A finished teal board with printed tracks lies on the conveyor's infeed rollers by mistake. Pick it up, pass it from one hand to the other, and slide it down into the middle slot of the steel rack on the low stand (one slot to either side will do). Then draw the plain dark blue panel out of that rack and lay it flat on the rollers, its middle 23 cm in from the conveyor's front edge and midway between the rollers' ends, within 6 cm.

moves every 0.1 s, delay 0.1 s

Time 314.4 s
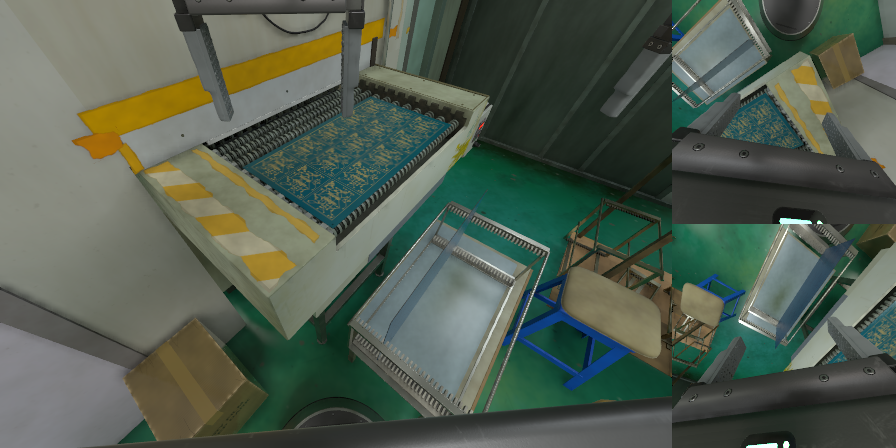C549 R605542339500600500400500494110e610477276 L486532318500600500400500494110e435463267

hold
R500497500 L500497500
R500490500e499491500 L500490500e500491499
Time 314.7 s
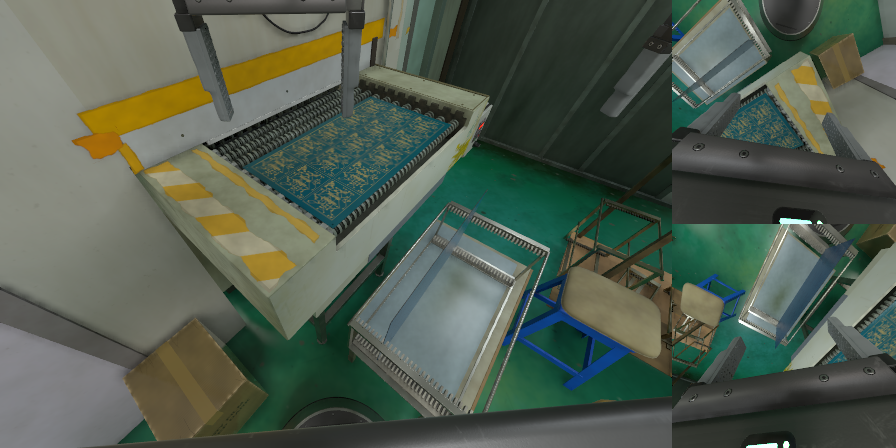C549 R605542339500600500400500494110e610477276 L486532318500600500400500494110e435463267

R500481499e500482500 L500481500e500482500
R499476499e499477500 L499476499e500477499
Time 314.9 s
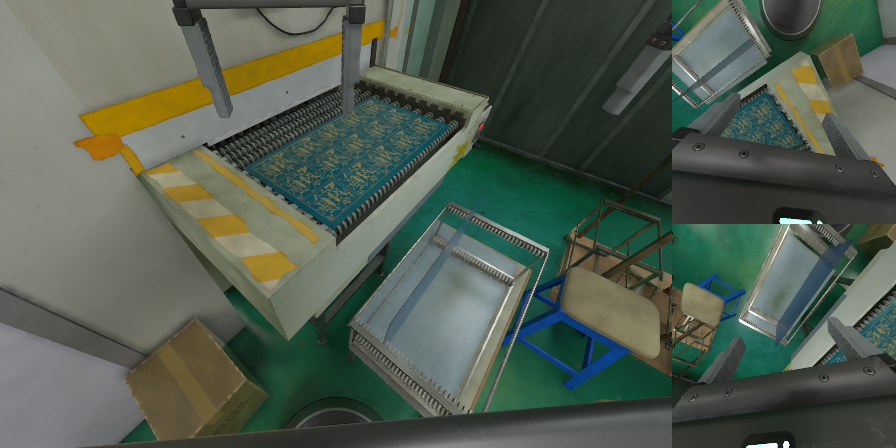C549 R605541339500600500400500494110e609477276 L486531318500600500400500494110e436464266

R499475499e497477500 L499476499e501478498
R500478500e499478500 L500478499e501479499
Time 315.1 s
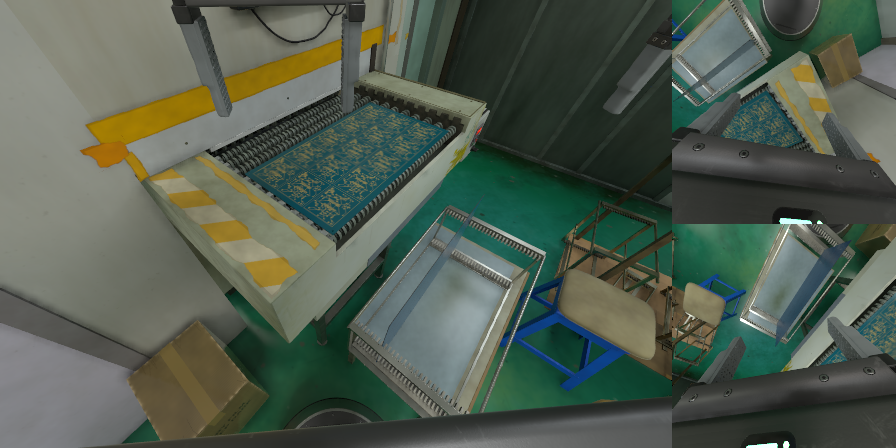C549 R605541339500600500400500494110e609477276 L486531318500600500400500494110e436463266

R500485500e505482500 L500485500e498480504
hold
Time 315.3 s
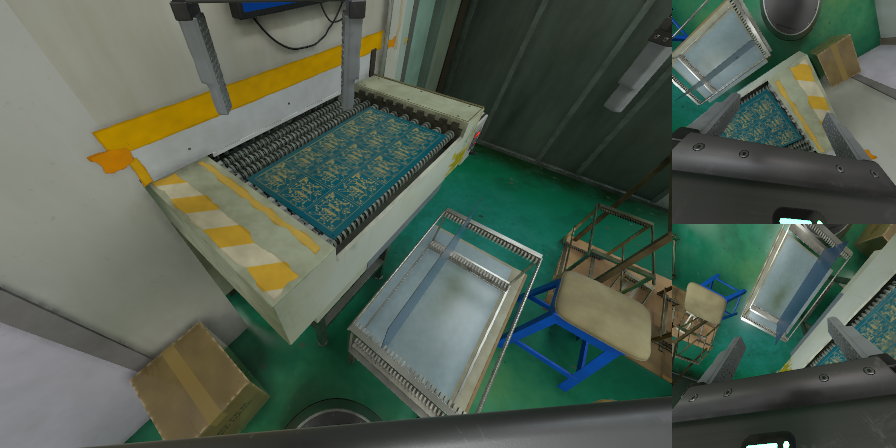C549 R605541339500600500400500494110e609477276 L486531318500600500400500494110e436463266

L500499501
hold
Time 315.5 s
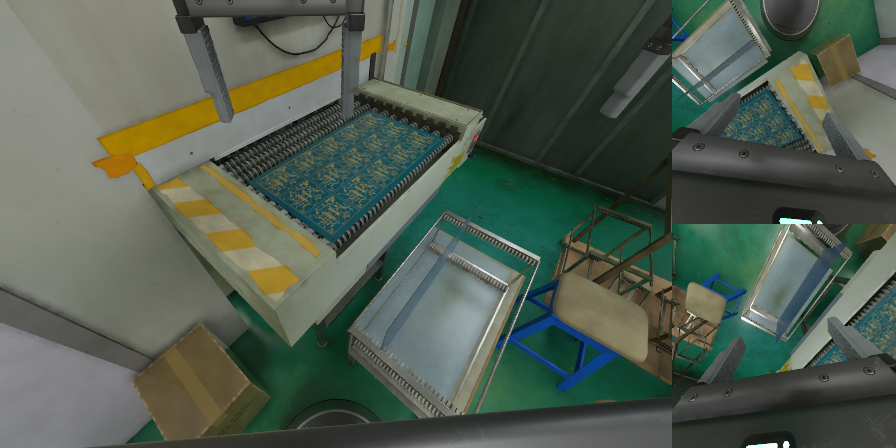C549 R605542339500600500400500494110e610477276 L486532318500600500400500494110e435462267

hold
hold
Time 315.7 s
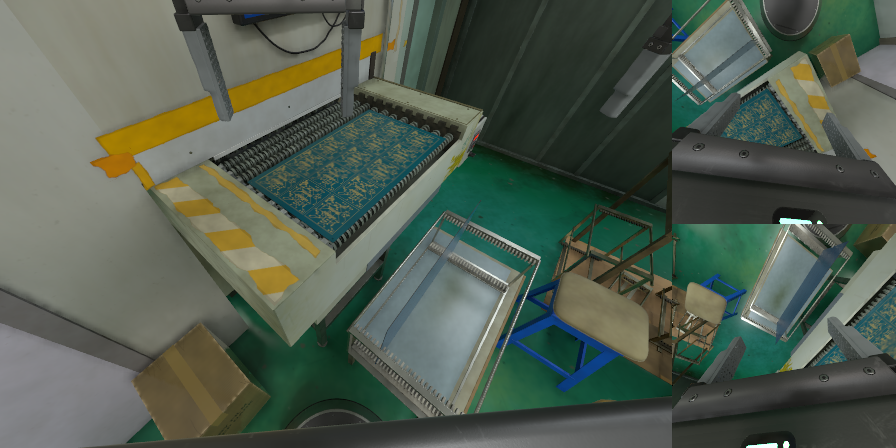C549 R605542339500600500400500494110e610477276 L486532318500600500400500494110e435462267

R506505497504498500500e512503489 L502506509503500499500
R514513495507497501500e526508476 L505514520506499498500
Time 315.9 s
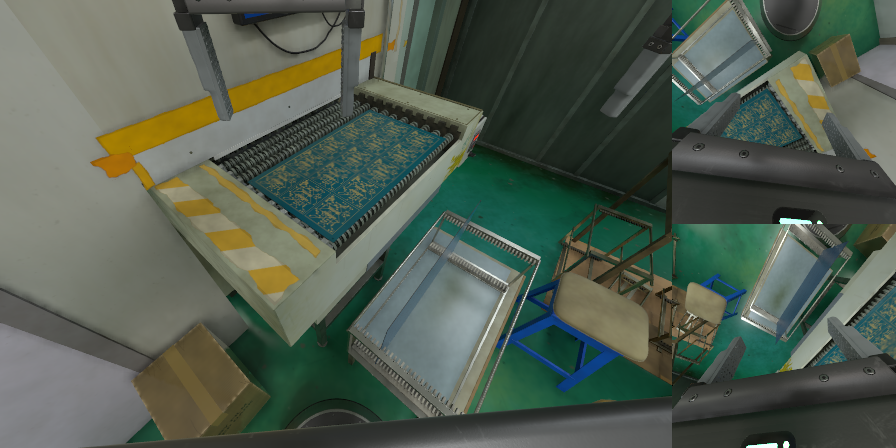C549 R606542339500600500400500494110e610477276 L486532319500600500400500494110e435462267

R523521492511495502500e541518467 L510522531509498498500
R529527491514494502500e548526459 L514528539511498497500
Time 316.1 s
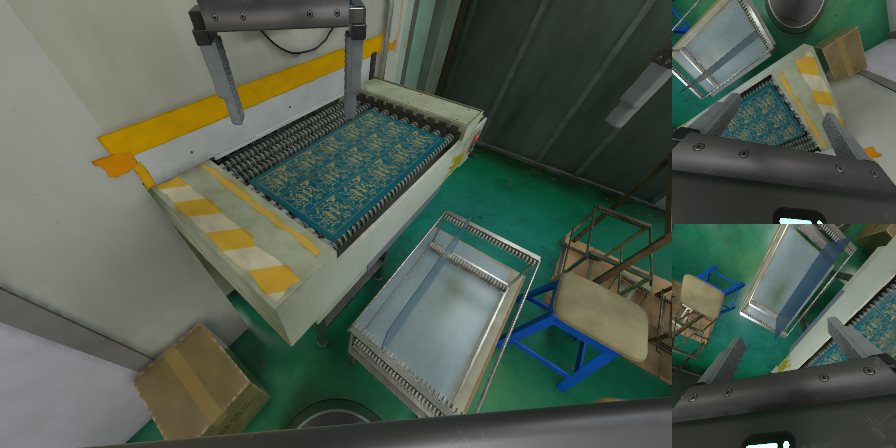C549 R610546338499600507400500491110e616478271 L488536324502600506400502493110e436464270

R532531490516493503500e549534455 L516531543512498496500
R531531489517493503500 L517533544514498495500
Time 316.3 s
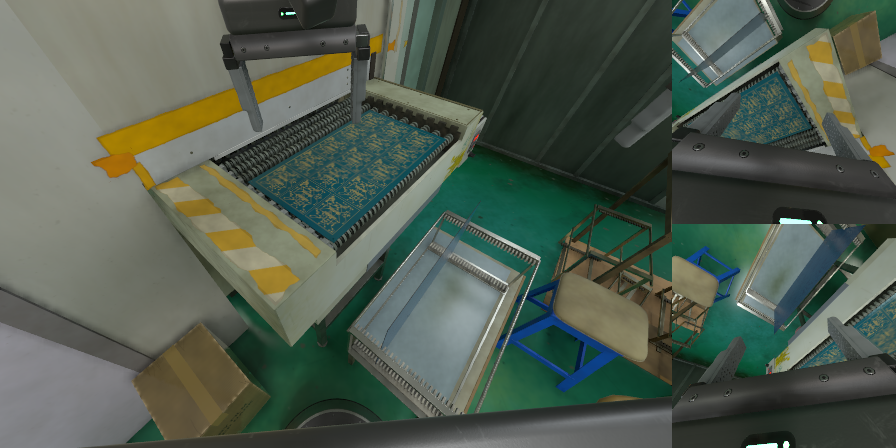C549 R616552335497598518401500486110e625484263 L490543333504599514400505492110e437466275

R528530489517493502500 L517534543514498494500
R525528491517492501500 L519534540514498493492
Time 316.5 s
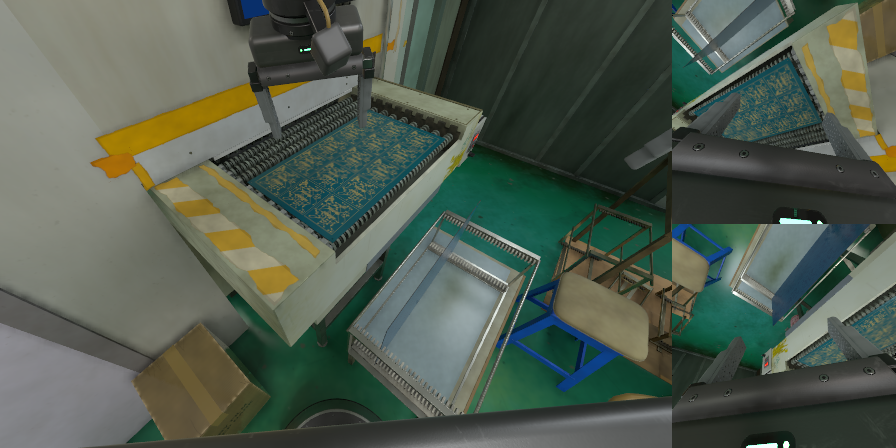C549 R622559333494595530402500480110e636493253 L494550342507597524401510491110e438469281

R521528496516491501500e532558466 L522535539514498492500
R518528501516491500500e520546467 L525536537515497490482
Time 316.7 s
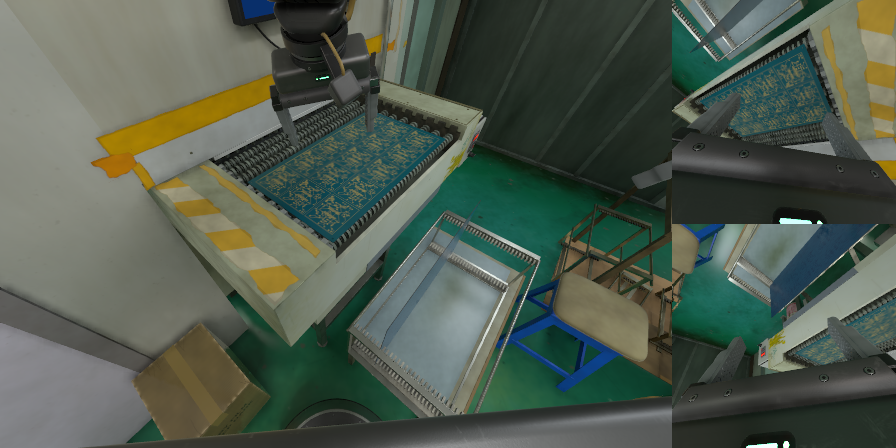C549 R627565331490590541403501474110e646507245 L498557351512594533402516490110e440473287

R514526505515491499500e513538472 L528536533515497488500
R508524508515490499500e509533478 L530536528514497487489
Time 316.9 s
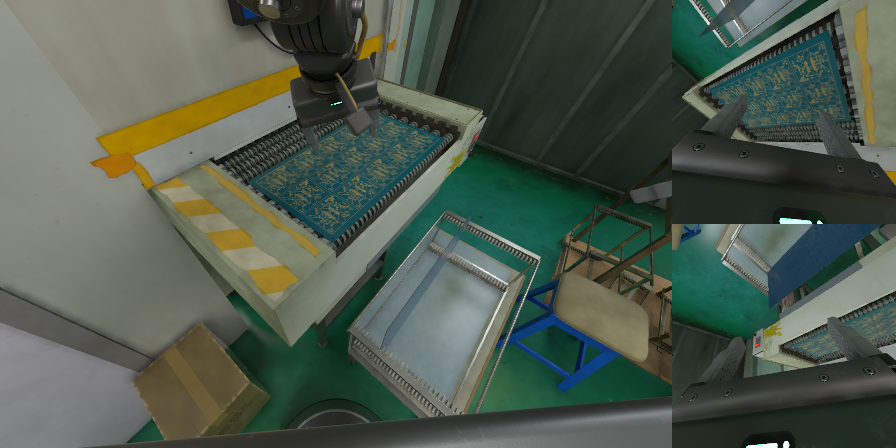C549 R631571332487585551405505468110e650517237 L504565358518589543403524490092e442477294

R502523513515490498500 L532534522512496486500
R498523517514489497500 L534531515511496484491
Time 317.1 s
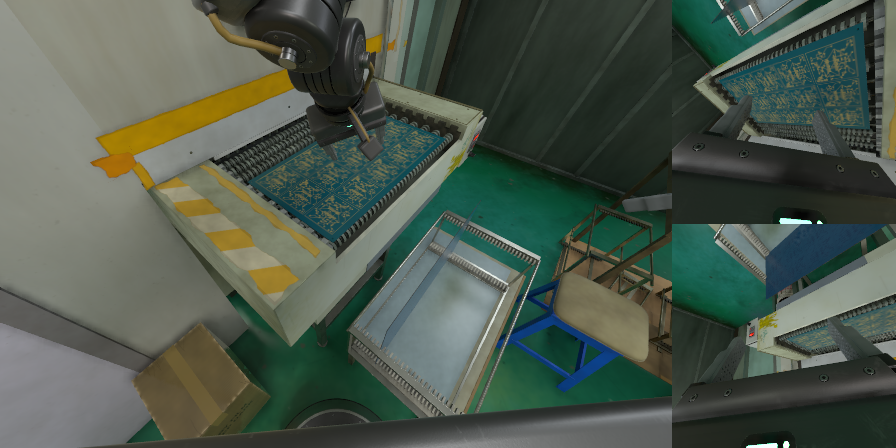C549 R632576334484579559408510461110e652525233 L511573364525582551406534491081e445483300

R494522521514489497500 L534527509510496483500
R491520525514489496500 L532524505508495483492
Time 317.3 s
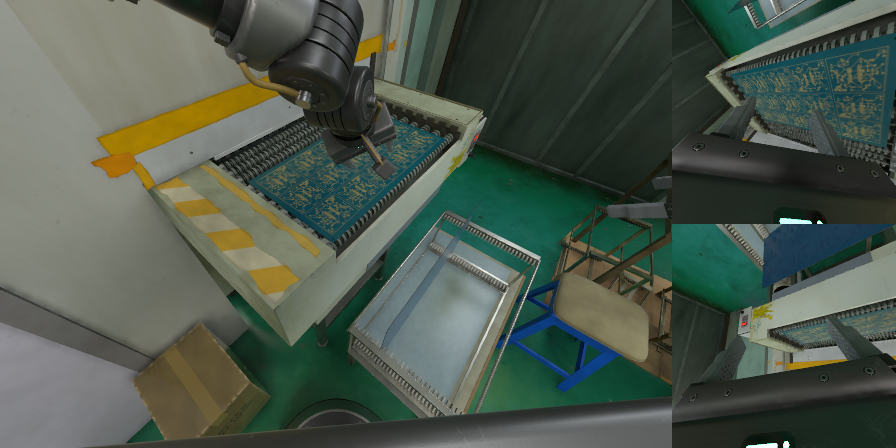C549 R632581338480573566412516455110e654529231 L518579367532575558411545491072e448489305

R486519529513488495500 L530521500507495482500e508533523
R482518532512487495500 L528517497506495482493e502537525
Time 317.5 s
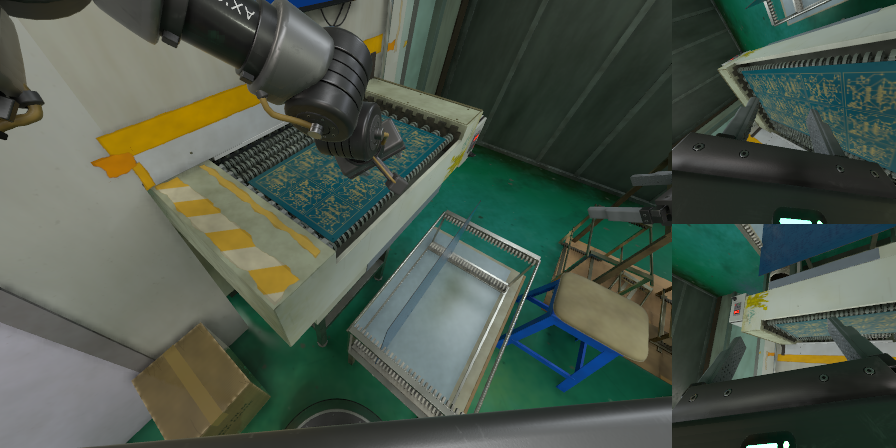C549 R629585344476566571417524450110e654533232 L525584367539567563418557490064e451495309

R477517537511487494500 L525514495505494482500e505534520
R473515541511488493500 L523512493504494482493e507533517
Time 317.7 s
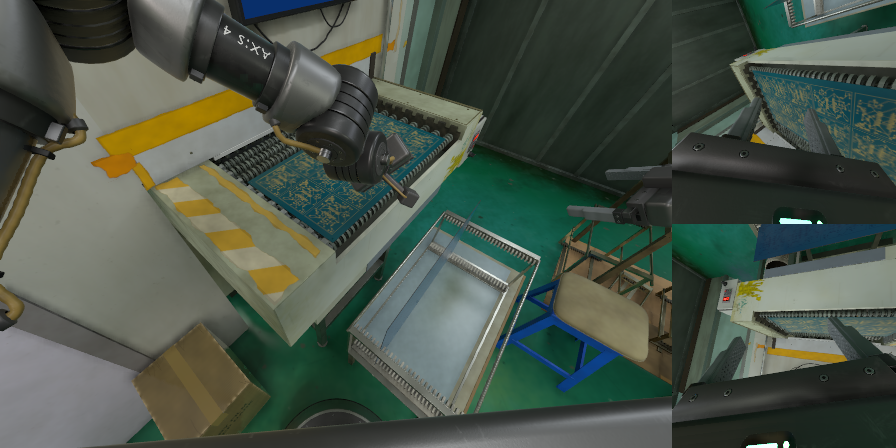C549 R625589352472561574423532444110e656537237 L531587367545559567427567489057e451503315

R471513542510489492500 L521509491503493482500e507529513
R470512542508489492500 L518506491501493482493e506530512
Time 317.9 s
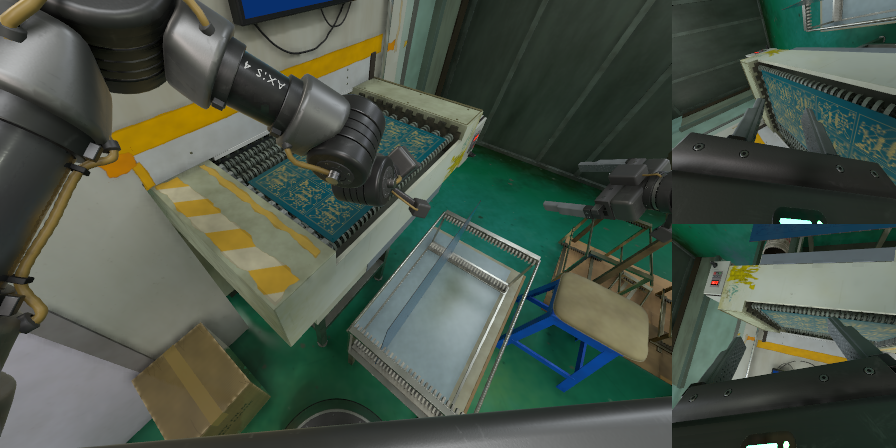C549 R621592358469558575429538441110e657543245 L535589365548553570435575489050e453510318

R469510541507489492500 L515504490501493483500e506528510
R467509541508489492500 L512502490501492483495e505530510
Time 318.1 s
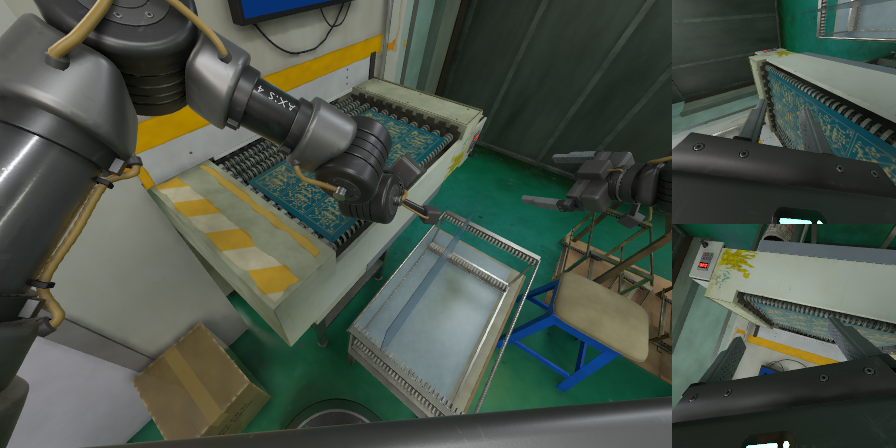C549 R613595370465555576439548437110e656551255 L539591363551544574449585485043e454516321

R464508539508489492500 L509501490500492482500e506530509
R463508537507489492500 L506500490500491483500e507528506
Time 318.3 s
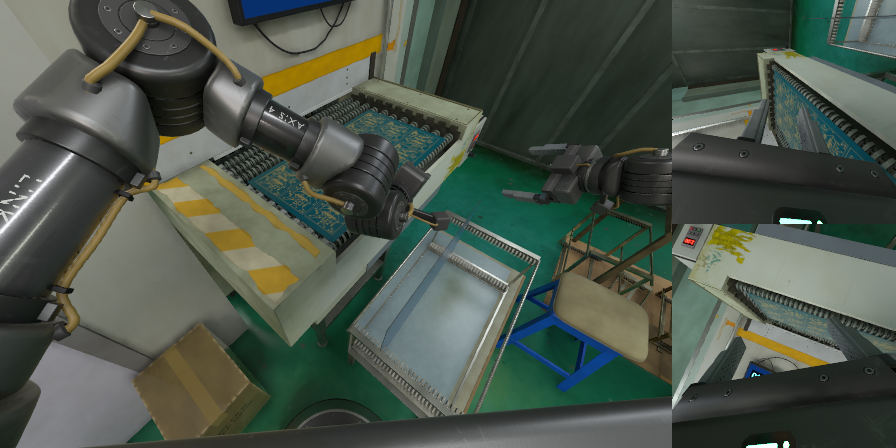C549 R606597379462553576447555435110e655558265 L542591360552537577461590483038e456522323

R461507536507488491500 L504499490500491483500e509531506
R459507534507488491500 L503499490499491483500
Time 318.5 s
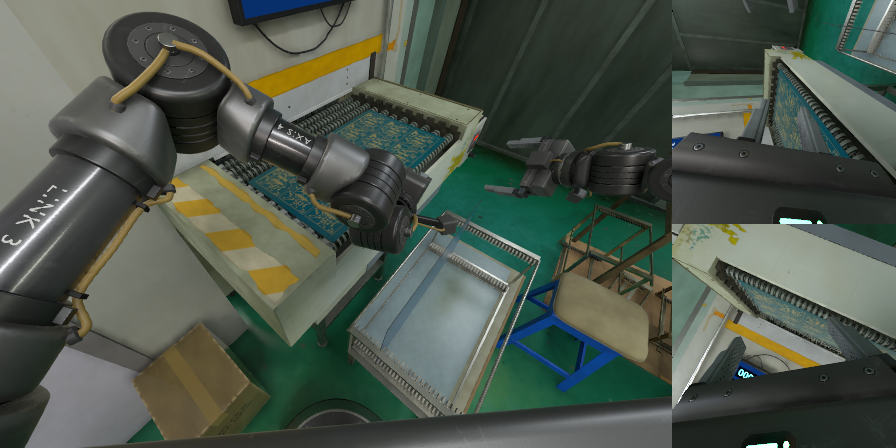C549 R598599387458551575457561434110e651564274 L543591358551531580474594480038e457528324

R457506532507488491500 L500499491499490484500e503554506
R455505530507488491500 L498498491499490484497e496576506
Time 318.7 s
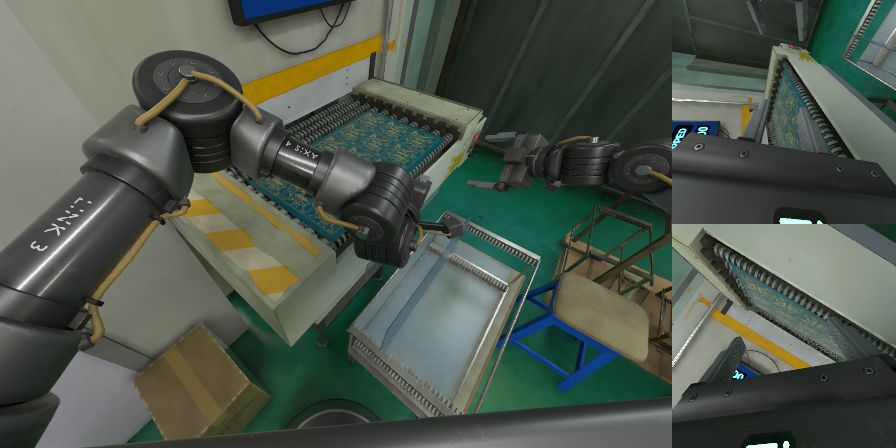C549 R589601394455550574467567434110e647569284 L544591356549526583487597478038e458536326

R454504528507488491500 L495498492499489484500e491592501
R452504526506488490500 L491499494498488485500e489586494
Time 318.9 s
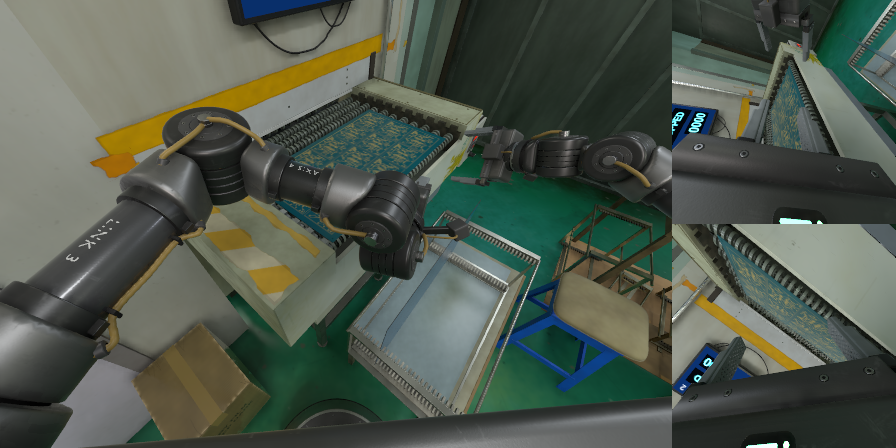C549 R582601399452550572475571435110e641572293 L544590355547522586497597476038e458551327

R452503524506488490500 L489500495498489486500e494560490
R452502523506487490500 L490499494499490488500e498539491
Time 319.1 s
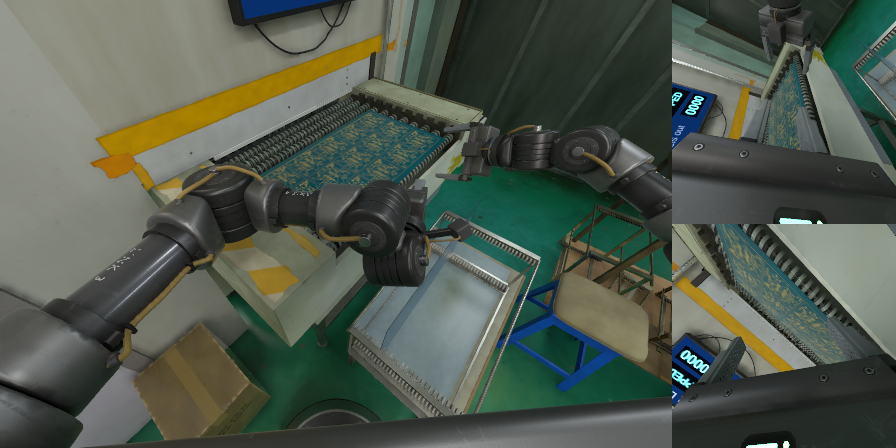C549 R569603406449550569490577437110e635573301 L542590353540519590513596474035e456571326

R453503523506487490500 L493499494500492491500
R453503523506488490500 L495500496500494494500
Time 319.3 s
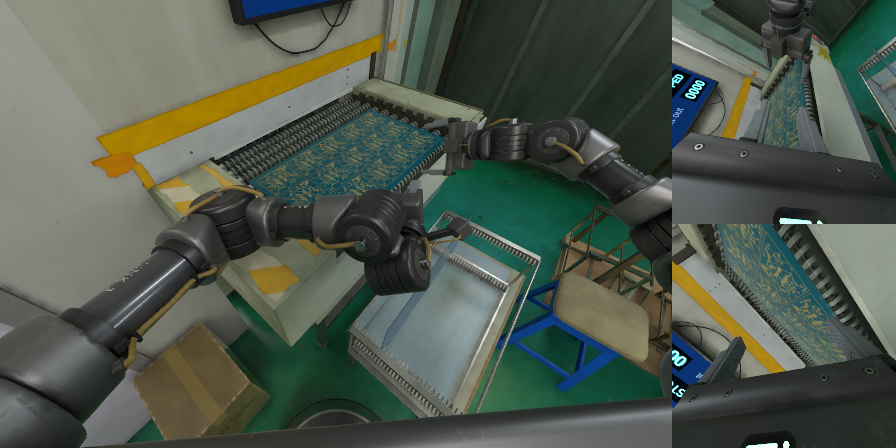C549 R559603412446551566502580440110e628574309 L540590352535516592523594475035e455580324

R452504523506488491500
R451503524506488491500 L499499500500499499500
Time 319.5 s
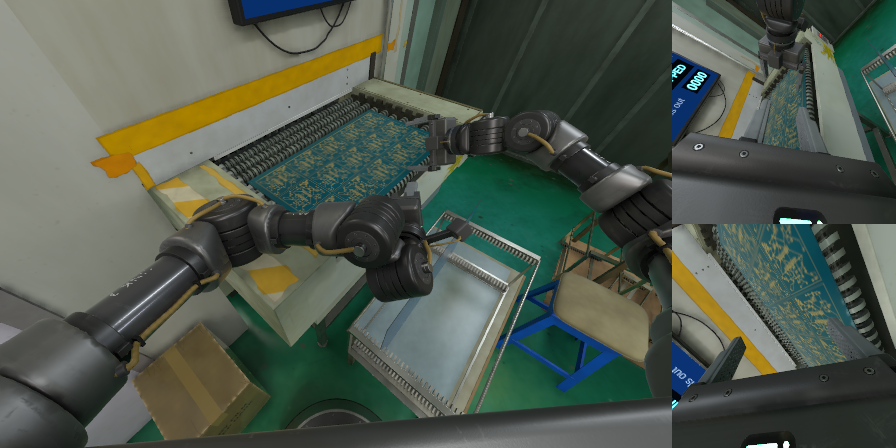C549 R549604417443552564513582444110e619573317 L539590351532515594528593475035e455583323

R451503524506488490500
R453503523506488490500
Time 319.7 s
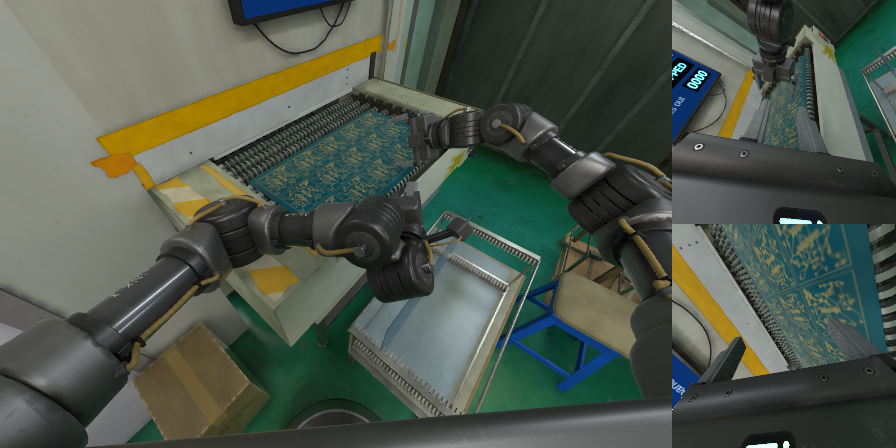C549 R538605422441554560524583449110e610572323 L539590352532515594528593476035e456584322

R457503521505488491500
R463504518505490492500
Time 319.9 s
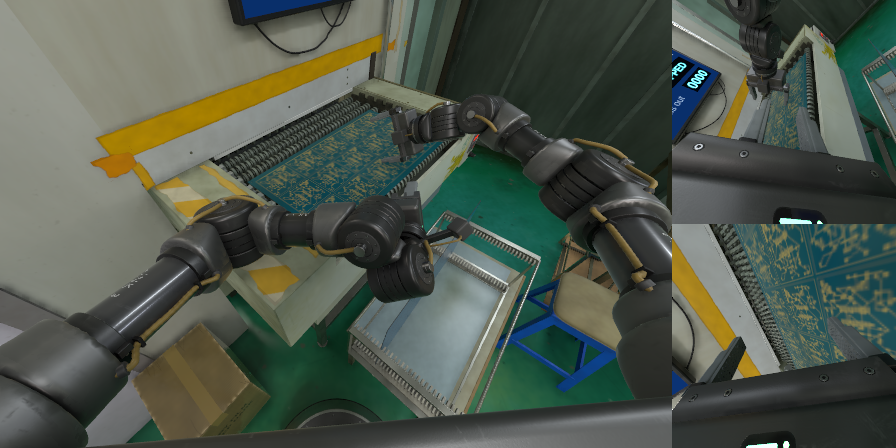C549 R528606427440556557534583456110e599569330 L539590352532515594528593476035e456584322

R476508511503494495500
R489512505502498498500
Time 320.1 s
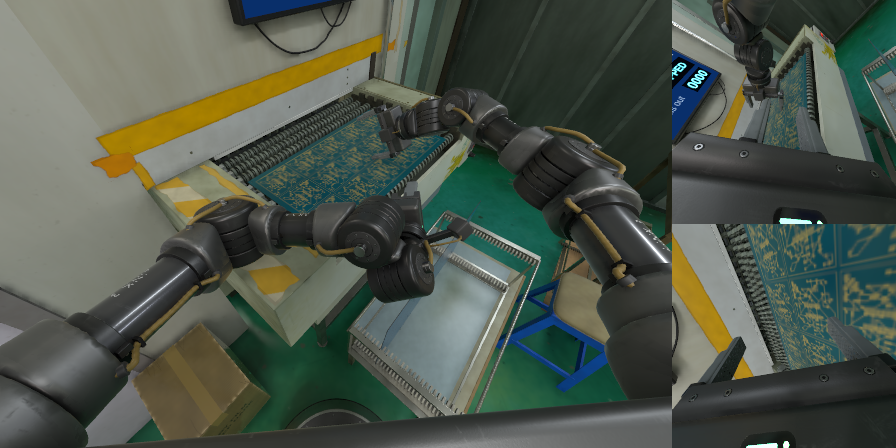C549 R522606430439557555540582460110e588565334 L539590352532515594528593476035e456584322

R498509502501500499500
R501504500
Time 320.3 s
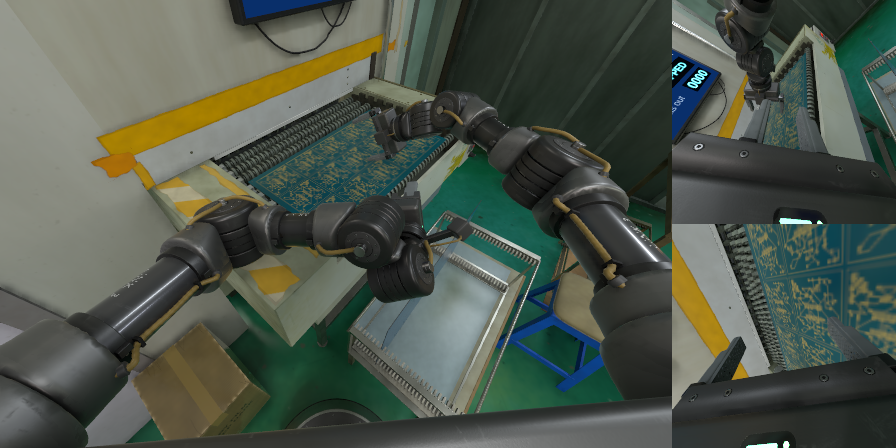C549 R520609432439557554543582462110e584566335 L539590352532515594528593476035e456584322

hold
hold
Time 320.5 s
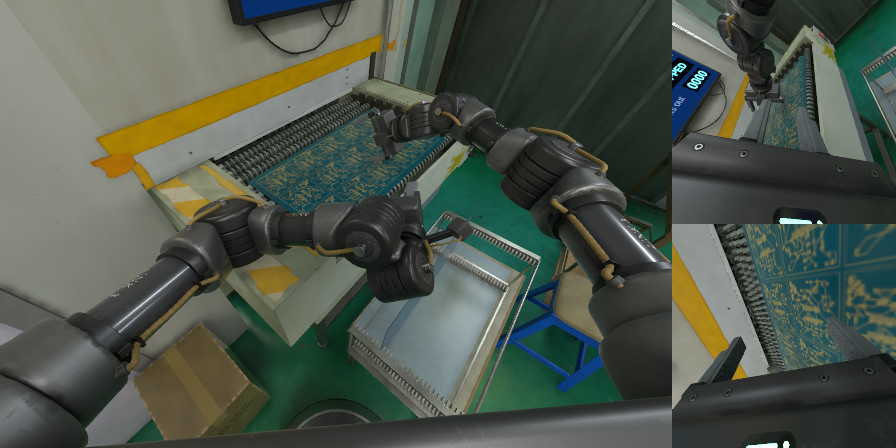C549 R519610432439557554543582462110e583566335 L539590352532515594528593476035e455584322

hold
hold
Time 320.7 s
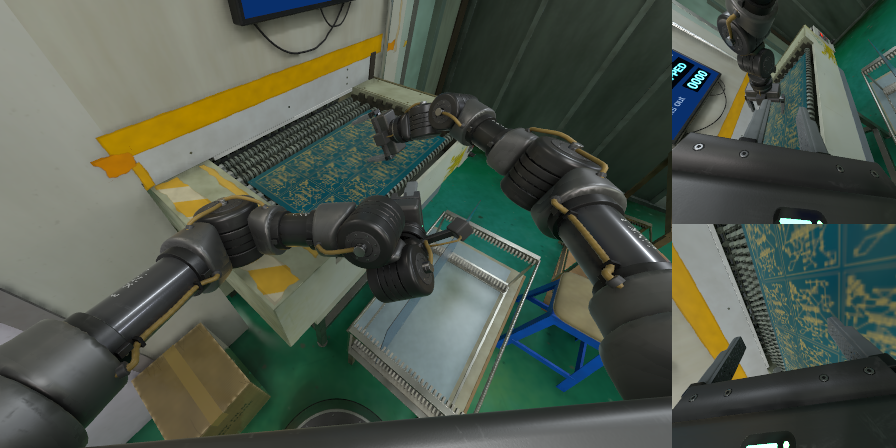C549 R519610432439557555543582462110e584566335 L539590352532515594528593476035e456584322

R500508500
R501517500
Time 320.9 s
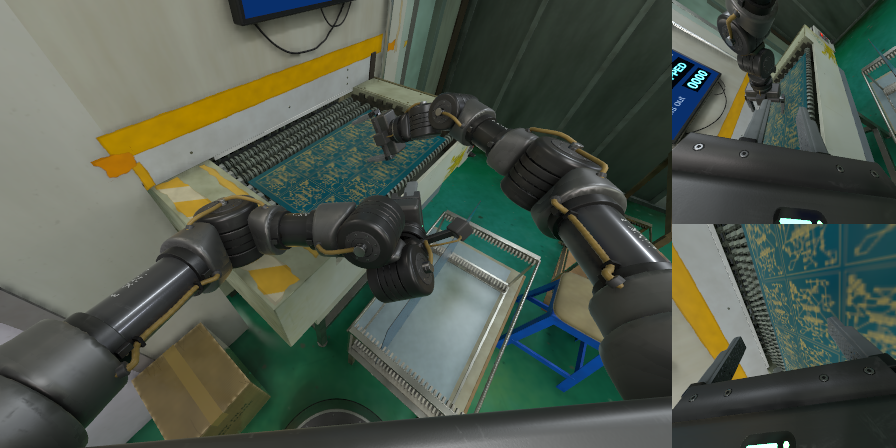C549 R519610432439557555543582462110e584566335 L539590352532515594528593476035e456584322

R503520497
R507517495
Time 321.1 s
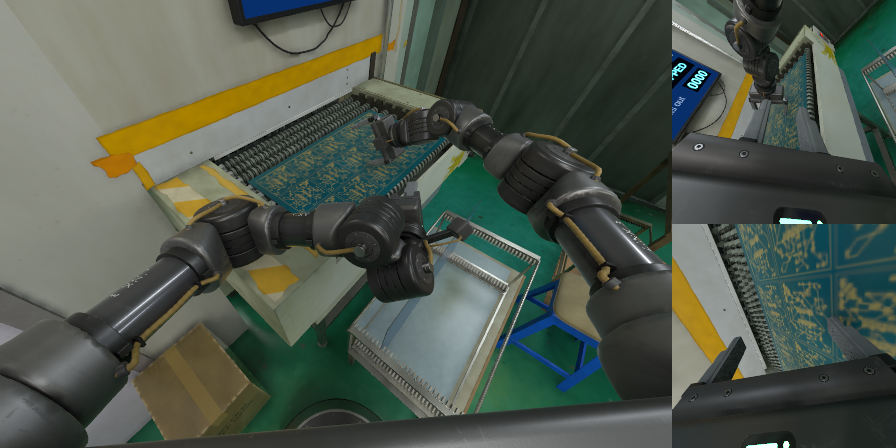C549 R519614432439557555543582462109e583568335 L539590352532515594528593476035e456584323

R515515488499500500500
R523515481 L501501501
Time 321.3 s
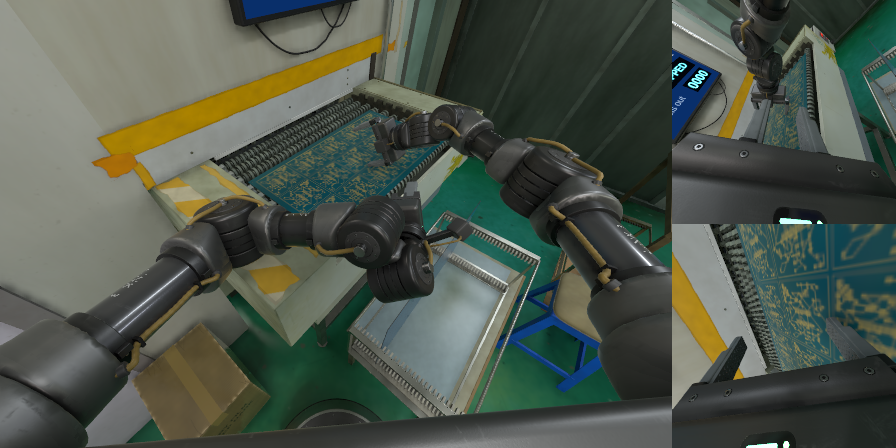C549 R521614431438555556542583464106e585570335 L539590352532515594528593476035e456584323

R530516476e538506486
R535517473
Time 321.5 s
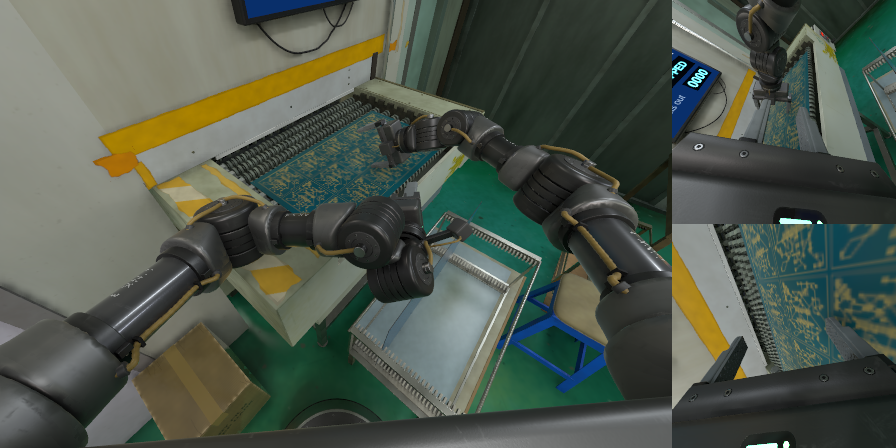C549 R523614429437554556541584465105e592572332 L539590351532515594528593476035e457584322

R536516473
R534515475
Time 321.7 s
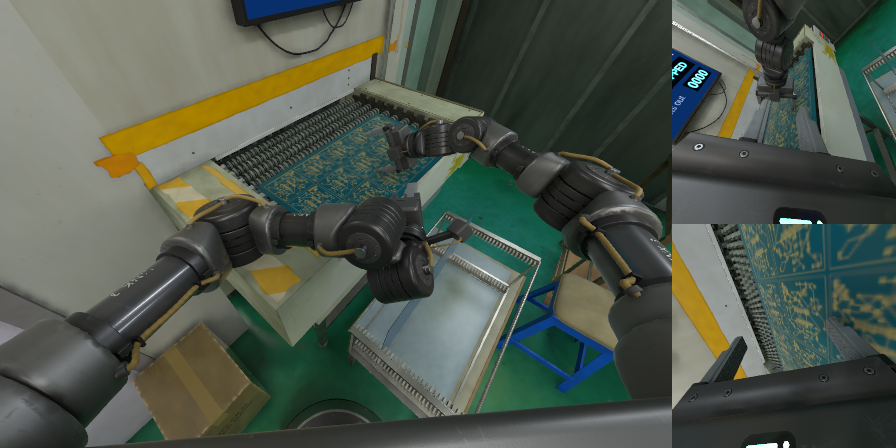C549 R529615423437553556540585465106e600573329 L539590351532515594528593476035e457583323

R530514478
R525514482
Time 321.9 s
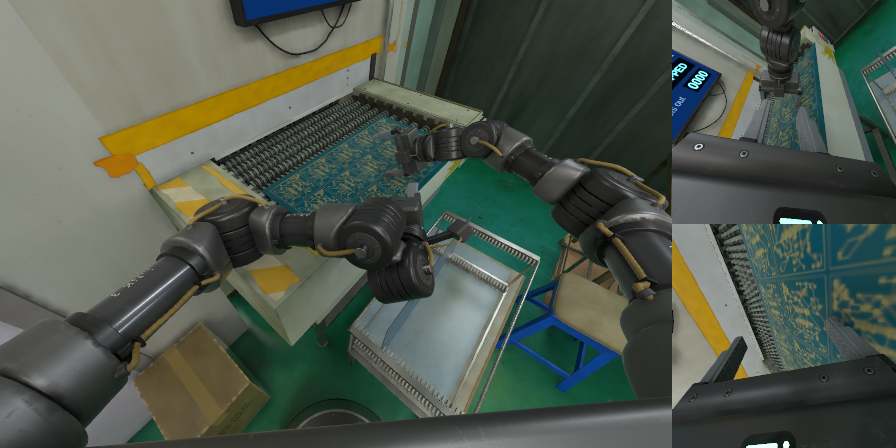C549 R533614420437553557540585465106e606574326 L539590351532515594528593476035e456583323

R513510491
R504506499
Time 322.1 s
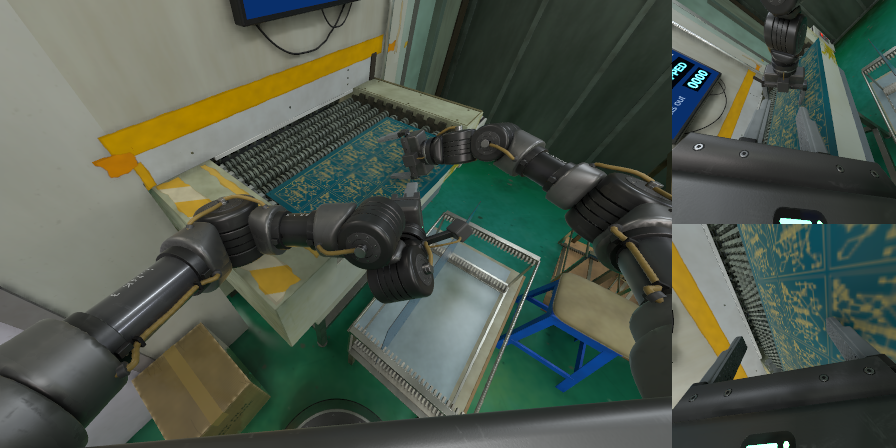C549 R537614416437554556540584465107e611574323 L539590352532515594528593476035e457583323

R502506501
R502506500
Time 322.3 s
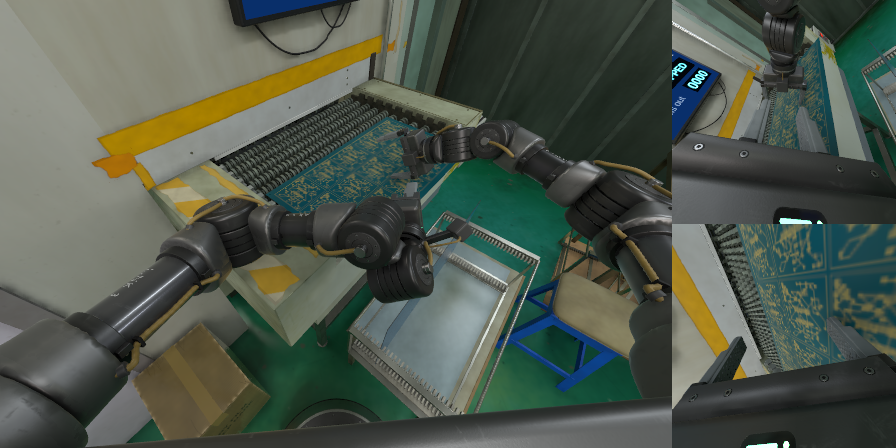C549 R537614417437555555541583463108e610574323 L539590352532515594528593476035e456583323

hold
R503506500
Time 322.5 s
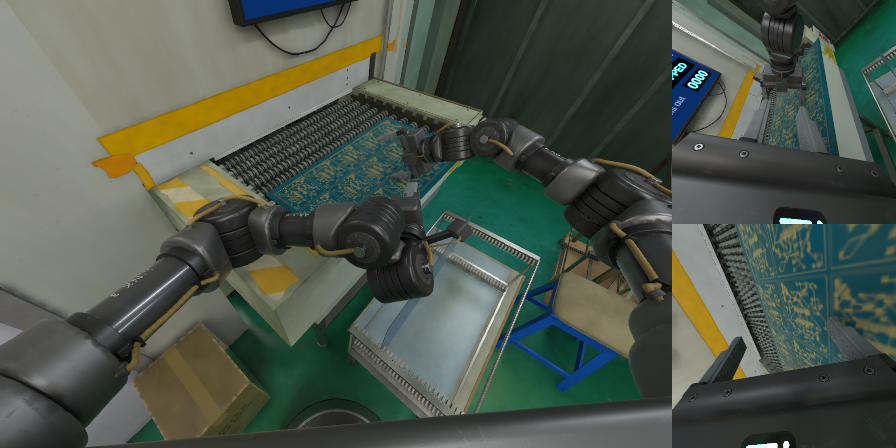C549 R537614417438556555542583463108e610573324 L539590352532515594528593476035e456583323

R502506500
R502505500
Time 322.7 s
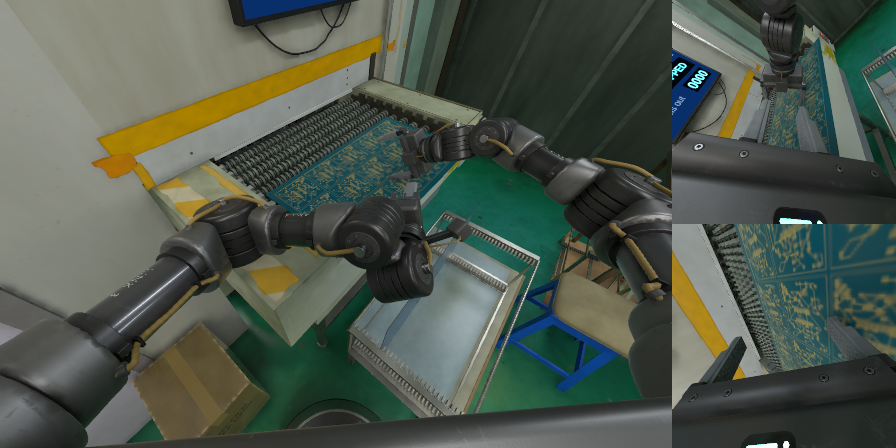C549 R536614417438556555542583463109e610573324 L539590352532515594528593476035e456584323

R503498499
R505490498
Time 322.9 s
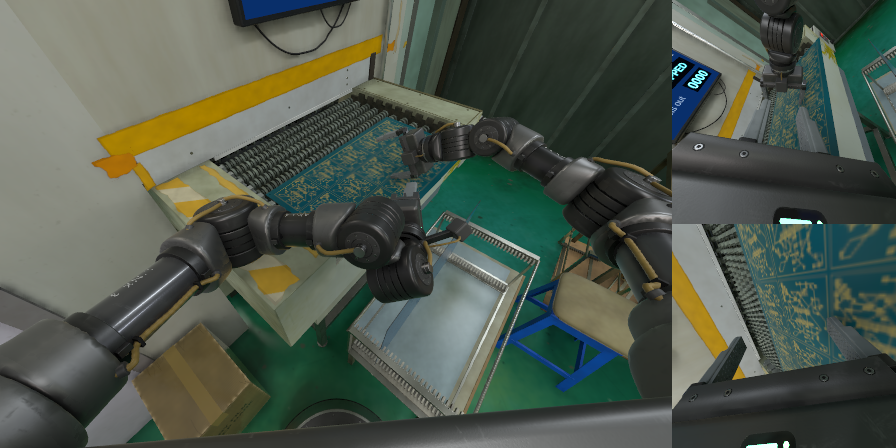C549 R536614417438556555542583463109e609573324 L539590352532515594528593476035e456584323

R513485491502500501500 L501500500
R521484481504500504500
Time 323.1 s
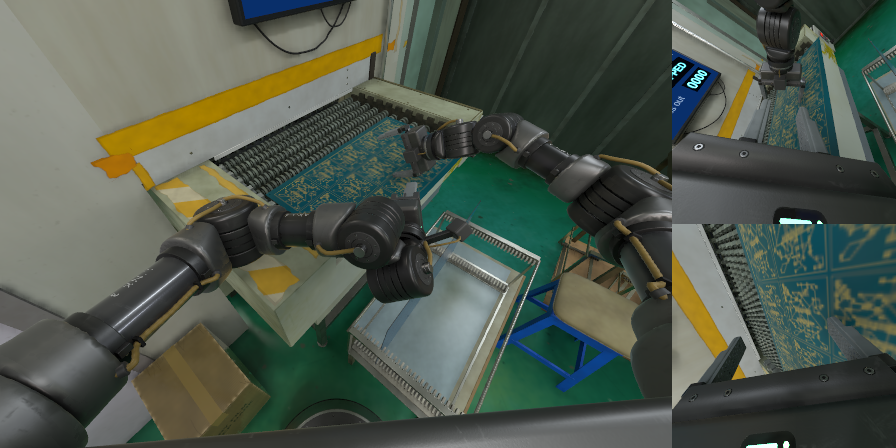C549 R537613416439557554543582462110e610571323 L539590352532515594528593476035e456583322

R531489471505500507500
R537491466507500508500
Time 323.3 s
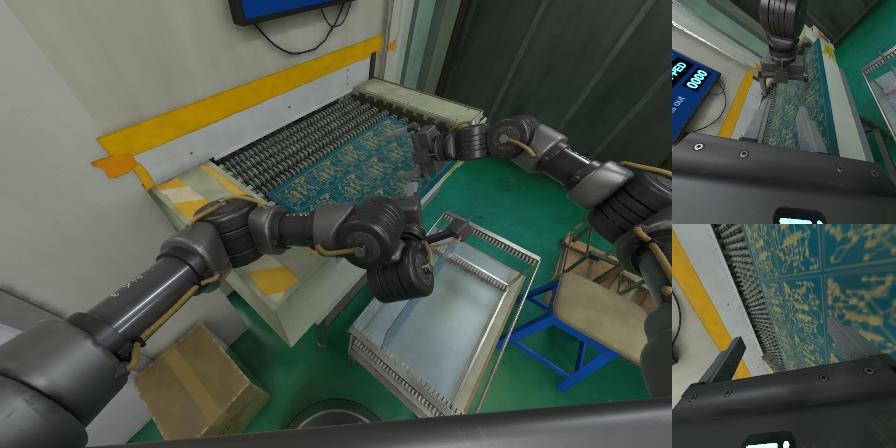C549 R542609412437554556541584464110e617572319 L539590351532515594528593475035e456583322

R540494465508500509500
R539497466509500510500
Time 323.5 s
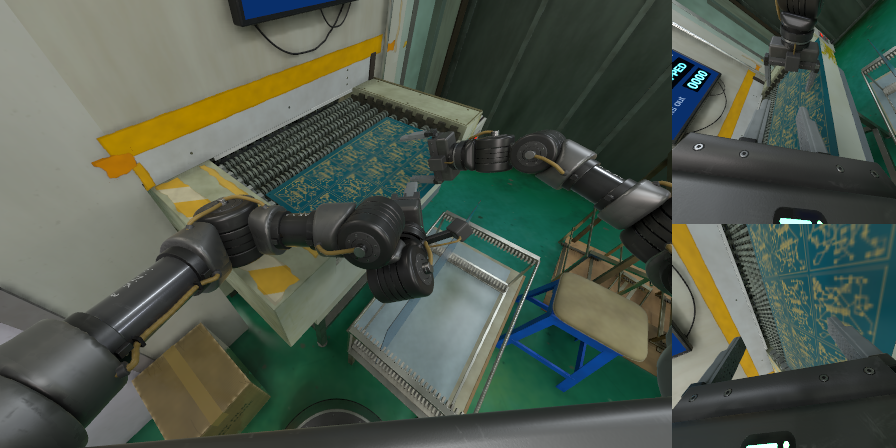C549 R551607404434546559534589470110e626574311 L539590352532515594528593476035e456583323

R534503470511500512500
R528508474512500514500
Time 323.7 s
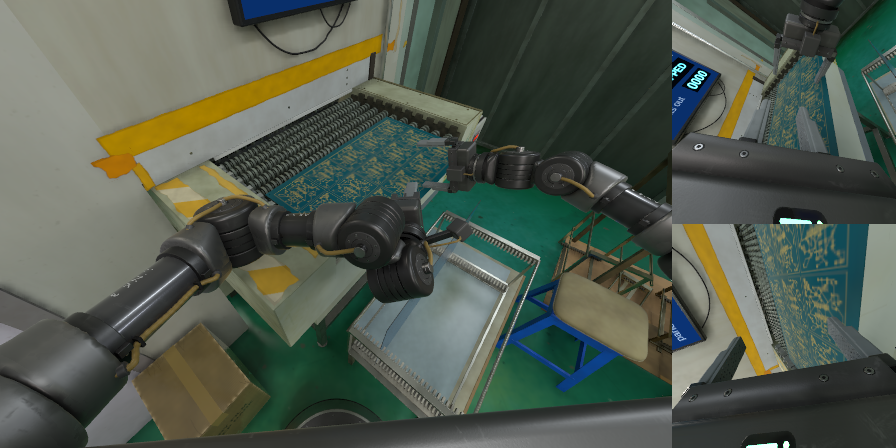C549 R559607396431536563527593476110e635577300 L539590352532515594528593476035e455583322

R521512480513499515500
R515513486513499515500
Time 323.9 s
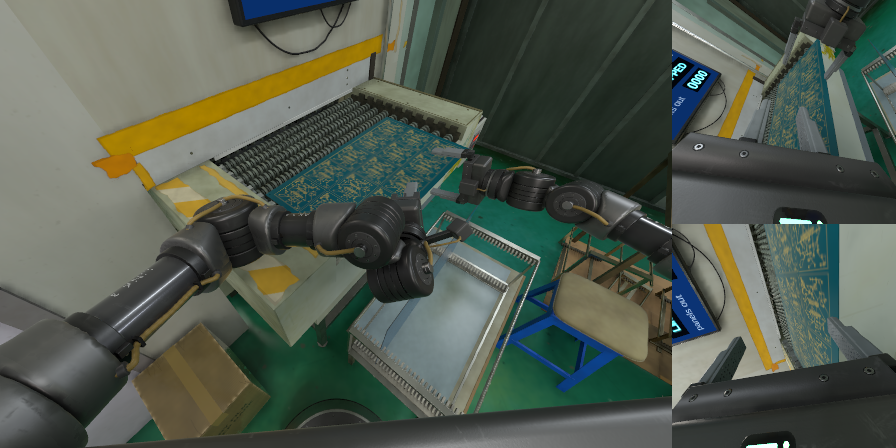C549 R564608392429527565520596482110e640580290 L539590352532515594528593476035e456583323

R506515496511500513500
R496514505509501510500
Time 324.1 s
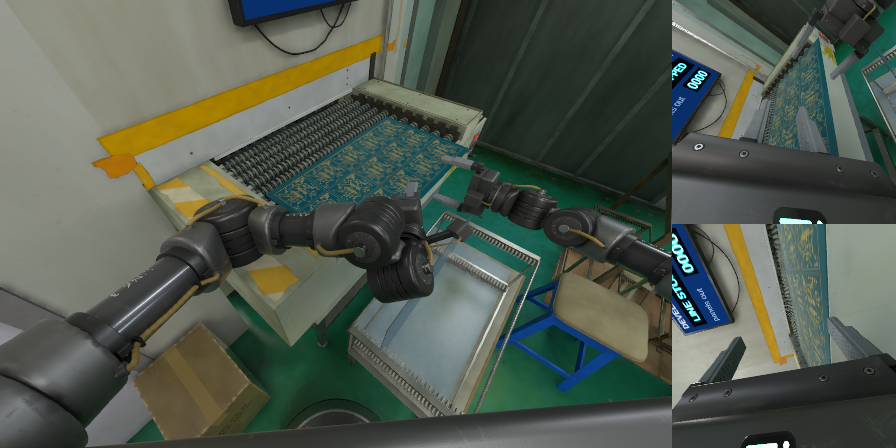C549 R568612389426510566507600493110e641585285 L539590352532515594528593476035e455583323

R485509512505500506500
R479503517502500502500
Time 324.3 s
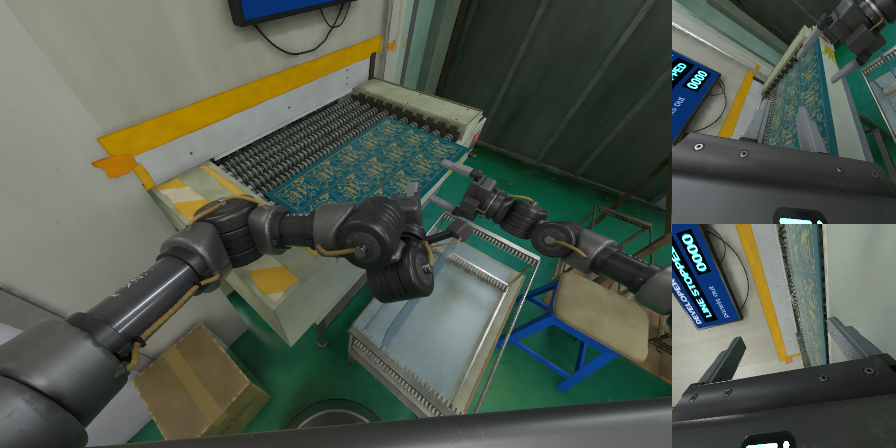C549 R566614390426501567501600499110e638591285 L539590352532515594528593476035e455583322

R477500520e484506522
R478499519
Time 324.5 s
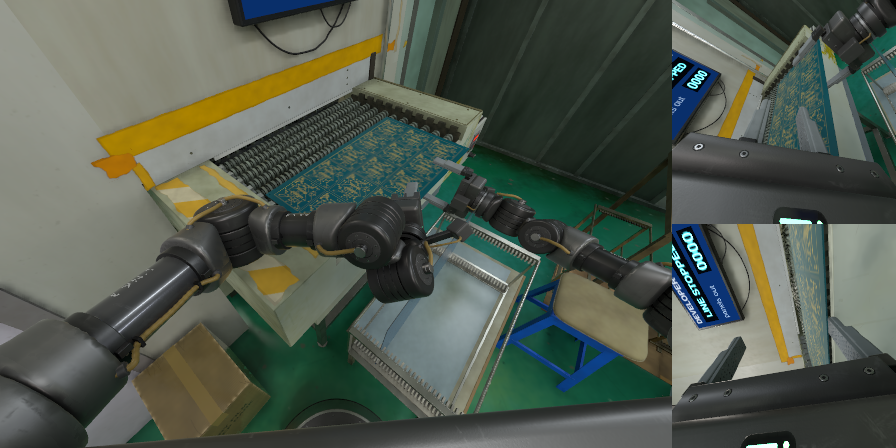C549 R561614394425500567500600500110e635594288 L539590352532515594528593476035e456583322

R484488515497500497500
R489478510494500493500
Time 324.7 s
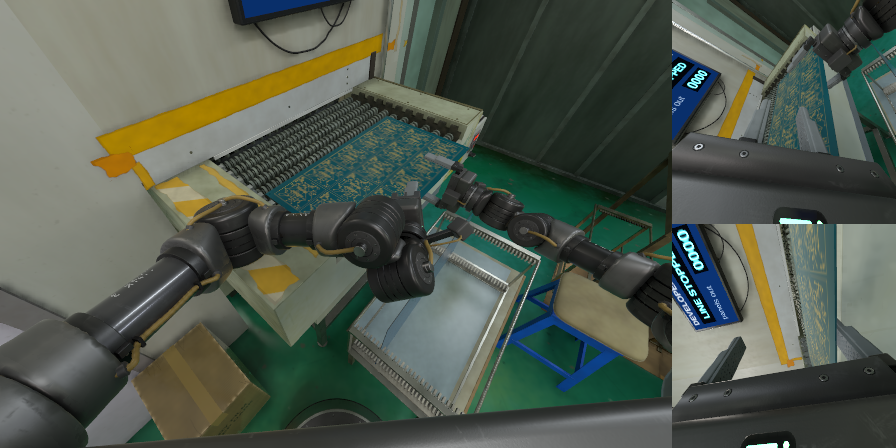C549 R557613398425501567500600500110e632594293 L539590352532515594528593476035e456584322

R492469507492500491500
R491468506491500490500
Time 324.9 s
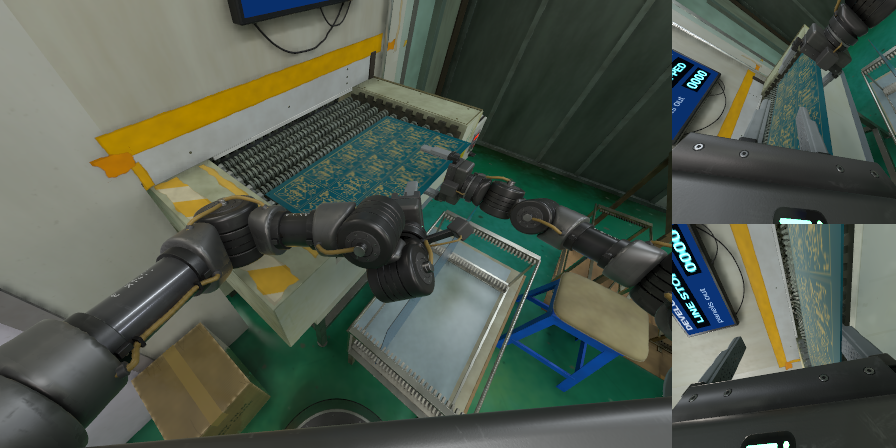C549 R556610400426506566505600496110e632590295 L539590351532515594528593475035e456584322

R490468507491500489500
R489468508491500489500
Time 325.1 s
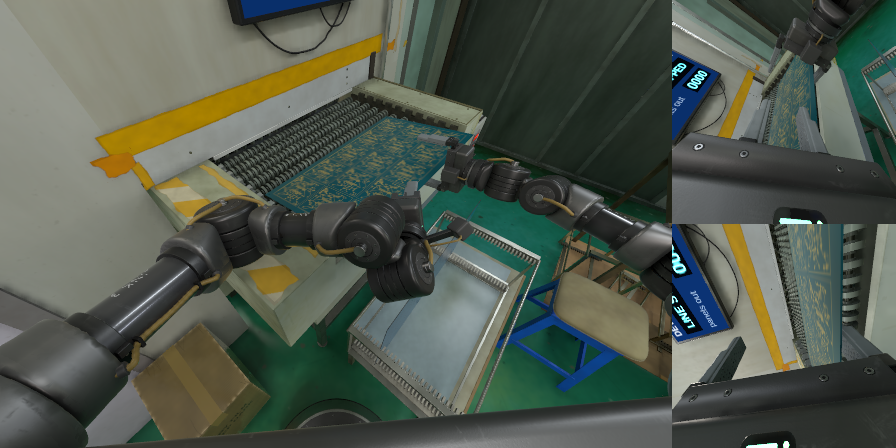C549 R554603401426516566512599489110e633584299 L539590352532515594528593476035e455584322

R488469509492500490500
R489473508493500491500
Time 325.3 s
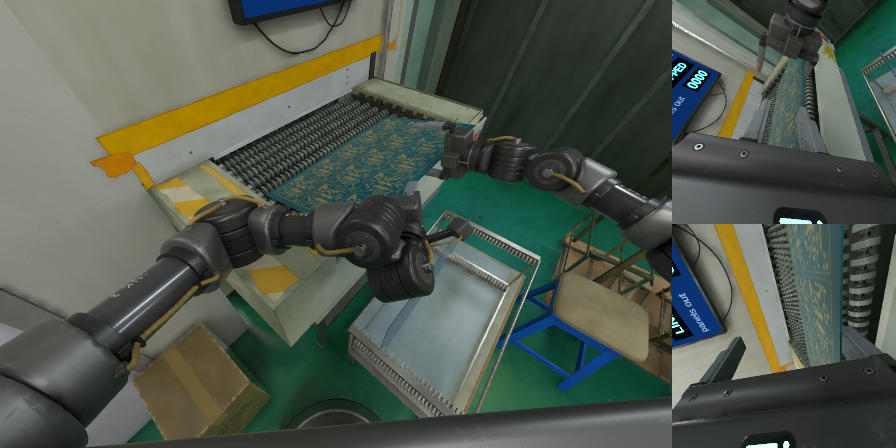C549 R552595403429529564521596481110e632577303 L539590352532515594528593476035e456584322

R491480507494500493500
R493485505496500496500
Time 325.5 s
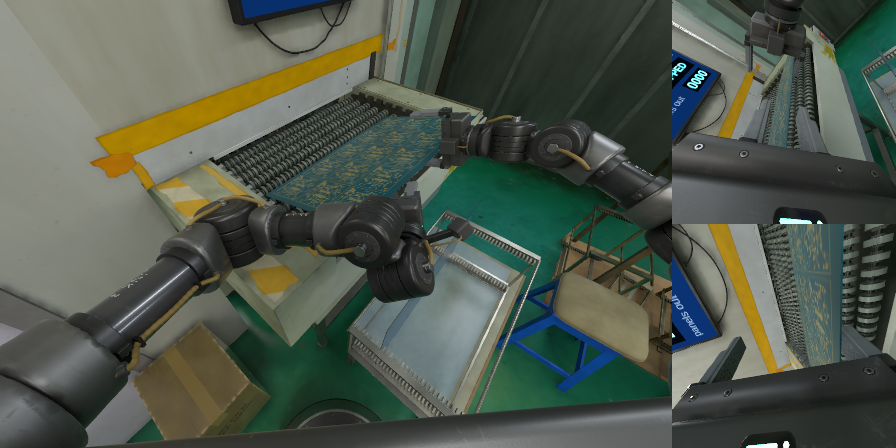C549 R549590405431536562527593476110e630571307 L539590351532515594528593476035e456584322

R496492502498500498500
hold
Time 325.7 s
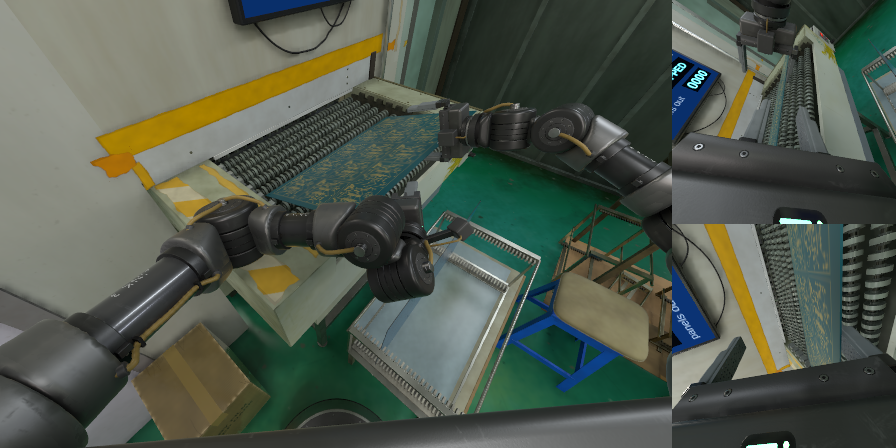C549 R548588406432539561529592474110e629568310 L539590351532515594528593476035e456584322

hold
L498503509499497500497
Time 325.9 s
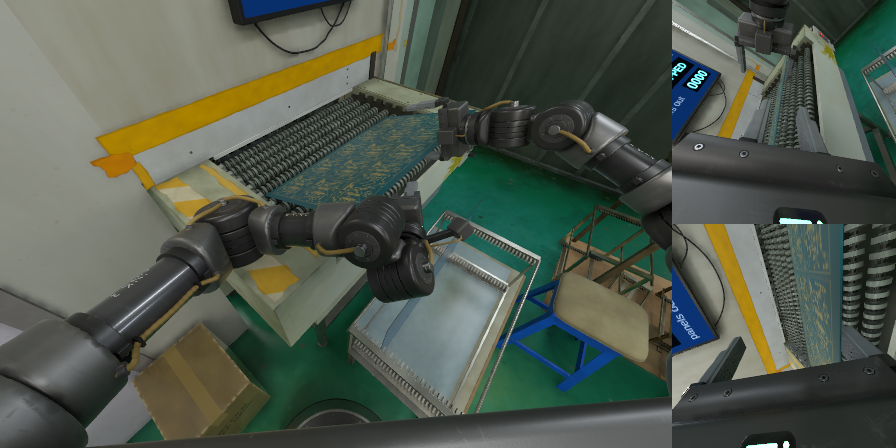C549 R548587406432540561530592474110e628567310 L539590351532515594528593476035e456584322

L496506519498493501492
L495509528497490503500
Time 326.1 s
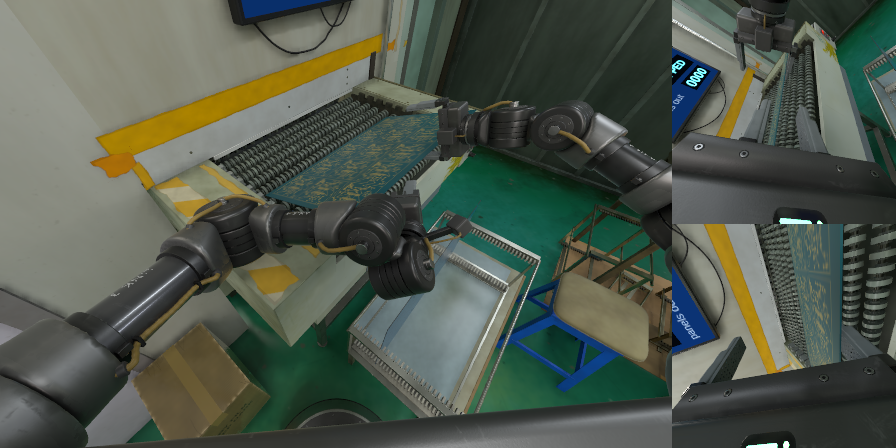C549 R548587406432540561530592474110e628567311 L539590353530516594528593475035e456583322

L494510533496489503489
L493510531496489503500
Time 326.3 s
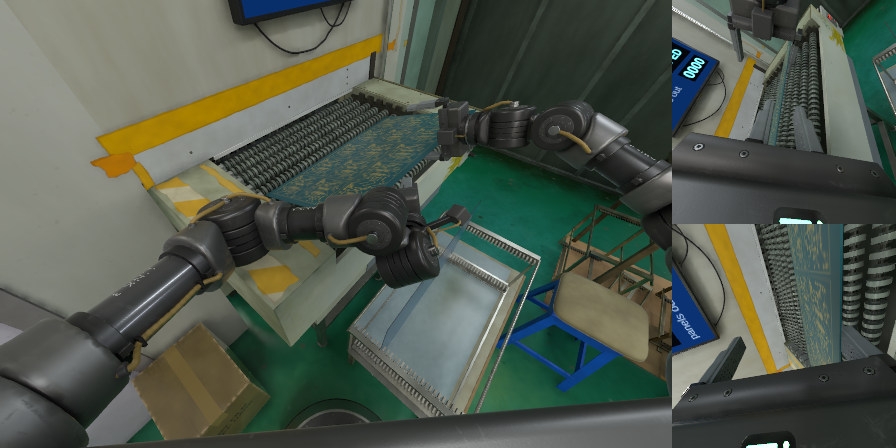C549 R548587406432540561530592474110e628567310 L537593361521519596528593475024e457582322

L493509526497490503497
L493509524497490502500
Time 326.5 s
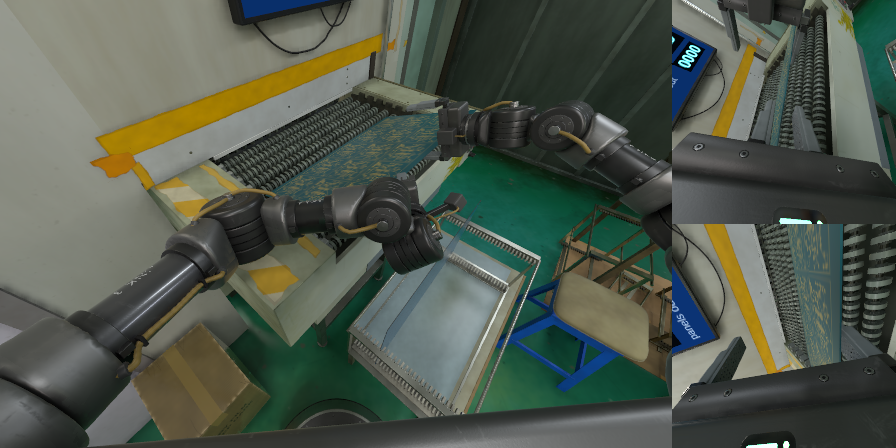C549 R548587406432540561530592474110e628567310 L536595366514522597528593475024e459581322

L493508522497491502500
L494506518498492502500
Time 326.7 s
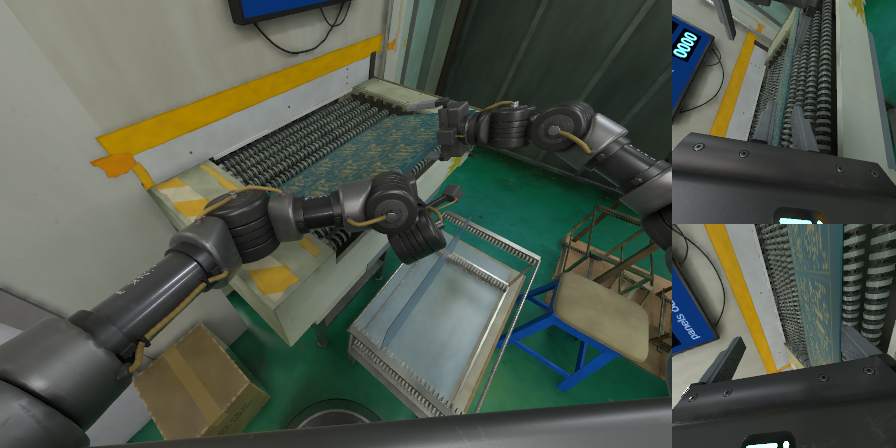C549 R548587406432540561530592474110e628567310 L535597373505525597528593475021e461579322

L494504514499494502500
L497502507499497501500
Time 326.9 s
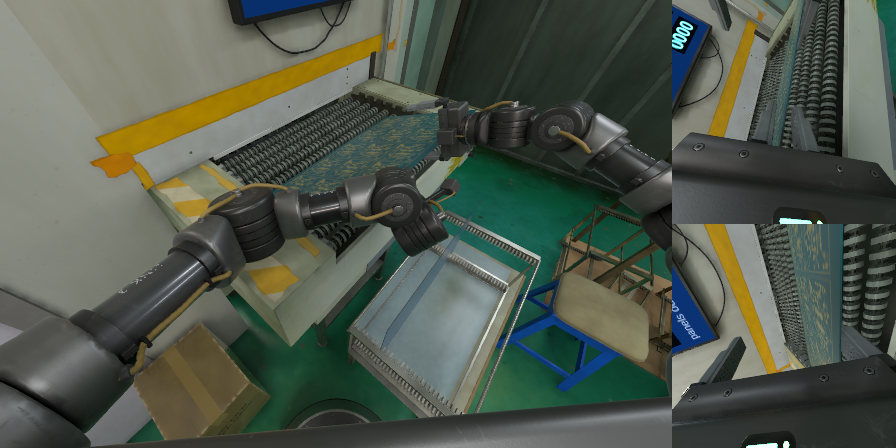C549 R548587406432540561530592474110e628567310 L534598376500526597528593475021e463578322

hold
hold
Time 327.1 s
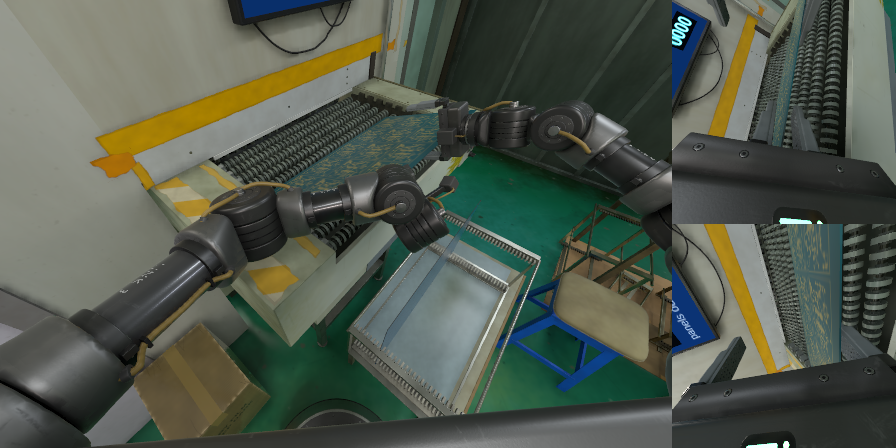C549 R548588406432539561530592474110e628567310 L533599378497526596528593476021e464577321

L499500499500500500479
hold
hold
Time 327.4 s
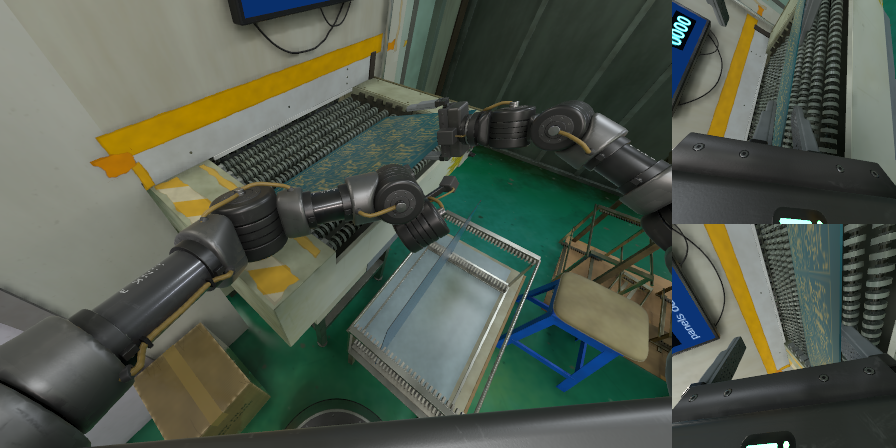C549 R548587406432540561530592474110e628567310 L533599378497527596528593475021e465577321

hold
hold
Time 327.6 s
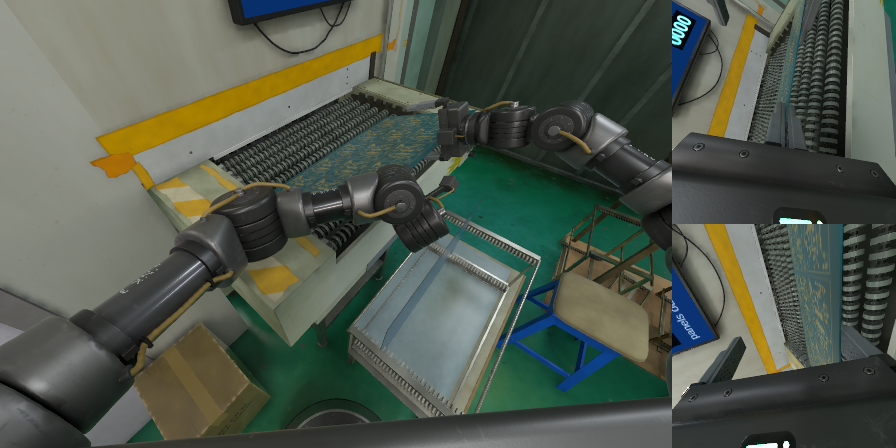C549 R548588406432540561530592474110e628567310 L533599378497527596528593475001e465577321

hold
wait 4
R498503501498500498493 L497493501499500498500
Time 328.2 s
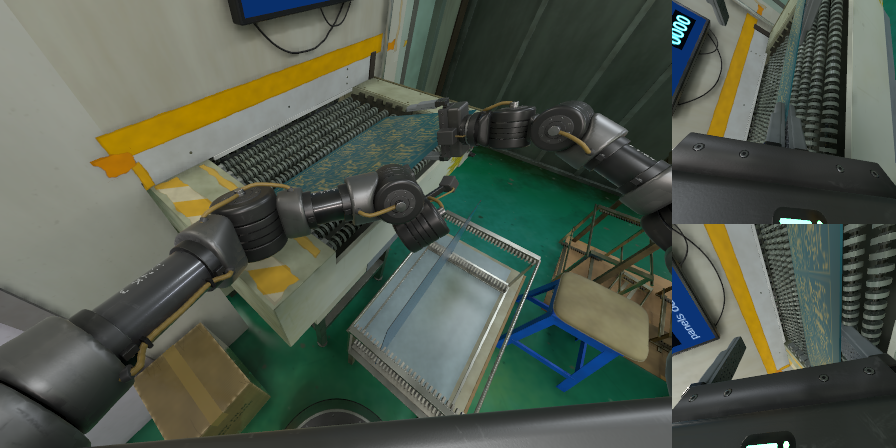C549 R548588406432539561530592474110e628567310 L533599378497527596528593475002e464578321

R497506502497500496487 L495486503497500496500
R495502503496500494500 L492478505496500494500
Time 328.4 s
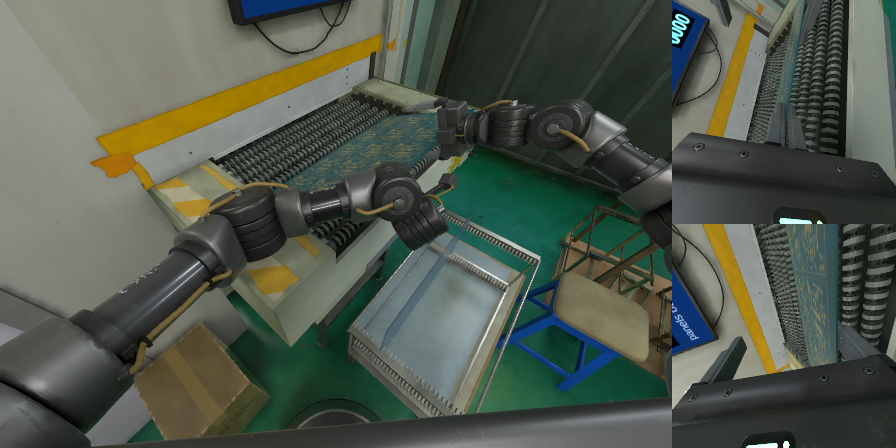C549 R548588407432541561531591473100e627567311 L532597378498528596530592474002e464578322

R493493504495500494496 L491472506496500494500
R494483504496501494500 L491464506497500494500
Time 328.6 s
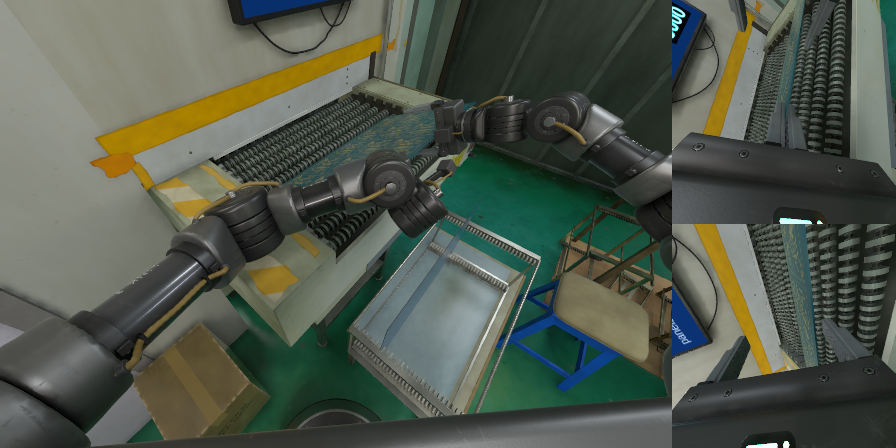C549 R547588407434546559535589470093e626565313 L531593380499533594534589469002e462579322

R496478503497501494495 L492459504499501495500
R498479500498500496500 L495459502501500495500
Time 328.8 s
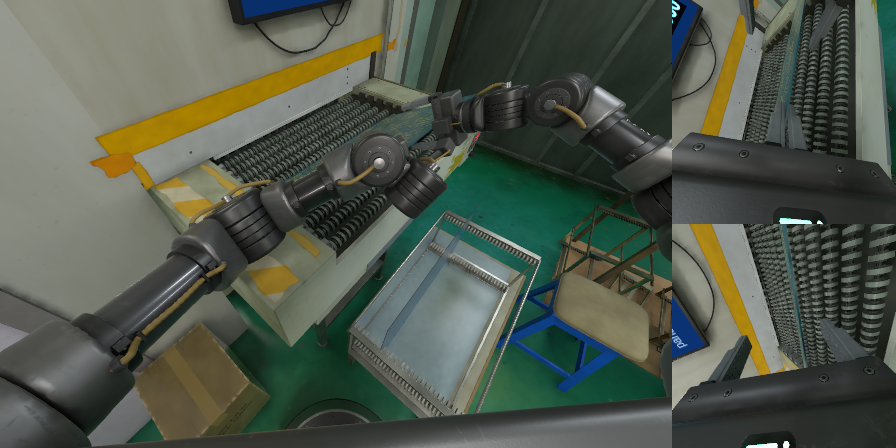C549 R546586408436549559537587468093e623561315 L529588381500537593537586466002e462580321

R500485499498500497496 L497463501504500496500
R501492498 L497470501505500497500
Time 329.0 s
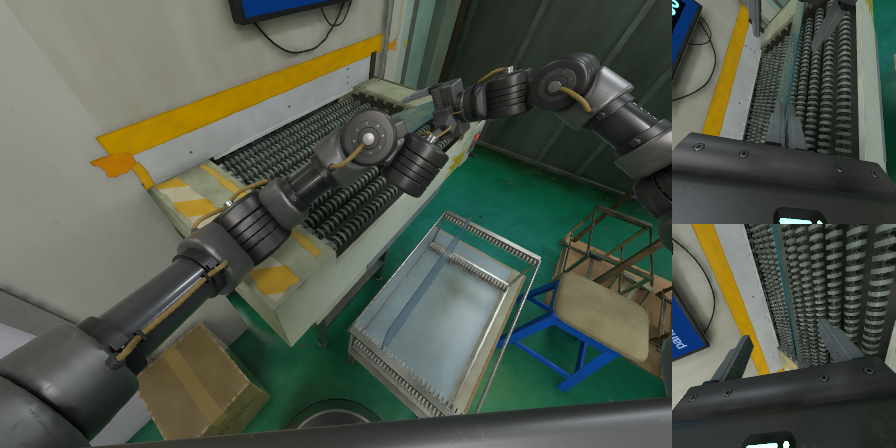C549 R546580409438553558541585466084e622557317 L528579382502542591540583461002e464581320

R501498498499500499500 L497479500505500498500
L497488499
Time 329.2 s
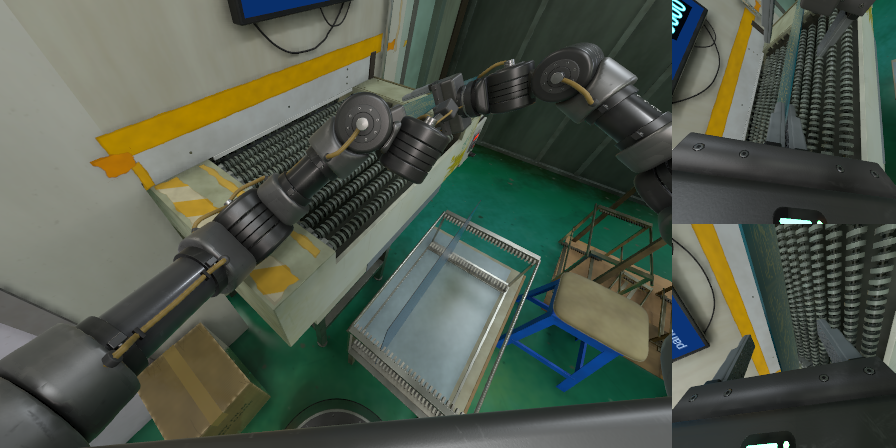C549 R546579409438554557541584465084e621555318 L527574383504541591541582461002e465580320

L498493499
hold
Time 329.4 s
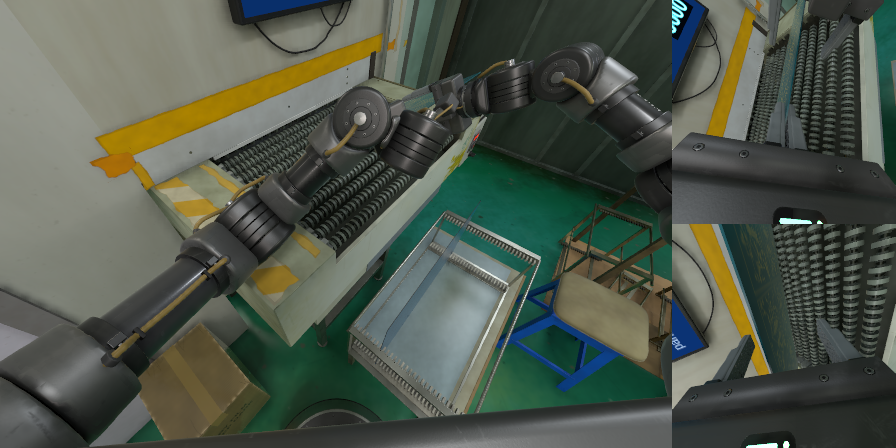C549 R546579409439555557542584465084e621555318 L527573383503542591542582461002e466580320

hold
hold
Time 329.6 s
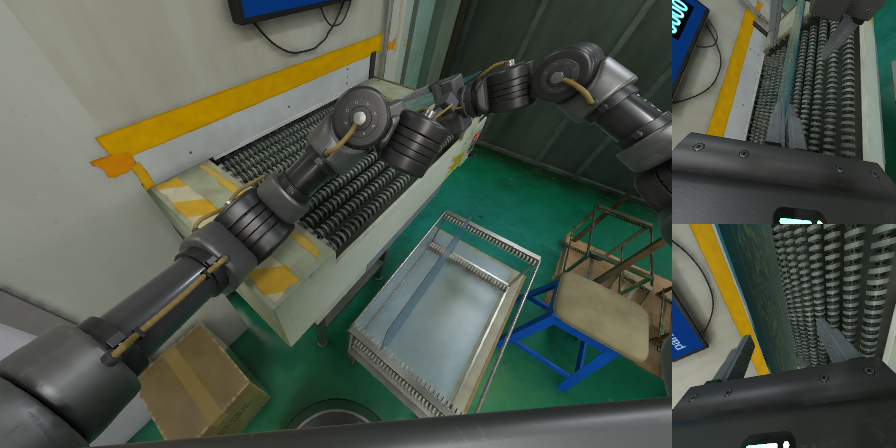C549 R546579409439555557542584465084e621555318 L527573383503541591542582461002e465580320

hold
R500499498 L499495497
R500498497 L499494496
hold
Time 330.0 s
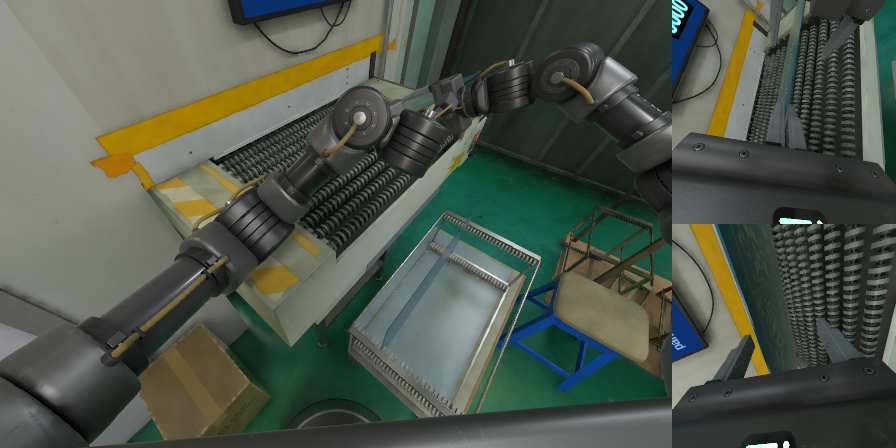C549 R546579409439555557542584465084e621555318 L527573383503542591542582461002e466580320

L500494497
L499495498507500500500
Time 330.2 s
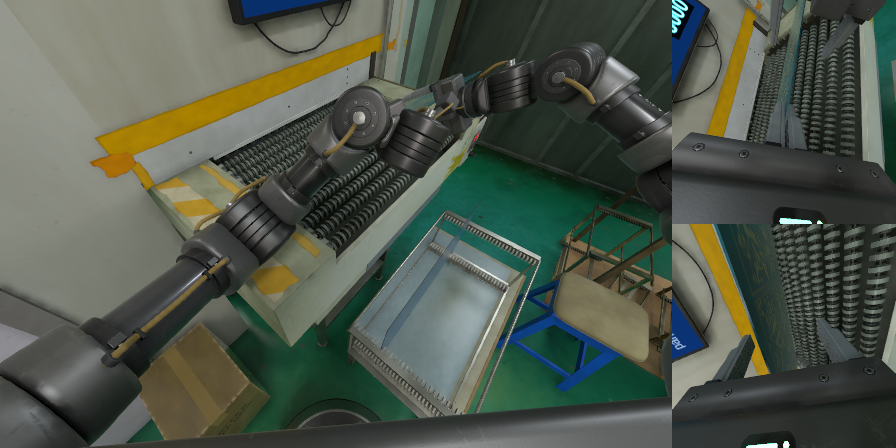C549 R546579408439555557542584465084e621555318 L527573383503542591542582461002e466580320

hold
R498499500500500499474 L498496498507499500500
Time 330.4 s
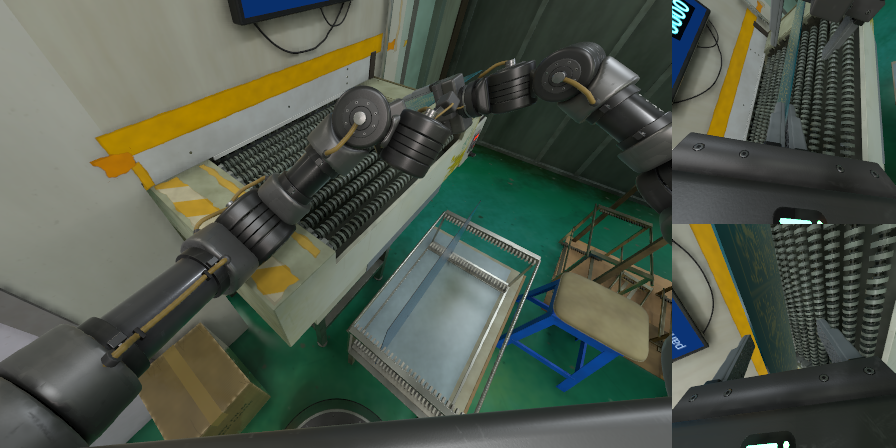C549 R546579408439555557542584465084e621555318 L527572382504540591542582462002e465580320

R494498502499500499500
R491497504498500499460
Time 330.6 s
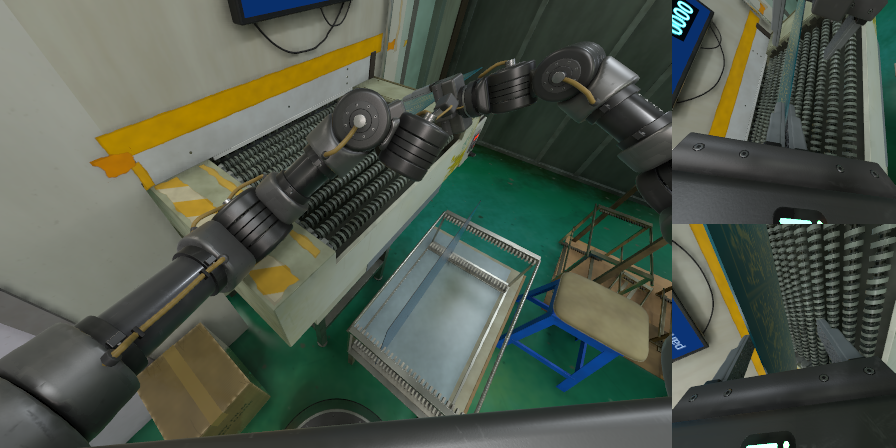C549 R546579408439555557542584465084e621555318 L527572383503539592542583463002e465579320

R491496504497500499460
R493497503498500499473 L499495498506500500500
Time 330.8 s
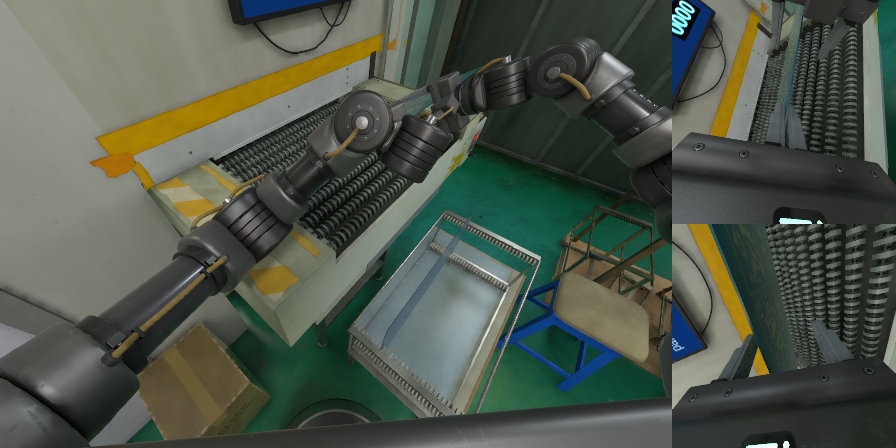C549 R544579410439556556543583463067e618554320 L527573382503539592542583464002e465579321

R496498501
hold
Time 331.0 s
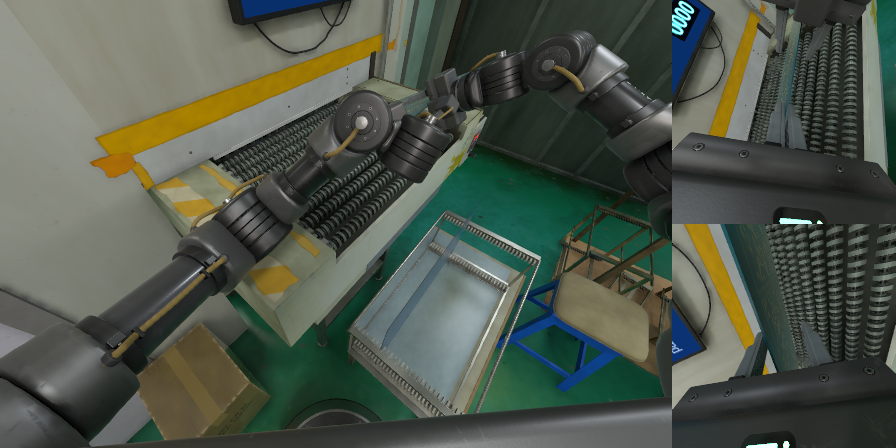C549 R543578411439558555543582462040e616553321 L527573382503538592542583464002e465579321

R500498499500501500500
R500499498500501500460
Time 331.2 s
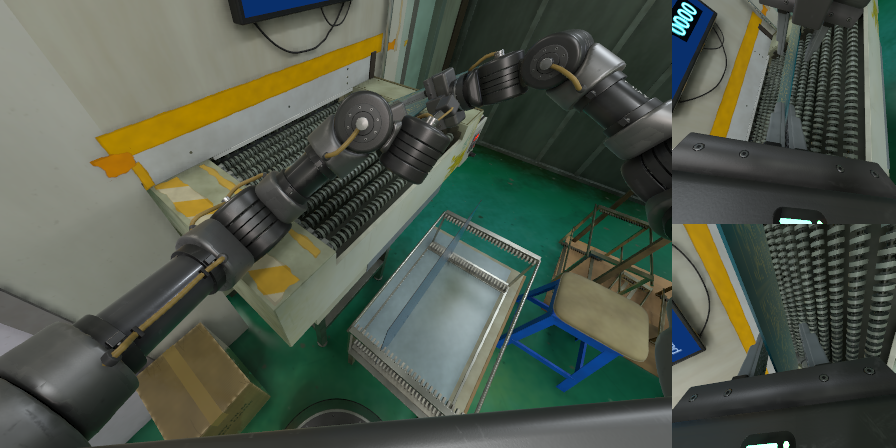C549 R542578411440558555543582462040e616552322 L527572383503538593542583465002e464579321

R500499498500500500500
hold
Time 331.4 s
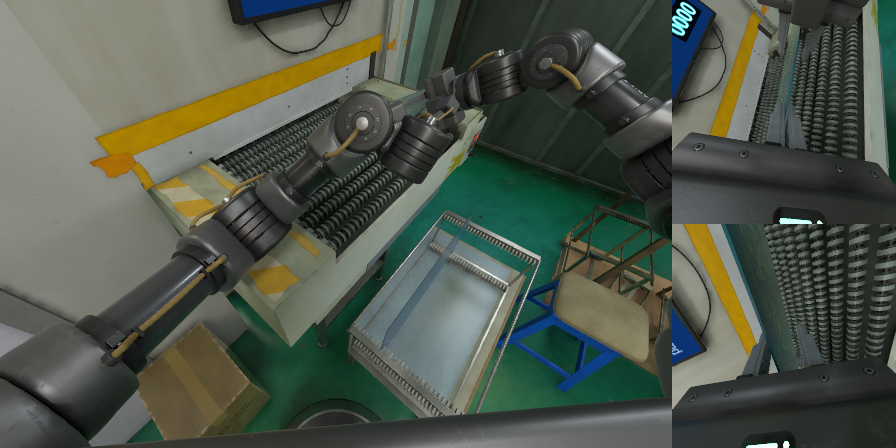C549 R542578411440558555543582461026e616552322 L527572383503538592542583464002e464579321

hold
hold
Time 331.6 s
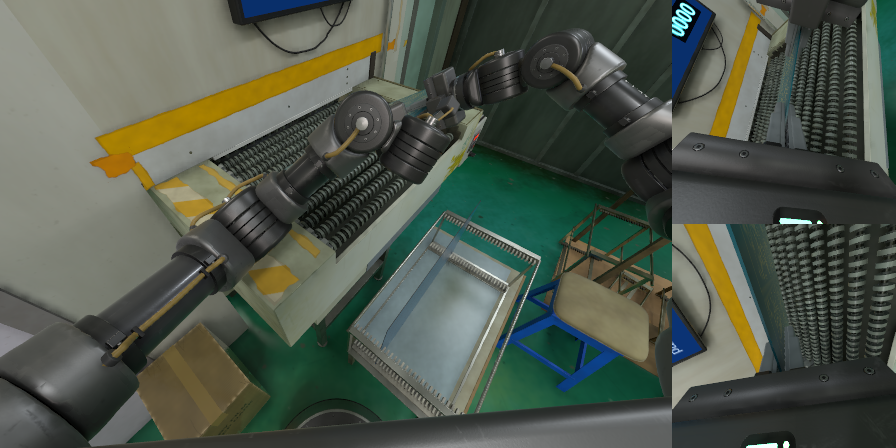C549 R542578411440558555543582462002e616552322 L527572382504539592542583464002e464579321

L499494498507499501500
hold
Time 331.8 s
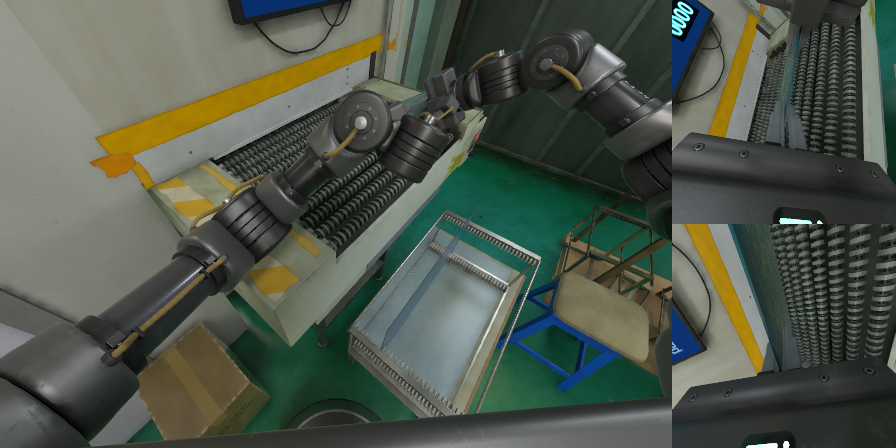C549 R542578411440558555543582462001e616553321 L527573382504539592542583463002e465579321

hold
L498496498501499500538
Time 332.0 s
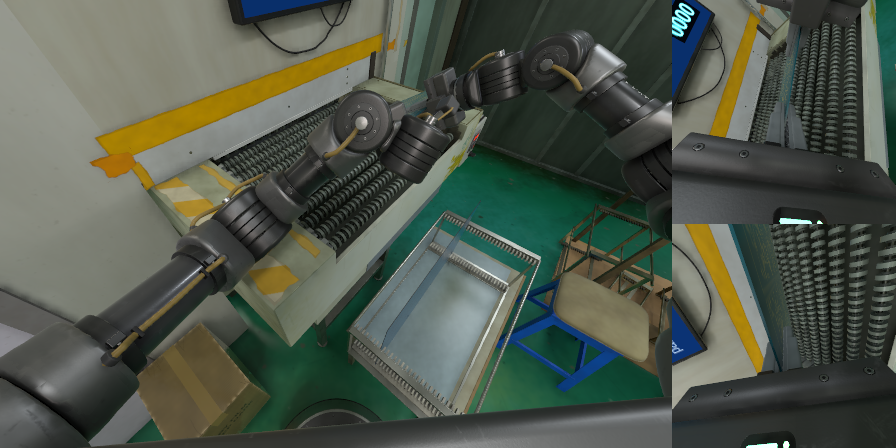C549 R542578411440557555543582462001e616553321 L527573383504538592542583464002e464579321

hold
hold
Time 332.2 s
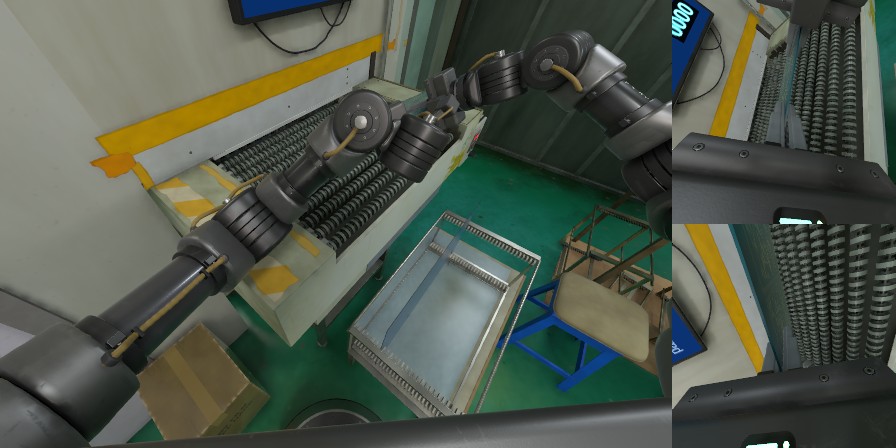C549 R542579411439558555543582461001e616553322 L527573382504541591542582462002e465580320

L499498499
hold
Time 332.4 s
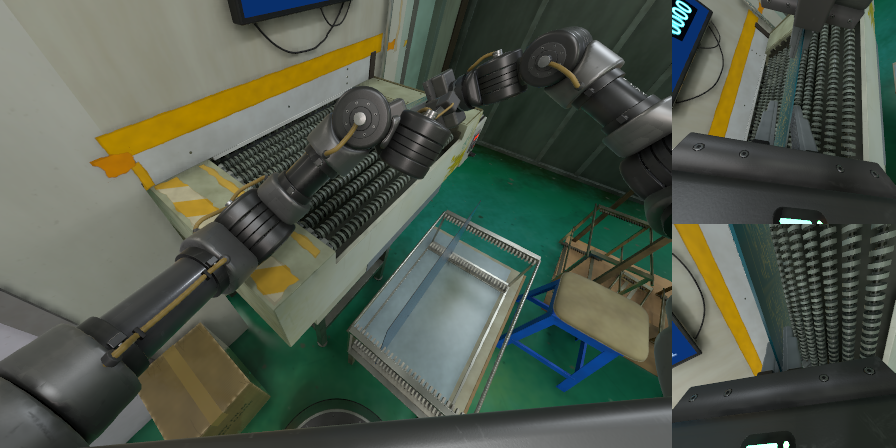C549 R543579411441561554545580459001e615551322 L527572382503540592542583463026e465580320

hold
L501497497501501499500
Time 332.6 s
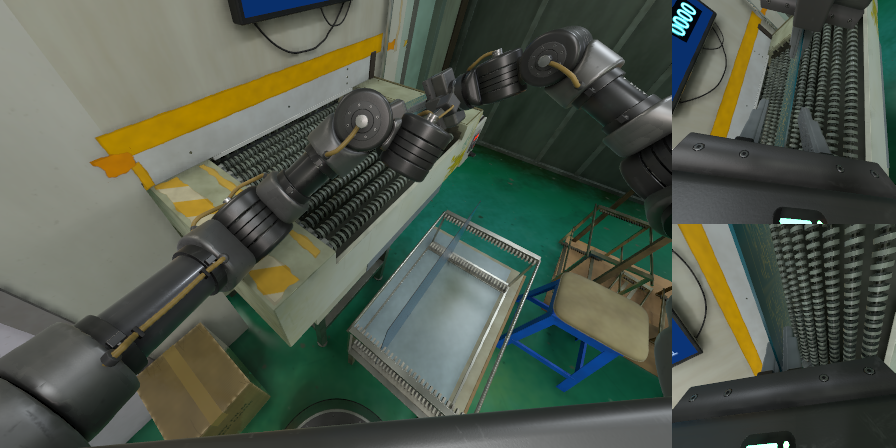C549 R542579411441560554545580460001e615552322 L527572383503538592542584464040e465579321

L505490493502503496500
R499496499 L509483488504505493500
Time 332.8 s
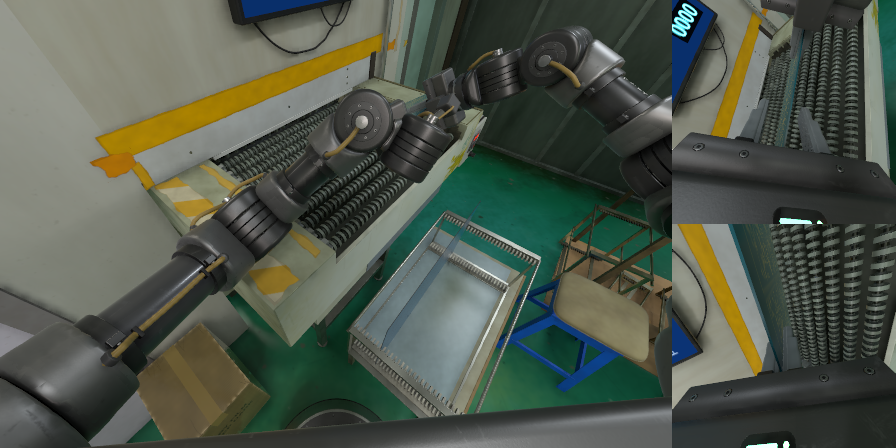C549 R542579411441560554545580460001e615552322 L527571382503537593542584465040e464579321

L514474483506507490500
L515468481507508487500
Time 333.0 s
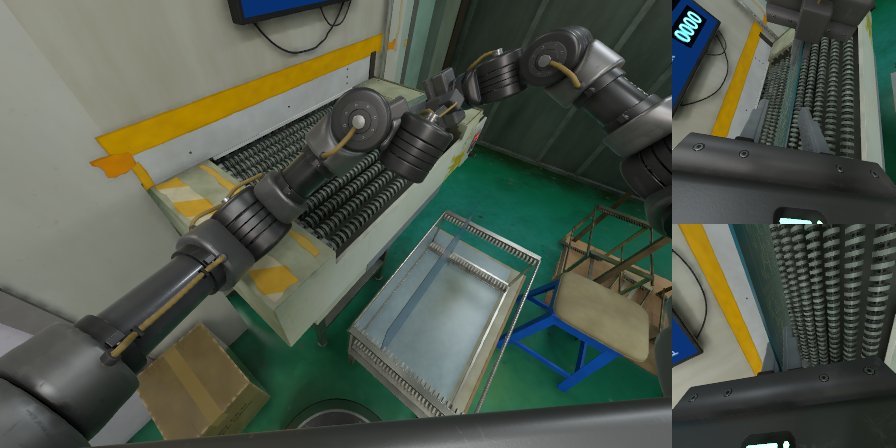C549 R542579411441560554544580460001e615552322 L529568380509535593545582465040e464579321

L511464481507508485500e487490507
R502496497 L500463486508506485500e479487510
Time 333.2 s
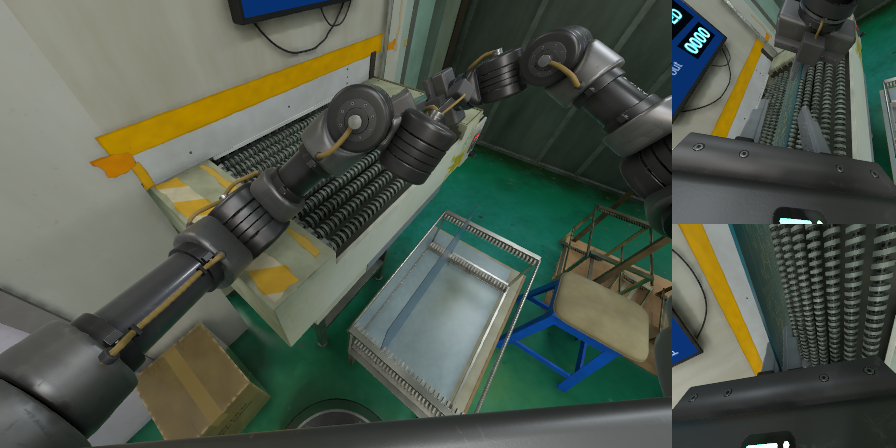C549 R542579411441560554544580460001e615552322 L533561376517529594551580466040e463577322

R510495493501499501500 L480465497509500485500e470486512
R521493487500499499500 L462468506509495484500e462486512
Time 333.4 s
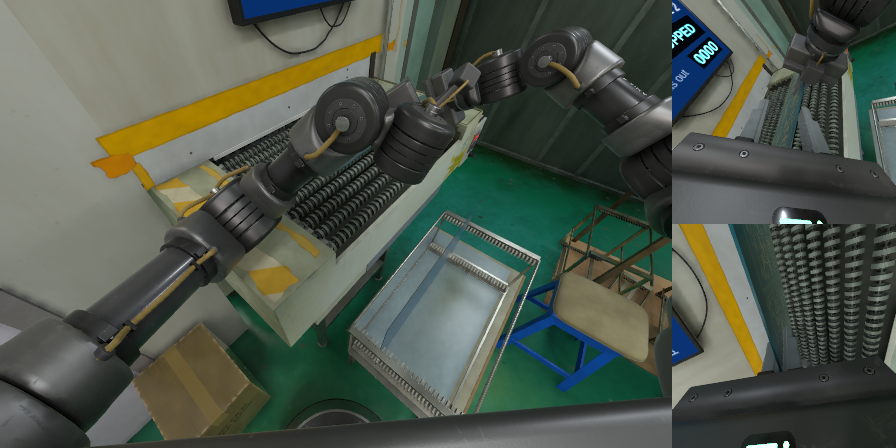C549 R543579411441560554544580460001e615552322 L533554373524521595558575468040e459575324

R531490481499499498500 L452470509508492484500e459488511
R538489477499499498500 L449470507508491485500
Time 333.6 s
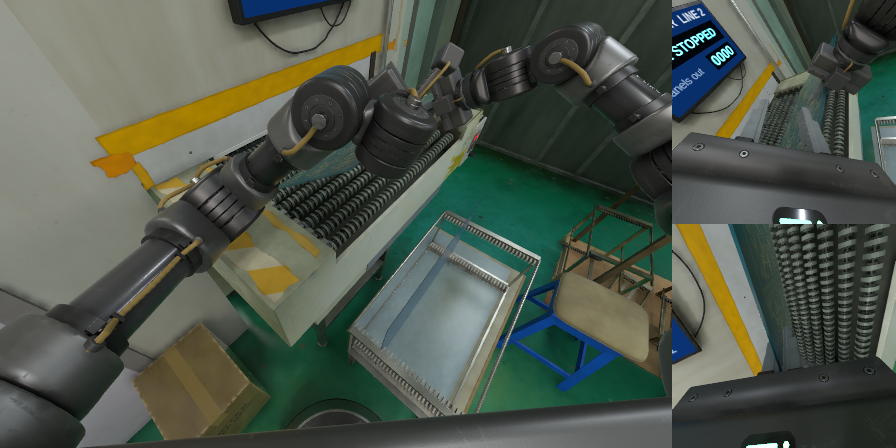C549 R547578408441562552546579459001e618550320 L526547375523512597567570475040e451572326

R543487473499498499500 L449471503509492486500
R546486472499499498500 L448472500509492486500
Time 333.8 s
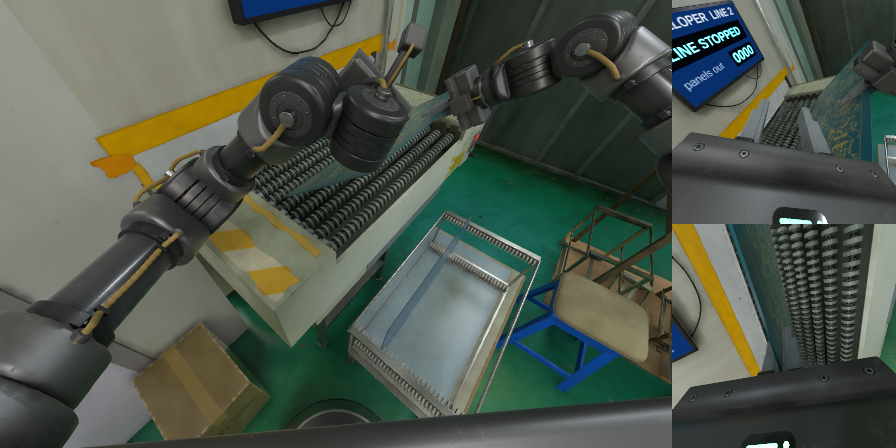C549 R553577404442564550549577458001e623548316 L518543376519507598574564481040e443570328

R546486473499499497500 L448473497509493486500
R545488473498499497500 L447474494509493486500
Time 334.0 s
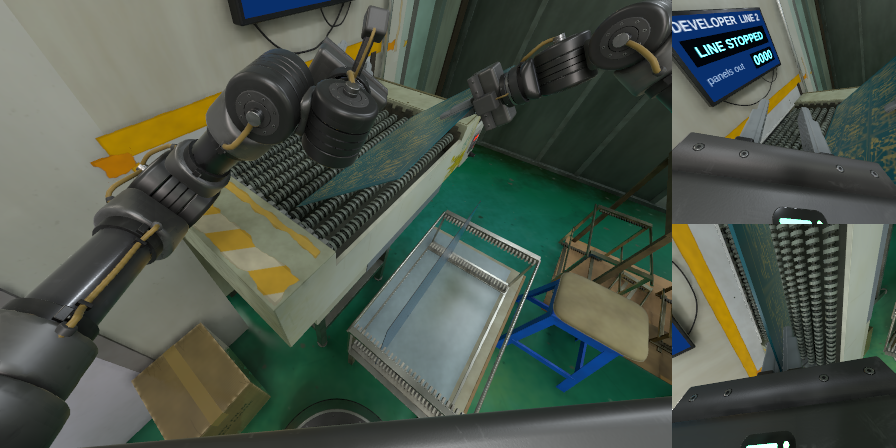C549 R564574397443567547552574457001e628546311 L504535377512497599583555492040e434568329

R544488474498499498500e522490474 L446475491510494486500
R544489473499499498500e522487471 L447476488510494486500
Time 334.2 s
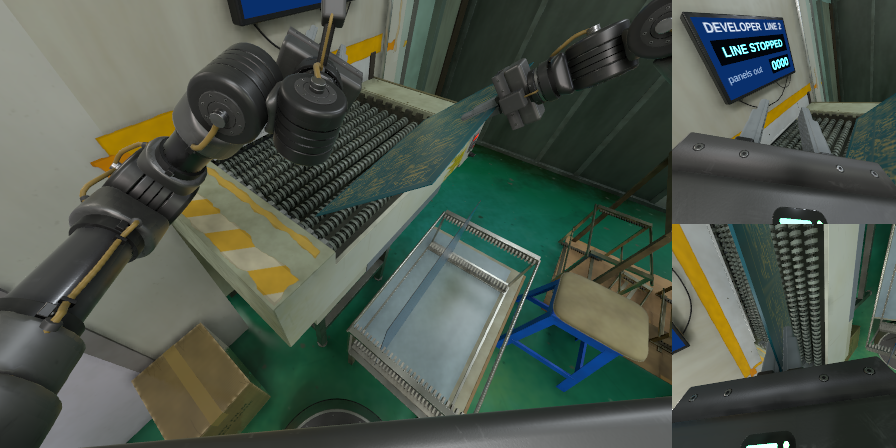C549 R574572392445571544555571456001e632543307 L493530377507489599589546499040e425567329

R544492471499499497500e522485468 L448476484510494486500
R544496468498499497500e522485465 L451477480510495487500
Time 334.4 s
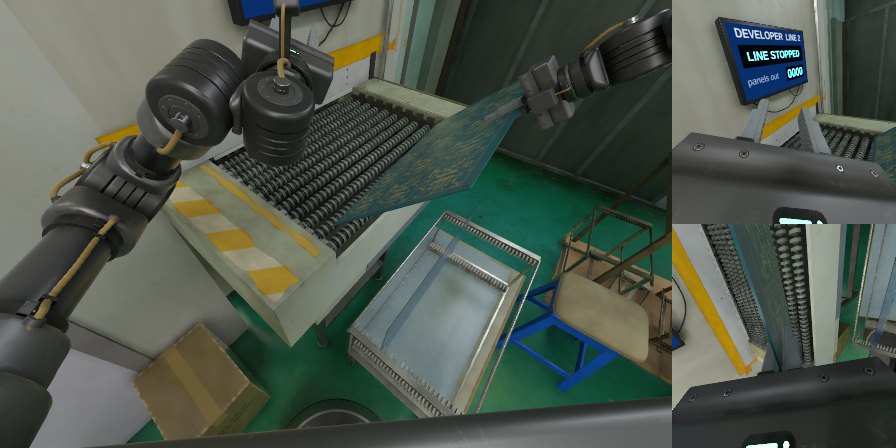C549 R584570386446573541558568455001e637540301 L481524374501481598593536506040e417566328

R542502467498500498500e522489463 L455480479510496488500
R539509465499500498500e522495461 L460484481509497489500
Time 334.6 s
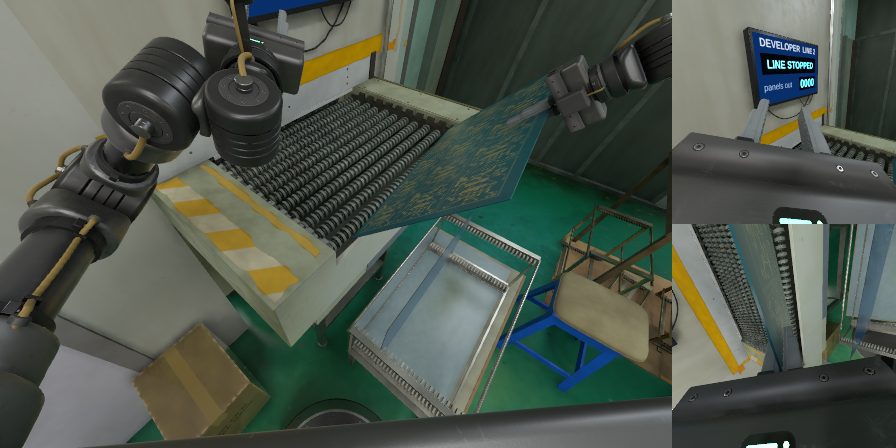C549 R593570379448576539561565454001e640536295 L471520371495475597596526512040e410566327

R534516464499501498500e521505462 L470488485507497492500
R529522463498501499500 L480492490504498495500
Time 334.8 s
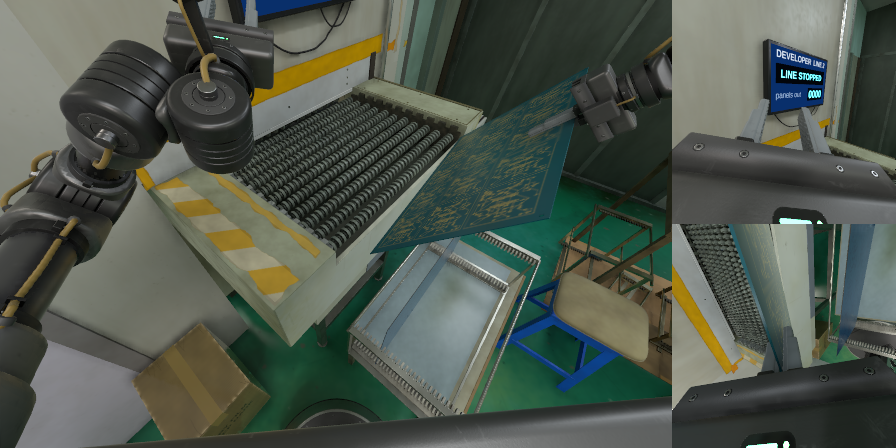C549 R602572372450578537563562453001e645535287 L462516367491469595597517515040e404565325

R525527463498500500500 L491495495502499498500
R522531464499500500500
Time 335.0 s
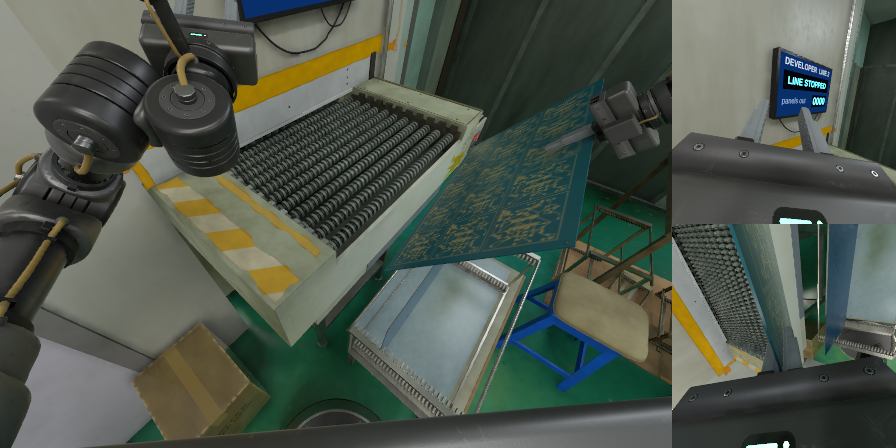C549 R608577364452580536564560452001e649537280 L457514365488466593598513517040e401565324

R519533465499502499500 L500500499
R514534468497503497500
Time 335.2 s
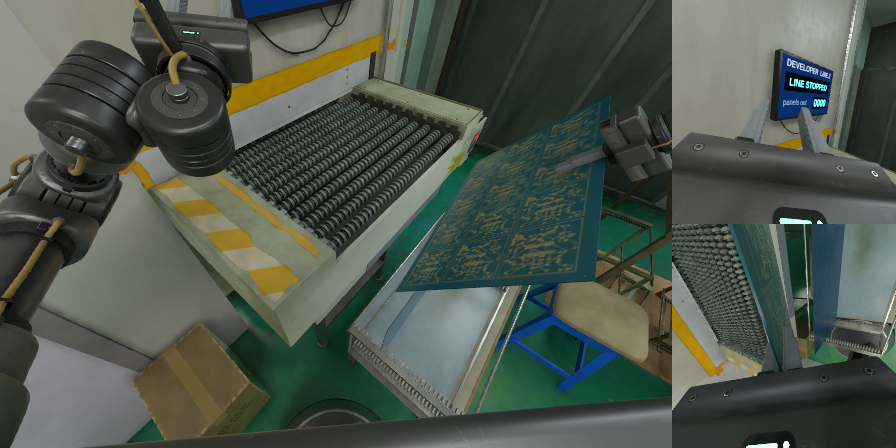C549 R613584356453581535565559451001e652542273 L457514364488465593598512517040e400565324

R505536475493504494500
R495535486491505491500
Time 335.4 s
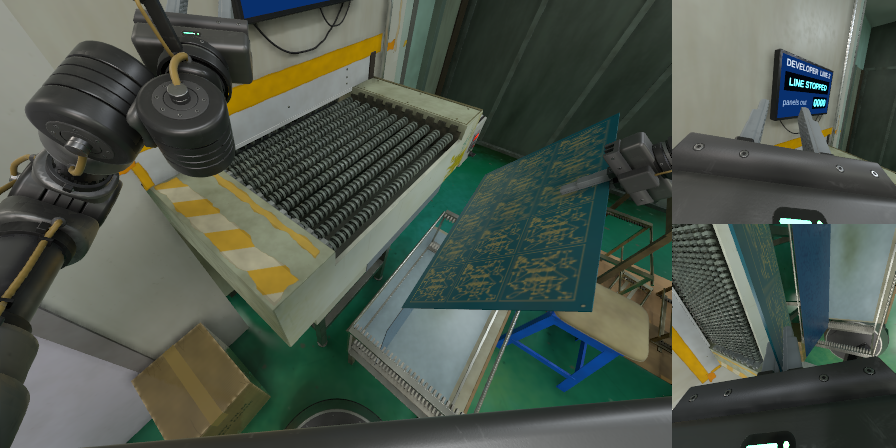C549 R615590351456582535565557449001e654546266 L457514364488465593598512517040e400565324

R487531497490506490500
R482526504489505490500
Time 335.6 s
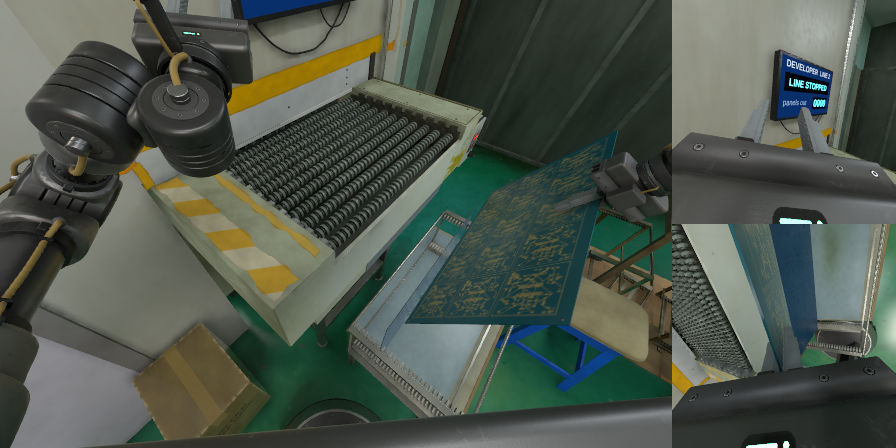C549 R616601347465589530567546441001e654547267 L457514364488465593598512517040e400565325

R479523507489503490500e484487541
R478524506489501488500e479485546
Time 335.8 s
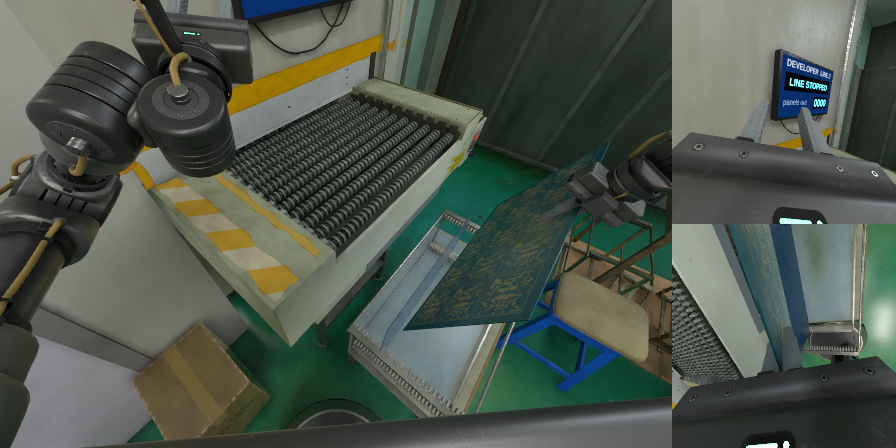C549 R613607347474594524567535434001e652545274 L457514364488465593598512517040e400565324

R477523504489498488500e474481547
R476524502489495489500e469480547
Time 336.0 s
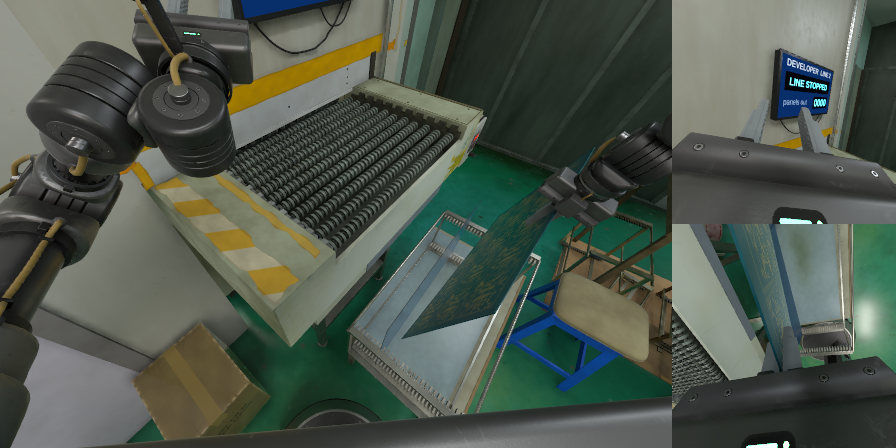C549 R609612348481597517568525431001e647542284 L457514364488466593598512517040e400565324

R479523502491495491500e468483542
R485521501493496492500e473491533
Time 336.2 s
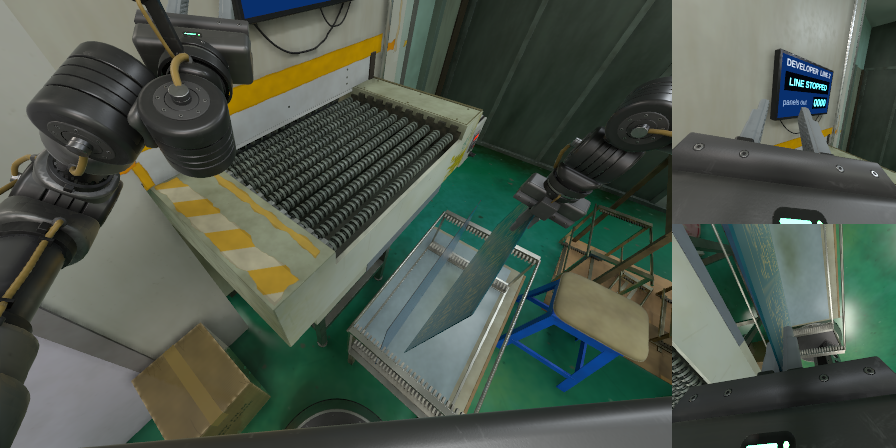C549 R604618349490599508571513431001e640538295 L457514364488465593598512517040e400565324

R493518499e485500518
R499514498499499499500e496506506
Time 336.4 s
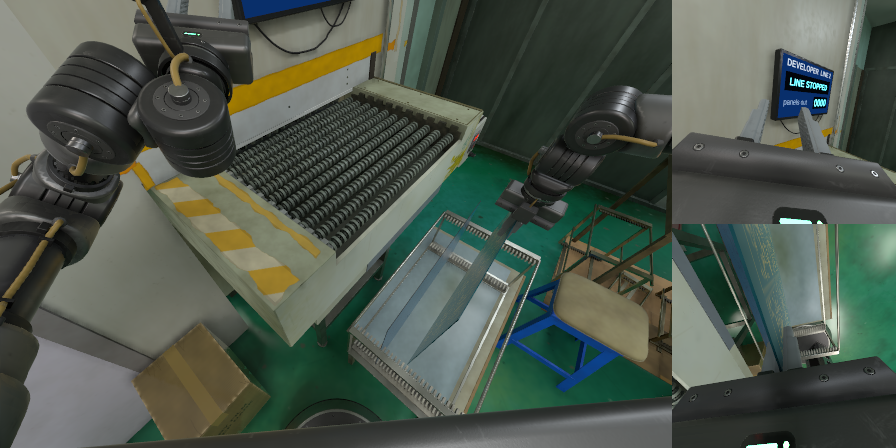C549 R600625350499600500574501433001e635536303 L457514364488466593598512517040e401565324

R502506497
hold
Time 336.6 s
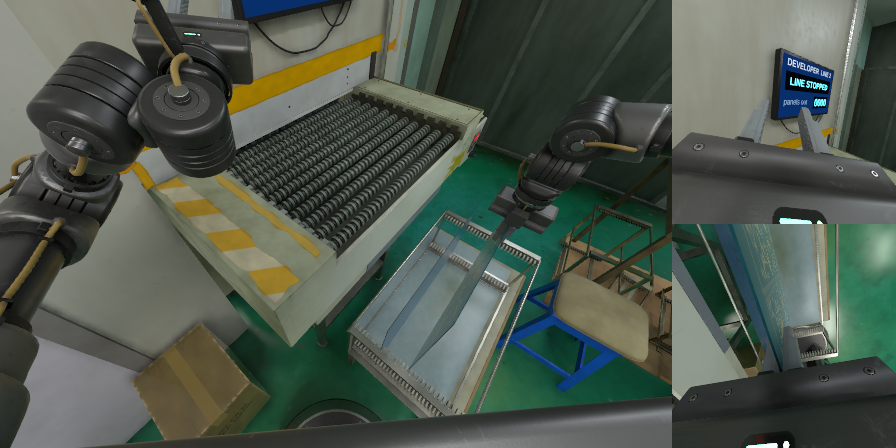C549 R600628350500600499575500433001e634537304 L457514364488466593598512517040e401565324

hold
hold
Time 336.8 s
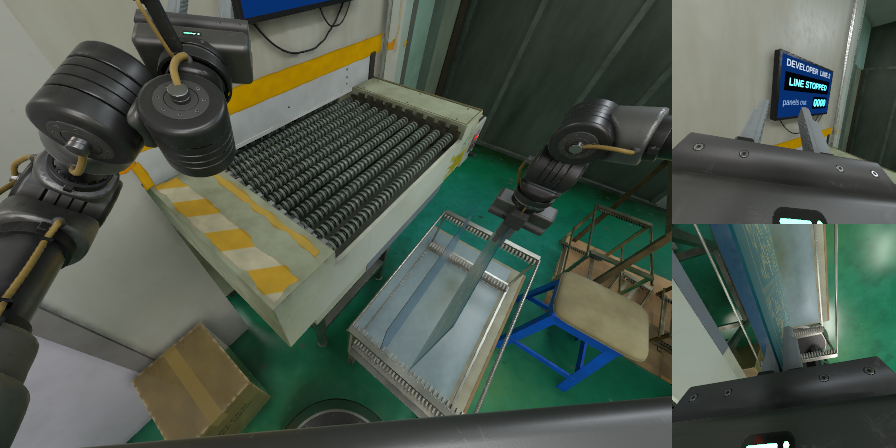C549 R599629350499600499575500433001e633537305 L457514364488465593598512517040e400565324

hold
hold
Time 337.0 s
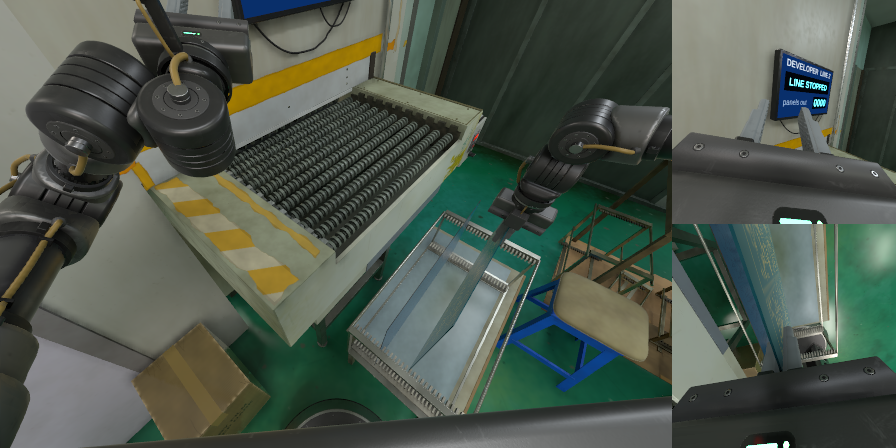C549 R600629350499600499575500433001e633537305 L457514364488465593598512517040e400565324

L499500499
R500498500 L499501500
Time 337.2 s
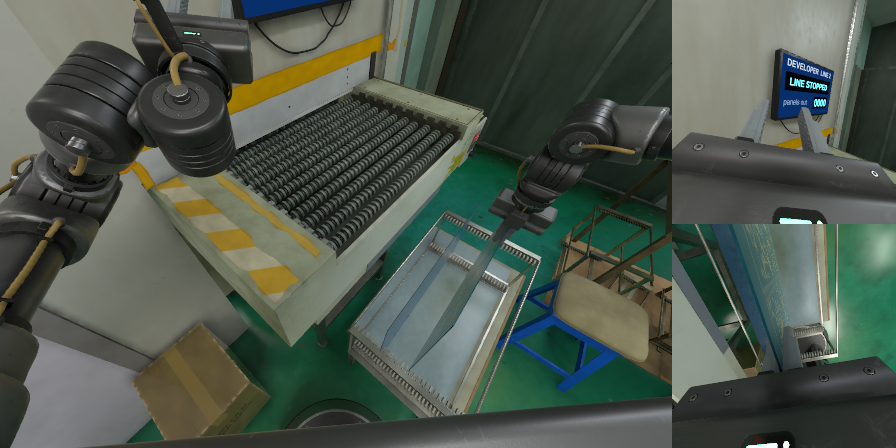C549 R600629350499600499575500433001e634537304 L457514364488465593598512517040e401565324

hold
R498497500
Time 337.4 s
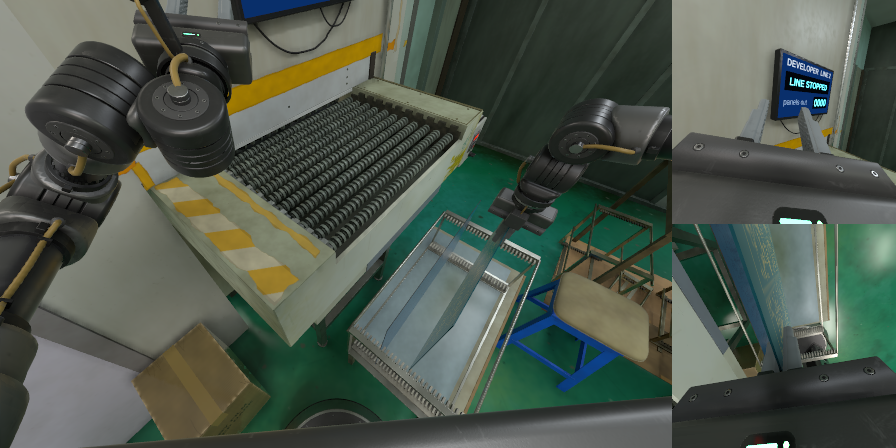C549 R599629350499600499575500433001e633537305 L456514365488465593598512517040e400565324

hold
hold
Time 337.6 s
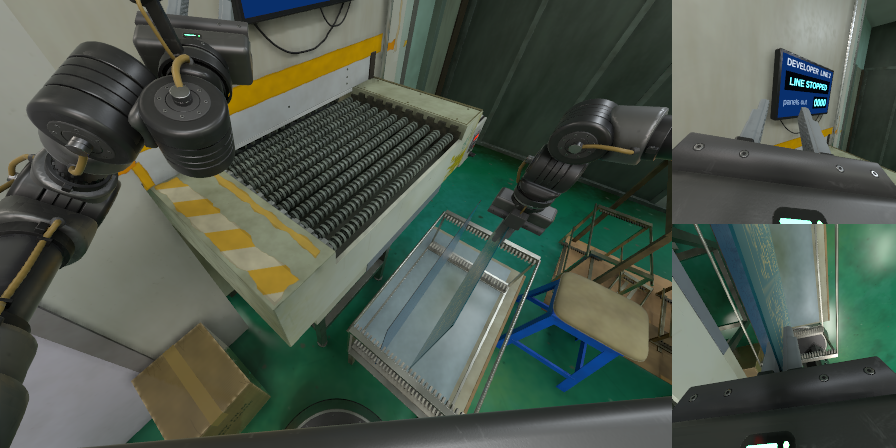C549 R599629350499600499575500433001e633537305 L456514365488465593598512517040e400565324

R500498499
R500500500
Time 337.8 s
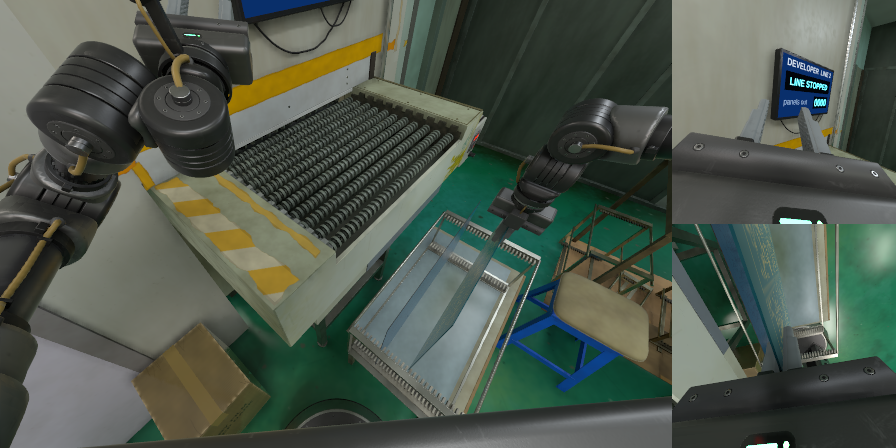C549 R599629350499600499575500433001e633537305 L456514365488465593598512517040e400565324

R500502501
R499503501
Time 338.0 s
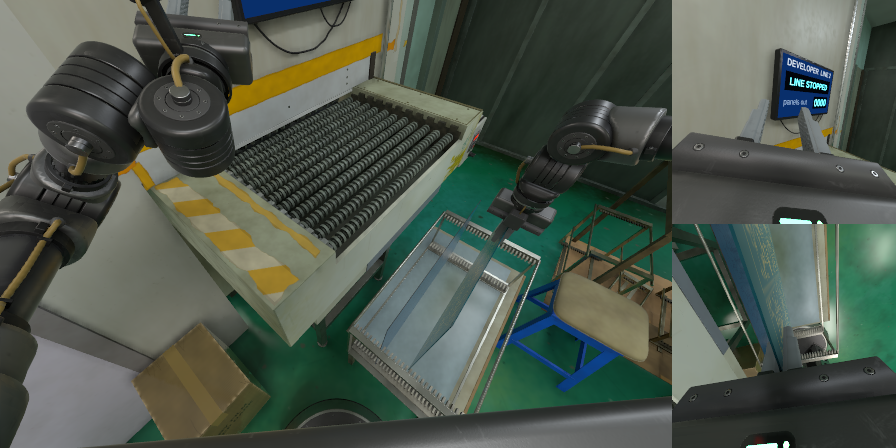C549 R599630350499600499575500433001e633538305 L456514365488465593598512517040e400565324

R499503500
R500502499
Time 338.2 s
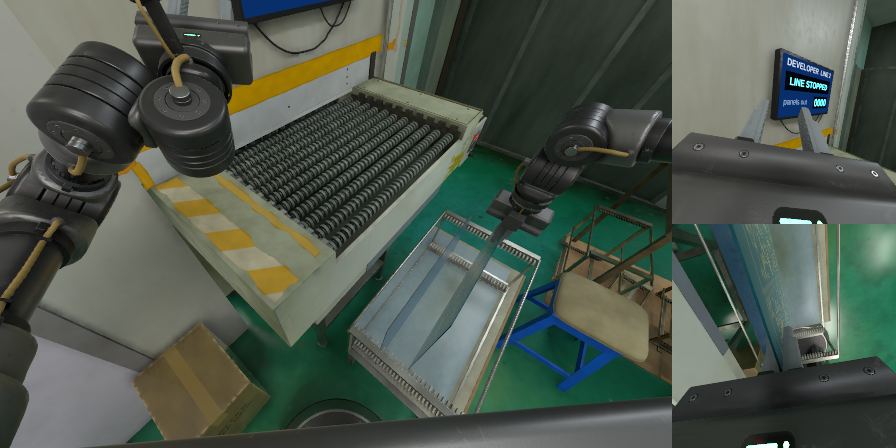C549 R599631350499600499575500434001e633538305 L456514365488465593598512517040e400565324

R500502499
R500502499
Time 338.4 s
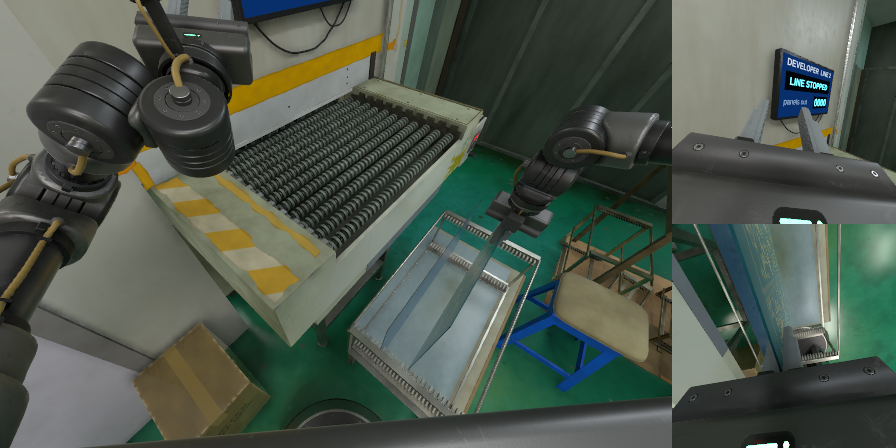C549 R600632350499600499575500434001e633539305 L456514365488465593598512517040e400565324

R499502499
R499502500
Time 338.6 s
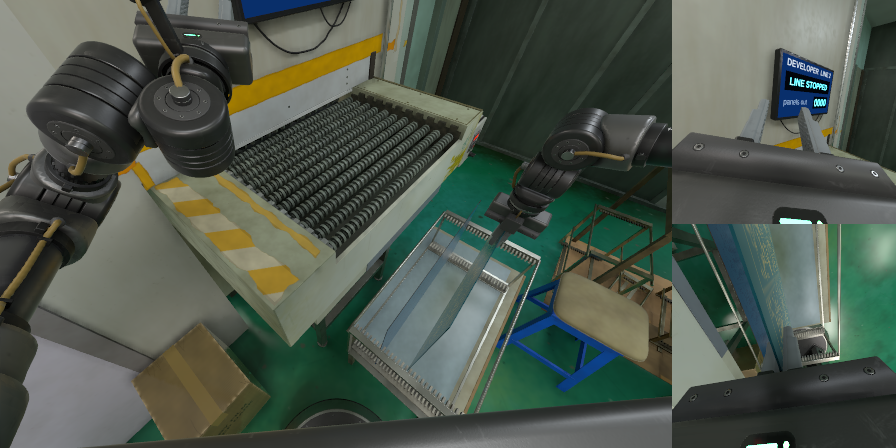C549 R600633350499600499575500434001e633540306 L456514365488465593598512517040e400565324

R499502500
R500502499
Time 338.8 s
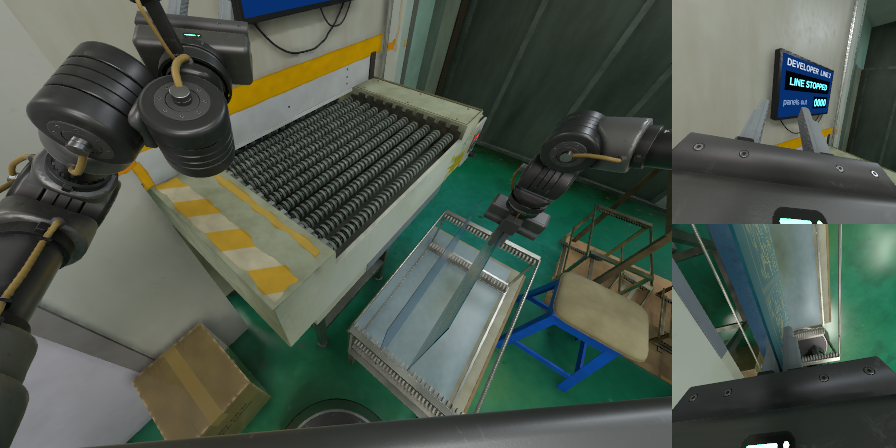C549 R599634350499600499575500434001e633540306 L456514365488465593598512517040e400565324

R500502499
hold
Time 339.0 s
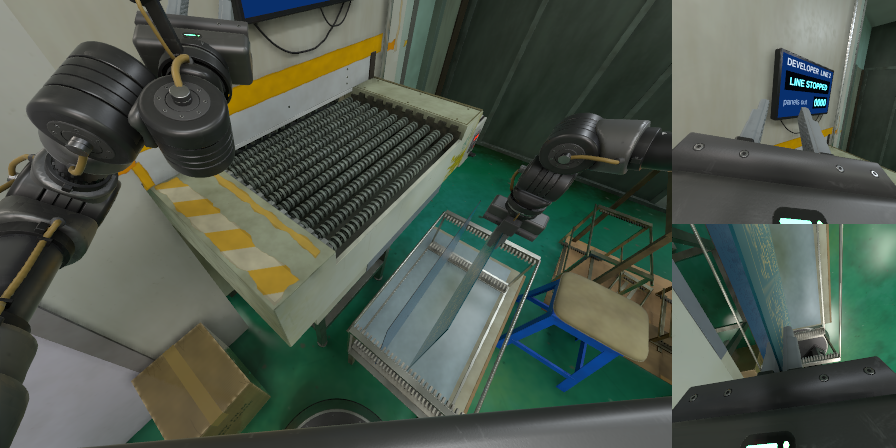C549 R600635350499600499575500434001e633541306 L456514365488465593598512517040e400565324

hold
hold
R499507499
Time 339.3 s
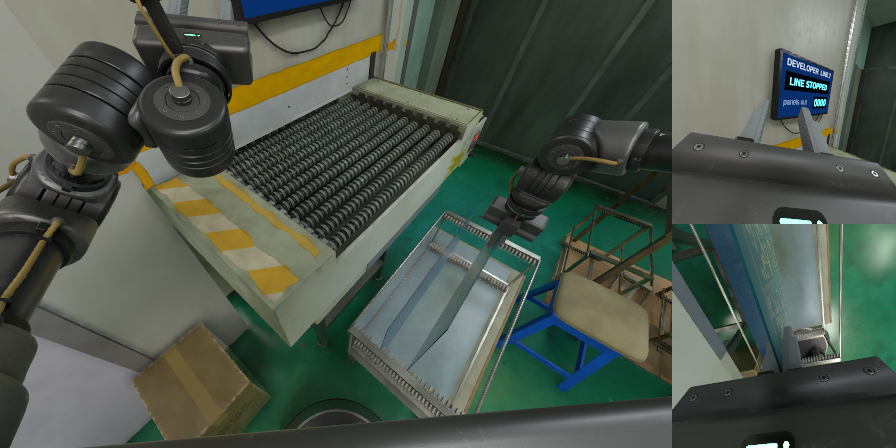C549 R600636350499600499575500433001e632541306 L456514365488465593598512517040e400565324

R499520499
R500533499
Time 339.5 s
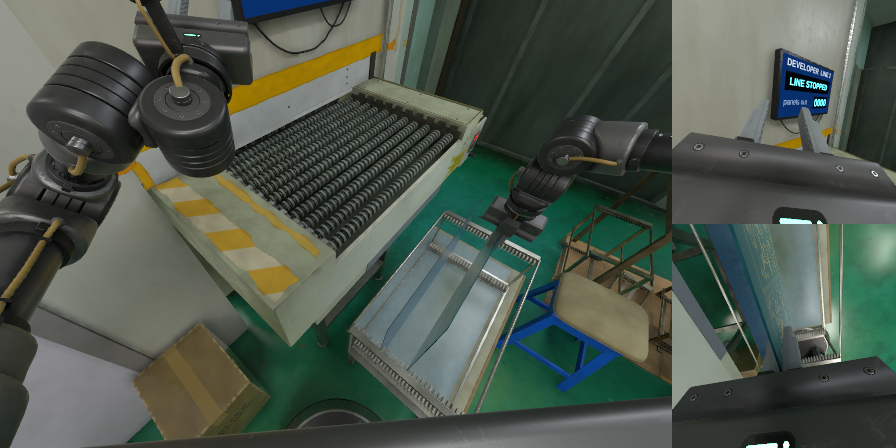C549 R600637351499600499575500433001e633542307 L456514365488465593598512517040e400565324

R500540499e493519509
R500545499
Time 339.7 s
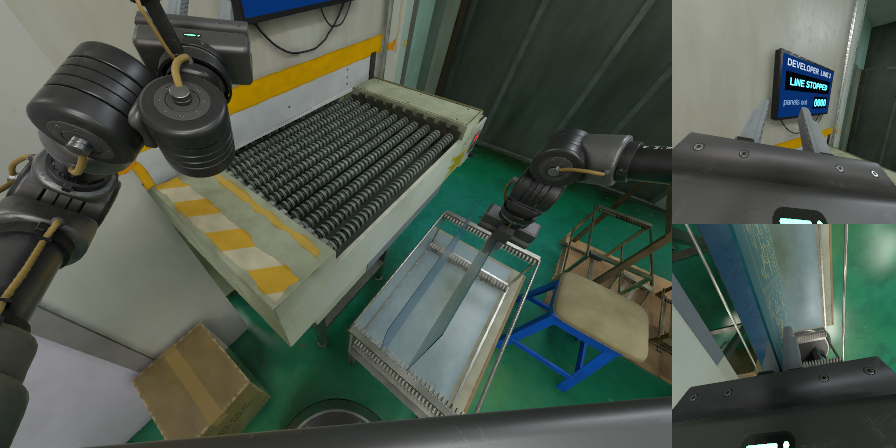C549 R600644351499600500575500434001e632546308 L456514365488465593598512517040e400565324

R499547499500500499500
R499546499e492535506
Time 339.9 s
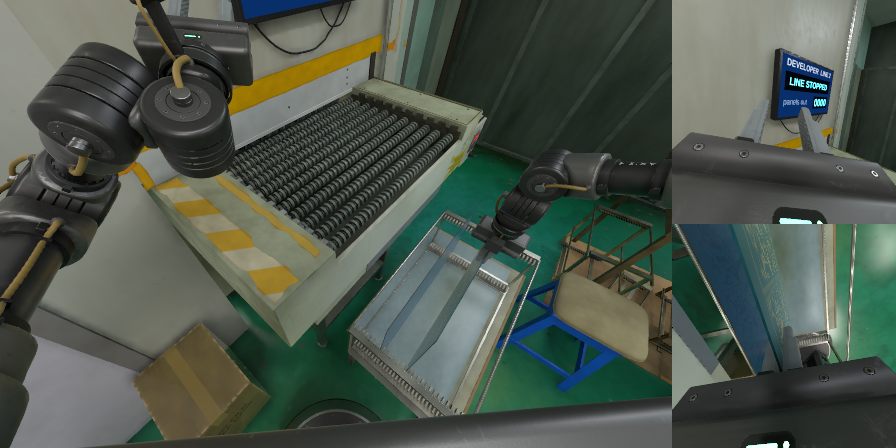C549 R599655350499600500575500434001e630551310 L456515365488465593598512517040e400565324

R500543499e491534506
R500535498
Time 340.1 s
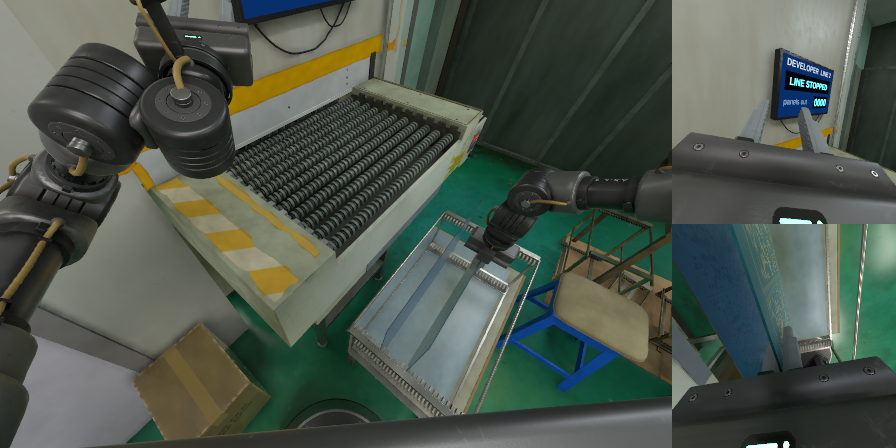C549 R599666350500600500575500434001e628559311 L456515365488465593598512517040e400565324

R500526499
R499517500
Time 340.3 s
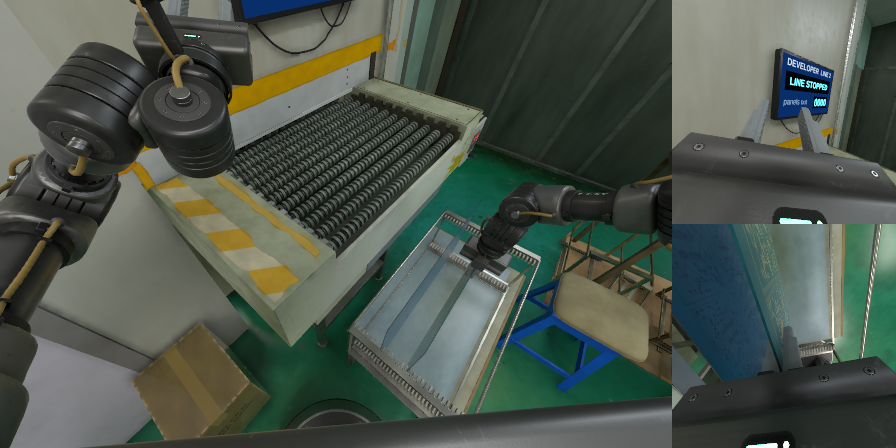C549 R600675350500600500575500434001e626565312 L456515365488465593598512517040e400565324

R499512499
R500510499
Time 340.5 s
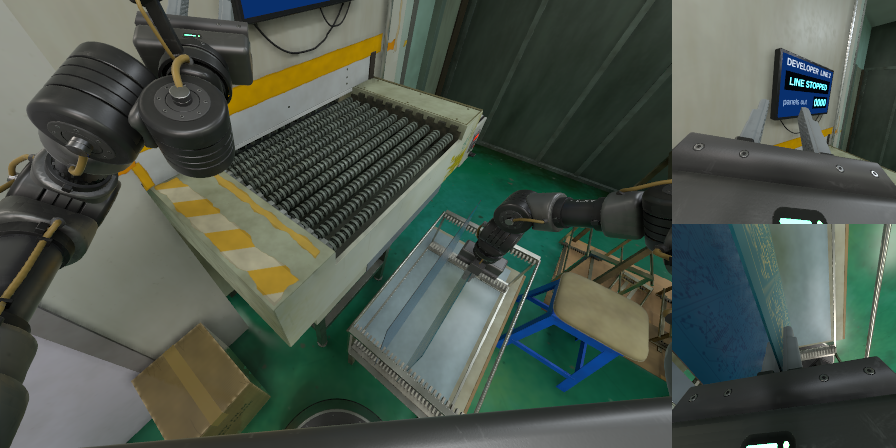C549 R599679350500600500575500434001e625568313 L456515365488465593598512517040e400565324

R500509499
R500504499
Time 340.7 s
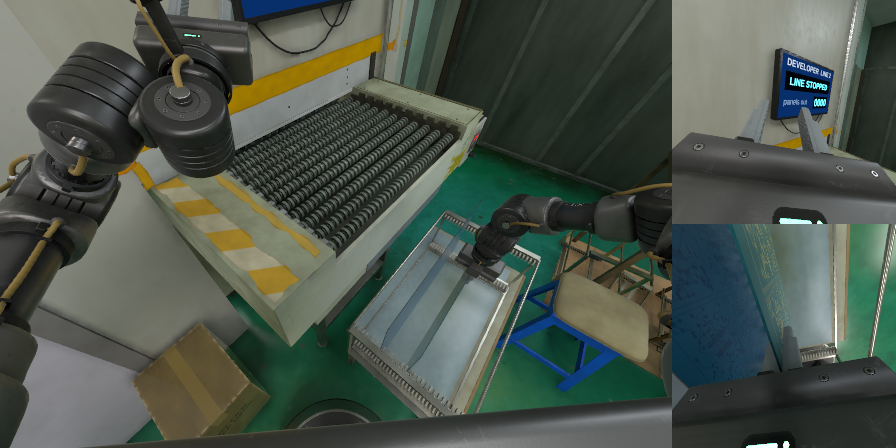C549 R600682350500600500575500434001e624570313 L456515365488465593598512517040e400565324

hold
hold
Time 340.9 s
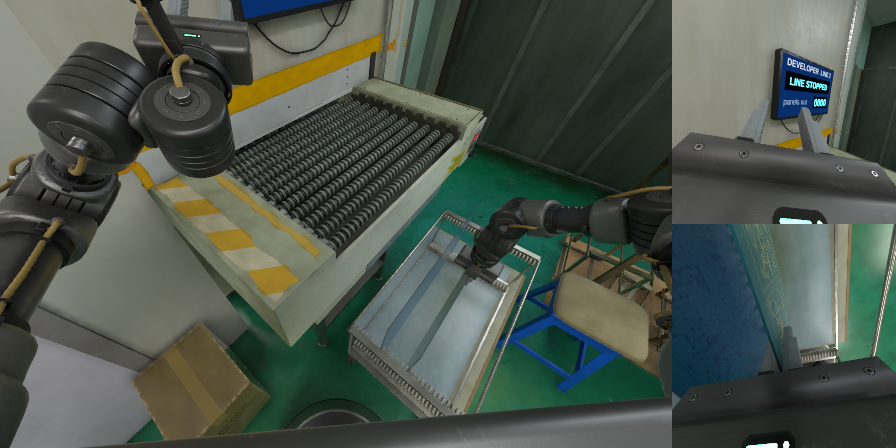C549 R600684350500600499575500434002e624571313 L456515365488465593598512517040e400565324

hold
hold
R500498500
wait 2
R500500499500500500529
hold
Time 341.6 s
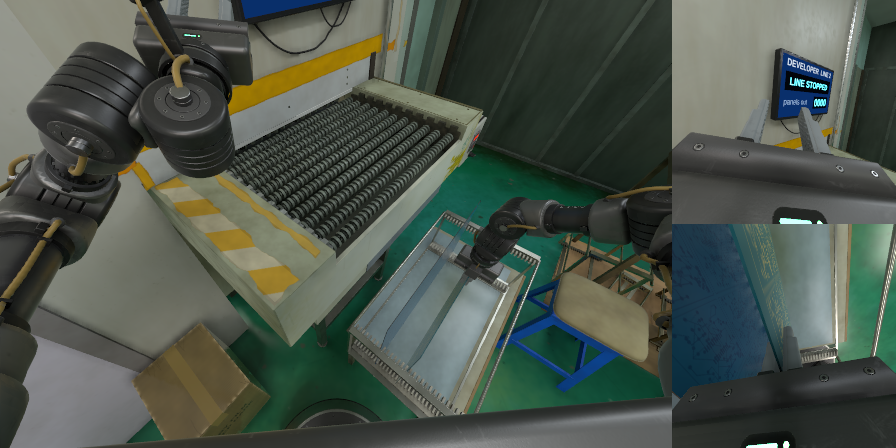C549 R600684350500600499575500434001e623571314 L456515365488465593598512517040e400565324

hold
R500500500
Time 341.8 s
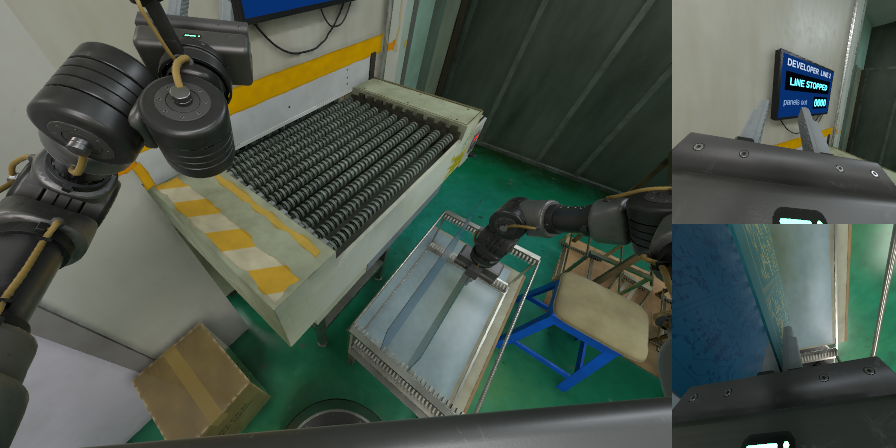C549 R600684350500600499575500434007e624571314 L456515365488465593598512517040e400565324

hold
hold
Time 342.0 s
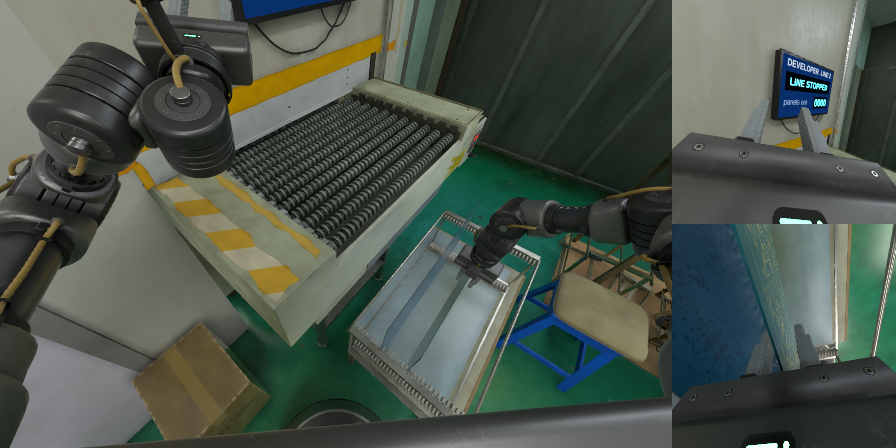C549 R600684350500600499575500434028e624571314 L456515365488465593598512517040e400565324

R500498499
R500489499
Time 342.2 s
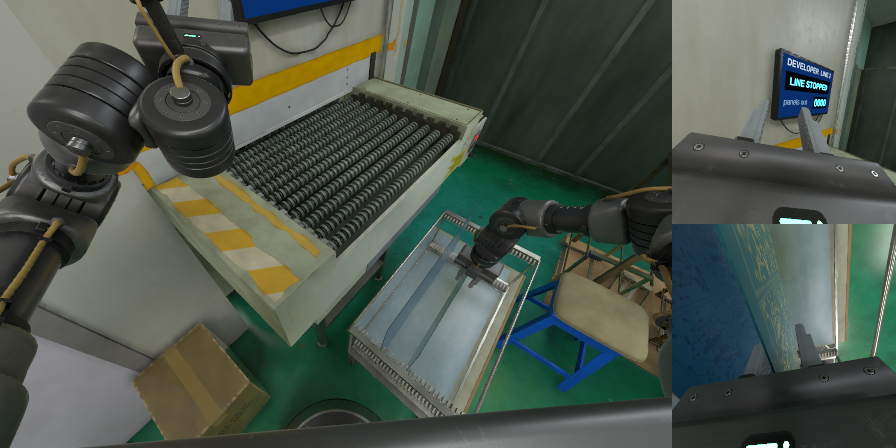C549 R600684350500600499575500434030e624571314 L456515365488465593598512517040e400565324

R500479500
R500468500
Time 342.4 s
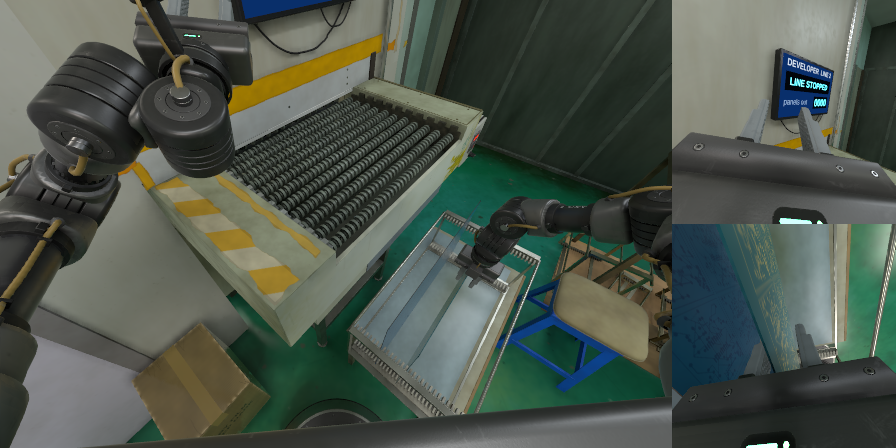C549 R600682350500600499575500434030e624570313 L456515365488465593598512517040e400565324

R499461500
R495457504e506471498
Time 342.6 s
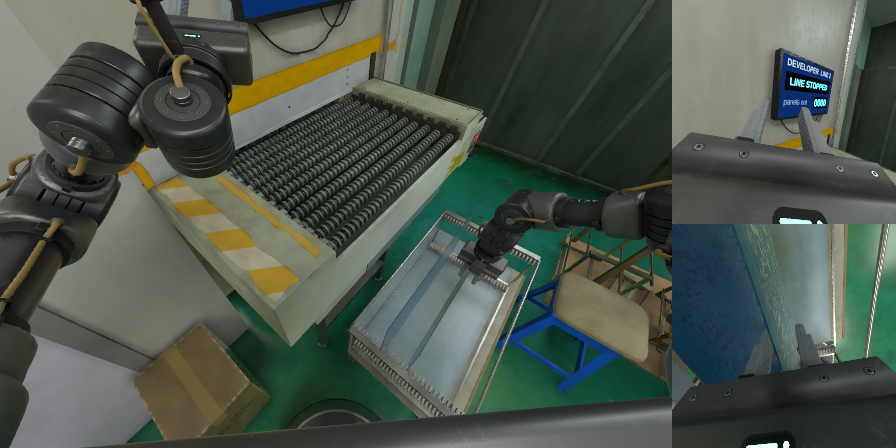C549 R600676350500600499575500434030e626566312 L456515365488465593598512517040e400565324

R488459509500500500505
R477473519
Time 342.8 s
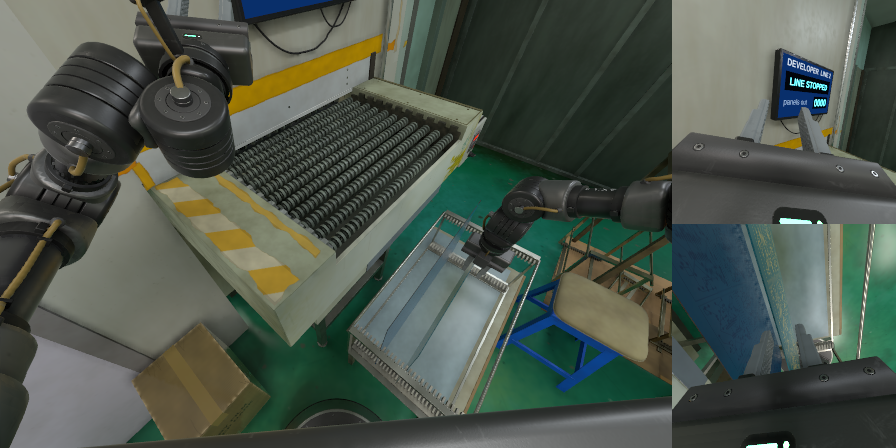C549 R599669350500600500575500434030e628560312 L456515365488465593598512517040e400565324

R467491527500500500506
R465505530
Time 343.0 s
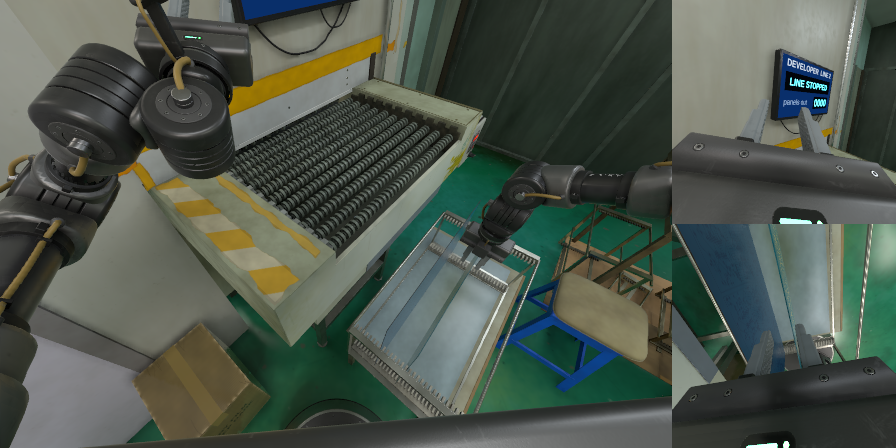C549 R595660355500600500575500433033e626557315 L456515365488465593598512517040e400565324

R472515524500500499497
R483527514
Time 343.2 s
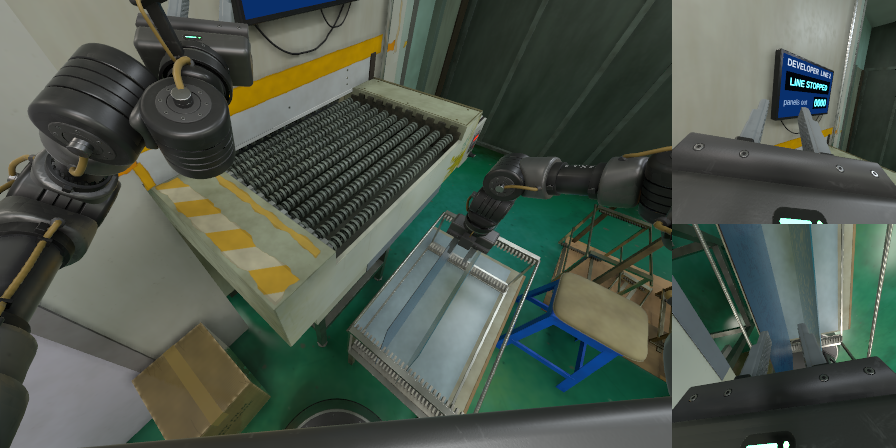C549 R588661361500600500575500434036e619558320 L456515365488465593598512517040e400565324

R495535504500500500495
R501538500
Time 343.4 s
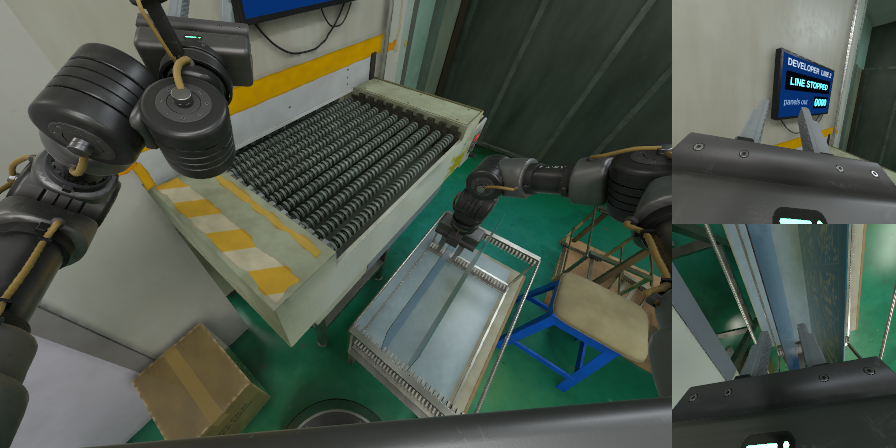C549 R583666364501600500575499434034e613562323 L456515365488466593598512517040e400565324

R501536500
R500529500
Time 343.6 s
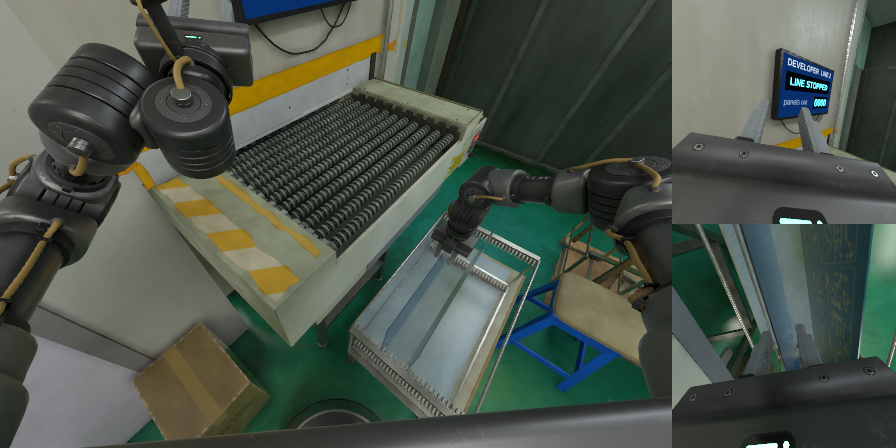C549 R583672365501600499575499434031e610568324 L456515365488465593598512517040e400565324

R500519500
R500509500
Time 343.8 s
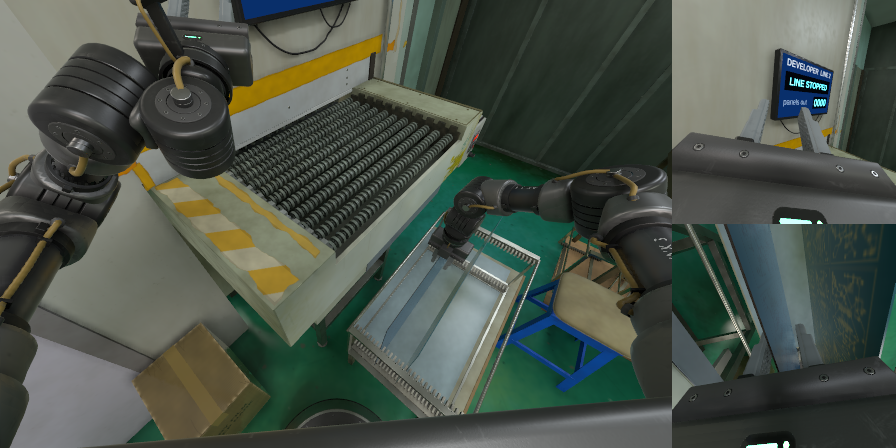C549 R583681365500600499575499434031e607572325 L456515365488465593598512517040e400565324

R500503499
hold
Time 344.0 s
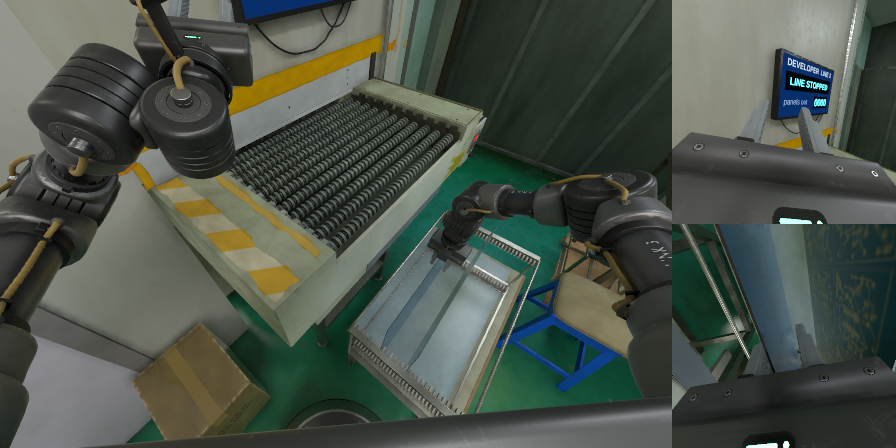C549 R583684364500600500575499434031e607574324 L456515365488465593598512517040e400565324

R500499500500500500468
hold
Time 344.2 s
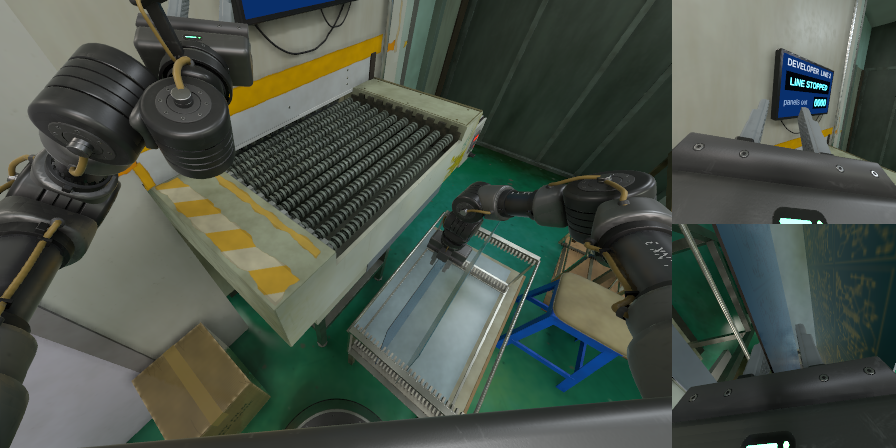C549 R583684365500600500575500434031e607574325 L456515365488465593598512517040e400565324

hold
hold
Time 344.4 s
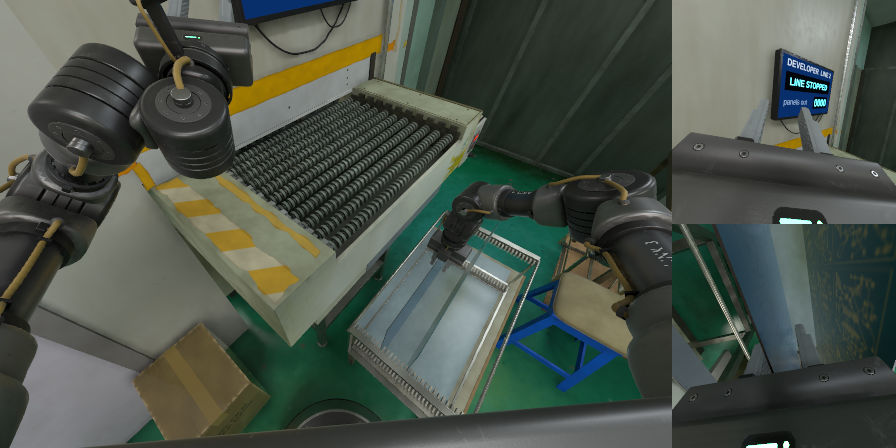C549 R583684365500600500575500434023e607574325 L456515365488465593598512517040e400565324

R500500499
hold
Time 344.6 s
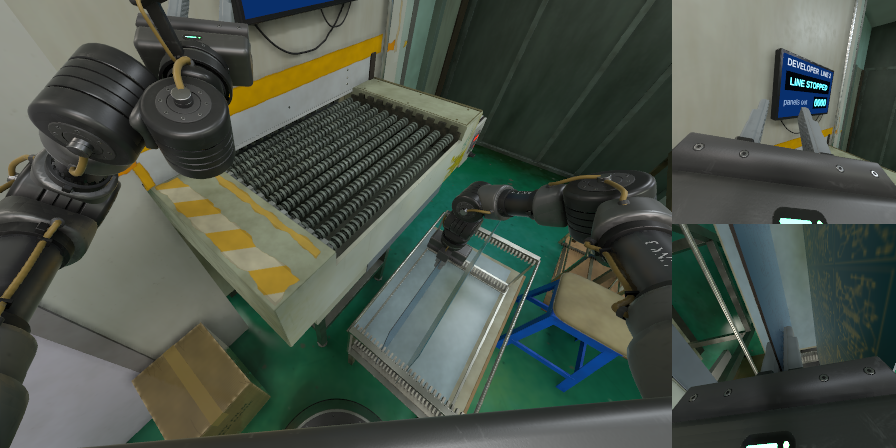C549 R583684365501600500575499434001e607574325 L456515365488465593598512517040e400565324

hold
hold
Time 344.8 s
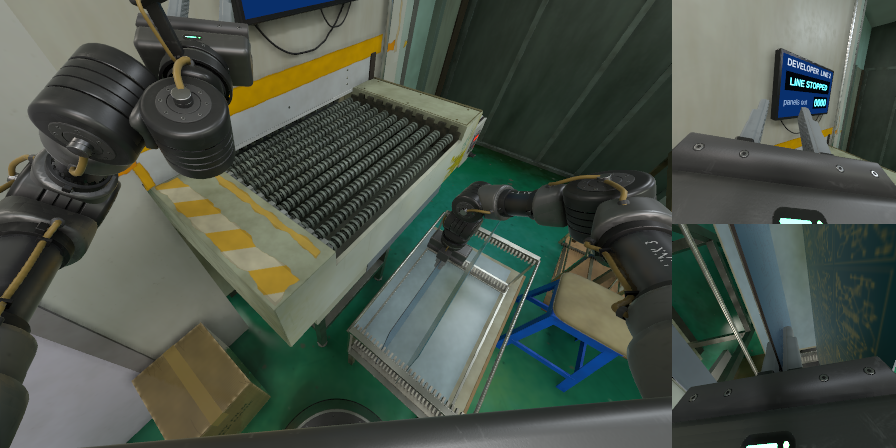C549 R583684365501600500575499434001e607574325 L456515365488465593598512517040e400565324

R499489500
R499476500e508480500
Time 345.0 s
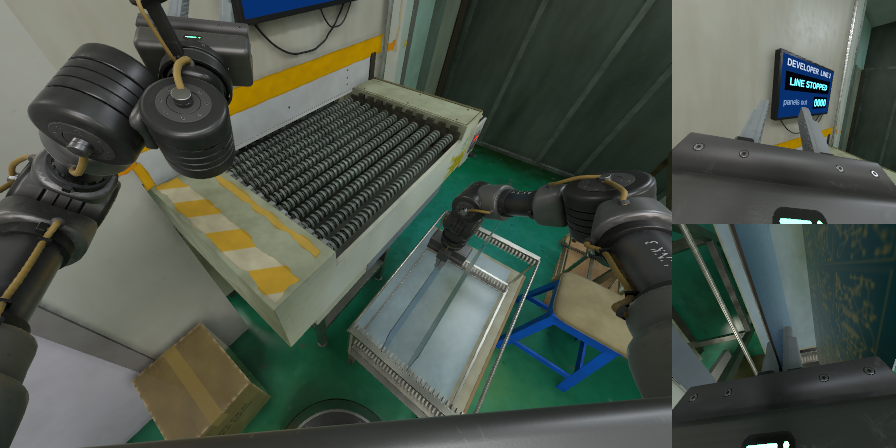C549 R583684364501600500575499434001e607574325 L456515365488465593598512517040e400565324

R500460501
R500448500
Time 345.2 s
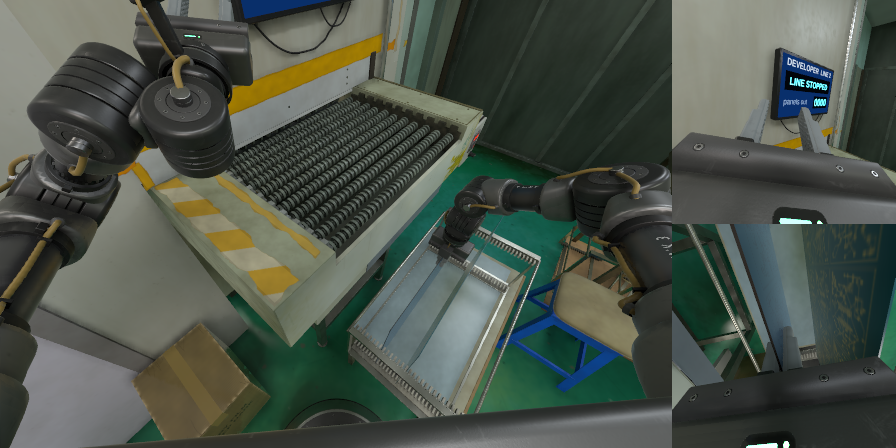C549 R583678364500600499575499434001e608570324 L456515365488465593598512517040e400565324

R499442499
R499442499
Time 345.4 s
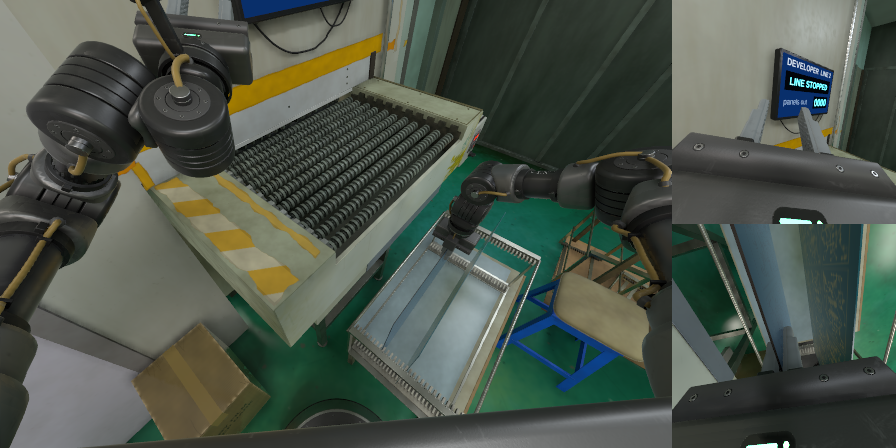C549 R583666364501600499575499434001e611563324 L456514365488465593598512517040e400565324

R499443500
R500443501501500500500
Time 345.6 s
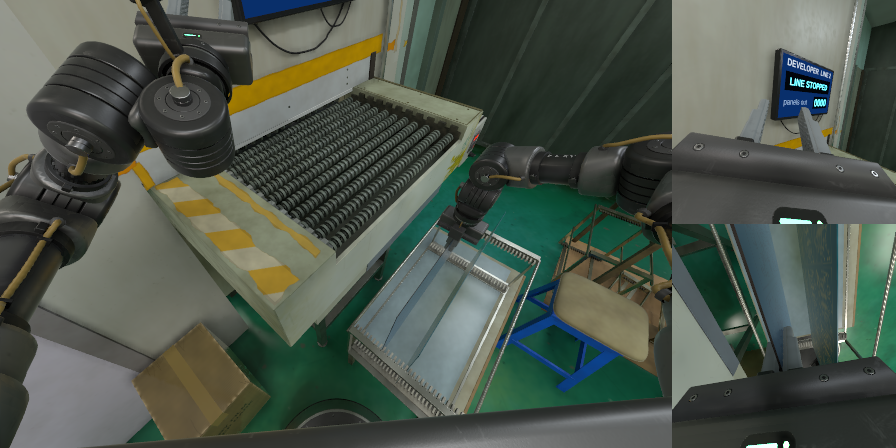C549 R583657364501600499575499434002e614556323 L456514365488465593598512517040e400565324

R499444500e508467493
R500443500e507466492
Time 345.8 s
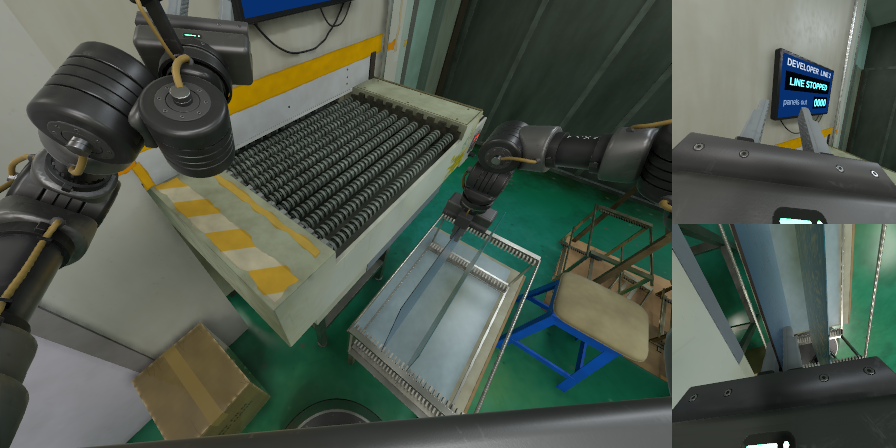C549 R583646364501600499575499434001e616549321 L456515365488465593598512517040e400565324

R501442500503500503500e512463486
R504443500506500505500e518463479
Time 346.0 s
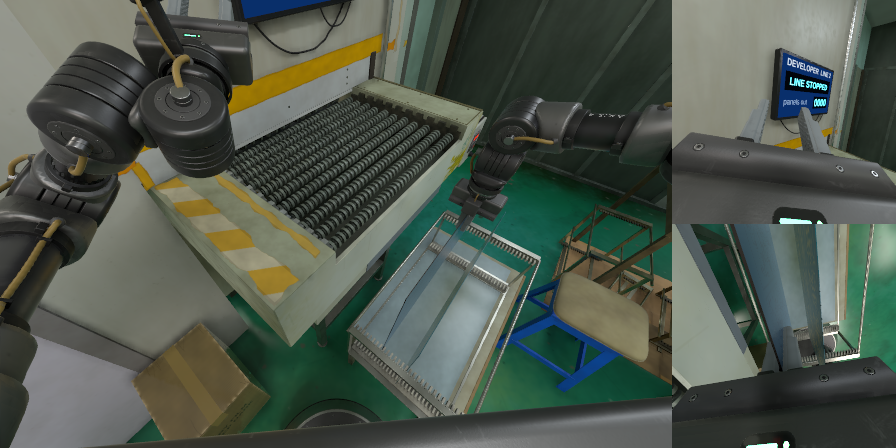C549 R583631364500600500575500434001e618542320 L456514365488465593598512517040e400565324

R508444499509500509500e529472469
R511445498511500512500e535482462
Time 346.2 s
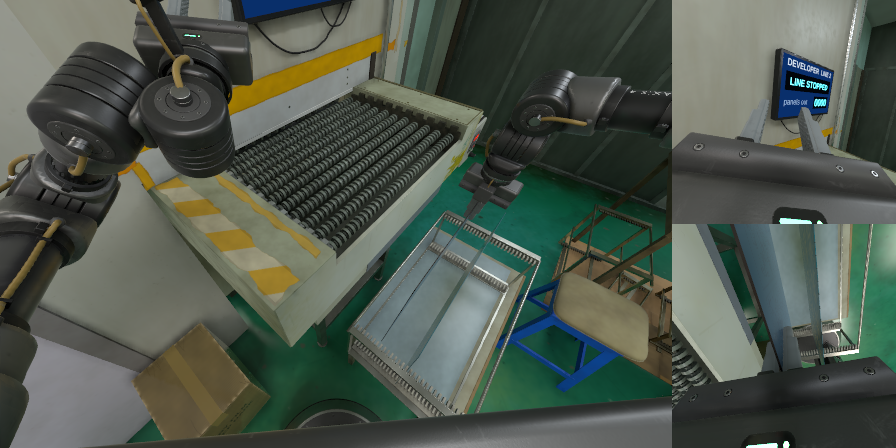C549 R585619364495600505575507434001e622534315 L456515365488465593598512517040e400565324

R513448498512500514500e537491458
R513452498512501514500e535497457
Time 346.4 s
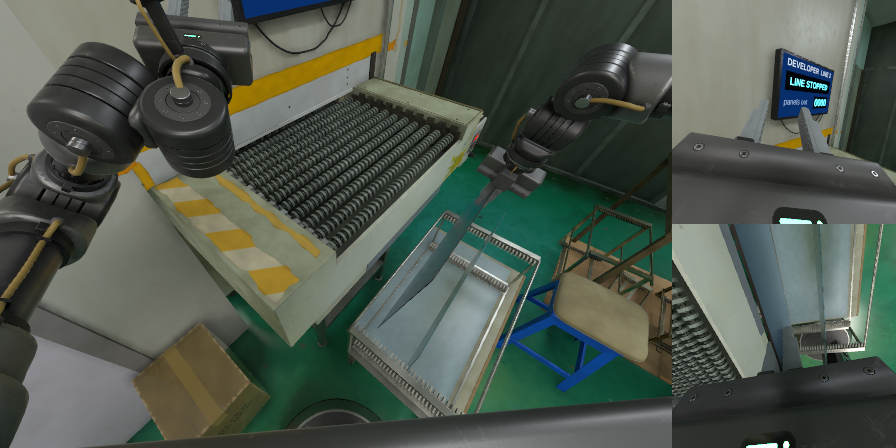C549 R587608364485598513574520436001e629531307 L456515365488465593598512517040e400565324

R512458497513501514500e532505458
R510462497513500514500e530510458
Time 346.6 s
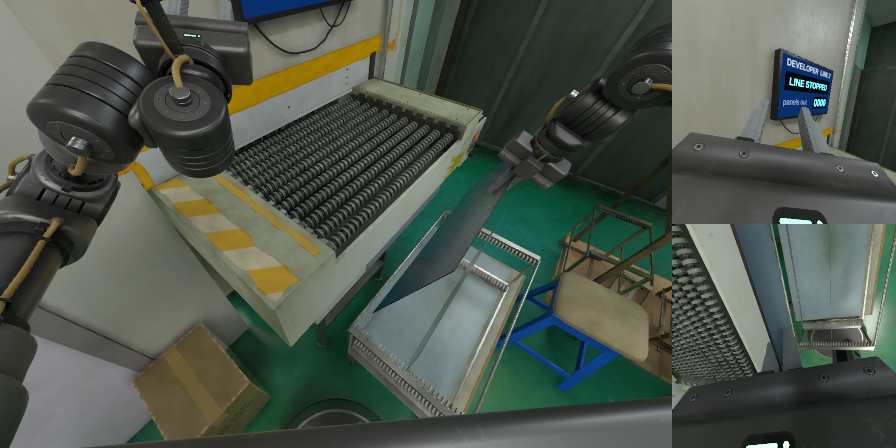C549 R589599364475594522571533437001e636530298 L456514365488465593598512517040e399565324

R510467495513500514500e527516459
R510469495513501514500
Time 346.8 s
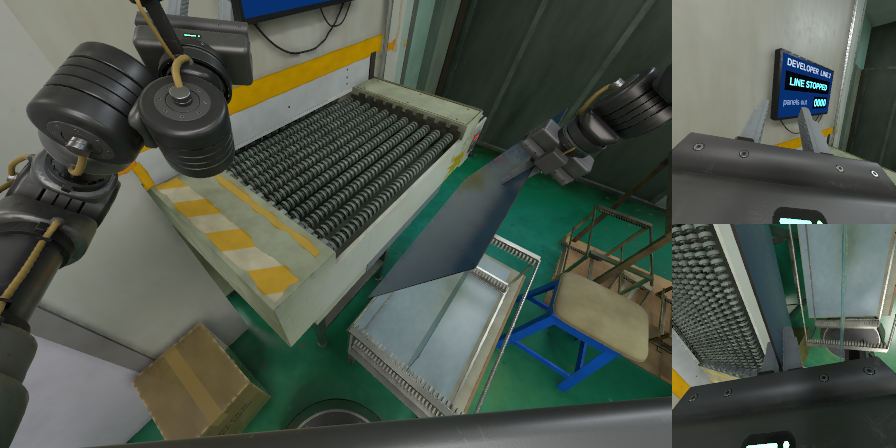C549 R591593363468590528568543441001e643532289 L456515365488465593598512517040e400565324

R510471497513501515500
R507474500513500515500
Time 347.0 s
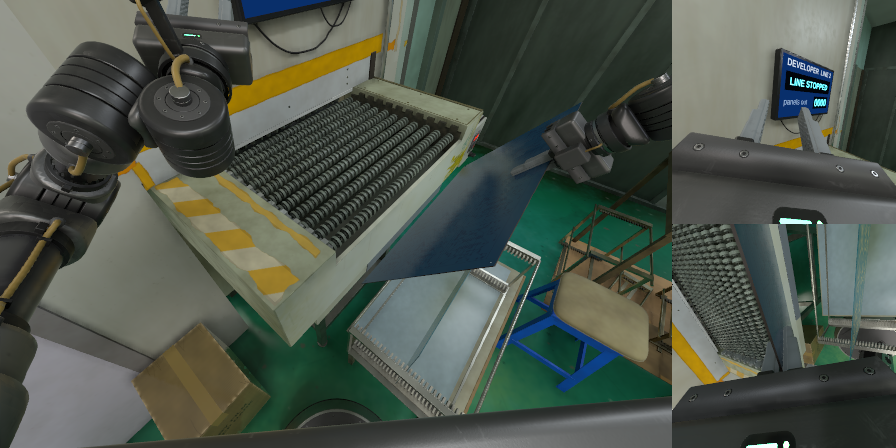C549 R594587362459584536563555445001e648536281 L456515365488465593598512517040e400565324

R500482505513500515500
R492489513513501514500
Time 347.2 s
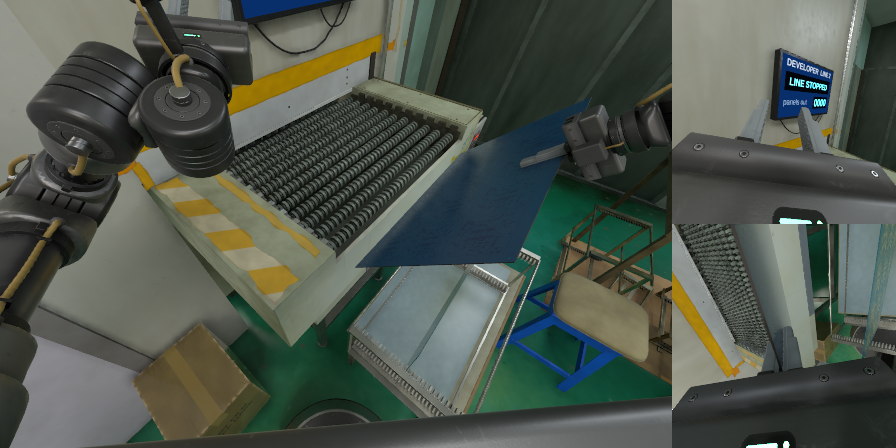C549 R595581363448573545555569452001e651540274 L456514365488465593598512517040e400565324

R482499522513500514500
R475507530513500514500
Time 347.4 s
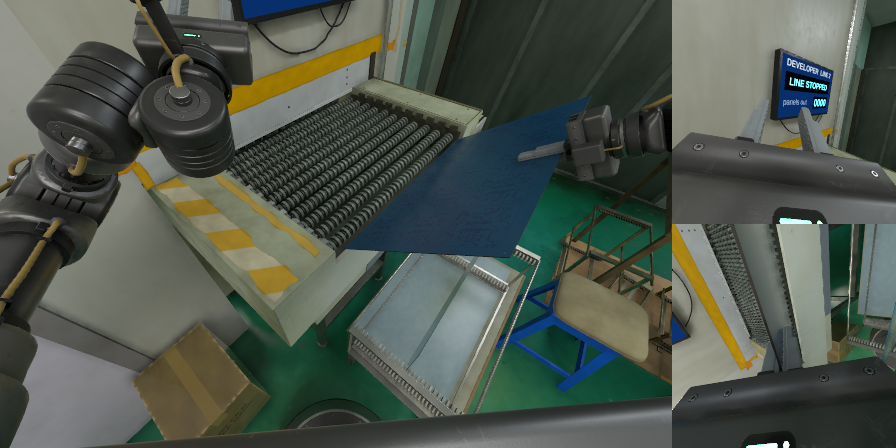C549 R594580365443565550549576457001e653543271 L456514365488465593598512517040e400565324

R470515534511499513500
R467519536509499511500
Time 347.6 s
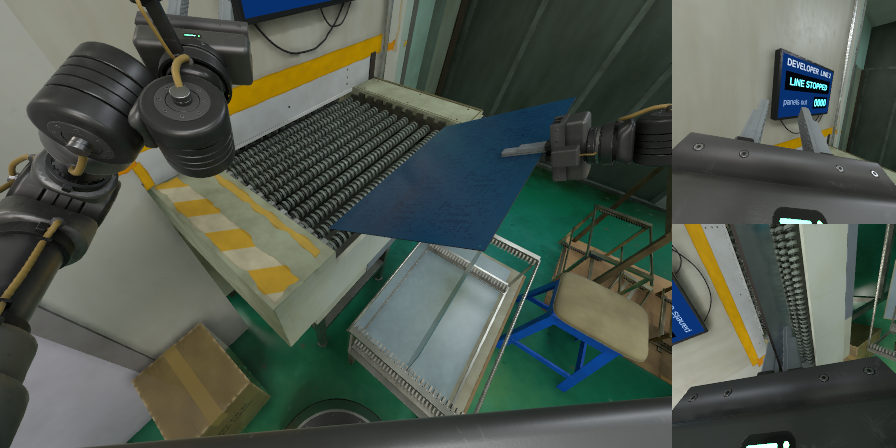C549 R588582373436551557539586466001e653546272 L456514365488465593598512517040e400565324

R464520536508499510500
R464519536507500509500e481510540
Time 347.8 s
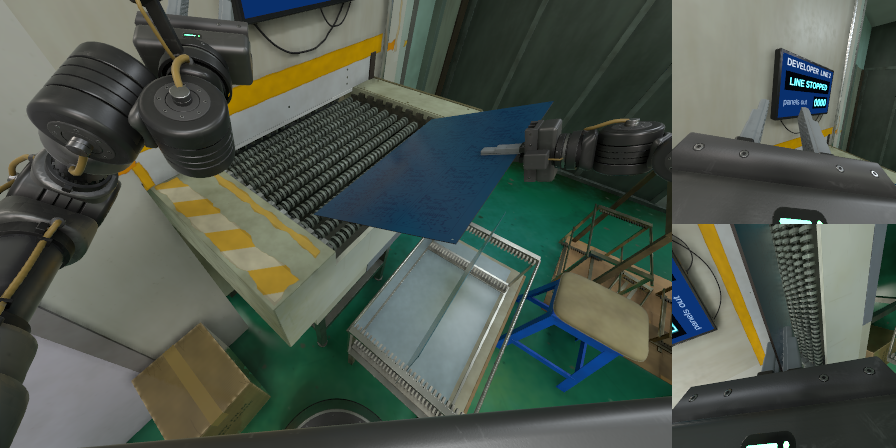C549 R581587381432543560532590472001e651548278 L456515365488465593598512517040e400565324

R462518535507499508500
R461517535506499506500
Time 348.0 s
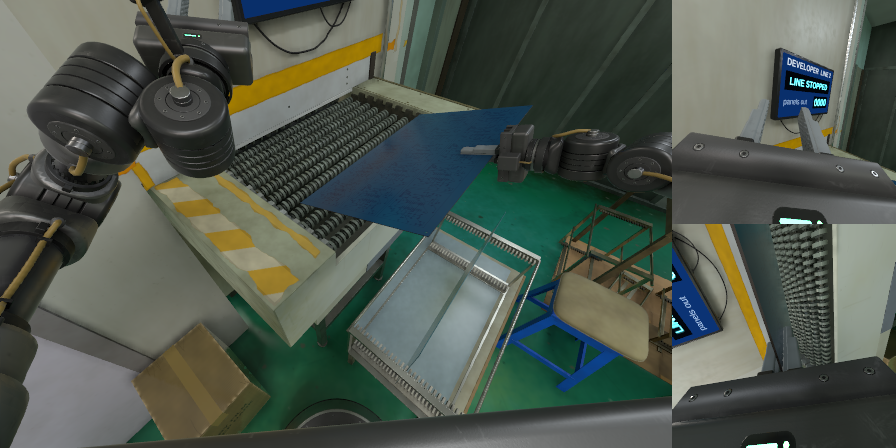C549 R573591389430536562527593476001e647550286 L456515365488466593598512517040e400565324

R460516534505500505500
R460514534505500505500
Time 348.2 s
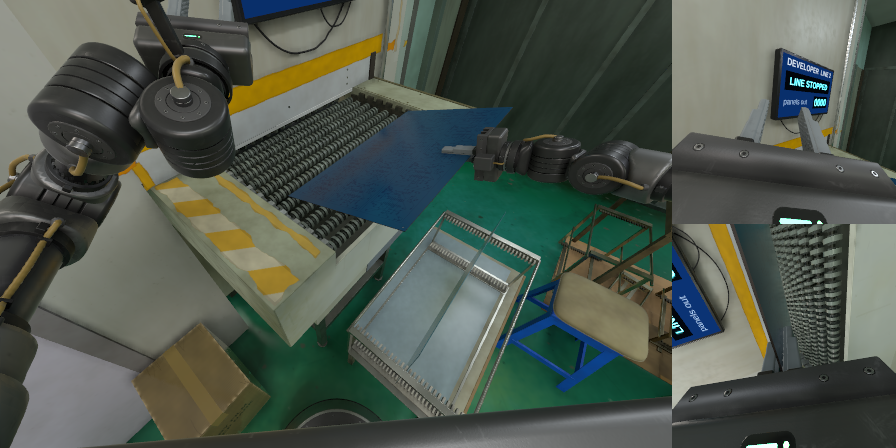C549 R565596397429532562524595479001e642553295 L456515365488466593598512517040e400565324

R459514533504500506500
R459513532504500505500
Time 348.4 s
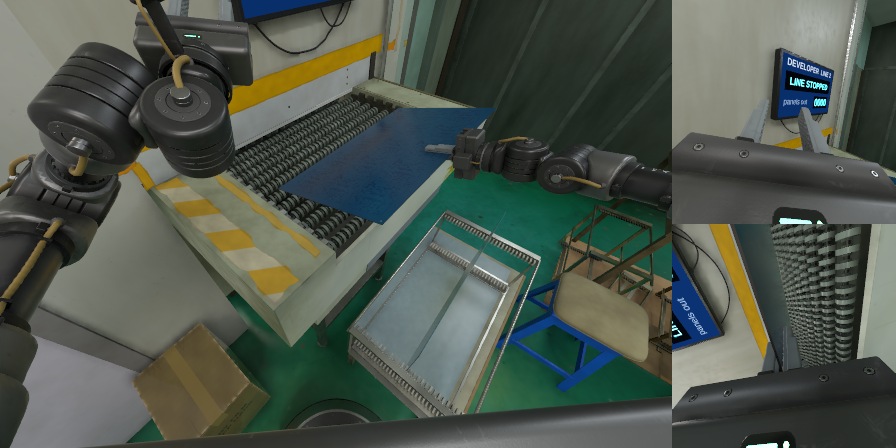C549 R557599404428529563522596482001e636557303 L456515365488466593598512517040e400565324

R464512528504500504500e465519531
R470510523504500504500e469518524
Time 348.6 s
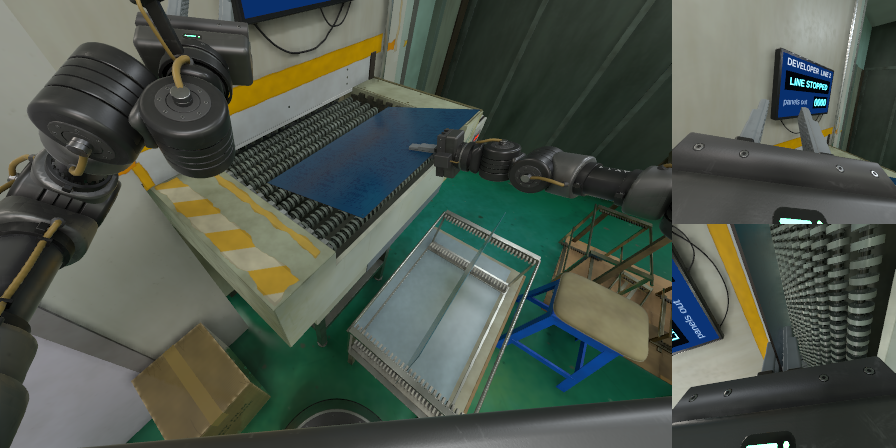C549 R551602410428527564520596482001e628561311 L456515365488466593598512517040e400565324

R479512515504500504500e477520515
R488513508504500504500e484520509
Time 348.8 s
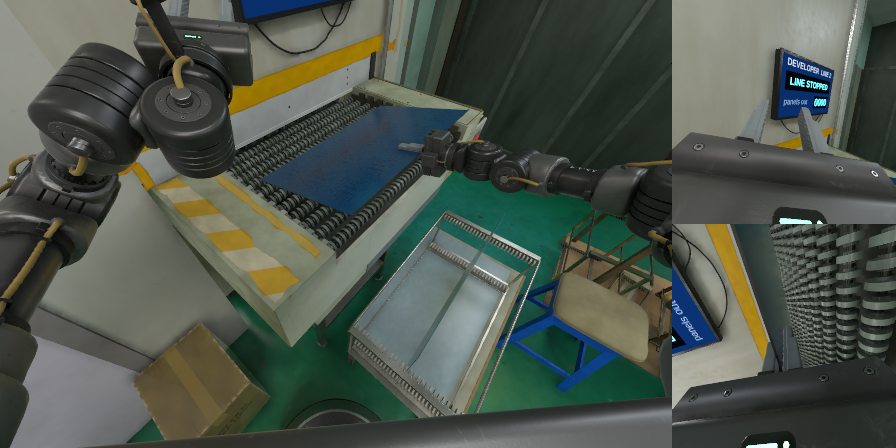C549 R544606416427524564518597484001e622564316 L456515365488466593598512517040e400565323

R495515502503500504500e490519504
R498515499503500504500
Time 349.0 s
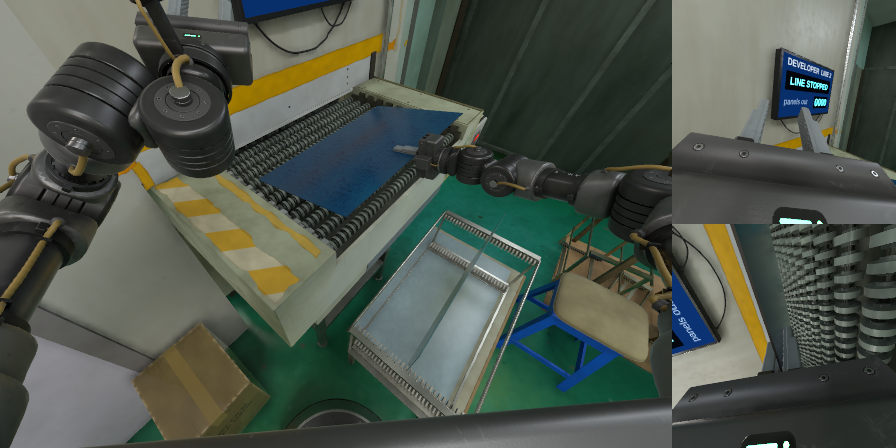C549 R542609418427522564517598486001e618567319 L456514365488466593598512517040e400565324

R500515498
R499513498503500503500
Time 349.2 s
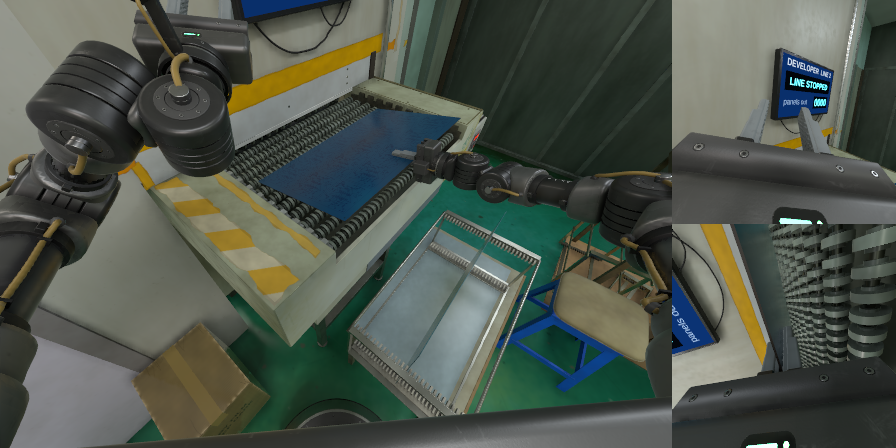C549 R542613418427521565516598486001e617570319 L456514365488465593598512517040e400565324

R499506499503500504500
hold
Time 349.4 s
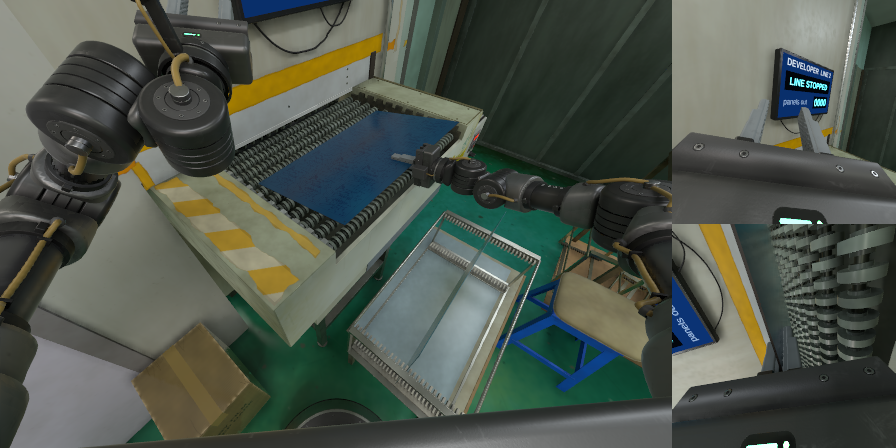C549 R542615418426519565514598487001e616573319 L456514365488465593598512517040e400565324

hold
hold
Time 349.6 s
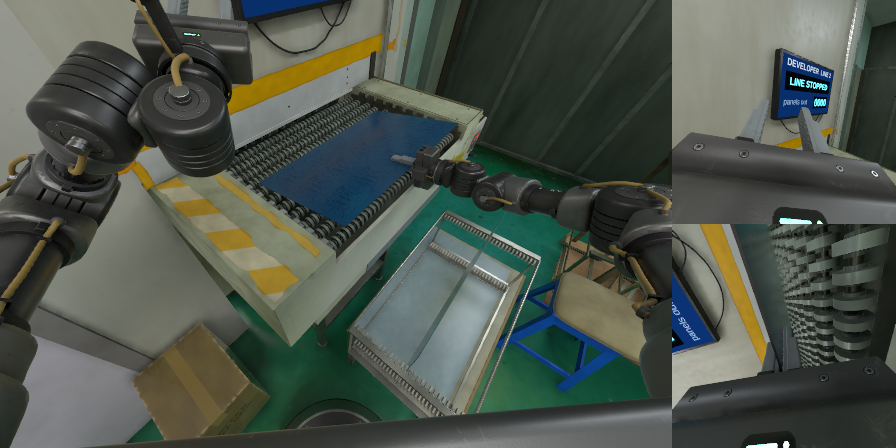C549 R542616418426518565513598488001e615575319 L456514365488465593598512517040e400565324

R500499499501500500524
hold
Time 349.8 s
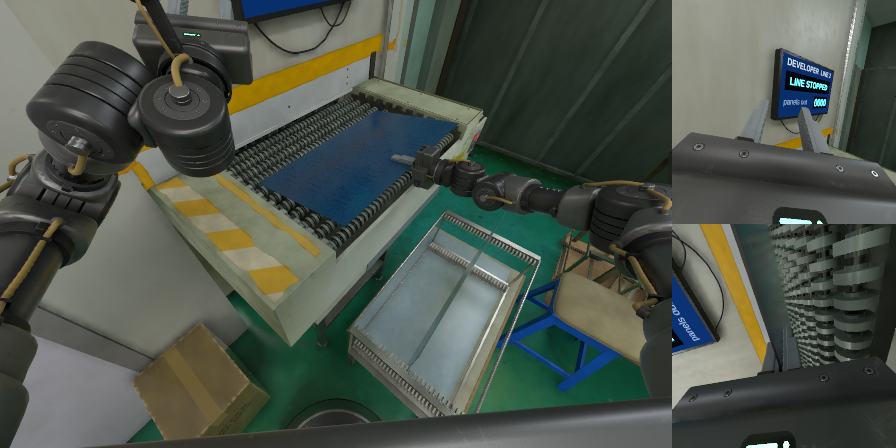C549 R542616418426518565513598488001e615575319 L456514365488465593598512517040e400565324

hold
hold
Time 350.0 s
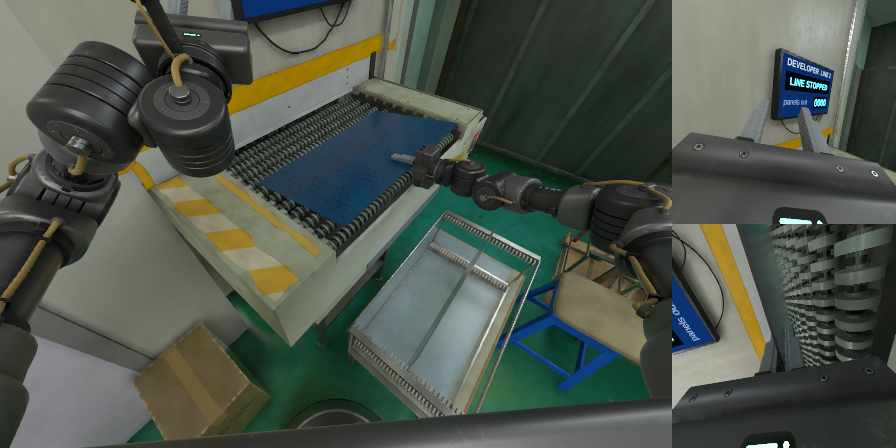C549 R542616418426518565514598488006e615575319 L456514365488465593598512517040e400565324

hold
hold
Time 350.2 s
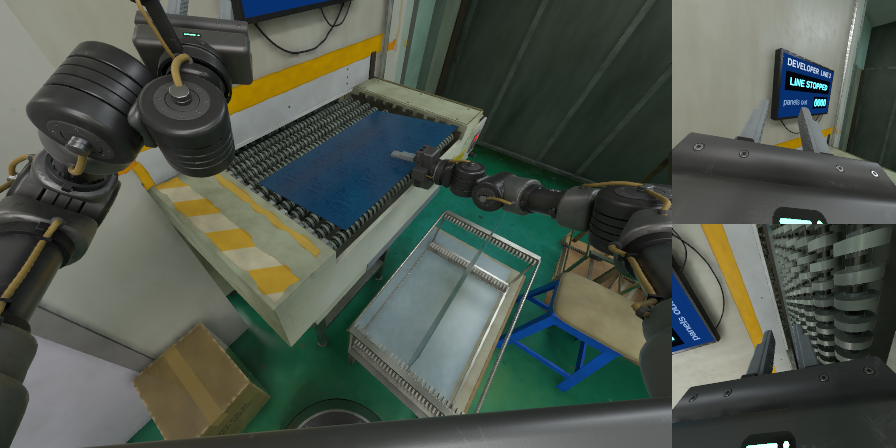C549 R542616418426517565513598489026e615575319 L456514365488465593598512517040e400565324

R501500498499500499500
R506502493497500497500
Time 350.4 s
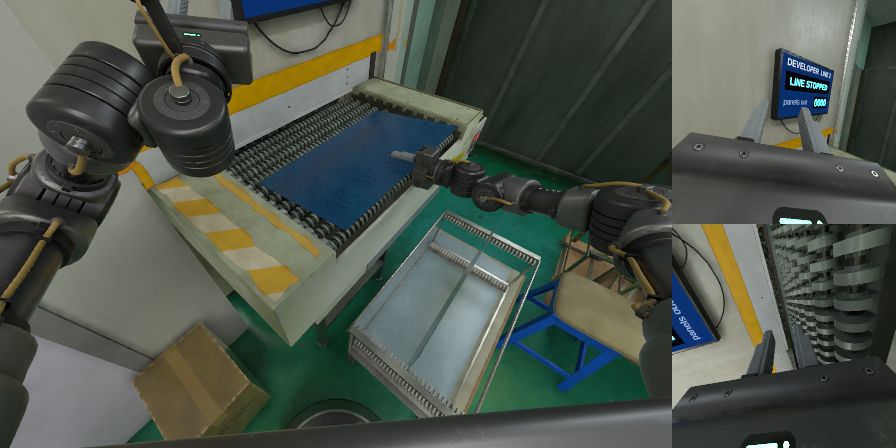C549 R542616418426517565513599489026e615575319 L456514365488465593598512517040e400565324

R512504488495500494500
R517505484494500493500
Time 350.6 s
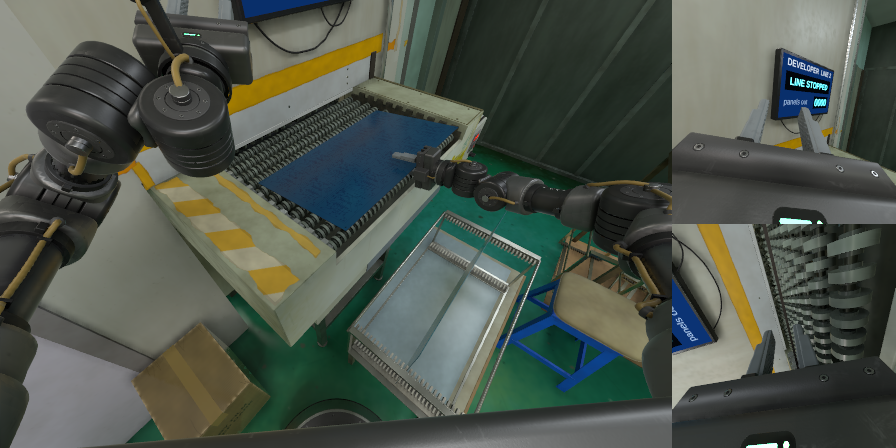C549 R543616417426519565514598487026e616574318 L456514365488465593598512517040e400565324

R519504483495500494500
R519505483497500496500
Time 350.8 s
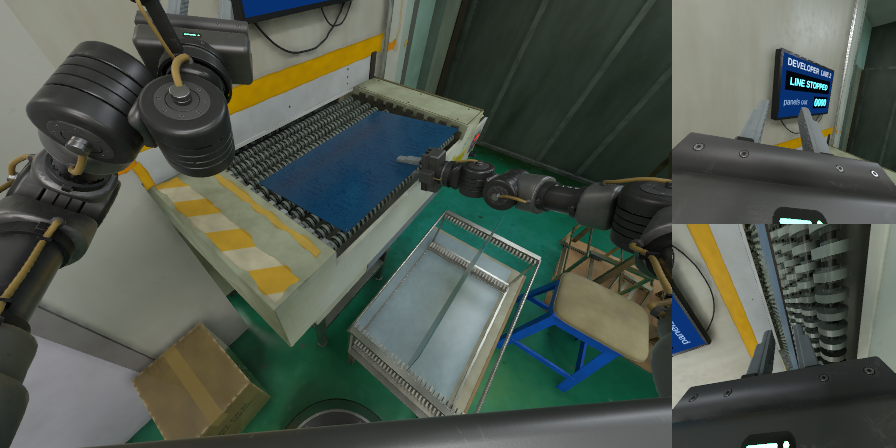C549 R547618413428527564520596482026e620571317 L456514365488465593598512517040e400565324

R516505486498500497500
R512506489
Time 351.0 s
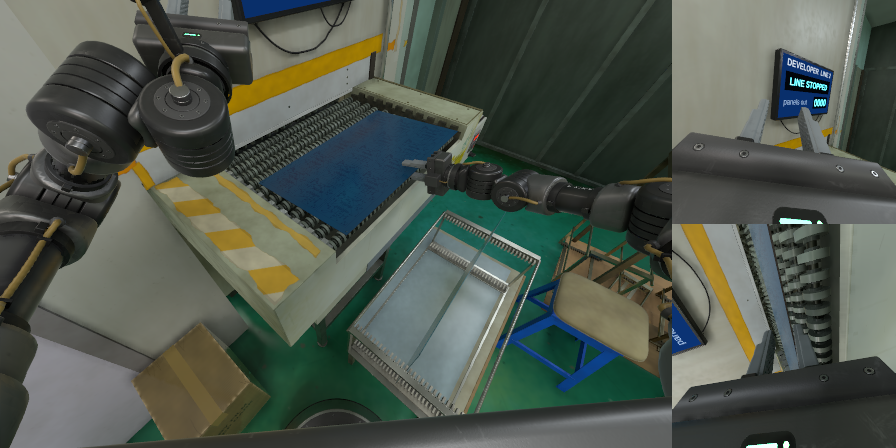C549 R551619410429530563522595480026e623569314 L456514365488465593598512517040e400565324

R508507492
R507509493
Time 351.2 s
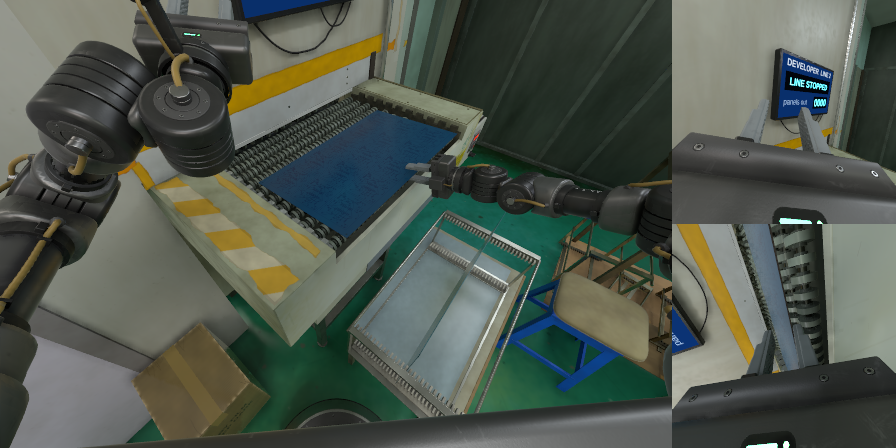C549 R553621408429531563523595480026e625569312 L456514365488465593598512517040e400565324

R506509494
R508506493
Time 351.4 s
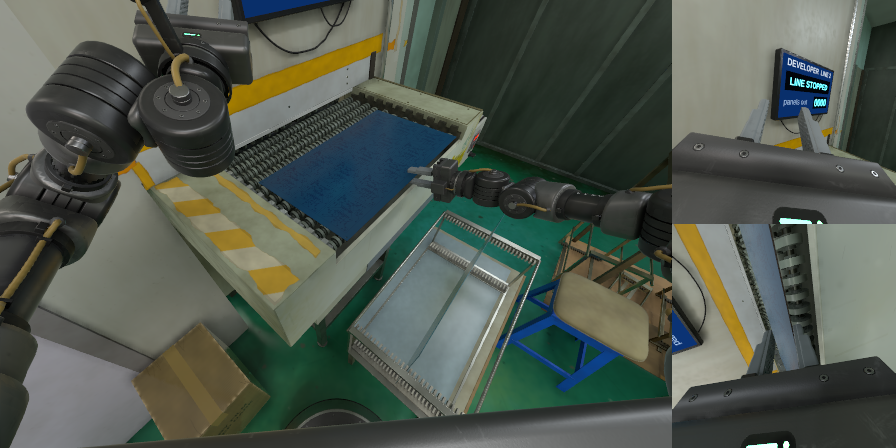C549 R555623407429531563523595479026e626570311 L456514365488465593598512517040e400565324

R511503490500500500504
R517499487500501500500e513494488
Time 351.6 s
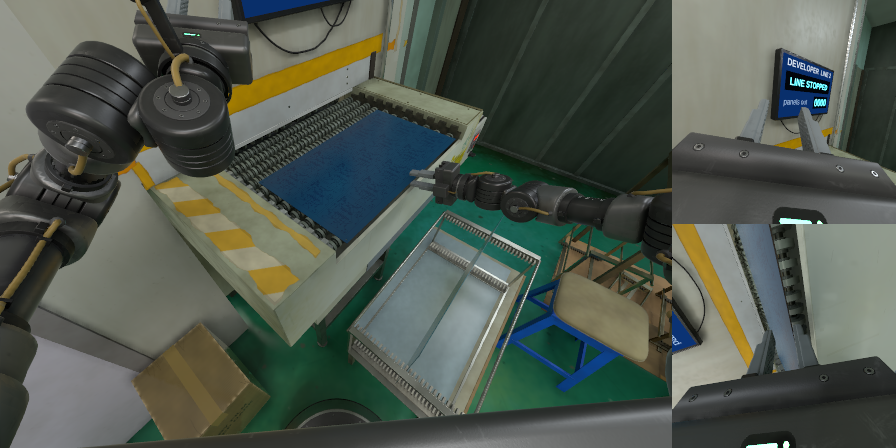C549 R556624405429531563523595480025e627571310 L456514365488465593598512517040e400565324

R524495486500502500517e517491484
R533487488500505500500e522488478
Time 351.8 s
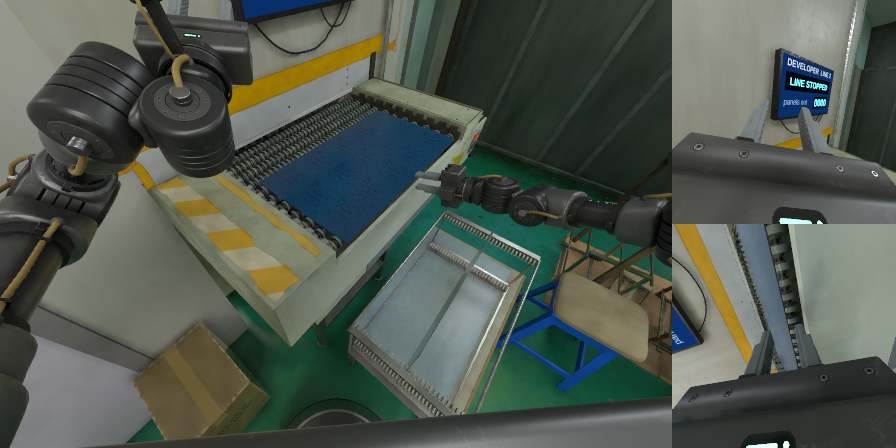C549 R561624402430531564523595479037e630570308 L456515365488465593598512517040e400565324

R541481490500508500512e524486475
R542478491500509500500
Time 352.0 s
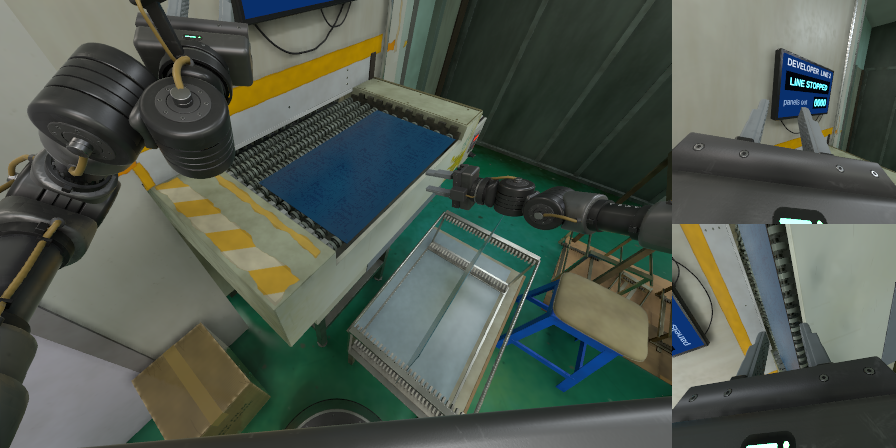C549 R568621400433531567522595478049e635568303 L456515365488465593598512517040e400565324

R539480492500508500505
R530483494500506500500
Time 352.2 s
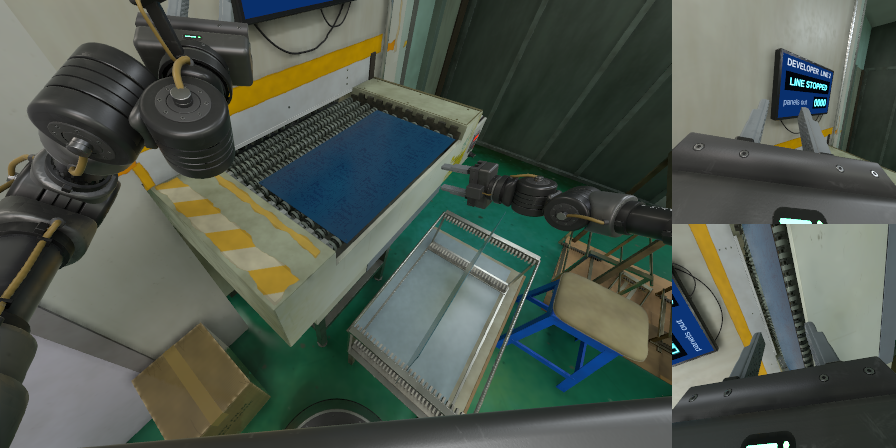C549 R577616398437531571521595477059e640564297 L456515365488465593598512517040e400565324

R521489496500504500500
R510494499
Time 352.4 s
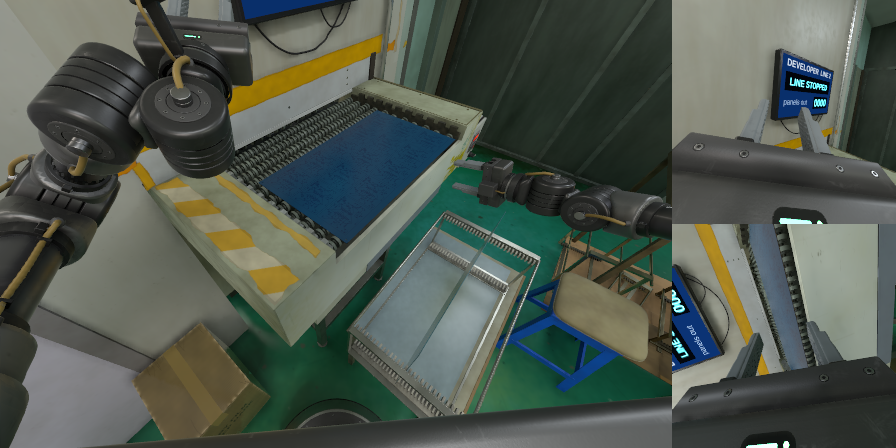C549 R582614397440531573520595476059e643562293 L456515365488465593598512517040e400565324

hold
hold
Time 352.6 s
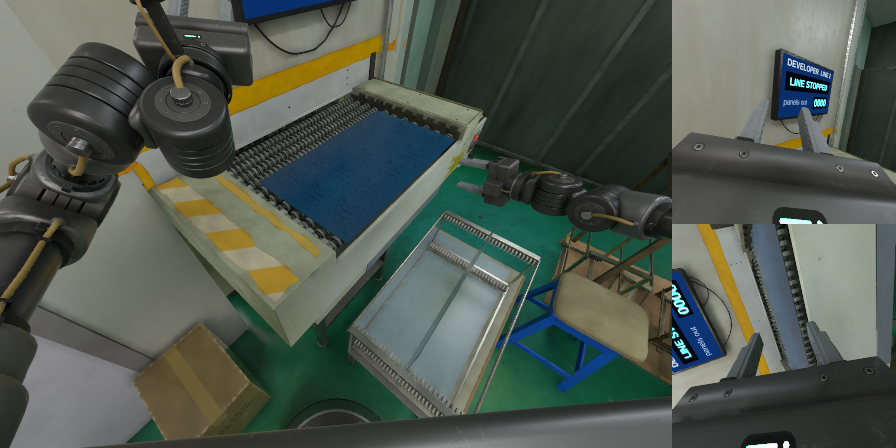C549 R585612396441531574520595476059e644562291 L456515365488465593598512517040e400565324

hold
hold
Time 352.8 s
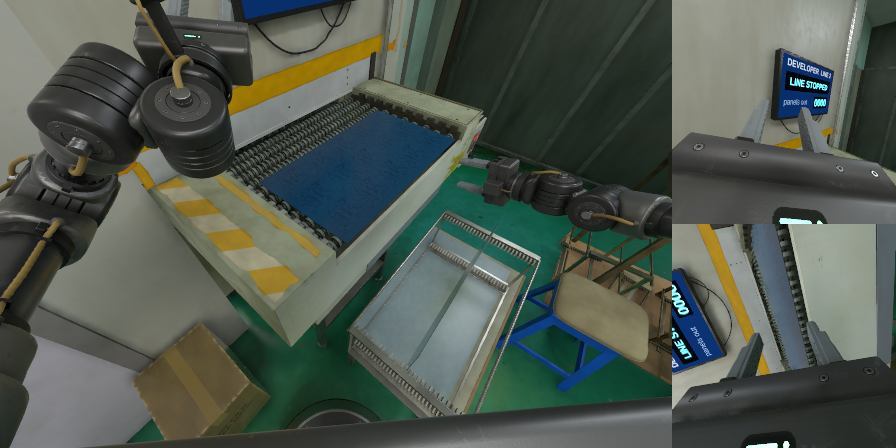C549 R585612396441531574520595476059e644562291 L456515365488465593598512517040e400565324

hold
hold
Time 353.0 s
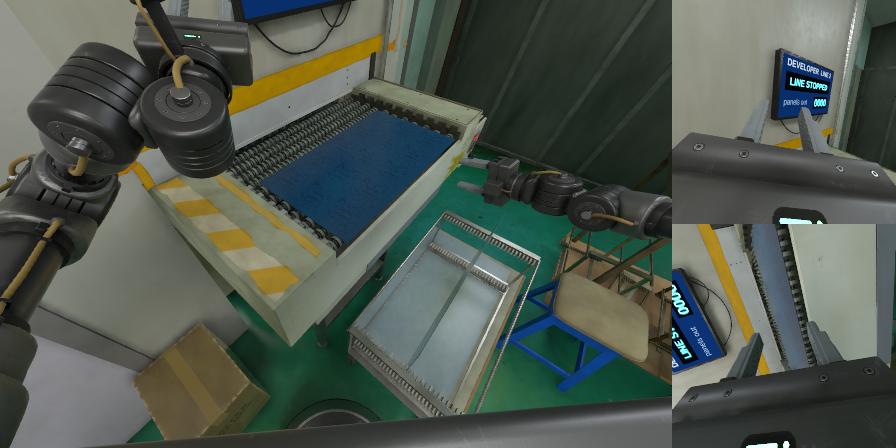C549 R585612397441531574520595476059e644562291 L456515365488465593598512517040e400565324

hold
hold
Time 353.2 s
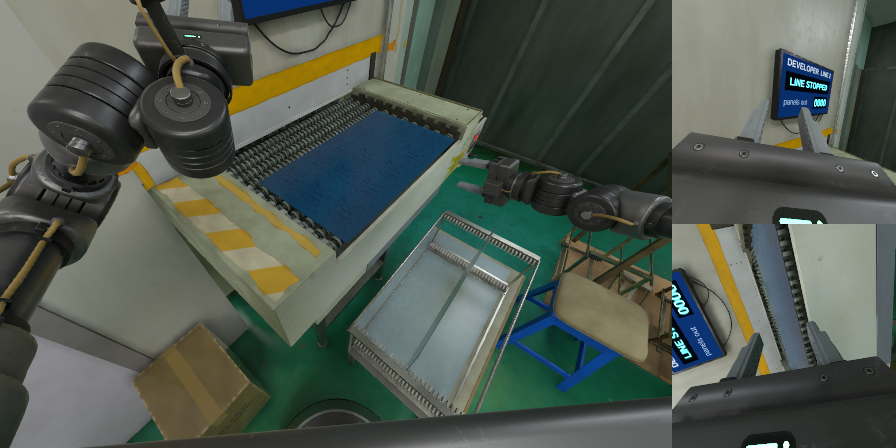C549 R585612397441531574520595476059e644562291 L456515365488465593598512517040e400565324

hold
hold
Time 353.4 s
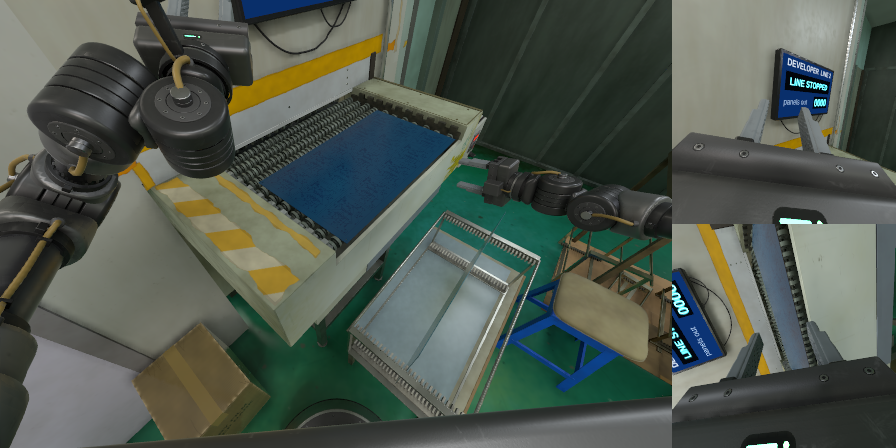C549 R585612397441531574520595476059e644562291 L456515365488465593598512517040e400565324

done
